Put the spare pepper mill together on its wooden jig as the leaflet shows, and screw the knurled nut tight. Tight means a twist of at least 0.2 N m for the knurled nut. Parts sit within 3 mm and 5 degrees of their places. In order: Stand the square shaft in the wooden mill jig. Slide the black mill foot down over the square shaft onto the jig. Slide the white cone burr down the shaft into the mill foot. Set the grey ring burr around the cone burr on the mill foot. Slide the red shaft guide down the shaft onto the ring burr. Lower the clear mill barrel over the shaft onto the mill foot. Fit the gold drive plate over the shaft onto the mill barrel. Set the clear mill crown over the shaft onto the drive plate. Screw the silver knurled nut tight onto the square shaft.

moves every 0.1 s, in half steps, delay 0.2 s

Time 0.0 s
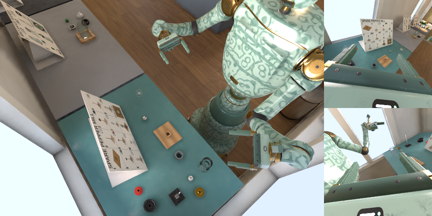C560 R523685432544506410412523458110e556708517 L565675311406528520521499598110e614706356

hold
Le511506495
Le528514487
Le541518482
R502498501 Le548518479
Le553516478
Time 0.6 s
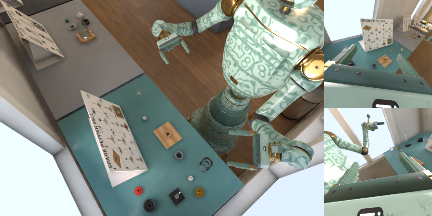C560 R523686432544506410412523458110e556708517 L565675311406529520521499598110e617707355

R499500494505506503500 L501498498498492499500e537514491
R495500487512514511500 L498498496498478496500e503508514
R491498484516520516500 L495496497500468493500
R490496486518522517500 L492494497500466493500
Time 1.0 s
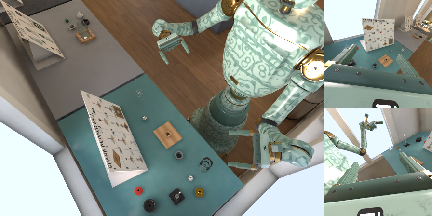C560 R523686431541510409410523462110e556708517 L565675311406530515516499599110e627711351

R491494489518520517500 L493494496498466492500e465498541
R491494492520520516500 L496496495498466492500e464496543
R489494495522518517500 L495496497500466493500
R489494498522516517500 L497496498500466493500e493504529
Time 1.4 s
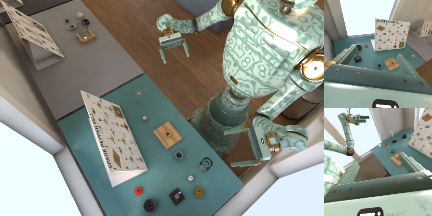C560 R521685428525526407403515479110e556707519 L563674310407535491490499600110e621711358

R488492499522510517500 L498498496500466493500e509510518
R487488498524504518500 L499498497502466494500e513510513
R489488498519502515500 L498498499501464496500e512510508
R494494501 L498498499501464496500e512510503
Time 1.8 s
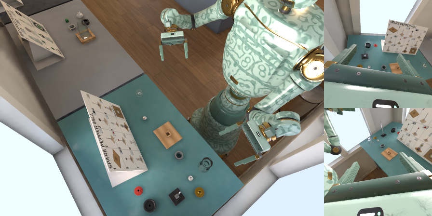C560 R518683427511544411401504490110e551701523 L562674309414540469465499594110e618712365

L500498500501466496500e510506500
R500498500500500500500 L503498502502466497500e507502497
L503498502502464497500
R500500500 L503498502502464497500
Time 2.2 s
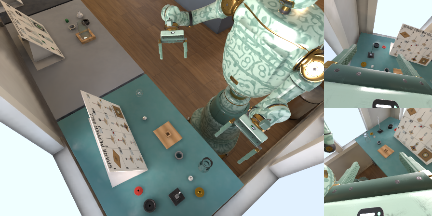C560 R517682427508550414400500491110e546697523 L562673309427544448442500581110e621714366

L504498505502466497500
L505498506502466497500
L505498506501466498500
L507496507501466498500
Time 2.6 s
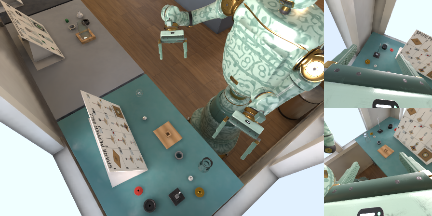C560 R517682427508550414400500491110e546697523 L563673310444546431422499563110e618713369

L508496510501466498500
L508498513501464498500
L510498514501464498500
L510496514501466498500
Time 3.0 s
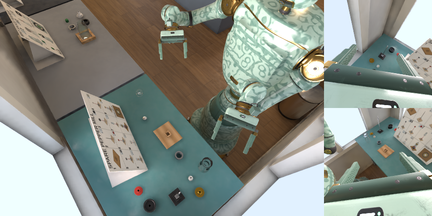C560 R517682427508550414400500491110e546697523 L564673312464548420409500540110e613711373

L508496510500474500500e486488507
L504498505
hold
L503500499500500500500
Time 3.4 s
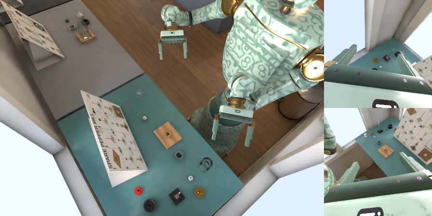C560 R517682427508550414400500491110e546697523 L566673314483549414402500519110e609708377

hold
Le500500493
L500500500e503500481
Le506500473
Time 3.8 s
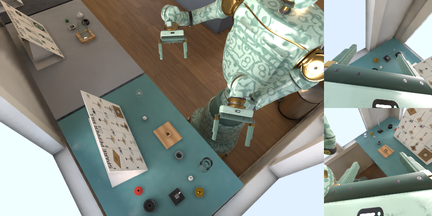C560 R517682427508550414400500491110e546697523 L566673314483549414402500519110e609708377

hold
hold
hold
B501498498
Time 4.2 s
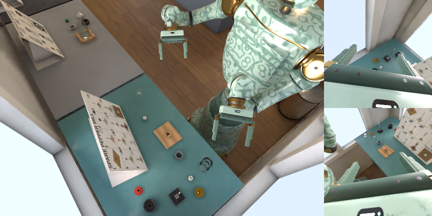C560 R517682427508550414400500491110e546697523 L566673314483548414402500519110e610708373

B502490490
B505478478
B508465467
B509456458
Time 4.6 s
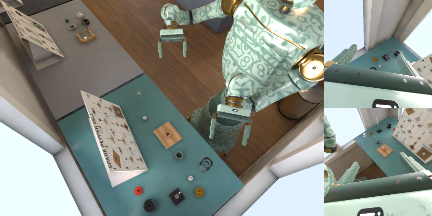C560 R515682431506550414400500493110e545697526 L562673317481549415402499521110e608708374

B510450452
B510450452
B510452454
B509459460
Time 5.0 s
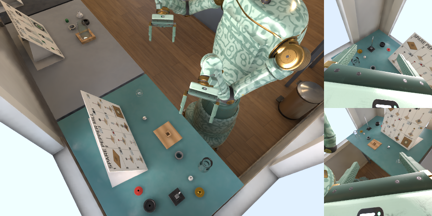C560 R500682462495550414400500506110e544697549 L532673343470549418406500534110e588708391

B507468469
B504480481
hold
hold
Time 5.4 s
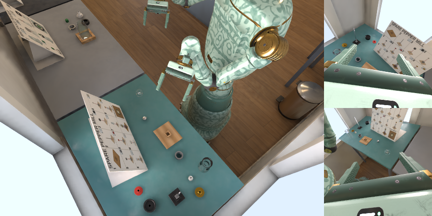C560 R492682489486550414401500517110e545697572 L510673367462548421410500544110e570708411

hold
hold
hold
hold
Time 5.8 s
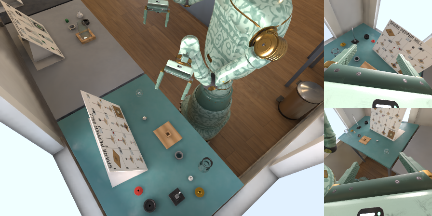C560 R492682489485550415401500517110e545697575 L510673367461549422410500544110e568708413

hold
hold
hold
L505516479499502502460
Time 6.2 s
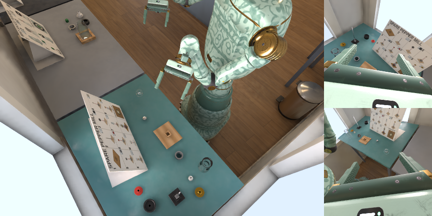C560 R492682490485550415401500517110e545697575 L510673368461549422410500544110e568708413

L510534453496504502460
L513550431496504502460
L516558419496506502475
L518560416496508502500
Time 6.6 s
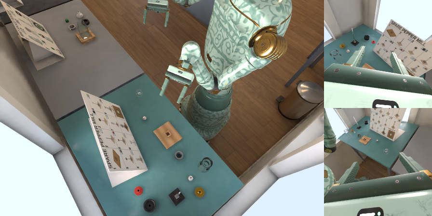C560 R492682490485550415401500517110e545697575 L511678361459547421411500546070e572711408

L520560414496508502500
L521560413499508502500
L521560413499510502500
L521558413500512500500
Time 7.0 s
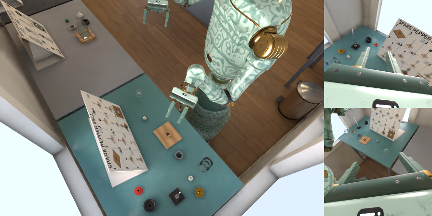C560 R492682490485550415401500517110e545697575 L515691343455544422413500550045e589717392

L521556413500512500500
L522556411501512498500
L522558411501514498500
L523556412504514498500e567464444
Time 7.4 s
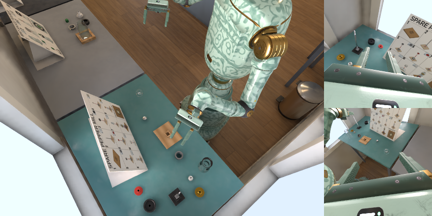C560 R492682490485550415401500517110e545697575 L519703324449544426418500557045e608716376

L523556412505516496500e558460447
L524554415505518496500e551452445
L525554413506518495500e545442441
L526550416507520493500e534434439
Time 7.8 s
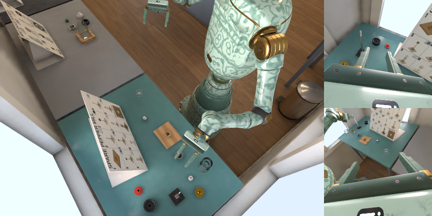C560 R492682490485550415401500517110e545697575 L524715305441547434425500566045e622708363

L524546425507520493500e523430441
L522534440506518492500e512434450
L518522459504514493500
L510510478
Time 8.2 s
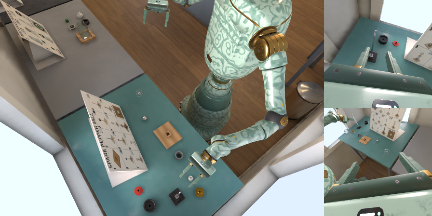C560 R492682490485550415401500517110e545697575 L529726288435552445435500576045e630694351

hold
L502502501
hold
L498502499500500500483
L485504490
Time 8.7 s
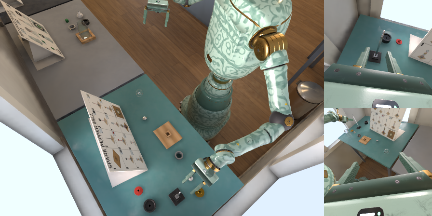C560 R492682490485550415401500517110e545697575 L531728284434554449439500579045e630687346

L471510483500502500500
L462514477
L464514475500502500500
L467510480500502500500
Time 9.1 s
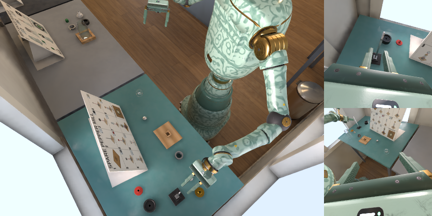C560 R492682490485550415401500517110e545697575 L527729282433554449439500580028e626688345

L474506485
L487502491
hold
hold
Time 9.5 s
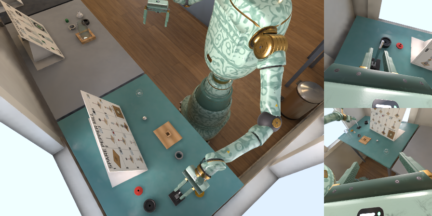C560 R492682490485550415401500517110e545697575 L520732277433555450440500580028e616687344

L502500501500500500472
hold
L500500500
hold
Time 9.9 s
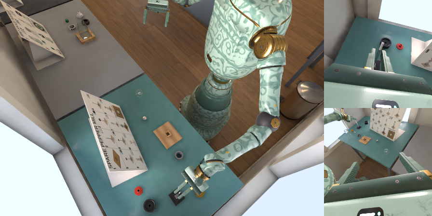C560 R492682490485550415401500517110e545697575 L520732277433555450440500580005e615687344

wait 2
L500488500
L500476500
L500472500
L501474503
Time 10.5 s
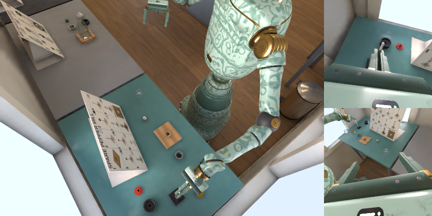C560 R492682490485550415401500517110e545697575 L520731277433555450440500580005e616687344

L499474523500502500500
L495474547500504500500
L492474569501506498500
L488472586
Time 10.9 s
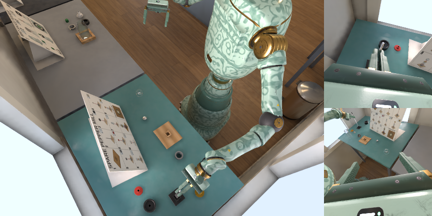C560 R492682490485550415401500517110e545697575 L519725279433555451441500581005e618685343

L486474595500504500500e520518513
L487478598500504500500e515526517
L487480598e507528519
L488484600e499532523
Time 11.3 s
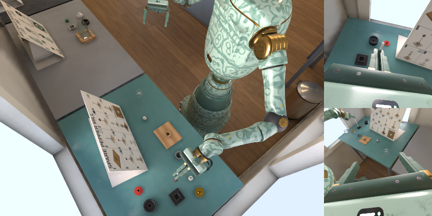C560 R492682490485550415401500517110e545697575 L517720296432556453443500582005e624687344

L488488600e494536527
L488490603e487540530
L489492601503500499500e482542534
L489496599e476544539
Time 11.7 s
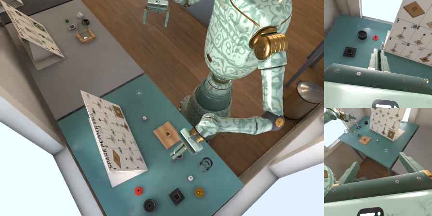C560 R492682490485550415401500517110e545697575 L514717317431556453444501583005e624694349

L488500603e473548547
L488502603499498502500e470550555
L491508598e470548559
L493516599500496500500
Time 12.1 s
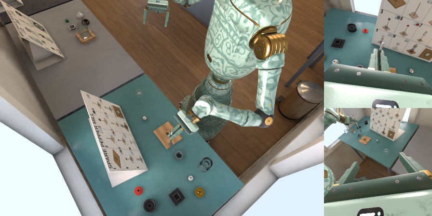C560 R492682490485550415401500517110e545697575 L512716339432557454444500583005e619704358

L495524589500494500500
L497528575
L499530555500496500500
L501526534
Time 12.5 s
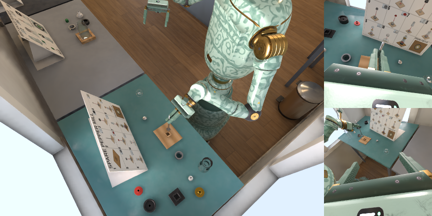C560 R492682490485550415401500517110e545697575 L510719360433556451441500581005e613714372

L500514517502498501500
hold
hold
L501500498
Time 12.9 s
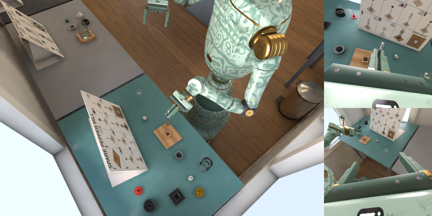C560 R492682490485550415401500517110e545697575 L510725368434556450439500579005e612717378

L501500496
L501504477
L503506456
L504508447499502502500
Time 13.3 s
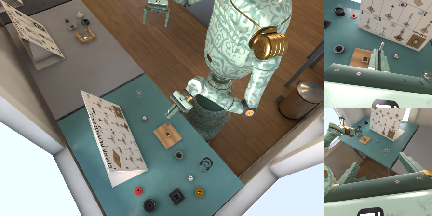C560 R492682490485550415401500517110e545697575 L510725368434556450439499579005e612717378

L504508452
L504512469
L503514485
L501516496
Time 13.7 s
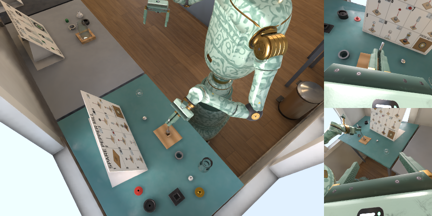C560 R492682490485550415401500517110e545697575 L510727357433555450440500580005e616713370

L500516500
L502516501
L502516501
hold
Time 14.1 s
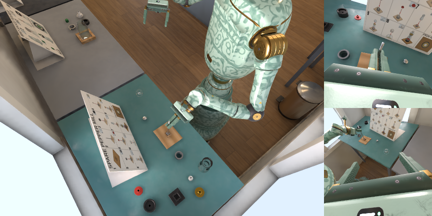C560 R492682490485550415401500517110e545697575 L510731356433555450440499580005e617712369

hold
L501506498
hold
R498500496 L500506500501500498515
R486506485500504500500
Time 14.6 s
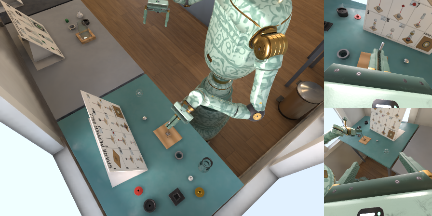C560 R492682490485550415401500517110e545697575 L511732356433555450440499580005e617712369

R474512475500508500500 L503502502
R465516466500512500500 L517486511
R461516464500512500500 L531472521
R469512471500510500500 L533470522
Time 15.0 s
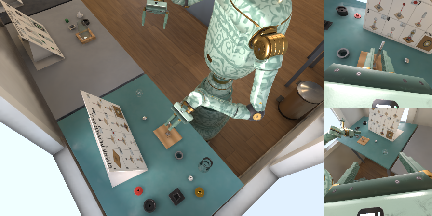C560 R489684487483550415402500520110e543698573 L511732356433555450440499580020e618713369

R479510478500508500500 L529476517500502500500
R489506488500506500500 L537496499500508500500e543486486
L545510477500514500500e564462459
L534516443500516500500
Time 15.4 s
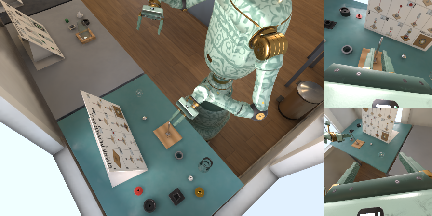C560 R482687480477550417404501527110e539699567 L517727361433556451440499580020e622713370

L514512415501514498500
L485508405501506496500
L460506405501498496500
L449508415503490495500
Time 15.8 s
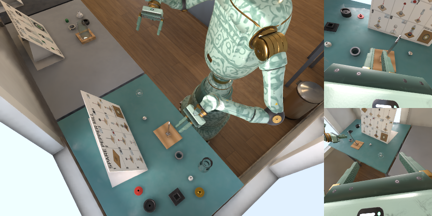C560 R482687479476550417404500528110e539700567 L524730350428556458449499586020e634701358

L448512426503486495500
L458512448501484496500
L470512470501486496500
L482508488502492497500
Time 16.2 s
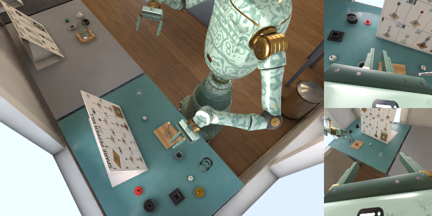C560 R482687479476550417404500528110e539700567 L514732331433559455444500583020e623697352

hold
hold
hold
hold
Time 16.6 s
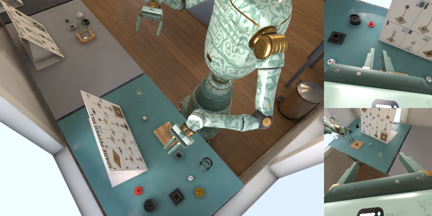C560 R482687479476550417404500528110e539700567 L510734326437561452439500579020e617699353

Le501508506
R502498501 L501498498
Re492510497 Le501512498
R500498500e488516497 L500498500499498502500e499516494
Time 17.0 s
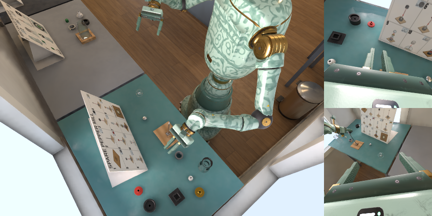C560 R482687479476550417404500528110e539700567 L510734327437561452439500579020e617700354

Re484516499 L500498500e498518492
Re483514500 Le500518490
Re480518501 Le498520489
R502496501e476520500 Le496524488
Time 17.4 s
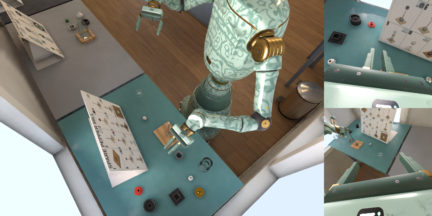C560 R482687479476550417404500528110e537702566 L510733326437560451438500579020e617703353

Re473522501 Le497526486
Re471522500 Le496528485
Re470522499 Le493528486
Re470522499 Le493526486
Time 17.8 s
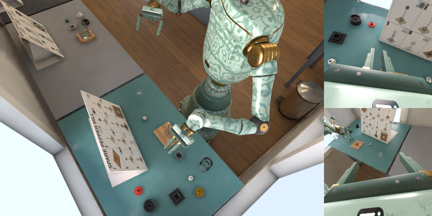C560 R482687480476550417404500528110e532707566 L510733327437560451438500579020e616708350

Re470520499 L500498500e493526486
Re470520499 Le491526484
Re468520498 Le491526484
Re467520495 Le488526485
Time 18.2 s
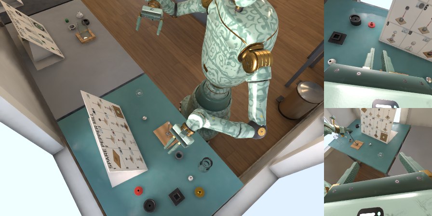C560 R482687480476550417404500528110e525711566 L510733326437560451438500579020e615714347

R500500500e469518496 L498498499e488524485
R500500500e469518496 Le488524485
Re467516495 Le488524485
R500500500e472514495 Le490522486
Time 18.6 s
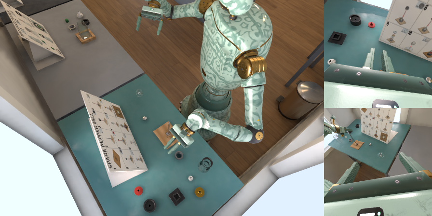C560 R482687480476550417404500528110e518715565 L510733327437560451439500579020e613720344

Re476512496 Le491518489
Re481510497 L501500498e492514490
Re485508497 Le493512493
R500502500 L500502500
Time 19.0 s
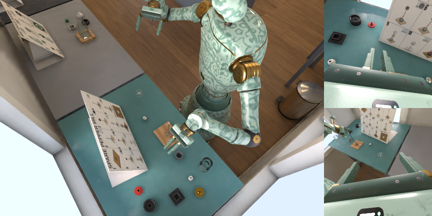C560 R482687480476550417404500528110e512718564 L510733327437560451439500579020e611724341

Re494506498 Le496506495
hold
hold
hold
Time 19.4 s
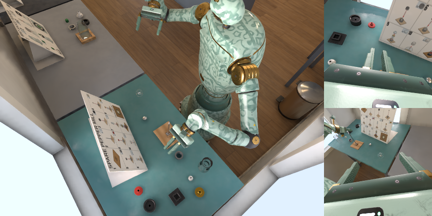C560 R482687480476550417404500528110e509719564 L510734327437560451439500579020e611726340

R503500499
hold
L500500500500500500540
L496504485501496498540
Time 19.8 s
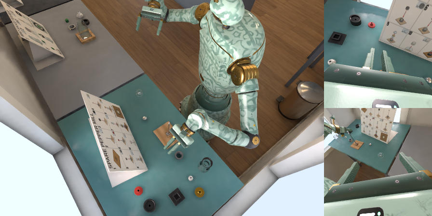C560 R482687480476550417404500528110e509720563 L510733326437560451439500579020e610726339

L489508463501492498540
L479514442501488498529
L472518423501484498500
L470518412501482498500e458510505
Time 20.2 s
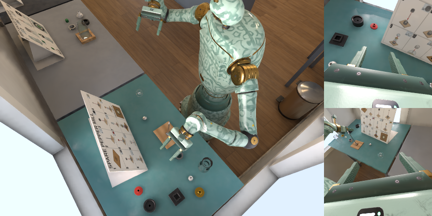C560 R482687480476550417404500528110e509720563 L508735321440561449435500576076e609726339

L469516411501484498500e452508506
L469518411501484498500e447504507
L469518411501482498500
L470518412501480498500
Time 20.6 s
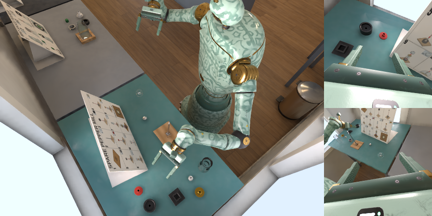C560 R482687479476550417404500528110e509720563 L501739302448563443426500568082e599728340

L469520411500480500500
L472524416500482500500
L475526423501482498500
L481522439501484498500
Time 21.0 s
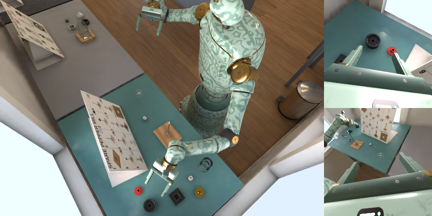C560 R482687480476550417404500528110e509720563 L494744282457565437417500556082e585726341

L486518457500486500500
L494512477
L498504492499496502500
hold
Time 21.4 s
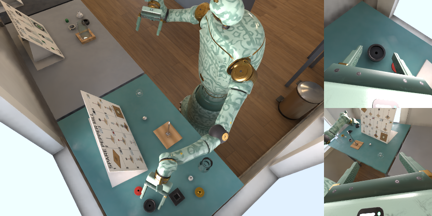C560 R482687480476550417404500528110e509720563 L490749270465566434412500547082e572721344

hold
L500502500500500500494
L497514493
L493526488
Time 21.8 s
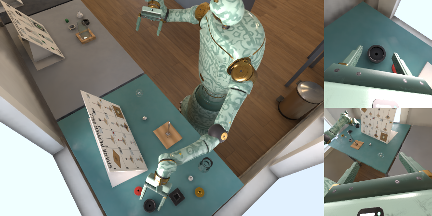C560 R482687480476550417404500528110e509720563 L490749269465566433411500546082e571721344

L493528488
L497526491498500499500
L499522494
L500518500
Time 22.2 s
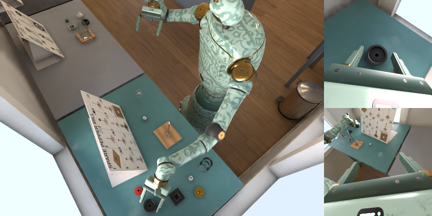C560 R482687479476550417404500528110e509720563 L489755267465566433411500546076e568720345

hold
hold
L500498500
L500500500500500500460
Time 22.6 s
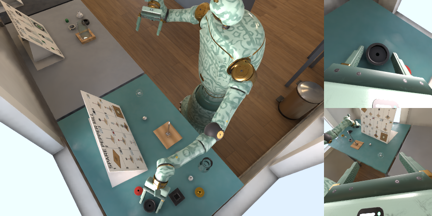C560 R482687479476550417404500528110e509720563 L489758267466566433411500546076e566720346

L500500500500500500460
L502498501500500500460
L502498501500500500490
L503498499500500500490
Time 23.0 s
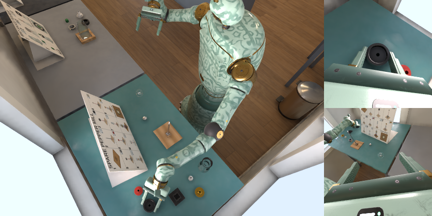C560 R482687480476550417404500528110e509720563 L489758267466566433411500546057e566720346

L501498498500500500490
hold
hold
hold
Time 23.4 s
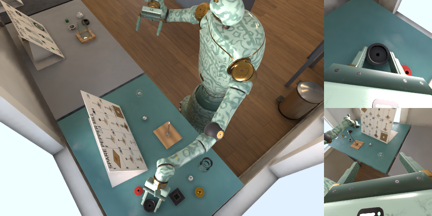C560 R482687479476550417404500528110e509720563 L489758266466566433411500546057e566720346

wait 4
L502498501
hold
hold
hold
L502486501
L502474504500502500500
L509468518502508501500
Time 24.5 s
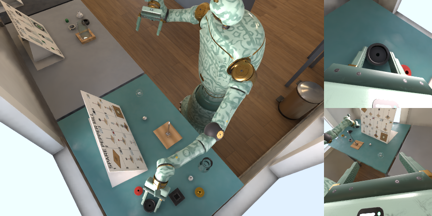C560 R482687479476550417404500528110e509720563 L489758267466566433411500546057e566720346

L519464537503516499500
L525454556504520498500
L525444573504522498500
L521440579504520498500
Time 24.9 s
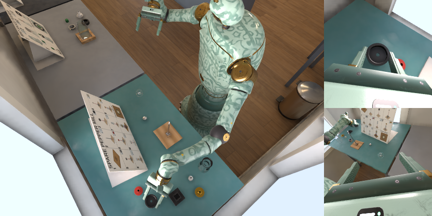C560 R482687479476550417404500528110e509720563 L491750272461567437415500553057e574722343

L517438582504518498500
L513440584504514498500e521502495
L509442583504510498500
L507442587
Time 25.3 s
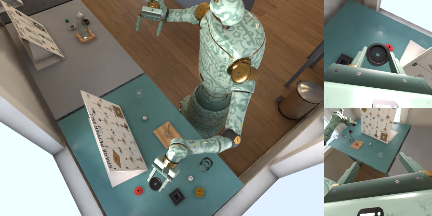C560 R482687479476550417404500528110e509720563 L496737290453568444424500565057e587724340

L505444588501504498500
L503448589503502499500
L502450590503498499500
L502452590501496498500
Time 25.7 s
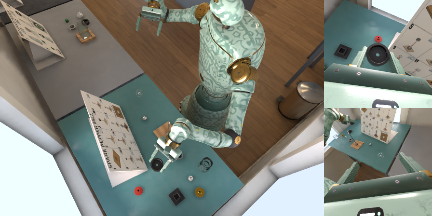C560 R482687479476550417404500528110e509720563 L497725309451569447427500568057e587724340

L502454593501492498500
L501460595500490500500e443488517
L501462595500488500500e453454497
L503468592499486502500e465412476
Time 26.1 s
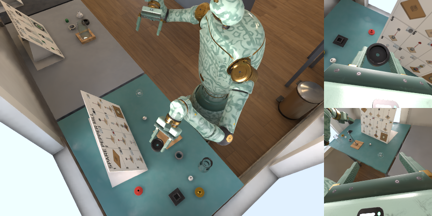C560 R482687479476550417404500528110e509720563 L497715329453569445424500565057e578724342

L505474588499484502500e471380468
L508486585502480501500e467366480
L512492583502478501500
L514498582500476500500
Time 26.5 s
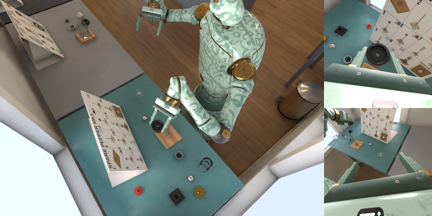C560 R482687479476550417404500528110e509720563 L497710349459568439417501556057e569707339

L517506579499472502500e445356545
L518510570499470502500e448370559
L516512554499474502500e458404558
L512510532500484500500e474446543
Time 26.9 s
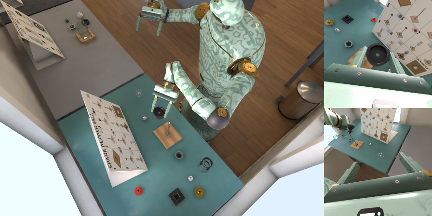C560 R482687479476550417404500528110e509720563 L500711366470566431408500540057e559677343

L507502514
L504500505500498500500
hold
hold
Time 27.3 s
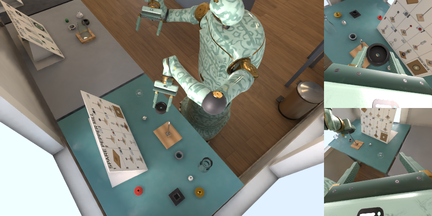C560 R482687479476550417404500528110e509720563 L502712372478566428405500530057e553663352

L515498478e521494483
L528500456e542492466
L535500444501500498500e553492461
L537502445e552508458
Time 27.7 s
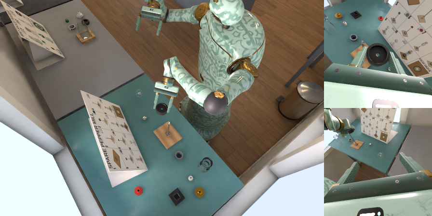C560 R482687480476550417404500528110e509720563 L504713369478566428405500530057e554663351

L531502454e546514464
L526504462
L515510478
L506518492
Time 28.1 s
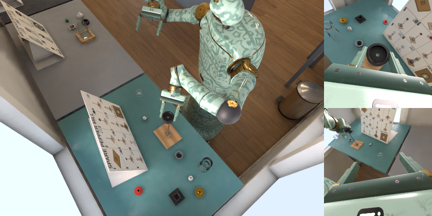C560 R482687480476550417404500528110e509720563 L511713359478566428405501530057e566664342

L503520499
L502520501
L502522501
L500524500
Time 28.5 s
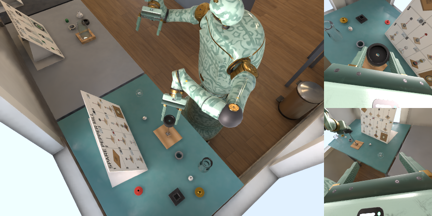C560 R482687480476550417404500528110e509720563 L512717357478566428405501530057e568667340

L500538500
L502552501
L502564501
L502574501
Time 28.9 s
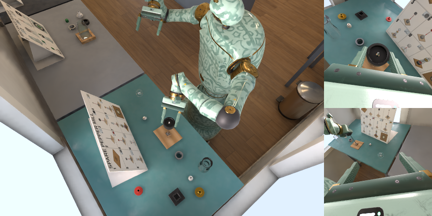C560 R482687480476550417404500528110e509720563 L512725357479566428404501529057e566670340

L503578499e492562497
L502576501e495562497
L502572501e492550502
L502564501500502500500
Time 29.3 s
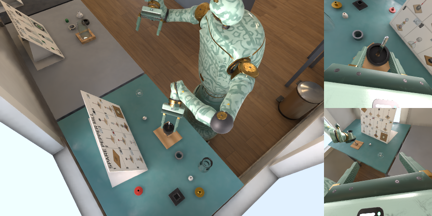C560 R482687480476550417404500528110e509720563 L512741357479566428404501529057e564681340

L502546501
L502528501
L502522501
L500520500
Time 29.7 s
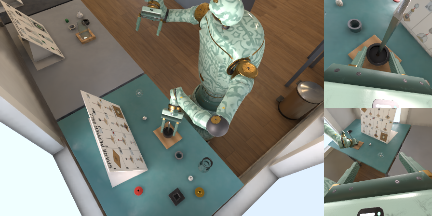C560 R482687479476550417404500528110e509720563 L512753357478566428405501530057e562690340

L500512500
hold
hold
hold
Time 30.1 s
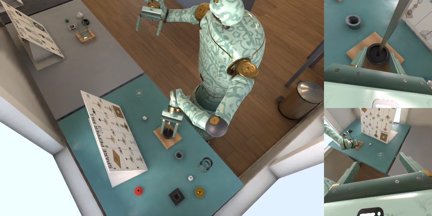C560 R482687480476550417404500528110e509720563 L512756357478566428405501530057e562693341

L503502499502500501515
hold
hold
hold
L504490512
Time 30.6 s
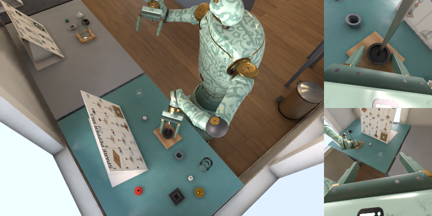C560 R482687479476550417404500528110e509720563 L512757356478566428405500530072e562693340

L509476530
L513470538
L514472536
L521472529502496497473
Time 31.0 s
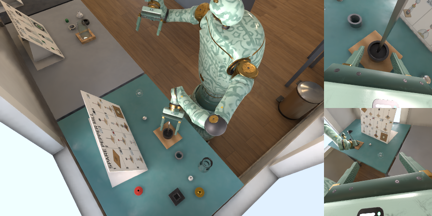C560 R482687479476550417404500528110e509720563 L513754361478566429405500530072e560691341

L535468516507492497500
L551460503512486496500
L564446488515478496500
L561438467517474497500
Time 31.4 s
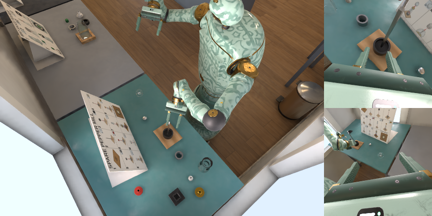C560 R482687480476550417404500528110e509720563 L519747366481569430404500527045e557684343

L550440444517472497500
L534448424514472497500
L519456411508474498500
L506466405506476499500
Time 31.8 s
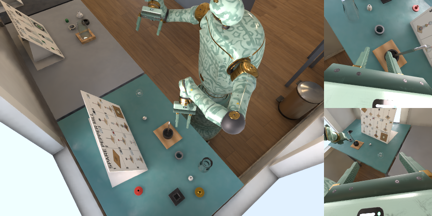C560 R482687480476550417404500528110e509720563 L531734357494577437400500509045e572674336

L501476402503478499500
L499486398498478499500
L496494396496478499500
L496506398493480500500
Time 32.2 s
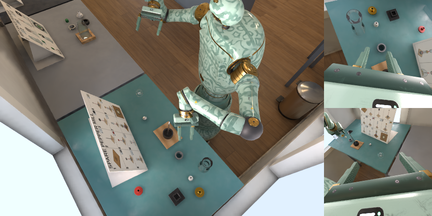C560 R482687480476550417404500528110e509720563 L532728337506580440400500491045e589676331

L498518400490480500500
L503532403488478499500
L511546413485478497500
L521558430483480496500
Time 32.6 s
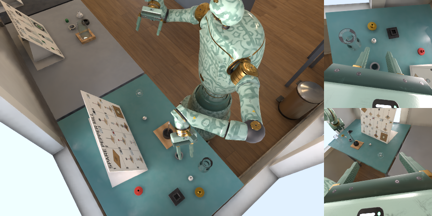C560 R482687480476550417404500528110e509720563 L532731315516577438403500475045e592680330

L530568453482482495500
L531562473483486496500
L526548486488490497500
L518528495494494498500
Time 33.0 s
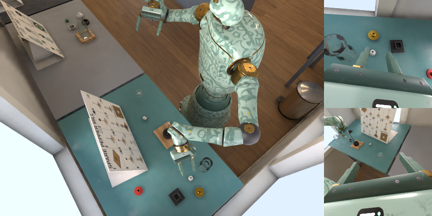C560 R482687479476550417404500528110e509720563 L537744302529569434408500461045e590685330

hold
hold
hold
L504514493500500500496
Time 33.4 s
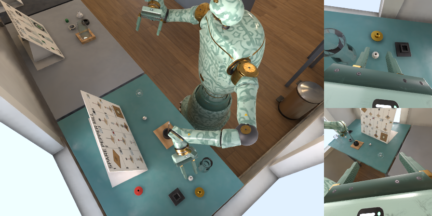C560 R482687479476550417404500528110e509720563 L539749301532566432410500457045e589688330

L511530488
L511532488
L506528492
L502524497
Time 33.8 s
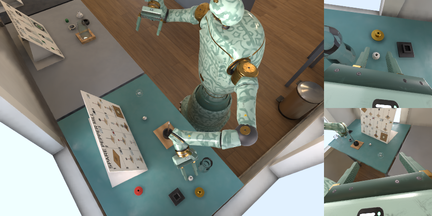C560 R482687479476550417404500528110e509720563 L541753300532566432410500457045e589689330

L503520499
L502510501
hold
hold
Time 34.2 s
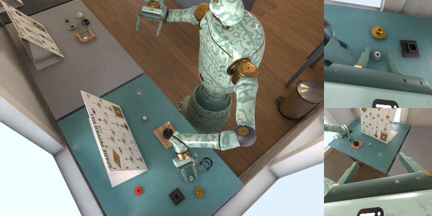C560 R482687479476550417404500528110e509720563 L541758299532566432410500457041e589691330

L500500500500502500495
hold
L503498499500500500495
hold
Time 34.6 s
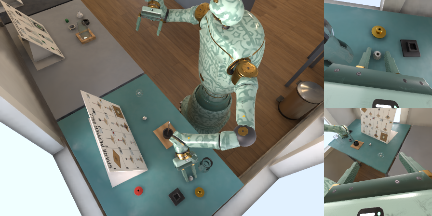C560 R482687480476550417404500528110e509720563 L541759299532566432409500458036e589691330

L500498500500500500495
hold
L500500500500500500495
hold
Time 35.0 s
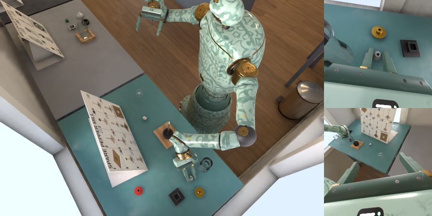C560 R482687480476550417404500528110e509720563 L541758299532566432409500458026e589691330

L502500501500500500495
hold
L502500501500500500495
hold
L500500500500500500504
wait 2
L500488500
L499474502
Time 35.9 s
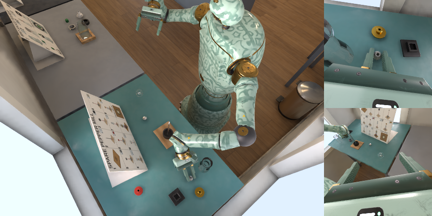C560 R482687480476550417404500528110e509720563 L541758299532566432409500458023e589691330

L490458510503508502500
L478446521503516502500
L470432537504522501500
L466422550506526502500
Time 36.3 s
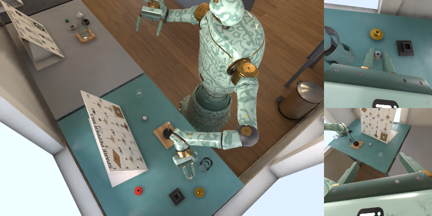C560 R482687479476550417404500528110e509720563 L539752300528567431408500462023e591690330

L467418560506528502500
L470420566504528501500
L473426571504526498500
L475428580503526499500e481460507
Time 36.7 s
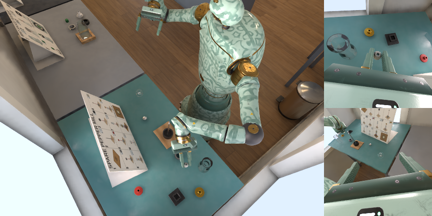C560 R482687480476550417404500528110e509720563 L532735312513570430402499481023e593685329

L477434584503526499500
L479440587501526498500
L480446590500524500500
L479452595498524499500
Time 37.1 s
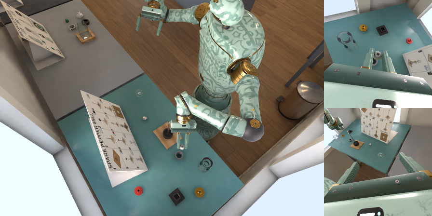C560 R482687480476550417404500528110e509720563 L527720329498571430400500502023e590677330

L480462600497526501500
L478472604497526501500e444434540
L478490601494526501500e438446542
L478504594494524501500e434464544
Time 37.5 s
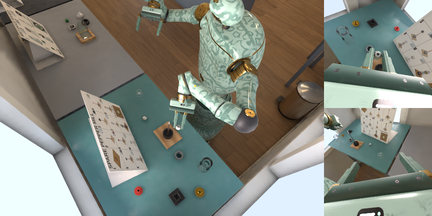C560 R482687479476550417404500528110e509720563 L522711350484569430402499521023e581667335

L481514571496518502500
L486516546496512502500
L493512524499508502500
hold
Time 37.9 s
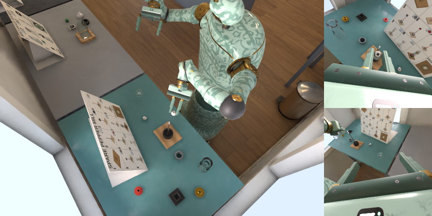C560 R482687480476550417404500528110e509720563 L517712367473566430407500536023e568657344

hold
hold
L492500476
L484502453
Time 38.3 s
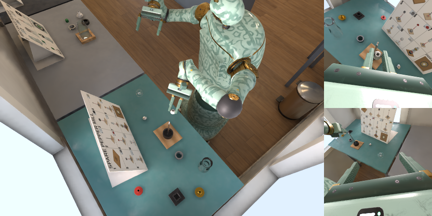C560 R482687479476550417404500528110e509720563 L517713369471566431408499538023e565658345

L482504444
L482504452
L490510472498500499500
L498516489
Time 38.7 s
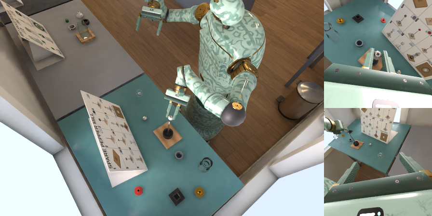C560 R482687479476550417404500528110e509720563 L513714359471566431407500538023e569664340

L501520498
L500522500
L502522501
L502522501
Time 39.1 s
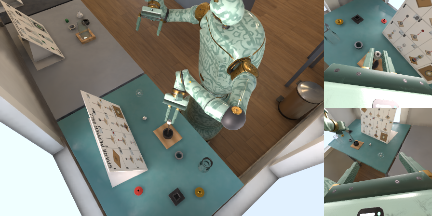C560 R482687480476550417404500528110e509720563 L512717357472566430407500538023e571668338

L502522501
L502524501
L500534500500502500500
L500548500e492540497
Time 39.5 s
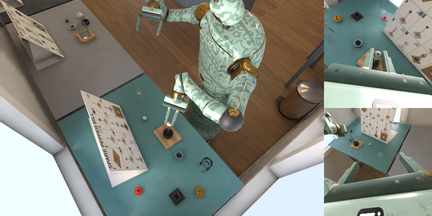C560 R482687480476550417404500528110e509720563 L512723357472566430407500538023e570671338

L503564499
L503574499
L502576501
L502570501
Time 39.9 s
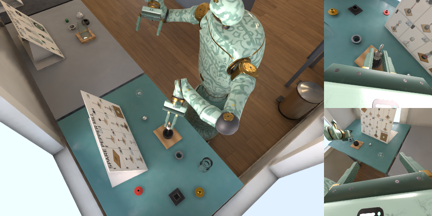C560 R482687479476550417404500528110e509720563 L512734357472566430408500538023e568679337

L502550501
L502534501
L502526501
L503522499
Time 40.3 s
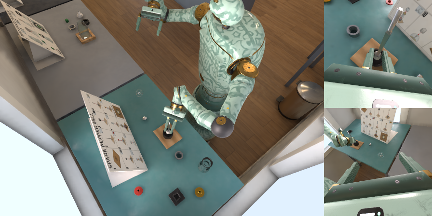C560 R482687480476550417404500528110e509720563 L512748357471566430408500538023e566688338

L503512499
hold
L500498500500500500500
hold
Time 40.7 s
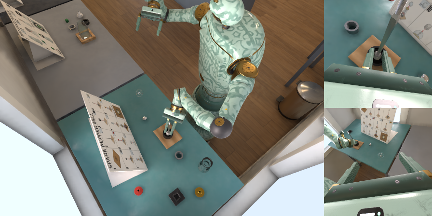C560 R482687480476550417404500528110e509720563 L512752357471566431408500538023e565690338

L500498500500500500510
L502500501500500500505
hold
hold
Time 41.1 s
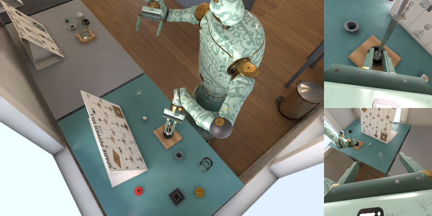C560 R482687480476550417404500528110e509720563 L512752357471566431408500538023e565690338

L501498498
hold
L500496500
L502484504
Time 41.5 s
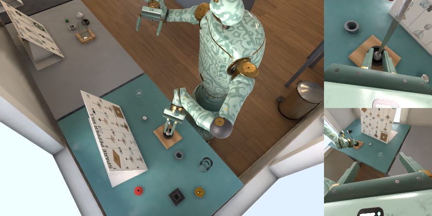C560 R482687480476550417404500528110e509720563 L512752357471566431408500538026e566690338

L505470511
L510472524
L515480535
L514488533
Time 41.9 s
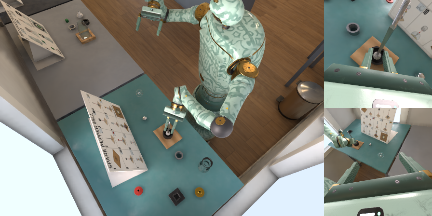C560 R482687479476550417404500528110e509720563 L513747358471566431408500539028e565688338

L514492526500496500540
L528492524503484499500
L543486522504472498500
L551482513504466498500
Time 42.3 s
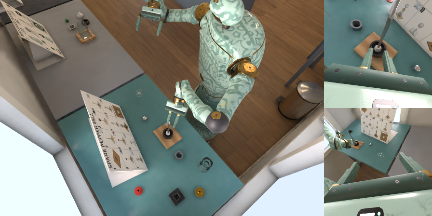C560 R482687479476550417404500528110e509720563 L516745365473566430407500536042e560684341

L559482499506464499500
L560484466506468499500
L557488434506476499500
L542496410504490498500e609530432
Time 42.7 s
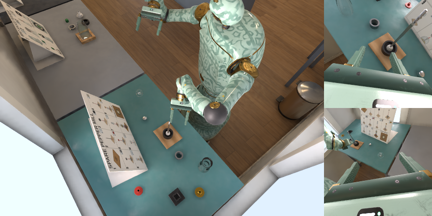C560 R482687480476550417404500528110e509720563 L528742366490569428401500513068e556674346

L521504401501506498500
L503512403496522499500
L489516410493532500500
L479516428492536502500
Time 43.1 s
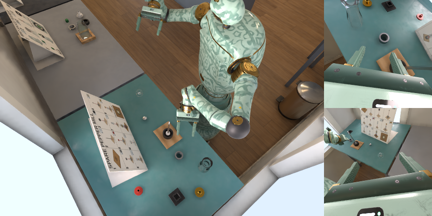C560 R482687479476550417404500528110e510720563 L535742347492571430401500511068e578678333

L475518444493538503500
L472518459493536503500
L474516470495532504500
L485508487496520502500
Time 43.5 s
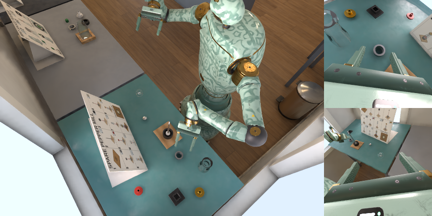C560 R482687480476550417404500528110e510720563 L530746333474567431406501535068e598688329

hold
L499500502
hold
hold
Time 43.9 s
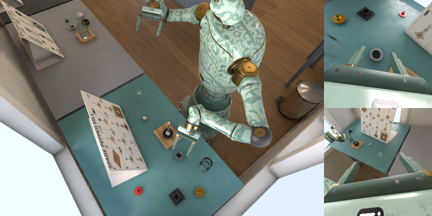C560 R482687480476550417404500528110e510719563 L528747330466565433411501546068e604689329

hold
L497514493500500500494
L493528486
L493530486
L496526492
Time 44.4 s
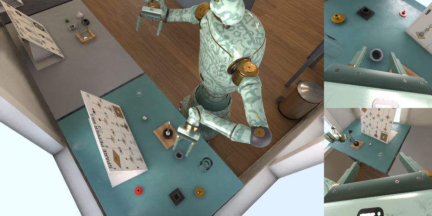C560 R482687480476550417404500528110e510719563 L527750329466566433411501546062e603690329

L499522497
L501518498
L501512498
hold
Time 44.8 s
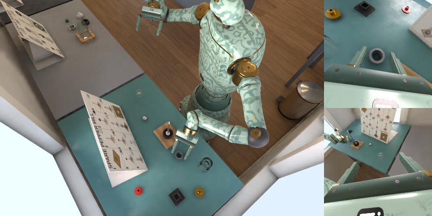C560 R482687480476550417404500528110e510719563 L526755327466565433411501546062e602691329

hold
L501498503500502500460
L502498501500500500460
L500500500500500500460
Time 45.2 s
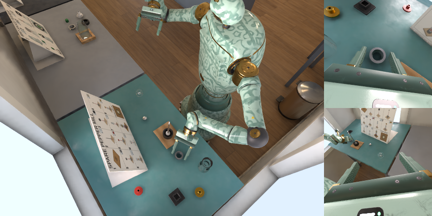C560 R482687480476550417404500528110e510719563 L526757327466566433411501546056e601692329

L500498500500500500490
L502498501500500500490
L500498500500500500490
L500500500
hold
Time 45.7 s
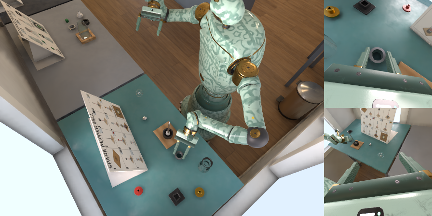C560 R482687479476550417404500528110e510719563 L526757327466566433411501546043e601692329

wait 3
L502488501
L502474501
L499456497502500501500
L498442496
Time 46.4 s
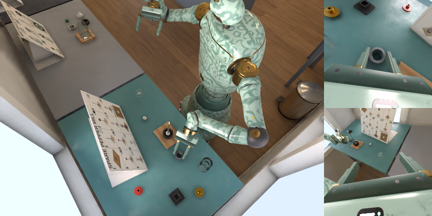C560 R482687479476550417404500528110e510720563 L526756327465566433411501546043e602691329

L496424499503498499500
L492410504504498498500
L485404514
L483402522501498498500
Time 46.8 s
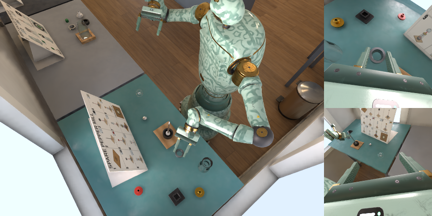C560 R482687479476550417404500528110e510720563 L526743327465567434411500546043e605689329

L476406535503496499500e458462501
L472412544503496499500e439454507
L469422554500494500500e430448511
L466430564500492500500
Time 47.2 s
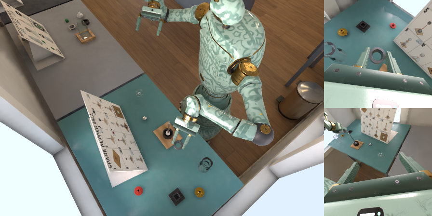C560 R482687479476550417404500528110e509720563 L522723332467569435411499545043e601683329

L464442575500492500500
L462456581499492502500
L460474587497492501500
L464492589497490501500
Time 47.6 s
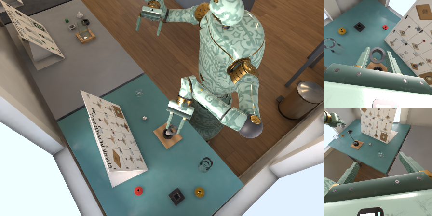C560 R482687479476550417404500528110e509720563 L515708345470569434409500541043e585670333

L469510585496490502500
L474522574498490503500
L484526552499492502500
L489524534499496502500
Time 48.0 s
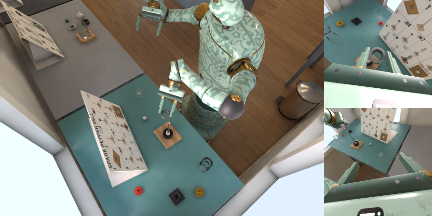C560 R482687480476550417404500528110e509720563 L506706364475567430406500534043e564656346

L496514517
hold
hold
hold
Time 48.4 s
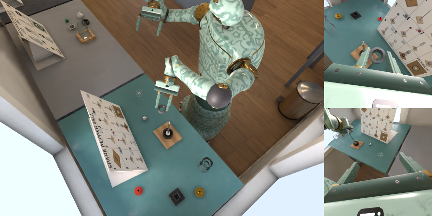C560 R482687480476550417404500528110e509720563 L503711372477566428405499530043e556654354

L513500480
L525500459499500497500
L533500445
L534502443
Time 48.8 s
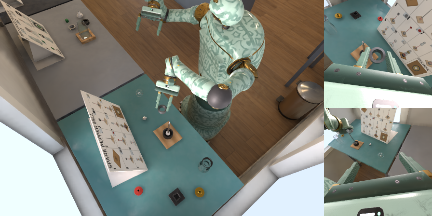C560 R482687480476550417404500528110e509720563 L504711370477566428405499531043e557655353

L529512454498498499500
L521524469499498497500
L511546483
L504564493
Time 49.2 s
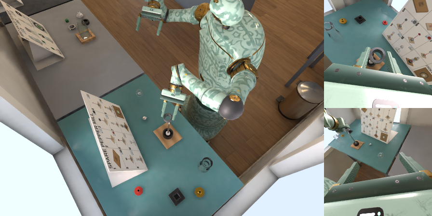C560 R482687479476550417404500528110e509720563 L511713359477566428405500530043e567659344

Re502500501 L501574498e483550493
L502576501e483552493
L502574501e481550499
L502574501
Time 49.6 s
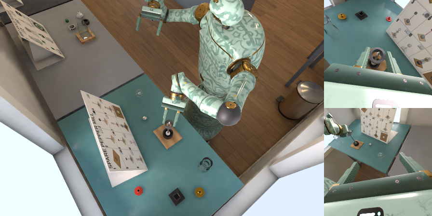C560 R482687480476550417404500528110e509720563 L512725357479566428405501530043e566667341

L502570501500502500500
L502558501
L502544501
L502530501
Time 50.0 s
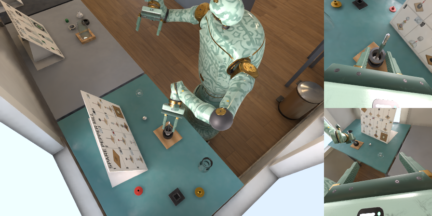C560 R482687479476550417404500528110e509720563 L512742357479566428405502530043e562678341

L502522501
L502518501
L502510501
hold
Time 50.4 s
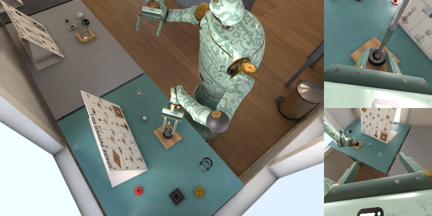C560 R482687480476550417404500528110e509720563 L512750357478566428405502530043e560683342

hold
L502502501500500500515
hold
hold
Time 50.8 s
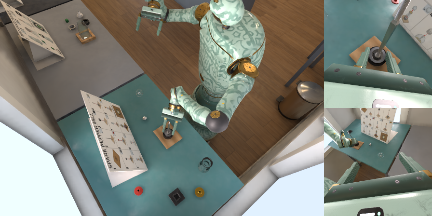C560 R482687480476550417404500528110e509720563 L512751357478566428405501530043e560683342

hold
L502496504
L507484519
L512472535
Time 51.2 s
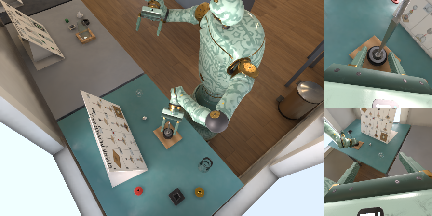C560 R482687480476550417404500528110e509720563 L513751357478566428405501530058e560684342

L513470538
L512472532503500499490
L512460525506500499500
L512442518509502497500
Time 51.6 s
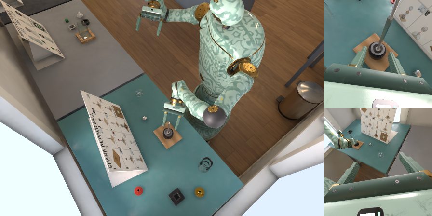C560 R482687480476550417404500528110e509720563 L515746364478566428405501530058e556679345

R502498501 L514420515513504495500
L517406511516506494500
L514398497517506492500
L510402478517508492500e576478467
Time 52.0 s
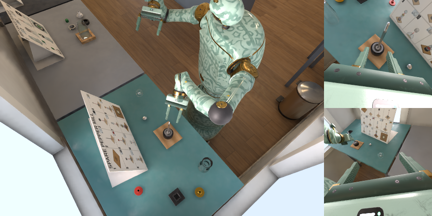C560 R482687480476550417404500528110e509720563 L517731368477572434406501533048e560669344

L504416452517512492500
L493430428514514493500
L485456412511514495500
L478480401505516496500
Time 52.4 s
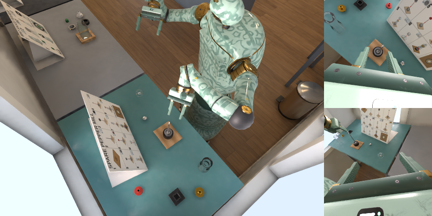C560 R482687480476550417404500528110e509720563 L519712361477581446409501541048e577664337

L474500393501516498500
L471512393499514502500
L467522395495514504500
L464530400492516504500
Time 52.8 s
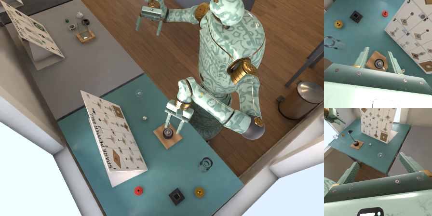C560 R482687480476550417404500528110e509720563 L514708340473584453414501551048e590674331

L461540401491516506500
L460544405490516508500
L459548411489516509500
L455552414488518511500
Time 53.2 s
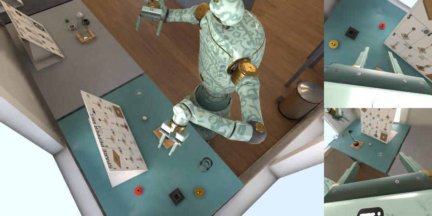C560 R482687480476550417404500528110e509720563 L506716319465581453420501560048e594682329

L451558419487518513500
L449562422485520514500
L446564430484520516500
L444566440483520518500e474524506
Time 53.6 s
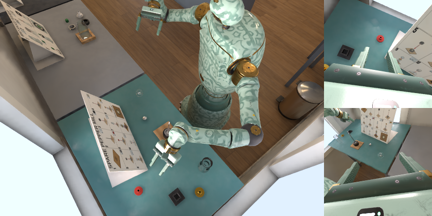C560 R482687480476550417404500528110e509720563 L495727301453575452429500570048e594687329

L442568451483522522500
L443564463483522522500
L455552477486518517500
L469536489490512515500
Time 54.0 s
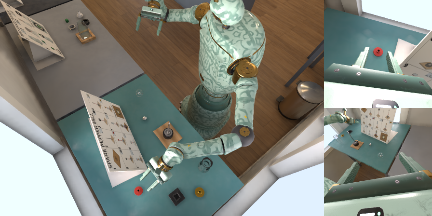C560 R482687480476550417404500528110e509719564 L483741288437562453440500580048e587693330

L485518497494506508500
L497508501
hold
hold
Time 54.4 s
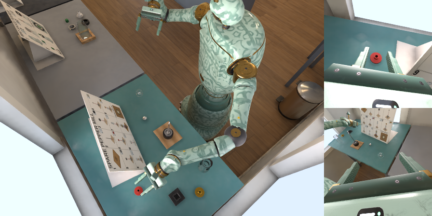C560 R482687480476550417404500528110e509719563 L477748285429554454446500584048e582698332

hold
hold
L492514497500500500486
L485528494
L485532494
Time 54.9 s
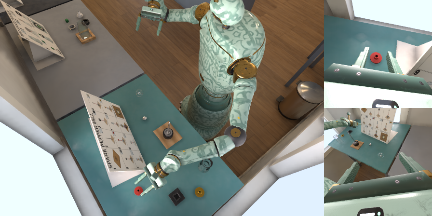C560 R482687480476550417404500528110e509720563 L477748285429554454446500584048e582699332

L491526496
L497522498
L501518498
L500510500
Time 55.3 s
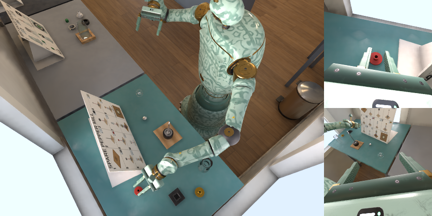C560 R482687480476550417404500528110e509720563 L474754284429554454446500584034e577702335

hold
hold
L502500501500502500466
hold
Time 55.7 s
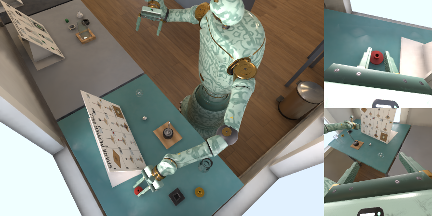C560 R482687480476550417404500528110e509719563 L473757284429554454446500584034e576703335

hold
hold
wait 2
L501486498
L502474501500498500500
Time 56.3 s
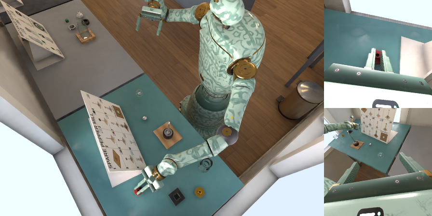C560 R482687480476550417404500528110e509720563 L474757284429554455446500584015e576703335

L510468510500492500500
L520464516500486500500
L530458520499482502500
L531454521499480502500
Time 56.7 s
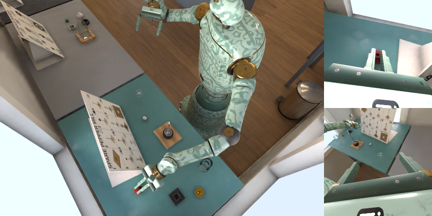C560 R482687480476550417404500528110e509720563 L474753285430554453444500583015e578702334

L526460518500482500500
L518472512500488500500
L509486508500494500500
L503496502
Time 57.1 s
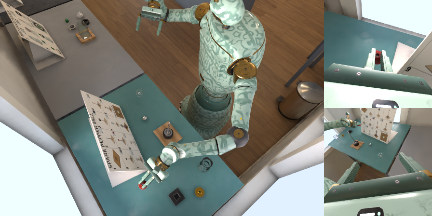C560 R482687480476550417404500528110e509720563 L481744289437553444434500575015e585699332

hold
hold
B500499501
B500492508
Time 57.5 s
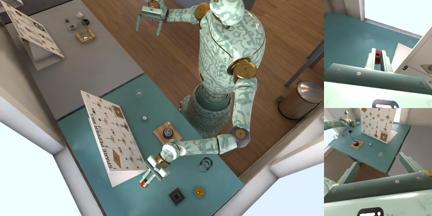C560 R482687480476550417404500528110e509720563 L482742290438553442432500573015e586699331

B501478522
B503465536
B504454546
B504449552
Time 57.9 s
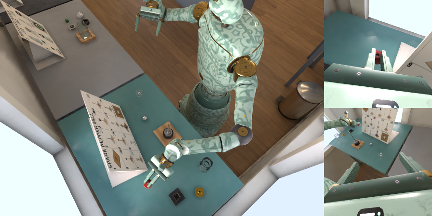C560 R480687479480550416403500523110e505719565 L488743290441553439428500570015e589699335

B505448554
B504452549
B503462538
B502475526
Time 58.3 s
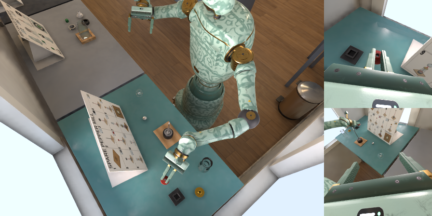C560 R471687480493550414400500508110e483719567 L508742294451553431418500558015e601699353

B501490511
hold
hold
hold
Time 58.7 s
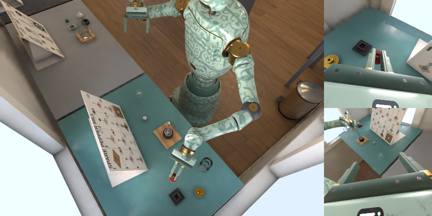C560 R467687479499550413400500502110e472720567 L516742296456553428415500553015e606699363

hold
hold
L502498504
L504486522500498500500
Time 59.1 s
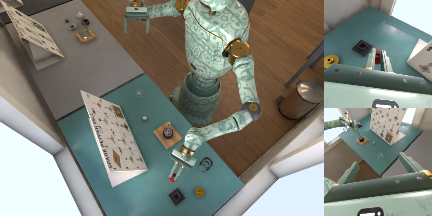C560 R467687479499550413400500502110e472720567 L516742296456553428415501553015e606699363

L508474542500494500500
L510460560503492499500
L514450572503492499500
L515444578503494499500
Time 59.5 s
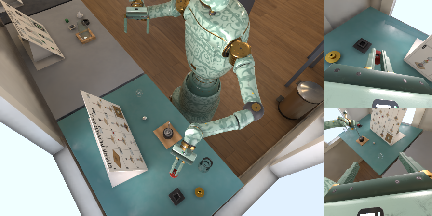C560 R467687479499550413400500502110e472720567 L517739303457553427414500551015e609698363

L515442581501494498500
L515442581501494498500
L514444579502494501500
L513446581
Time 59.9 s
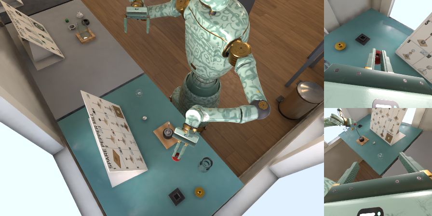C560 R467687479499550413400500502110e472720567 L521727320461554426412501547015e614694363

L510446582
L508450585500498500500
L504454590
L499464594e456482497
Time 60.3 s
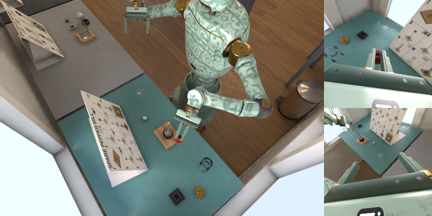C560 R467687479499550413400500502110e472720567 L523716337462554425411500545015e615692363

L493474592
L485490586500500500500
L479506577
L480512559500502500500
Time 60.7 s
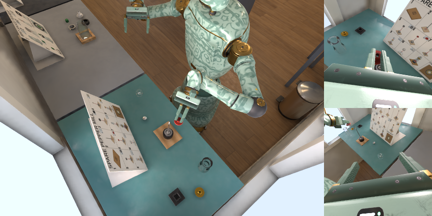C560 R467687479499550413400500502110e472719567 L522709357462554425411500545015e607689362

L481514538
L492510519
L498502506
hold
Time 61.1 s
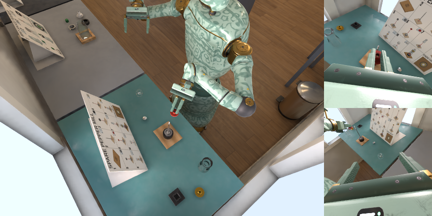C560 R467687479499550414400500502110e472719567 L518712368461554425411500546015e595688363

hold
L489500478
L477500455497500501500
L474502449
L478502454
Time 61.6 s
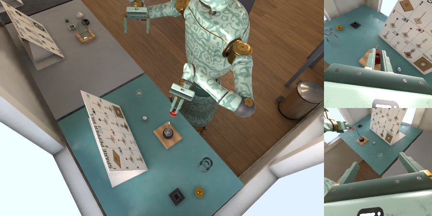C560 R467687479499550413400500502110e472719567 L517712366462554425411500546015e595689363

L486508471
L495516489
L501522498
L502526501
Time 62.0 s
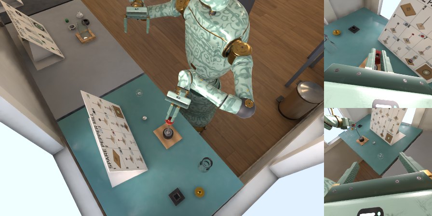C560 R467687479499550413400500502110e472719567 L512713357462553425411500546015e596691363

L500540500
L500558500
L502572501500502500500
L502578501
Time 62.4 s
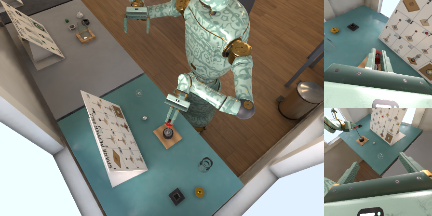C560 R467687479499550413400500502110e472719567 L512720356461553425411500546015e596694363

L502574501e499524504
L502568501e497520505
L502554501
L502536501
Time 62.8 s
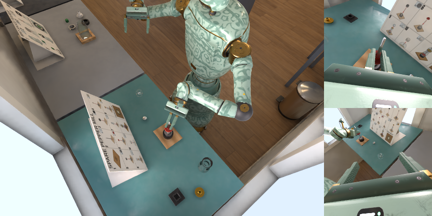C560 R467687479499550414400500502110e472719567 L512736356461553425411500546015e597701364

L502526501
L502520501
L502512501
hold
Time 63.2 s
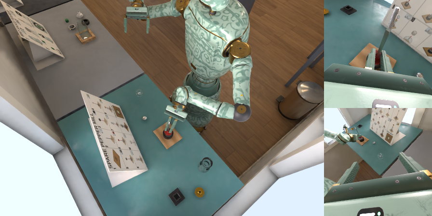C560 R467687479499550413400500502110e472719567 L512746356461553425411500546015e596704365

hold
hold
L502502501501500498515
hold
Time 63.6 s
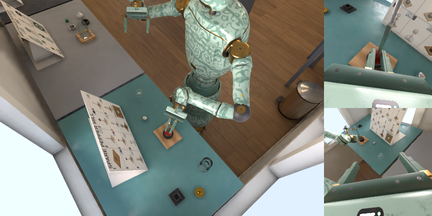C560 R467687479499550413400500502110e472719567 L512747356461553425411500546015e596705365

hold
hold
L505490511
L514476526
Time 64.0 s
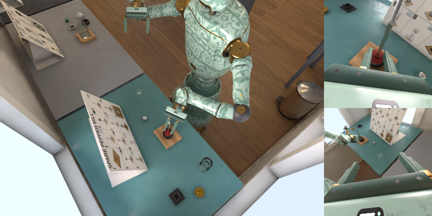C560 R467687479499550413400500502110e472719567 L512747357461554425411500546030e596705365

L520468535
L518472534
L524474521504502498540
L538472504512504493540
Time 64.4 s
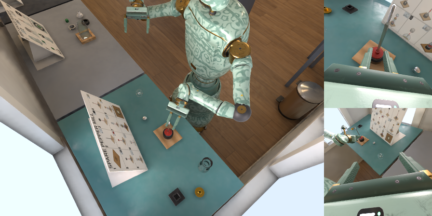C560 R467687479499550413400500502110e472719567 L515742362461554425411500546030e597704365

L553464485517508490539
L565452472520510489500
L569444459520508489500
L565442450516506491500
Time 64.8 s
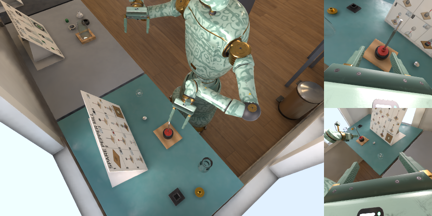C560 R467687479499550413400500502110e472719567 L524736362461562432414501551080e605699363

L562446438509502494500
L561452428504500498500
L559466419
L557480413496498502500
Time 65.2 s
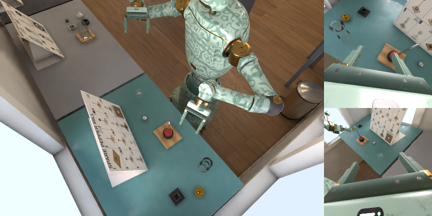C560 R467687479499550413400500502110e472720567 L538724351462570440416500554080e627690366

L552496409492494504500
L550514408488492507500
L544530417488494507500
L539540428487494508500
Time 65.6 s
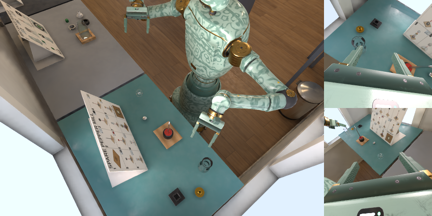C560 R467687479499550413400500502110e472720567 L550721332462567437414500551080e642686372

L532542439488494507500e514504507
L521534459491494503500e504508501
L511522476493496503500e503506499
L504510493
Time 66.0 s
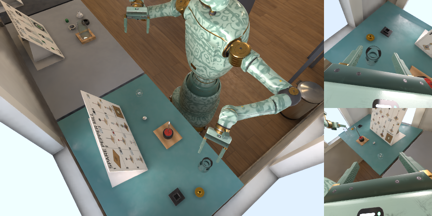C560 R467687479499550413400500502110e472720567 L558729317462560430412500547080e647685376

L502502501
hold
hold
hold
L496512492500500500493
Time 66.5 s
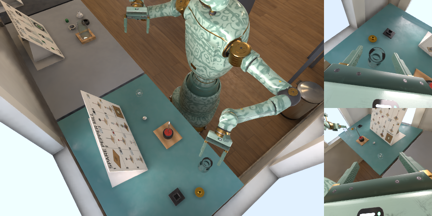C560 R467687479499550413400500502110e472719567 L559731315462558428411500546080e647686376

L490526486
L492530487
L494526491500500500497
L498524496
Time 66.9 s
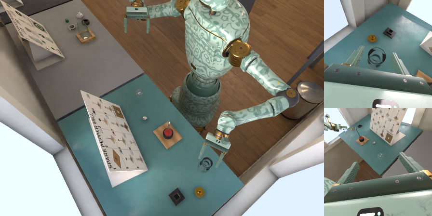C560 R467687479499550413400500502110e472719567 L557735313462559428411500546073e645687374

L500520500
L502510501
hold
hold
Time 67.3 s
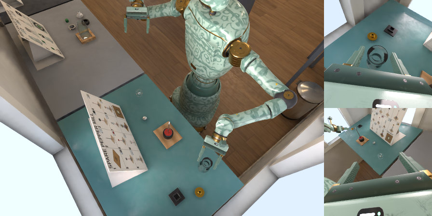C560 R467687479499550413400500502110e472719567 L557740312462559428411500546070e643688373

L500500500500500500493
hold
L500500500500500500493
hold
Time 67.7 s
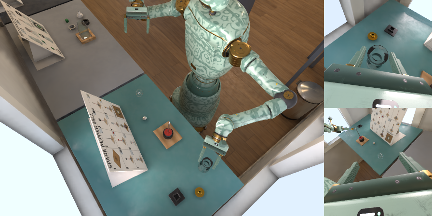C560 R467687479499550413400500502110e472719567 L557740312463559428411500546063e643688373

L502498501500500500493
hold
L500498500499500502493
hold
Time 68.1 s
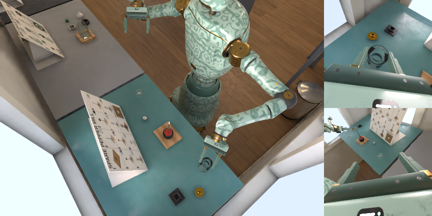C560 R467687479499550413400500502110e472719567 L557740312463559428411500546052e643688373

hold
L502498501500500500504
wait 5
L499486502
L498476503
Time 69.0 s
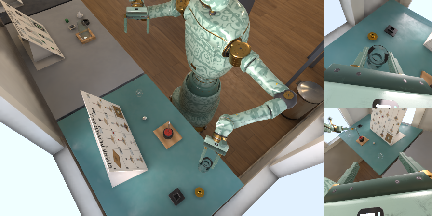C560 R467687479499550413400500502110e472719567 L557740312462558428411500546051e643688373

L489472519505496496500
L476472539509490494500
L461470561512488493500
L455464573513486495500
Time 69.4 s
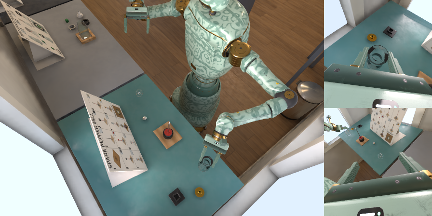C560 R467687479499550413400500502110e472719567 L556736313464560428411500545051e643687373

L456462583513486495500
L456464586512488496500
L457464589509492497500
L456464586507494497500e430496479
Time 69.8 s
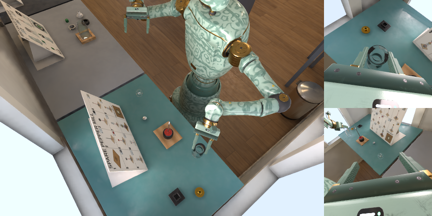C560 R467687479499550414400500502110e472719567 L547729328473567431407500537051e634689369

L455466588506496499500e423490482
L451468590
L449470586500500500500
L444470583497502501500
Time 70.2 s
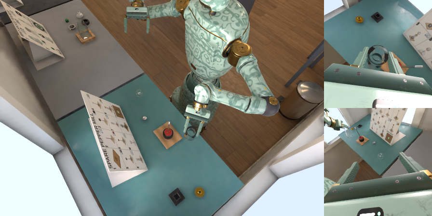C560 R467687479499550414400500502110e472720567 L537722347477572434405499532051e619688364

L434472576492506502500
L426476570488510504500
L421480553486514507500
L420484535484516509500
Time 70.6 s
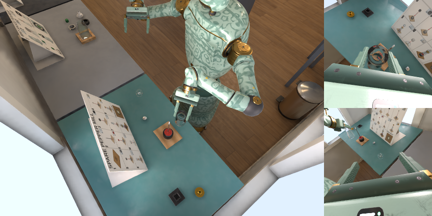C560 R467687479499550414400500502110e472719567 L525716365475570433406500534051e598685362

L434492518484514509500
L454496507488512507500
L476498503
hold
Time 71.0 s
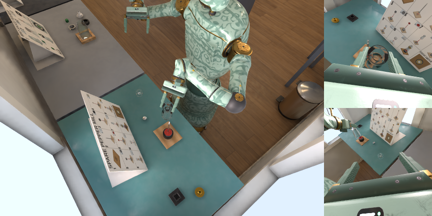C560 R467687479499550414400500502110e472719567 L508713373466560428410500543051e582685365

hold
hold
L504474493
L506448487
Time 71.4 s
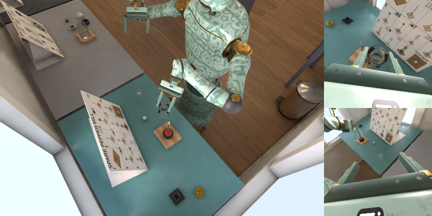C560 R467687479499550413400500502110e472720567 L505712373462558428411500546051e580686366

L509428480
L513420470
L520438449
L527468431
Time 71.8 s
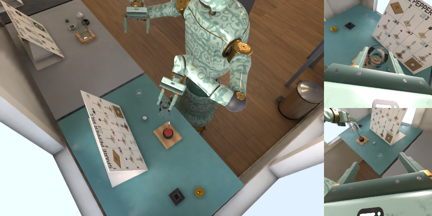C560 R467687479499550413400500502110e472720567 L506701369462558428411500546051e582681365

L524498439499500502500
L517522461
L508544484
L504560498
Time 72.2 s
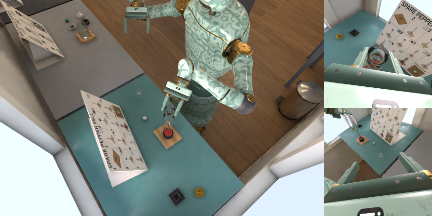C560 R467687479499550413400500502110e472720567 L511696357462558428411499546051e592682363

L502570501
L502574501
L502574501
L502572501
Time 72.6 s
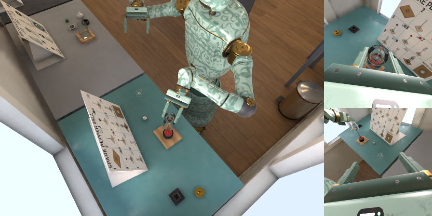C560 R467687479499550413400500502110e472720567 L512710356462558428411500546051e595688363

L502566501
L502558501
L501542503
L501528503
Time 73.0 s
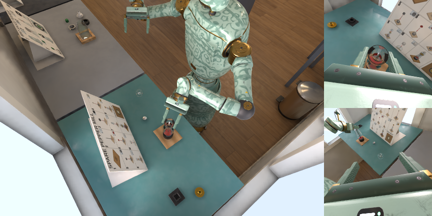C560 R467687479499550414400500502110e472720567 L512725356462558428411499546051e597695363

L502522501
L502518501
L500512500
hold
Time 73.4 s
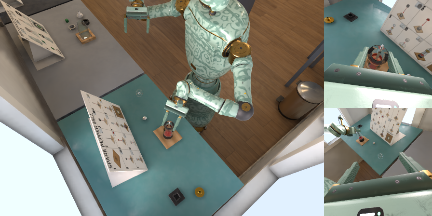C560 R467687479499550413400500502110e472719567 L512732356462558428411500546051e597699363

hold
L502502501503500499515
hold
L501500498500500500500
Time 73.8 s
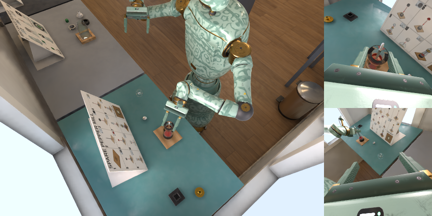C560 R467687479499550413400500502110e472720567 L511732356462558428411499546052e597699363

hold
L507490512
L515476527
L519470537
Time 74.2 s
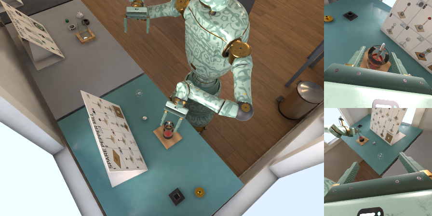C560 R467687479499550413400500502110e472720567 L512733356462558428411499546066e597699363

L518472534
L523472523503502499493
L536468507508504496500
L556466489512504493497
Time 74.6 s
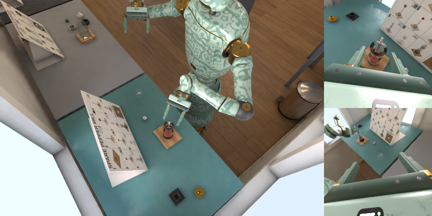C560 R467687479499550413400500502110e472720567 L515727363462558428411499546066e597698363

L570466468516506491500
L573480446516508491500
L564498427512506493500
L552516417506504495500
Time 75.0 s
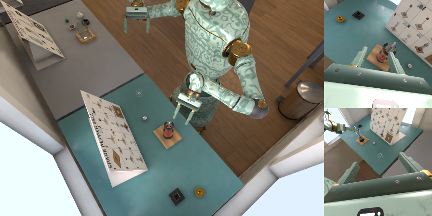C560 R467687479499550413400500502110e472720567 L528720359462566436414499550056e611692363

L542526410
L533532409
L528538408
L524540408496500502500
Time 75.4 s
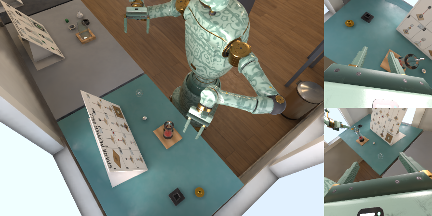C560 R467687479499550413400500502110e472720567 L539724341462570440415500552056e630690367

L521540408493498503500
L520542410492498504500
L520542407491498506500
L518542406489496505500
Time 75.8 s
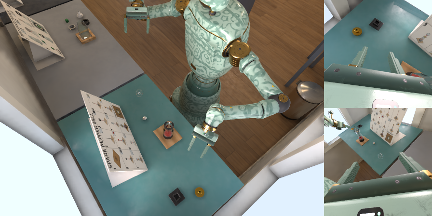C560 R467687479499550413400500502110e472720567 L544733321462568438414500552056e635689369

L517538407488496507500
L516536409487496508500
L516532416487494508500
L515528428488496507500e474512492
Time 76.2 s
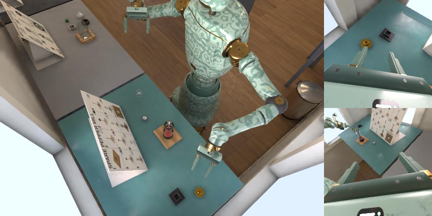C560 R467687479499550413400500502110e472720567 L548741300461562432413500550056e633692368

L510520449491496503500
L506508470493498503500
L502506489
hold
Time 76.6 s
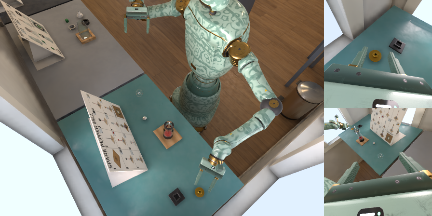C560 R467687479499550413400500502110e472719567 L551747286461555426412500547056e629695367

hold
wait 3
L499500502
hold
hold
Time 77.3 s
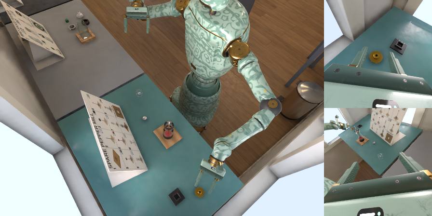C560 R467687479499550413400500502110e472719567 L551747285460554426412500547056e628695367

L500498500
hold
L498506496500498500482
L493518488
L490526486
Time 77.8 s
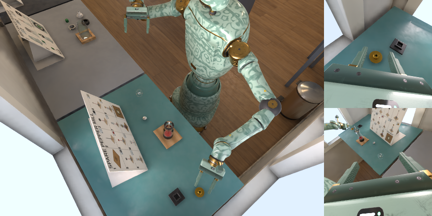C560 R467687479499550413400500502110e472719567 L550747285460554426412500547056e628695367

L493528488
L497524493
L499520497
L500514500
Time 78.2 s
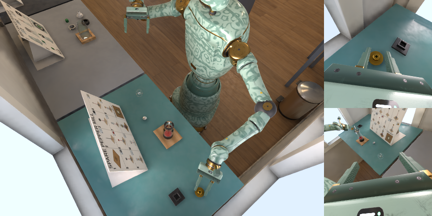C560 R467687479499550414400500502110e472719567 L549753282461554426411500546038e623698366

L499506502
hold
hold
L502500501500502500462
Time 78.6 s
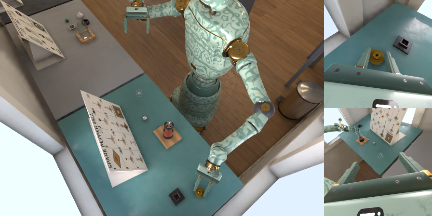C560 R467687479499550413400500502110e472719567 L548756282461554425411500546038e622700366

hold
hold
hold
hold
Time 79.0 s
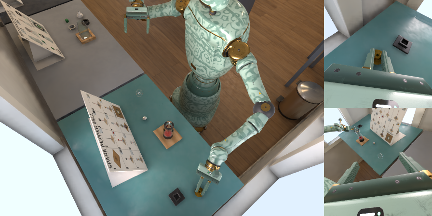C560 R467687479499550413400500502110e472719567 L548756282460554426412500547019e622700366

hold
hold
hold
L503498499
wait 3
L500486500
L498474503500498500500
L488468521500494500500
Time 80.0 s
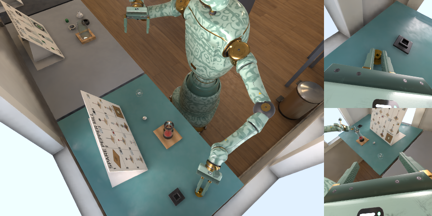C560 R467687479499550413400500502110e472719567 L549756282460554426412500547019e622699366

L476464542503492499500
L470454562504490498500
L468446575504490498500
L471440582503490499500
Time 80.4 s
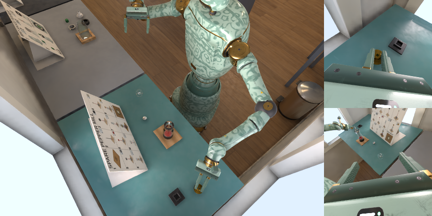C560 R467687479499550413400500502110e472719567 L546749286463555425410500544019e624697366

L472436587503492499500
L477438588503494499500
L479440587503494499500
L479440587503494499500
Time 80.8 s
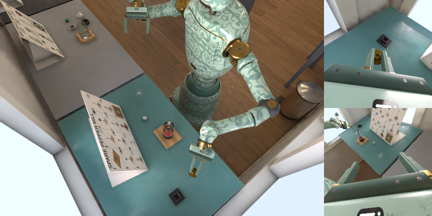C560 R467687479499550413400500502110e472719567 L540737304469557424407500538019e625695366

L477440591e476488493
L478442594500498500500
L478444594500498500500
L475448594500498500500
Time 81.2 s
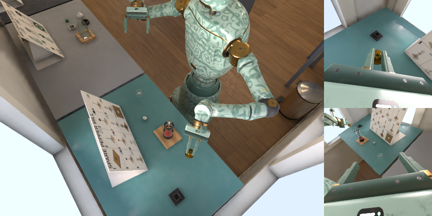C560 R467687479499550414400500502110e472719567 L535724323472558424406499535019e623692365

L474452596
L470458598497500501500
L464464599497502501500e416482496
L458480595496504502500e413478499
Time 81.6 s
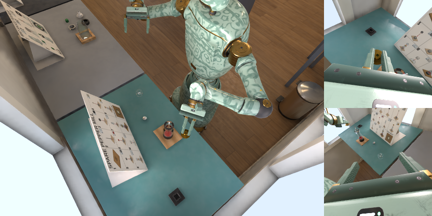C560 R467687479499550414400500502110e472719567 L530713343472558423406500534019e613691363

L454494585496504502500
L459506564496504502500
L470510540497504501500
L485508522e475492505
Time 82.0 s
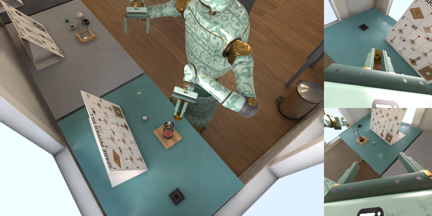C560 R467687479499550414400500502110e472719567 L521709363470555422407500536019e595688363

L496502507500502500500e494494501
Le504498498
hold
hold
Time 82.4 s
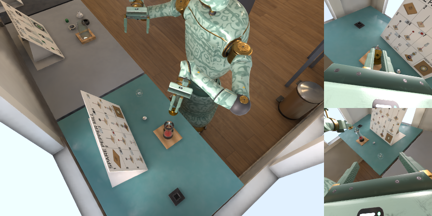C560 R467687479499550413400500502110e472719567 L517710369468554422408500538019e589686364

L492500480
L485500458
L482500449500502500500
L482500452
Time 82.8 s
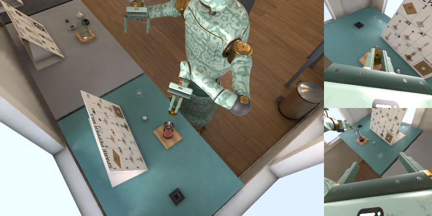C560 R467687479499550413400500502110e472719567 L516711367468554422408500538019e589687364

L486506467
L493512486
L499516494
L503518499
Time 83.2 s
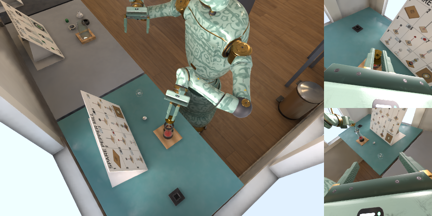C560 R467687479499550413400500502110e472720567 L512712357468555423408500539019e592691363

L502520501
L502520501
L502520501
L502518501
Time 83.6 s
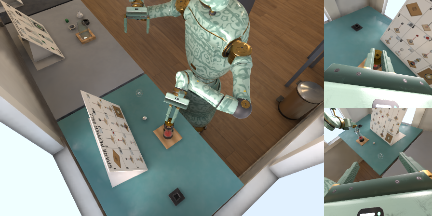C560 R467687479499550413400500502110e472720567 L512716356467554423408500539019e593693363

L500518500
L500520500
L502520501
L502518501
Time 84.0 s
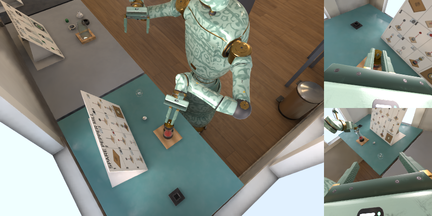C560 R467687479499550413400500502110e472720567 L512720356467554423408500539019e593695363

L502518501
L502518501
L502510501
hold
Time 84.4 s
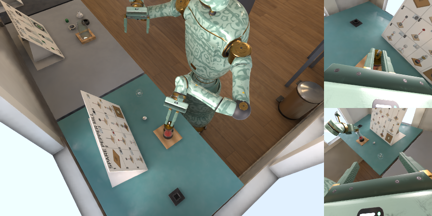C560 R467687479499550413400500502110e472720567 L512725356467554423408500539019e593697364

L500502500
hold
L500502500500500500515
hold
hold
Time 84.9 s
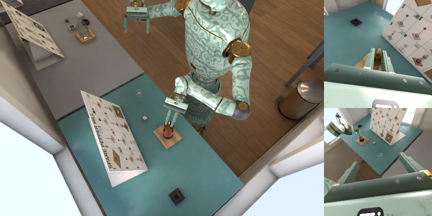C560 R467687479499550413400500502110e472720567 L512726357467554422408500539019e593698364

hold
L502496504
L509484518
L515472535
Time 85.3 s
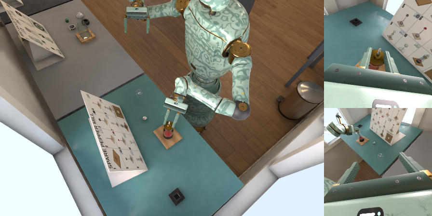C560 R467687479499550413400500502110e472720567 L512726356467554422408500539034e593698364

L517470538
L511474537500502500540
L491484542501510498540
L469494556503518499529
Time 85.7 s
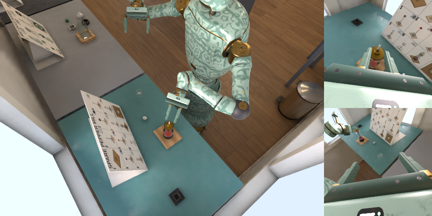C560 R467687479499550413400500502110e472720567 L515722362467554422408500539034e592696364

L451500576503526499500
L443504592501534498500
L439510597501536498500
L440518599503536499500
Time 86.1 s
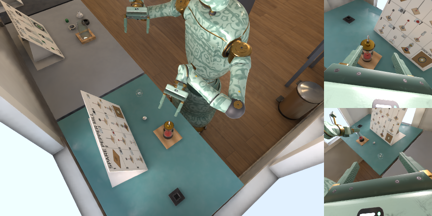C560 R467687479499550414400500502110e472720567 L509720375458555428414500551080e585696365

L439526597503536499500
L440532595501536498500
L441538591501536498500
L441544591501538498500
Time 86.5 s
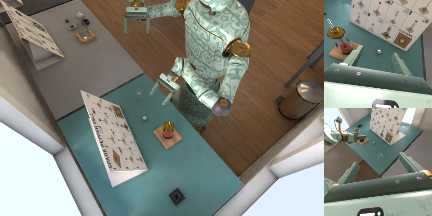C560 R467687479499550414400500502110e472719567 L495724395441556442430500571080e572700370

L443554584502538501500
L443560580502538501500
L447564568501538498500
L452566557501536498500
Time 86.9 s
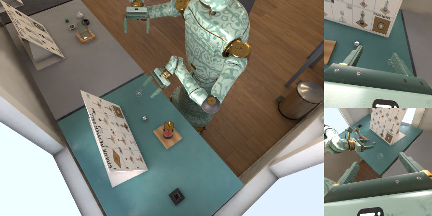C560 R467687479499550414400500502110e472719567 L482733414429557460451500587080e562707377

L466554540500528500500
L479540524500520500500
L489522512
L498506503502504501500
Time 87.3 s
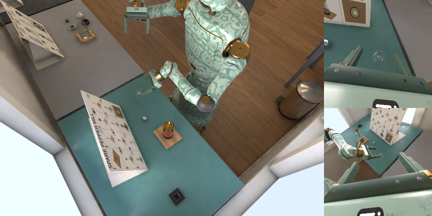C560 R467687479499550414400500502110e472719567 L471746427422558478474500596080e558711381

hold
hold
L493516496500500500493
L486530495
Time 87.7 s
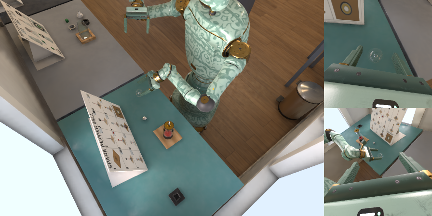C560 R467687479499550413400500502110e472719567 L470749428421558483478500598080e558712382

L486532495
L491528496
L496524499
L500520500
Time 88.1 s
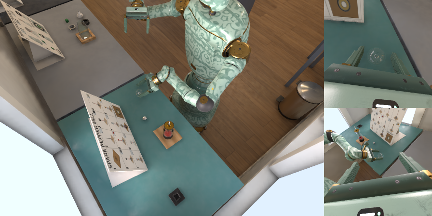C560 R467687479499550413400500502110e472720567 L467754427421558482478500598073e558714383

hold
L502502501
hold
L502500501500500500493
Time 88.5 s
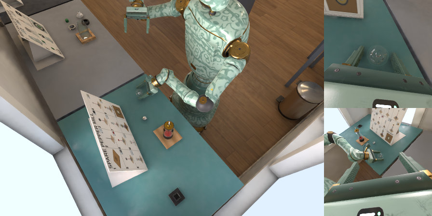C560 R467687479499550413400500502110e472720567 L466759427421558483478499598073e558716384

hold
L500500500500500500493
hold
L500500500498500499493
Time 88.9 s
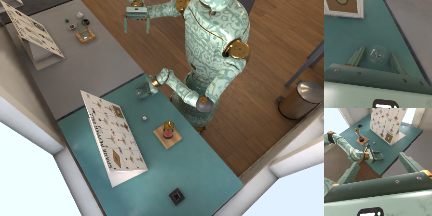C560 R467687479499550413400500502110e472720567 L467759427421558483478499598066e558716384

hold
L500500500500500500493
hold
hold
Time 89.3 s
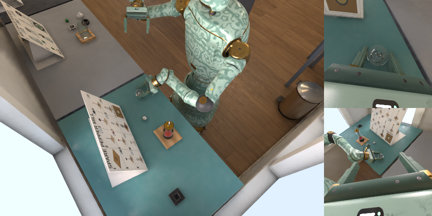C560 R467687479499550413400500502110e472720567 L467759427421558482478500598054e558716384

L501500498500500500504
hold
hold
hold
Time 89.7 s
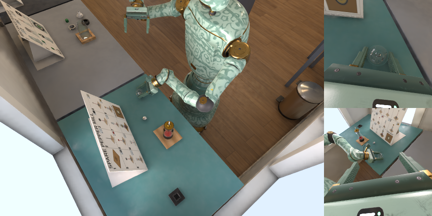C560 R467687479499550413400500502110e472720567 L467759427421558483478499598054e558716384

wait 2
L500488500
L501476498498498499500
L509460487500490500500
L519450472500480500500e502480489
L530442453500470500500e507478486
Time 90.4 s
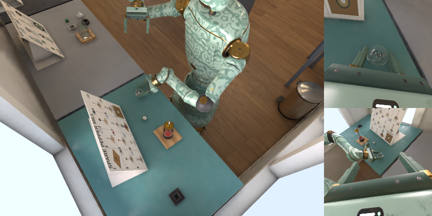C560 R467687479499550413400500502110e472720567 L467756426421559481477500597054e558715383

L538438441500466500500e512482482
L544436431499464502500e517482478
L549438424497464501500e523480477
L551444426500466500500e526478476
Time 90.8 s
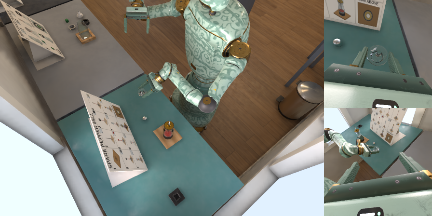C560 R467687479499550413400500502110e472720567 L474743416427559465457499590054e560711380

L552444424500466500500
L554446421498466499500
L556448422498466499500
L556448422500466500500
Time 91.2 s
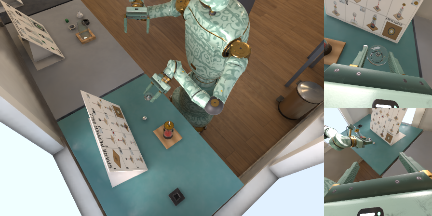C560 R467687479499550413400500502110e472720567 L485731400437558448436499577054e566706374

L554448423500466500500
L553448425500468500500
L548454433500470500500
L538462448500476500500
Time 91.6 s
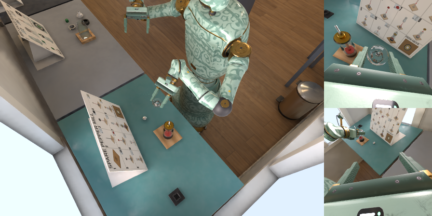C560 R467687479499550413400500502110e472720567 L497720383452558435420499559054e574700369

L526472465498482499500
L514484483
hold
L501498498
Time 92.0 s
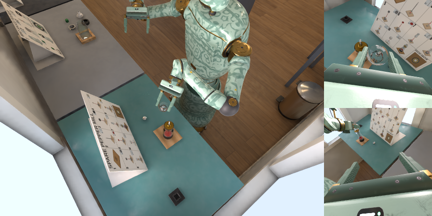C560 R467687479499550413400500502110e472720567 L505713374462558428411500547054e579693366

hold
L502500497
L510500478
L519500455502500501500
L525500438
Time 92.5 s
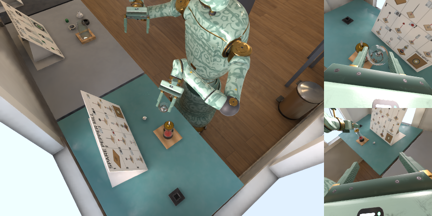C560 R467687479499550413400500502110e472720567 L505713373463558428411500546054e580693366

L527500436
L523502448
L516506462499500502500
L508514481
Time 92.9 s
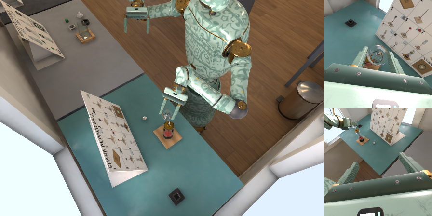C560 R467687479499550413400500502110e472720567 L510713361462559428411499546054e591696364

L503520495
L502522501
L502520501
L502522501
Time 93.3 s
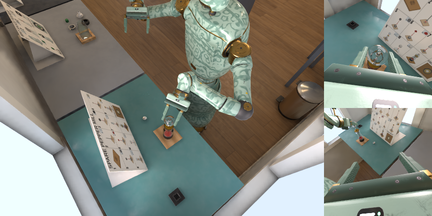C560 R467687479499550413400500502110e472720567 L512717356462558428411499546054e596697363

L502522501
L502522501
L502520501
L502520501
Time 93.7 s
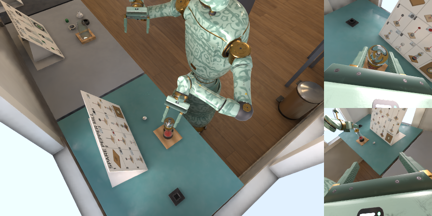C560 R467687479499550413400500502110e472720567 L512722356462558428411499546054e597699364

L502520501
L502512501
hold
hold
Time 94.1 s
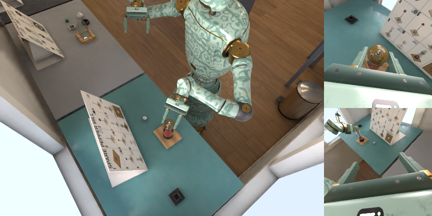C560 R467687479499550413400500502110e472720567 L512726356462558428411499546054e597701364

L500502500501500498515
hold
L500500500
hold
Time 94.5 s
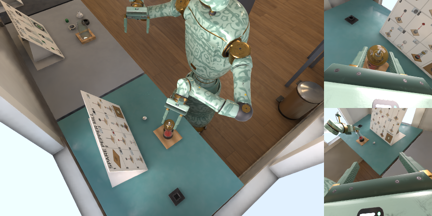C560 R467687479499550413400500502110e472720567 L512727356462558428411499546068e597702364

L502496504
L509484518
L518472534
L521470536
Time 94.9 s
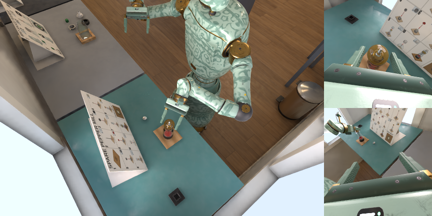C560 R467687479499550413400500502110e472720567 L512726357463558428411499546069e597702364

L516478533503498499493
L506496538512492496500
L497514547521488490493
L487522547526484486500
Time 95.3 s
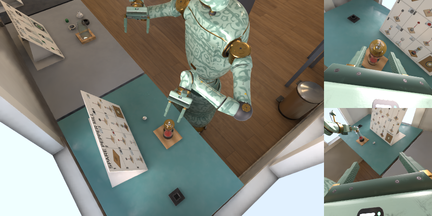C560 R467687479499550413400500502110e472720567 L516721364463560429411499545062e596700364

L480524540529484486495
L470524533531484487500
L462524527532484488500
L455526523532486488500
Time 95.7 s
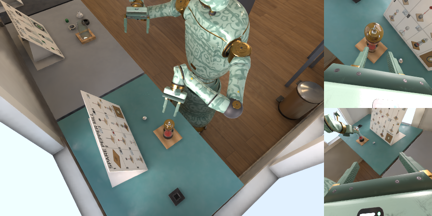C560 R467687479499550414400500502110e472720567 L512726374477576439406499535050e584697365

L450526517533488491500
L443530512534488492500
L438534509533488494500
L434540508533490494500
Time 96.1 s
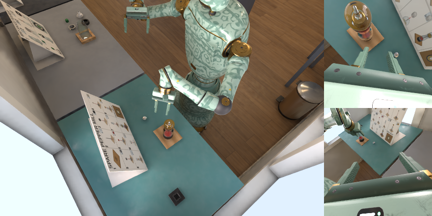C560 R467687479499550414400500502110e472719567 L501732378490590458403500524050e572696369

L437544508533492494500
L440552510532492495500
L445554513529494496500
L459550514524496497500
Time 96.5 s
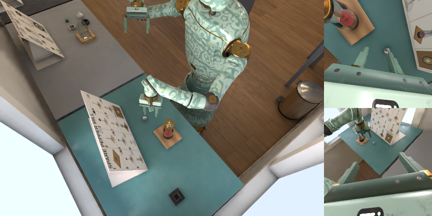C560 R467687479499550414400500502110e472719567 L487741380498599483401501516050e560701377

L475538512517496500500
L488520507
hold
L500500500
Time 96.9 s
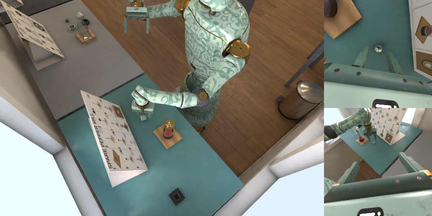C560 R467687479499550414400500502110e472719567 L479751383501600501401501512050e550705386

hold
L501502498500500500493
L502518501
L502536504
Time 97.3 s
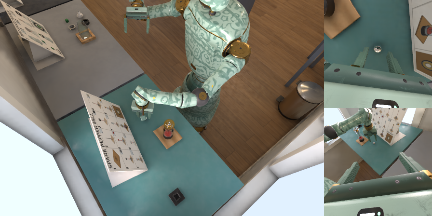C560 R467687479499550413400500502110e472720567 L479751383500600500401500512050e550706386

L502540501
L501530498
L502516501
L502504501
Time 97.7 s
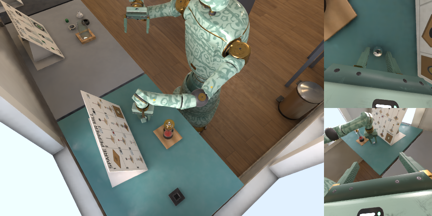C560 R467687479499550413400500502110e472720567 L479758383501600500401501512043e550709387

hold
L501498498499502502460
L500498500500502500460
L502498501500500500475
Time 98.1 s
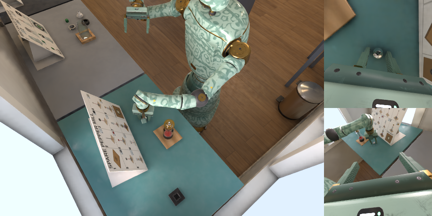C560 R467687479499550413400500502110e472720567 L479760383500600500401500512040e551710387

hold
hold
hold
hold
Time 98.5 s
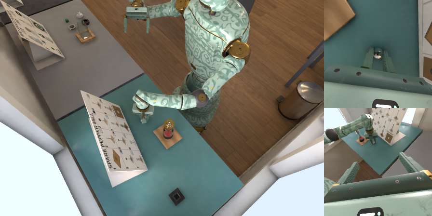C560 R467687479499550413400500502110e472720567 L479760383500600500401500513024e551710387

hold
L500488500
L501474498500498500500
L507460490500490500500
L514448483499480502500
L520432475497472501500
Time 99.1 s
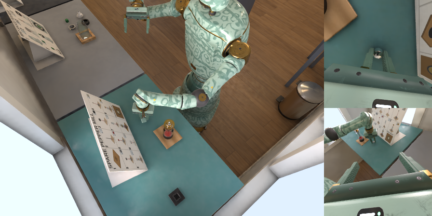C560 R467687479499550413400500502110e472720567 L479756382500600500401500511024e551709387

L526420469498468499500
L530414467498466499500
L534414465498466499500
L537414463498466499500
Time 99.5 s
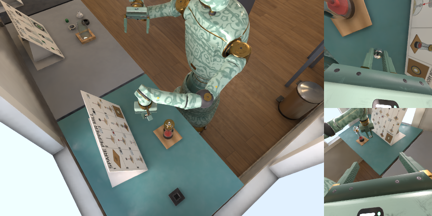C560 R467687479499550413400500502110e472720567 L484741377500600498400500490024e554702381

L540416462500466500500
L545420463500464500500
L547428462501464498500
L551438460501466498500
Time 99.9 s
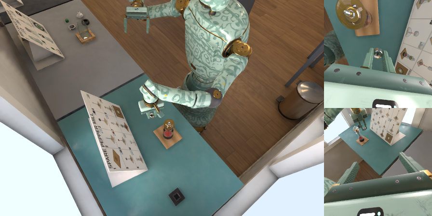C560 R467687479499550413400500502110e472720567 L492723369500600497406499465024e560690375

L554450459502466501500
L556470460502466501500
L555488462503468502500
L546502468503476502500
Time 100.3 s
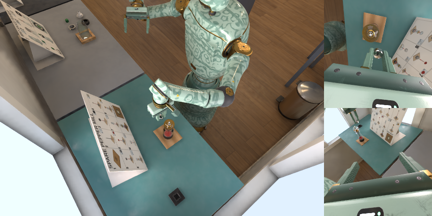C560 R467687479499550413400500502110e472720567 L503711360500600498419499442024e570680370

L533510476502476501500
L518508488500450500500
L507502497500420500500
L502496501500408500500
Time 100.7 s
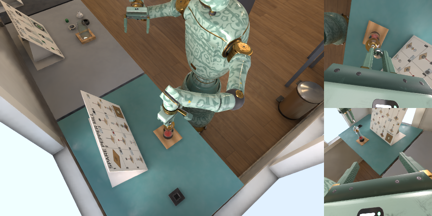C560 R467687479499550413400500502110e472720567 L512712354499600500434499425024e580679366

L500498500500406500500
L500498500499404502500
L502498501499404502500
L502498501499404502500
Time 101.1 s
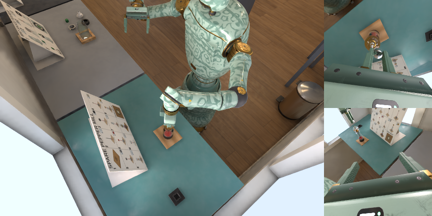C560 R467687479499550413400500502110e472720567 L512712354500600500498500400024e581675367

L501498498500404500500
L501498498500404500500
L502498501499404502500
L501498503499406502500
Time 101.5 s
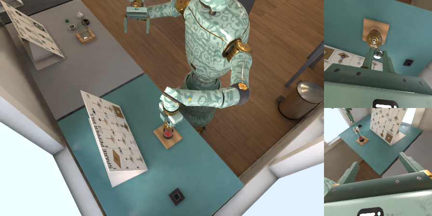C560 R467687479499550413400500502110e472720567 L512712354501600500566499424024e582670367

L502496501499404502500
L500498500499404502500
L502498501499410502500
L502498501500446500500
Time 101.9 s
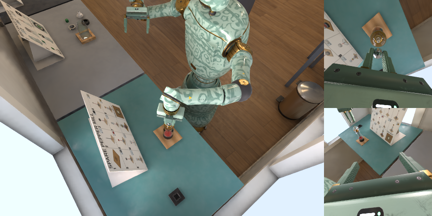C560 R467687479499550413400500502110e472720567 L512712354501600500599499487024e582665368

L502498501500482500500
hold
hold
L502510516501500503500
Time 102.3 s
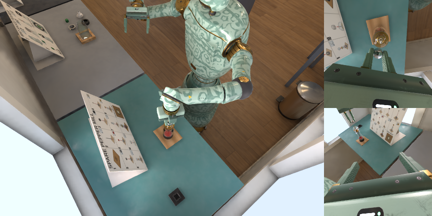C560 R467687479499550413400500502110e472720567 L512712354501600500598499521024e582663369

L501522530502500504500
L503522524
L503516514
L501512506
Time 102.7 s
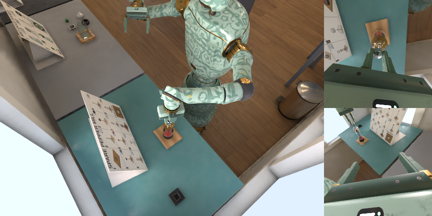C560 R467687479499550413400500502110e472720567 L512715358499600500598501521024e584663369

L501512503
L502512501
L500510500
L500506500
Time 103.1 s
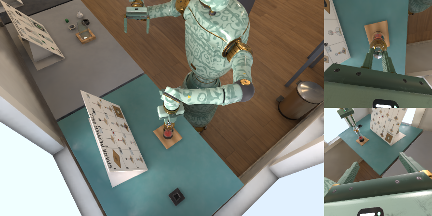C560 R467687479499550413400500502110e472720567 L512718359499600501598501521024e585665368

hold
hold
L501504498500544500500
L500504500500590500500
L502504501500606500500
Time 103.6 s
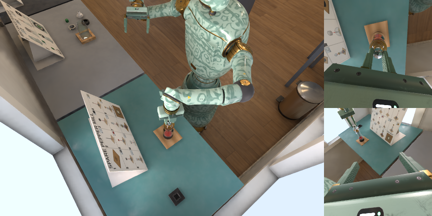C560 R467687479499550413400500502110e472720567 L512719359499600501598501521024e584665368

L502504501500606500500
L500504500500606500500
L500504500500608500500
L500504500500606500500
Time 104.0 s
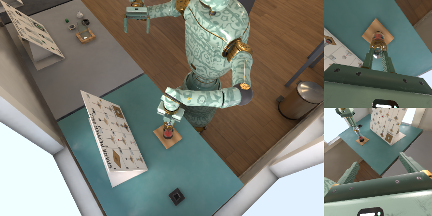C560 R467687479499550413400500502110e472720567 L512719359499600501587501451024e585670367

L500504500500606500500
L502504501502606501500
L502504501502606501500
L500504500500606500500
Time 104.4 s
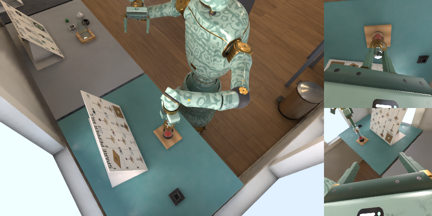C560 R467687479499550413400500502110e472720567 L512719359500600501525501403024e584675366

L499504502500608500500
L501504503500608500500
L502504501502606501500
L502504501502608501500
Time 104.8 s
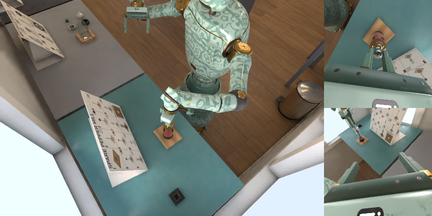C560 R467687479499550413400500502110e472720567 L512719359500600501447501415024e583680365

L499504502500606500500
L499504502500608500500
L501504503500606500500
L502504501501606503500
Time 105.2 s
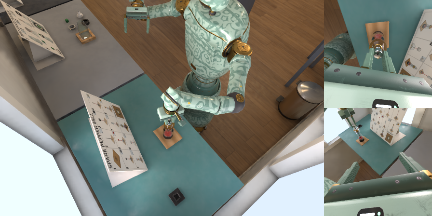C560 R467687479499550413400500502110e472720567 L512719359500600501402500478024e581685365

L500504500501608503500e500510500
L500504500500608500500e503500499
L500504500500608500500e500504500
L500504500502606501500e500508500
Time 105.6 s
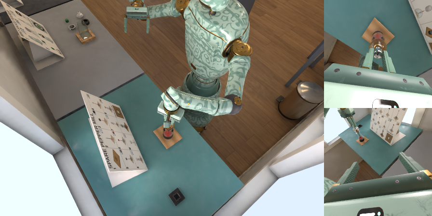C560 R467687479499550413400500502110e472719567 L513719359499600501416499554024e580689366

L500504500502608501500e504506501
L501504503501608503500e503502499
L501504503501602503500
L499504502502562501500
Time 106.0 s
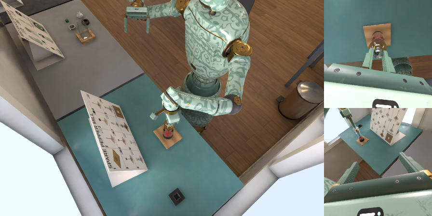C560 R467687479499550413400500502110e472720567 L513719359500600501480499598024e580689366

L499504502500524500500
hold
hold
L502504501503500499513
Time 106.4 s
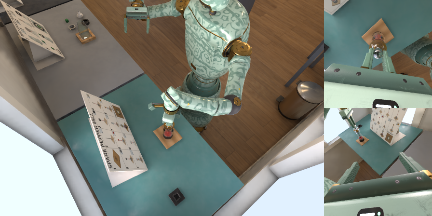C560 R467687479499550413400500502110e472719567 L512719359499600500528500596024e580690366

hold
L500504500500500500500
hold
L501498503500494500500
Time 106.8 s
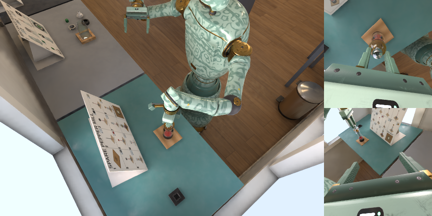C560 R467687479499550413400500502110e472719567 L512720359499600501528499596037e580690366

L502498501500456500500
L502500501500414500500
L501498498500396500500
L501498498500392500500
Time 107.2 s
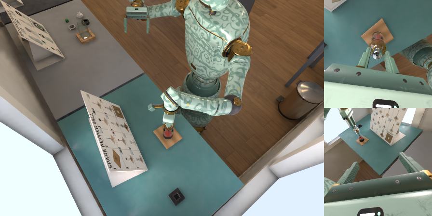C560 R467687479499550413400500502110e472719567 L512720359499600501514499599037e581689366

L502498501500394500500
L502498501500394500500
L500498500500392500500
L500498500500392500500
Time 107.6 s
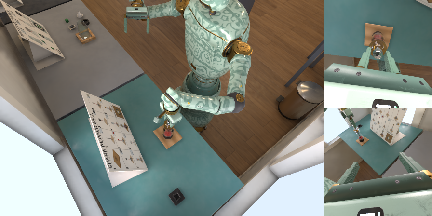C560 R467687479499550413400500502110e472719567 L512720359499600501439499580037e582684365

L502498501500394500500
L503498499500392500500
L503498499500394500500
L500498500500394500500
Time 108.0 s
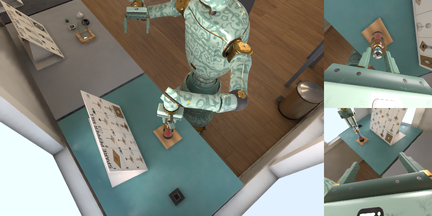C560 R467687479499550413400500502110e472719567 L512720359499600501400499510037e583678365

L500500500502392501500
L502498501502392501500e505472503
L503498499500394500500
L500498500500394500500
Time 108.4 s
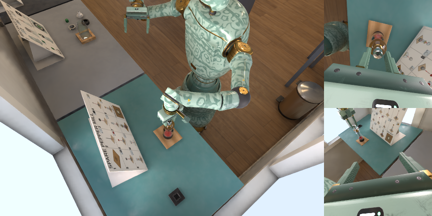C560 R467687479499550413400500502110e472719567 L512720359499600501425500434037e584674366

L500498500500394500500
L502498501501394498500
L502498501502394501500
L500498500502392501500e499472509
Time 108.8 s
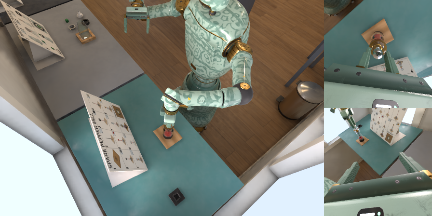C560 R467687479499550413400500502110e472719567 L512720359499600501496501400037e585668367

L500498500500392500500
L502498501500392500500
L502498501502392501500e501490503
L501498498502394501500e503500499
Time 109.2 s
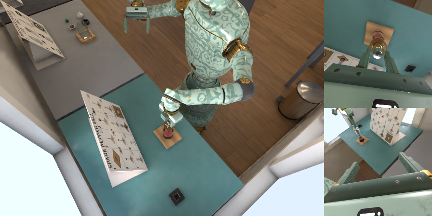C560 R467687479499550413400500502110e472719567 L512720359499600501570501428037e584663369

L503500499500394500500e498502499
L502500501500400500500e498502499
L500498500500438500500
L500498500500476500500
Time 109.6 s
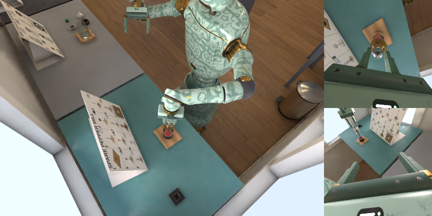C560 R467687479499550413400500502110e472720567 L512720359499600501600501502037e585661369

hold
L502500501500500500463
L502498501500502500500
hold
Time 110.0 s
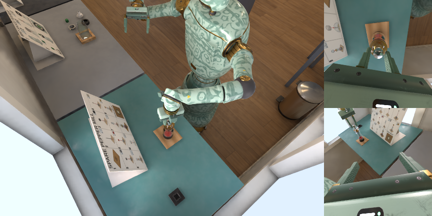C560 R467687479499550413400500502110e472719567 L512720359499600501595501530037e584661369

hold
L502498501500508500500
L502498501500546500500
L502498501500586500500
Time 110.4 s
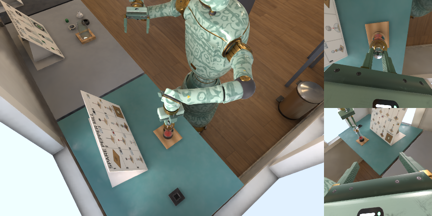C560 R467687479499550413400500502110e472719567 L512720359499600501596501529024e584661369

L502498501500604500500
L502498501500608500500
L502498501500608500500
L502500501500608500500
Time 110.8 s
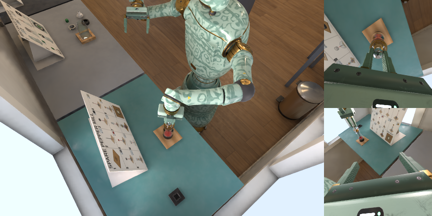C560 R467687479499550414400500502110e472719567 L512720359499600501597501476024e585665368

L501500503498610499500
L502500501498608499500
L502500501500608500500
L502500501500608500500
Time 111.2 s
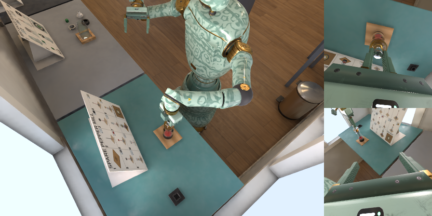C560 R467687479499550413400500502110e472719567 L512720359499600501549502413024e585671366

L502500501500606500500
L500500500500608500500
L500500500500608500500
L502500501499608502500
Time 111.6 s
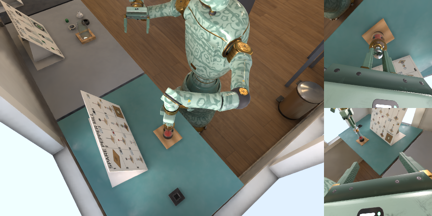C560 R467687479499550413400500502110e472719567 L512720359499600501469501405024e584676366

L502500501499608502500
L502500501500608500500
L499500502500608500500
L499500502500608500500
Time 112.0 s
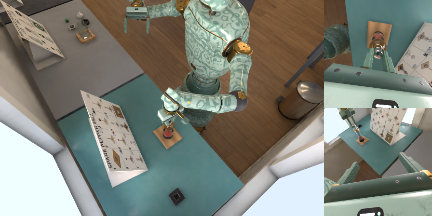C560 R467687479499550413400500502110e472719567 L513720359499600501409500458024e583681365

L501500503501610503500
L501500503501606503500
L501500503502606501500
L499500502502608501500e496514502
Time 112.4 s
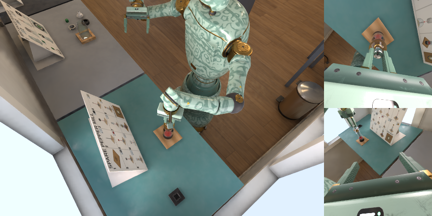C560 R467687479499550413400500502110e472719567 L513720359500600501407500538024e581686365

L499500502502608501500e500502500
L501500503501608503500e501500498
L501500503501608503500
L501500503502608501500e500508500
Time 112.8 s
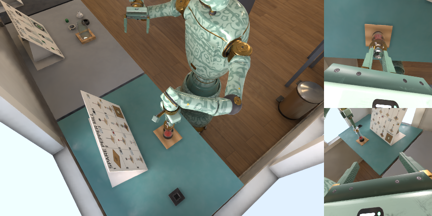C560 R467687479499550413400500502110e472719567 L512720359500600500464500593024e580689366

L499500502502608501500
L499500502502602501500
L502500501502564501500
L502500501
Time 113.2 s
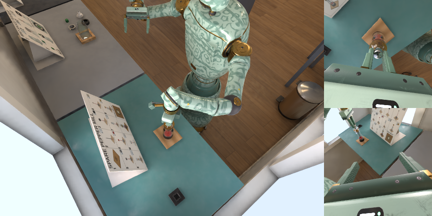C560 R467687479499550413400500502110e472720567 L512720359499600500543500590024e580691366

hold
hold
L502500501501500498513
hold
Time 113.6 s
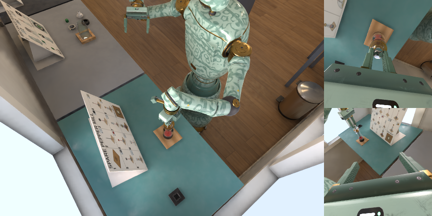C560 R467687479499550413400500502110e472720567 L512720359499600501567501574024e579693366

L502500501500500500500
hold
L500498500500492500500
L500498500500454500500
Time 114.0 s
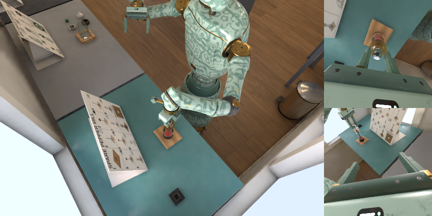C560 R467687479499550413400500502110e472720567 L512720359499600501567500574037e579693366

L500498500500414500500
L503498499500398500500
L502498501500394500500
L500498500500394500500
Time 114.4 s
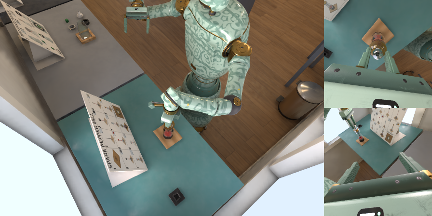C560 R467687479499550413400500502110e472720567 L512720359499600501529500596037e580690366

L500498500500392500500
L503500499500394500500
L503498499500394500500
L502498501500392500500
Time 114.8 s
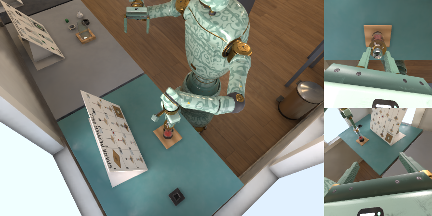C560 R467687479499550413400500502110e472720567 L512720359499600501451499587037e582684365

L500498500500392500500
L500498500500392500500
L502498501500396500500
L502498501500394500500
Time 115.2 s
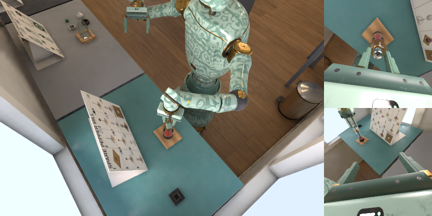C560 R467687479499550413400500502110e472720567 L512720359499600501403499523037e583679365

L502498501500394500500
L500498500500394500500
L500498500502392501500
L500498500502392501500e504472505
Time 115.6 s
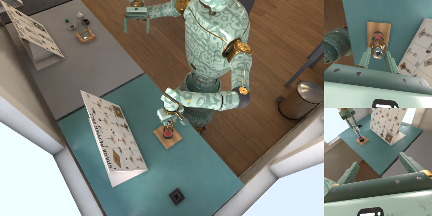C560 R467687479499550413400500502110e472720567 L512720359500600501416500446037e584674366

L503498499500392500500
L502498501500394500500
L502498501500394500500
L500498500500394500500
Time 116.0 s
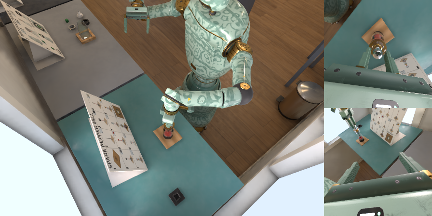C560 R467687479499550413400500502110e472719567 L512720359499600501482501402037e585669367

L500498500502394501500
L502498501502392501500e499472509
L503498499500394500500
L502498501500394500500e499488504
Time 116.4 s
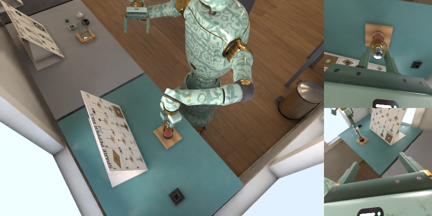C560 R467687479499550413400500502110e472719567 L512720359499600501558502419037e585664368

L500498500502392501500e500500500
L500500500502394501500e499506497
L502498501500400500500
L502498501500438500500
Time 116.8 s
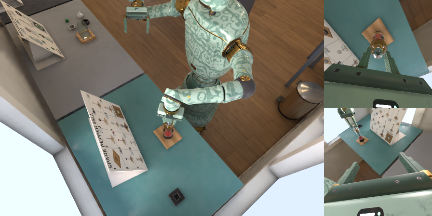C560 R467687479499550414400500502110e472720567 L512720359499600501599501486037e585661369

L500498500500478500500
hold
L503500499500500500463
L502498501
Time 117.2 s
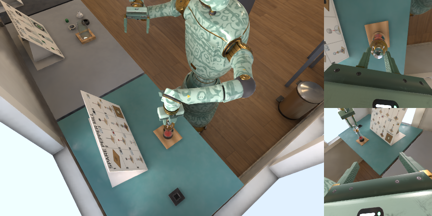C560 R467687479499550413400500502110e472719567 L512720359499600501597501525037e584660370

hold
hold
L502498501500508500500
L502498501500546500500
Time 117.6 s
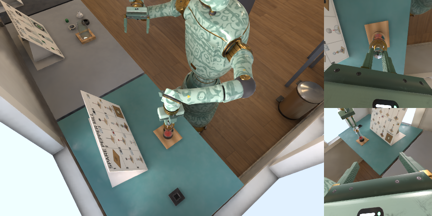C560 R467687479499550413400500502110e472719567 L512720359499600501597501525024e584660370

L502498501500586500500
L502498501500604500500
L501498503500608500500
L501500503500608500500
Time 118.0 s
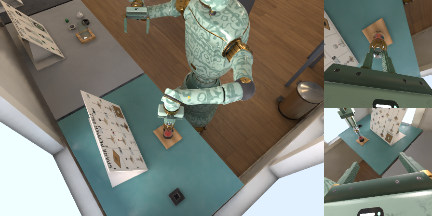C560 R467687479499550413400500502110e472719567 L512720359499600501598501481024e585663369

L502500501500608500500
L502500501500610500500
L502500501500610500500
L502500501498608499500
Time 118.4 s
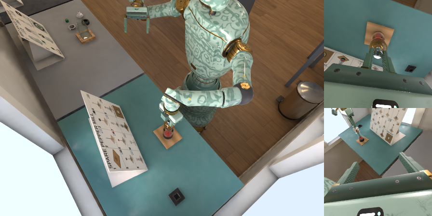C560 R467687479499550413400500502110e472719567 L512720359499600501554502416024e585668367

L502500501498608499500
L502500501500606500500
L502500501500608500500
L502500501500608500500
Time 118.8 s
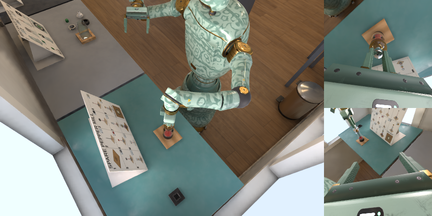C560 R467687479499550413400500502110e472719567 L512720359499600501474501403024e584674366

L500500500500608500500
L500500500500608500500
L502500501499608502500
L501500503499608502500
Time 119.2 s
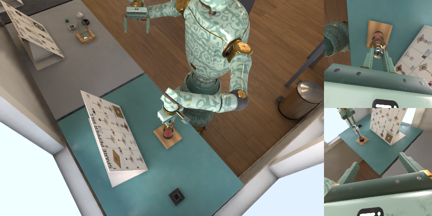C560 R467687479499550413400500502110e472719567 L512720359500600502412500453024e583679365

L499500502499608502500
L499500502500610500500
L499500502502606501500
L502500501502608501500
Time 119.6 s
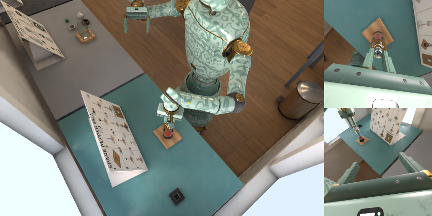C560 R467687479499550413400500502110e472719567 L513720359500600501405500532024e582684365

L502500501501606503500
L501500503501608503500e500510500
L499500502502608501500e500500500
L499500502502608501500e500502500
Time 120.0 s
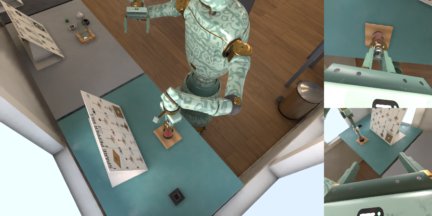C560 R467687479499550413400500502110e472719567 L513720359499600500459499591024e580689366

L501500503502608501500
L501500503502608501500
L501500503502600501500
L501500503502564501500
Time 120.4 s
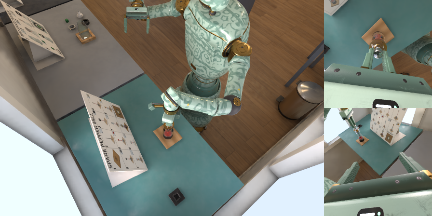C560 R467687479499550413400500502110e472720567 L513720359499600500539500592024e580690366

hold
hold
hold
L502500501500500500513
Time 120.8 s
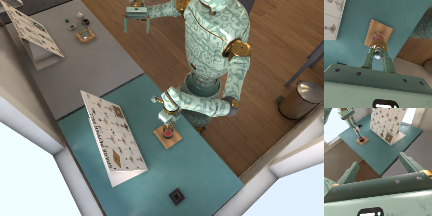C560 R467687479499550413400500502110e472719567 L512720359499600500571501571024e579694366

hold
L500500500
hold
L502498501500476500500
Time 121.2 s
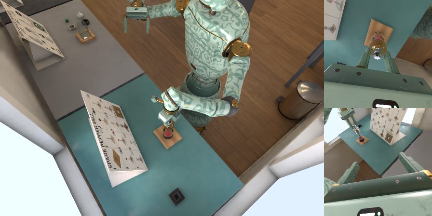C560 R467687479499550413400500502110e472720567 L512720359499600500571501571037e579694367

L502498501500432500500
L501498498500402500500
L501498498500392500500
L502498501500392500500
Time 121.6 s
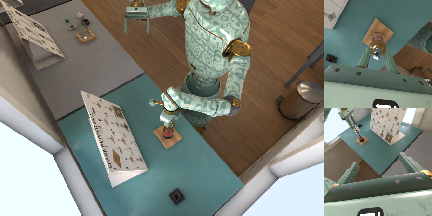C560 R467687479499550413400500502110e472720567 L512720359499600500543500590037e580692366

L502498501500394500500
L501498498500392500500
L500498500500394500500
L502498501500392500500
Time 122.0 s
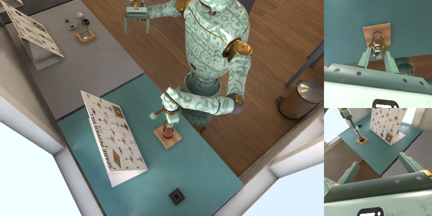C560 R467687479499550413400500502110e472720567 L512720359500600501464499593037e582686365

L502498501500392500500
L502498501500394500500
L500498500500392500500
L500498500500394500500
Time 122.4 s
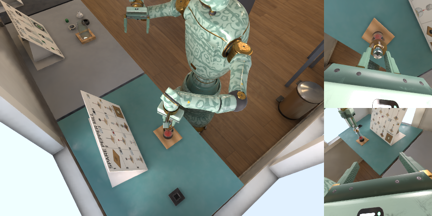C560 R467687479499550413400500502110e472720567 L512720359500600501407499538037e583681365

L500498500500392500500
L503498499500392500500
L503498499500394500500
L502498501500394500500
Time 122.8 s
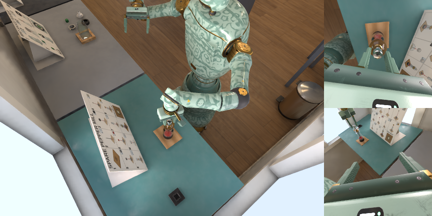C560 R467687479499550413400500502110e472720567 L512720359500600501409500458037e584676366

L500498500500392500500
L500498500500394500500
L502498501502394501500
L502498501502392501500
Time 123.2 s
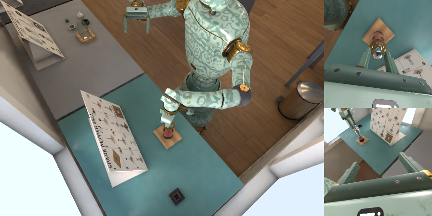C560 R467687479499550413400500502110e472720567 L512720359500600501468501405037e584671366

Re500502500 L500498500500392500500e500470507
L500498500500394500500
L502498501500394500500
L502498501500392500500
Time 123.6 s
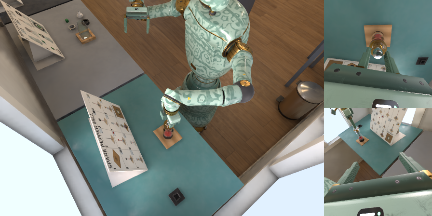C560 R467687479499550413400500502110e472720567 L512720359499600501547501412037e585666368

L500498500502392501500e497486505
L500498500502392501500e502496501
L503500499500394500500e502496501
L503500499500418500500e498502499
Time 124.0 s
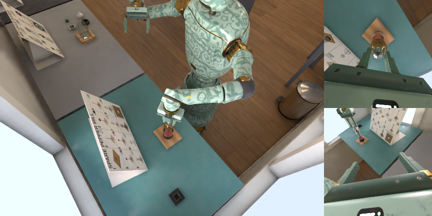C560 R467687479499550413400500502110e472720567 L512720359499600501596502474037e584661369

L502498501500462500500
L500498500500490500500
hold
L502500501500502500463
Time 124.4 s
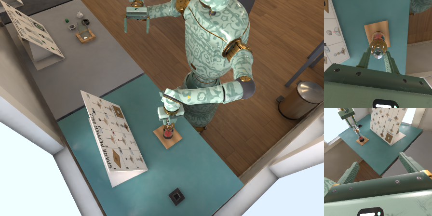C560 R467687479499550413400500502110e472720567 L512720359499600501598501522037e585661369

hold
L502498501500500500500
hold
L500498500500524500500
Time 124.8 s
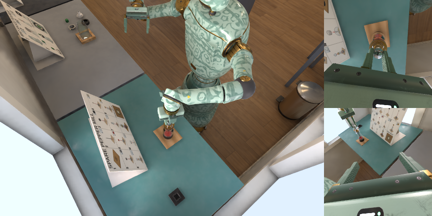C560 R467687479499550413400500502110e472720567 L512720359499600501598501521024e584661369

L502498501500568500500
L502498501500598500500
L502498501500608500500
L502498501500608500500
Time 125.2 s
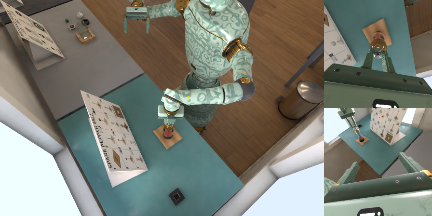C560 R467687479499550413400500502110e472720567 L512720359499600501599501488024e585663368

L501500503500606500500
L501500503498608499500
L502500501500608500500
L502500501500608500500
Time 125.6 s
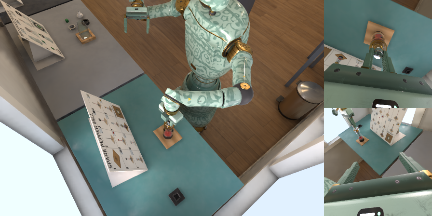C560 R467687479499550413400500502110e472720567 L512720359499600501559502419024e585669367

L502500501500608500500
L502500501500608500500
L502500501500608500500
L502500501500608500500
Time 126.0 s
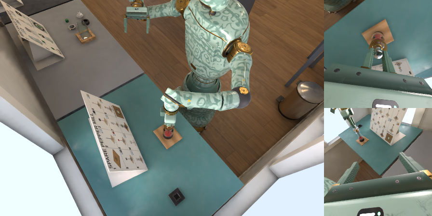C560 R467687479499550413400500502110e472720567 L512720359499600501481501402024e584674366

L502500501500608500500
L502500501500608500500
L501500503499610502500
L501500503499608502500
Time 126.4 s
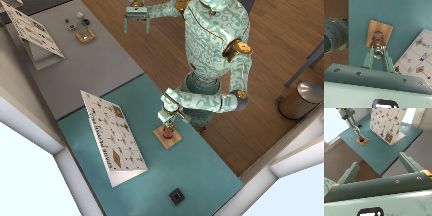C560 R467687479499550413400500502110e472720567 L513720359500600501415500447024e583679365

L499500502500606500500
L500500500500606500500
L500500500502606501500
L501500503502610501500
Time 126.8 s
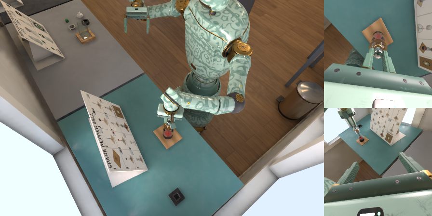C560 R467687479499550413400500502110e472720567 L512720359500600501403500525024e582684365

L501500503501606503500
L501500503501608503500e500510500
L499500502502608501500e503500499
L499500502502608501500e500500500
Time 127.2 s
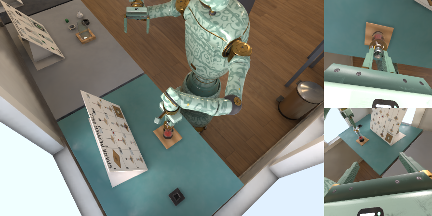C560 R467687479499550413400500502110e472720567 L513720359500600500453499588024e580690366

L499500502502608501500
L501500503502610501500
L501500503502608501500
L501500503502582501500
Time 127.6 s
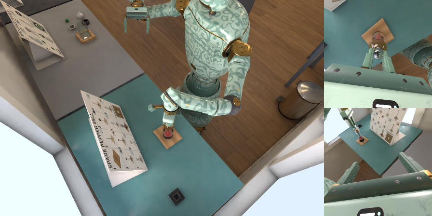C560 R467687479499550413400500502110e472720567 L512720359500600500532500595024e580690366

L501500503502540501500
hold
hold
L502500501502500501514
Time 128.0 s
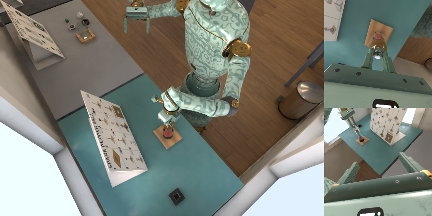C560 R467687479499550413400500502110e472720567 L512720359499600500572501569023e579694367

hold
L500500500
hold
L502498501500492500500
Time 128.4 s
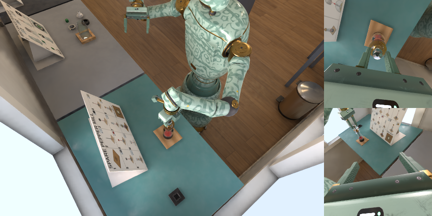C560 R467687479499550413400500502110e472720567 L512720359498600501573501569037e579695367

L502498501500454500500
L501498498501414498500
L501498498501396498500
L502498501498394499500
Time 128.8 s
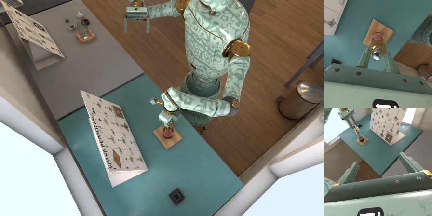C560 R467687479499550413400500502110e472720567 L512720359499600501554500584037e579694366

L502498501498390499500
L501498498500390500500
L501498498500392500500
L502498501500392500500
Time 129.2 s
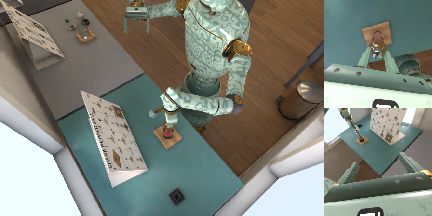C560 R467687479499550413400500502110e472720567 L512720359500600501476499597037e581687366

L502498501500392500500
L502498501500392500500
L500498500500394500500
L500498500500394500500
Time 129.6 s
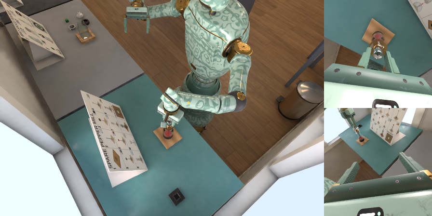C560 R467687479499550413400500502110e472720567 L512720359500600501412499547037e583682365

L502498501500392500500
L503498499500390500500
L501498498500390500500
L500498500500392500500
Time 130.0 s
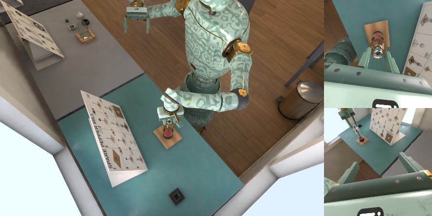C560 R467687479499550413400500502110e472720567 L512720359499600501405500469037e584677366

L502498501500394500500
L502498501500392500500
L502498501500394500500e501472506
L500498500502392501500
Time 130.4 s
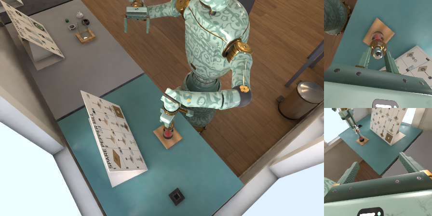C560 R467687479499550413400500502110e472720567 L512720359499600501458500409037e585672366

L500498500502392501500
L502498501500392500500
L502498501500392500500
L500498500502394501500e496472509
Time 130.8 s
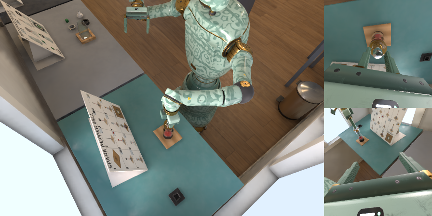C560 R467687479499550413400500502110e472720567 L512720359499600501539501408037e585667367

L500498500502392501500e498482506
L502498501500400500500
L503500499500438500500
hold
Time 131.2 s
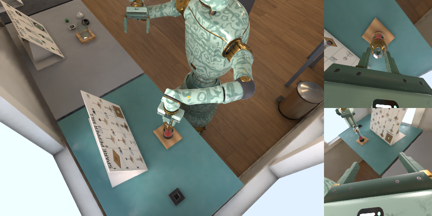C560 R467687479499550413400500502110e472719567 L512720359499600501594502465037e585662369

hold
L502498501500500500463
hold
hold
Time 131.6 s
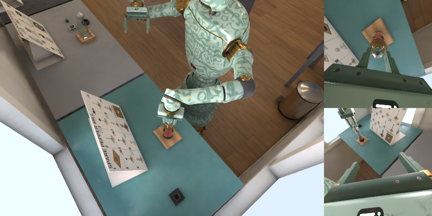C560 R467687479499550413400500502110e472720567 L512720359499600501598501482037e585661369

L500500500
L500500500500508500500
L500500500500542500500
L502500501500578500500
L502500501500596500500
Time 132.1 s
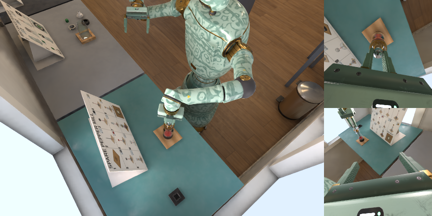C560 R467687479499550413400500502110e472720567 L512720359499600501598501480024e584661369

L502500501500598500500
L502500501500598500500
L502500501500598500500
L502500501500598500500
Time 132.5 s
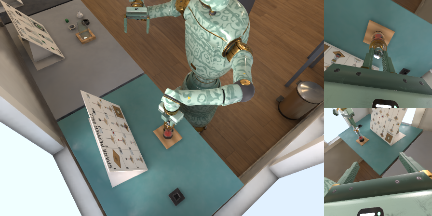C560 R467687479499550413400500502110e472720567 L512720359499600501566502425024e585666368

L502500501498598499500
L502500501498598499500
L502500501500598500500
L500500500500598500500
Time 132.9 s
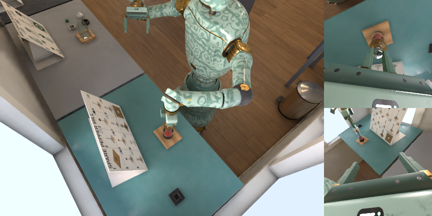C560 R467687479499550413400500502110e472720567 L512720359499600501497501400024e585671366

L500500500500598500500
L502500501499598502500
L502500501499598502500
L502502501500598500500
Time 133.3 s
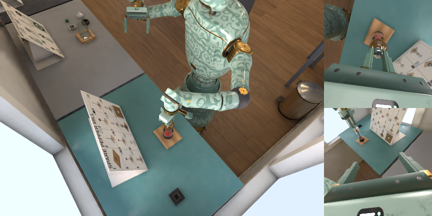C560 R467687479499550413400500502110e472720567 L512720359500600502431501428024e584675366

L499502502500598500500
L499502502500592500500e500514500
L502502501499584502500
L502502501499580502500
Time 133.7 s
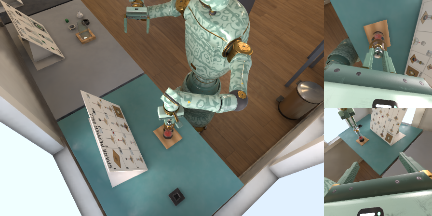C560 R467687479499550413400500502110e472720567 L512720359500600501400500493024e583680365

L500502500500580500500
L499502502500582500500
L501502503500580500500
L501502503500580500500
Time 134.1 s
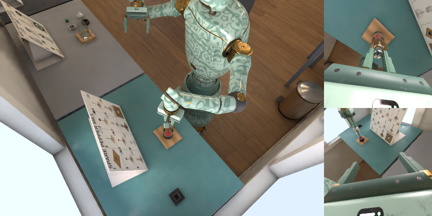C560 R467687479499550413400500502110e472720567 L513720359499600501414499552024e583683365

L501502503500582500500
L501502503500582500500
L501502503500580500500
L499500502500582500500
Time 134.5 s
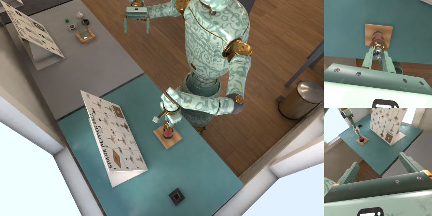C560 R467687479499550413400500502110e472720567 L513720359499600500459499591025e582687365

L499500502502576501500e494506501
L501500503502550501500
hold
hold
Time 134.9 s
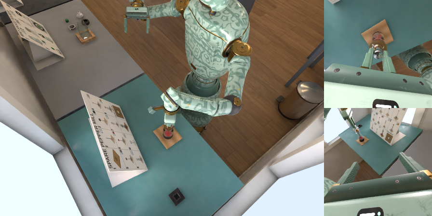C560 R467687479499550413400500502110e472720567 L512720359499600501516500599024e580690366

hold
L500500500500532500500
L501500503500558500500
L501500503500542500500
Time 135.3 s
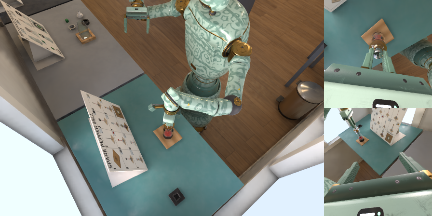C560 R467687479499550413400500502110e472720567 L512720359499600501523500597023e581690366

L501500503500518500500
L502500501
hold
hold
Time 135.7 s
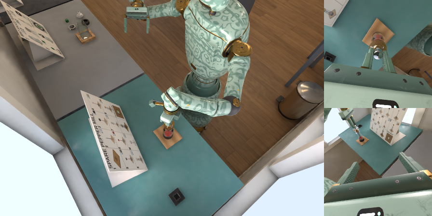C560 R467687479499550413400500502110e472720567 L512720359499600501548500588024e580692366

L500500500500496500500
L500500500500492500500
hold
L502500501500498500536
hold
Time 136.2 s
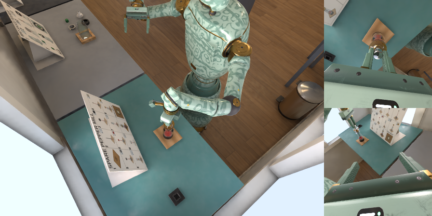C560 R467687479499550413400500502110e472720567 L512720359499600501546500589024e580692366

hold
hold
L500496500
L502478501
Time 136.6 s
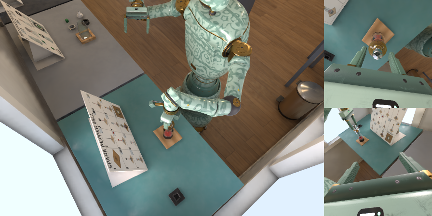C560 R467687479499550413400500502110e472720567 L512720359499600501545500589060e580692366

L503456502
L512436511
L523428520e522430496
L530432523e531428497
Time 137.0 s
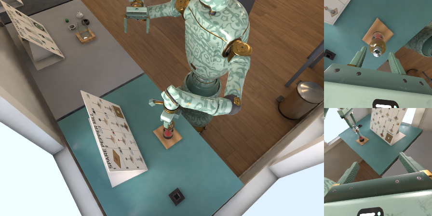C560 R467687479499550413400500502110e472720567 L513716359499600501545500589060e580688366

L529442522e529442500
L521456519e525454502
L515470513
L508484506
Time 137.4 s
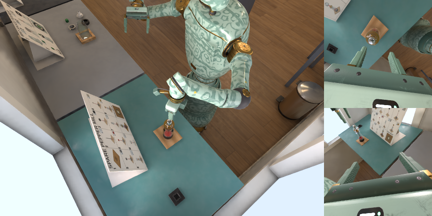C560 R467687479499550413400500502110e472719567 L518702364499600500545500589060e585674366

L503494502
hold
hold
hold
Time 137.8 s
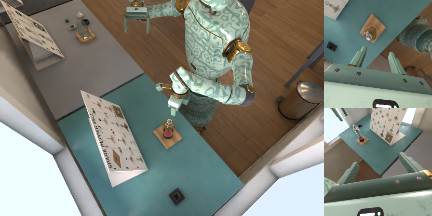C560 R467687479499550413400500502110e472720567 L520698365499600501545500589060e587670366

hold
hold
L502500501
hold
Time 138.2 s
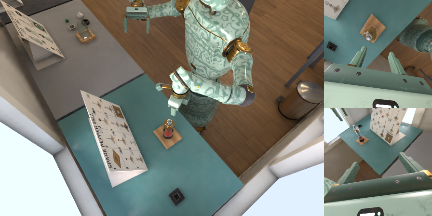C560 R467687479499550413400500502110e472719567 L520698365499600501545500589060e587670366

hold
hold
hold
hold
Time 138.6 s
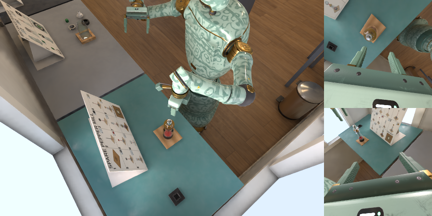C560 R467687479499550413400500502110e472719567 L520698366499600501545500589060e587670366

done
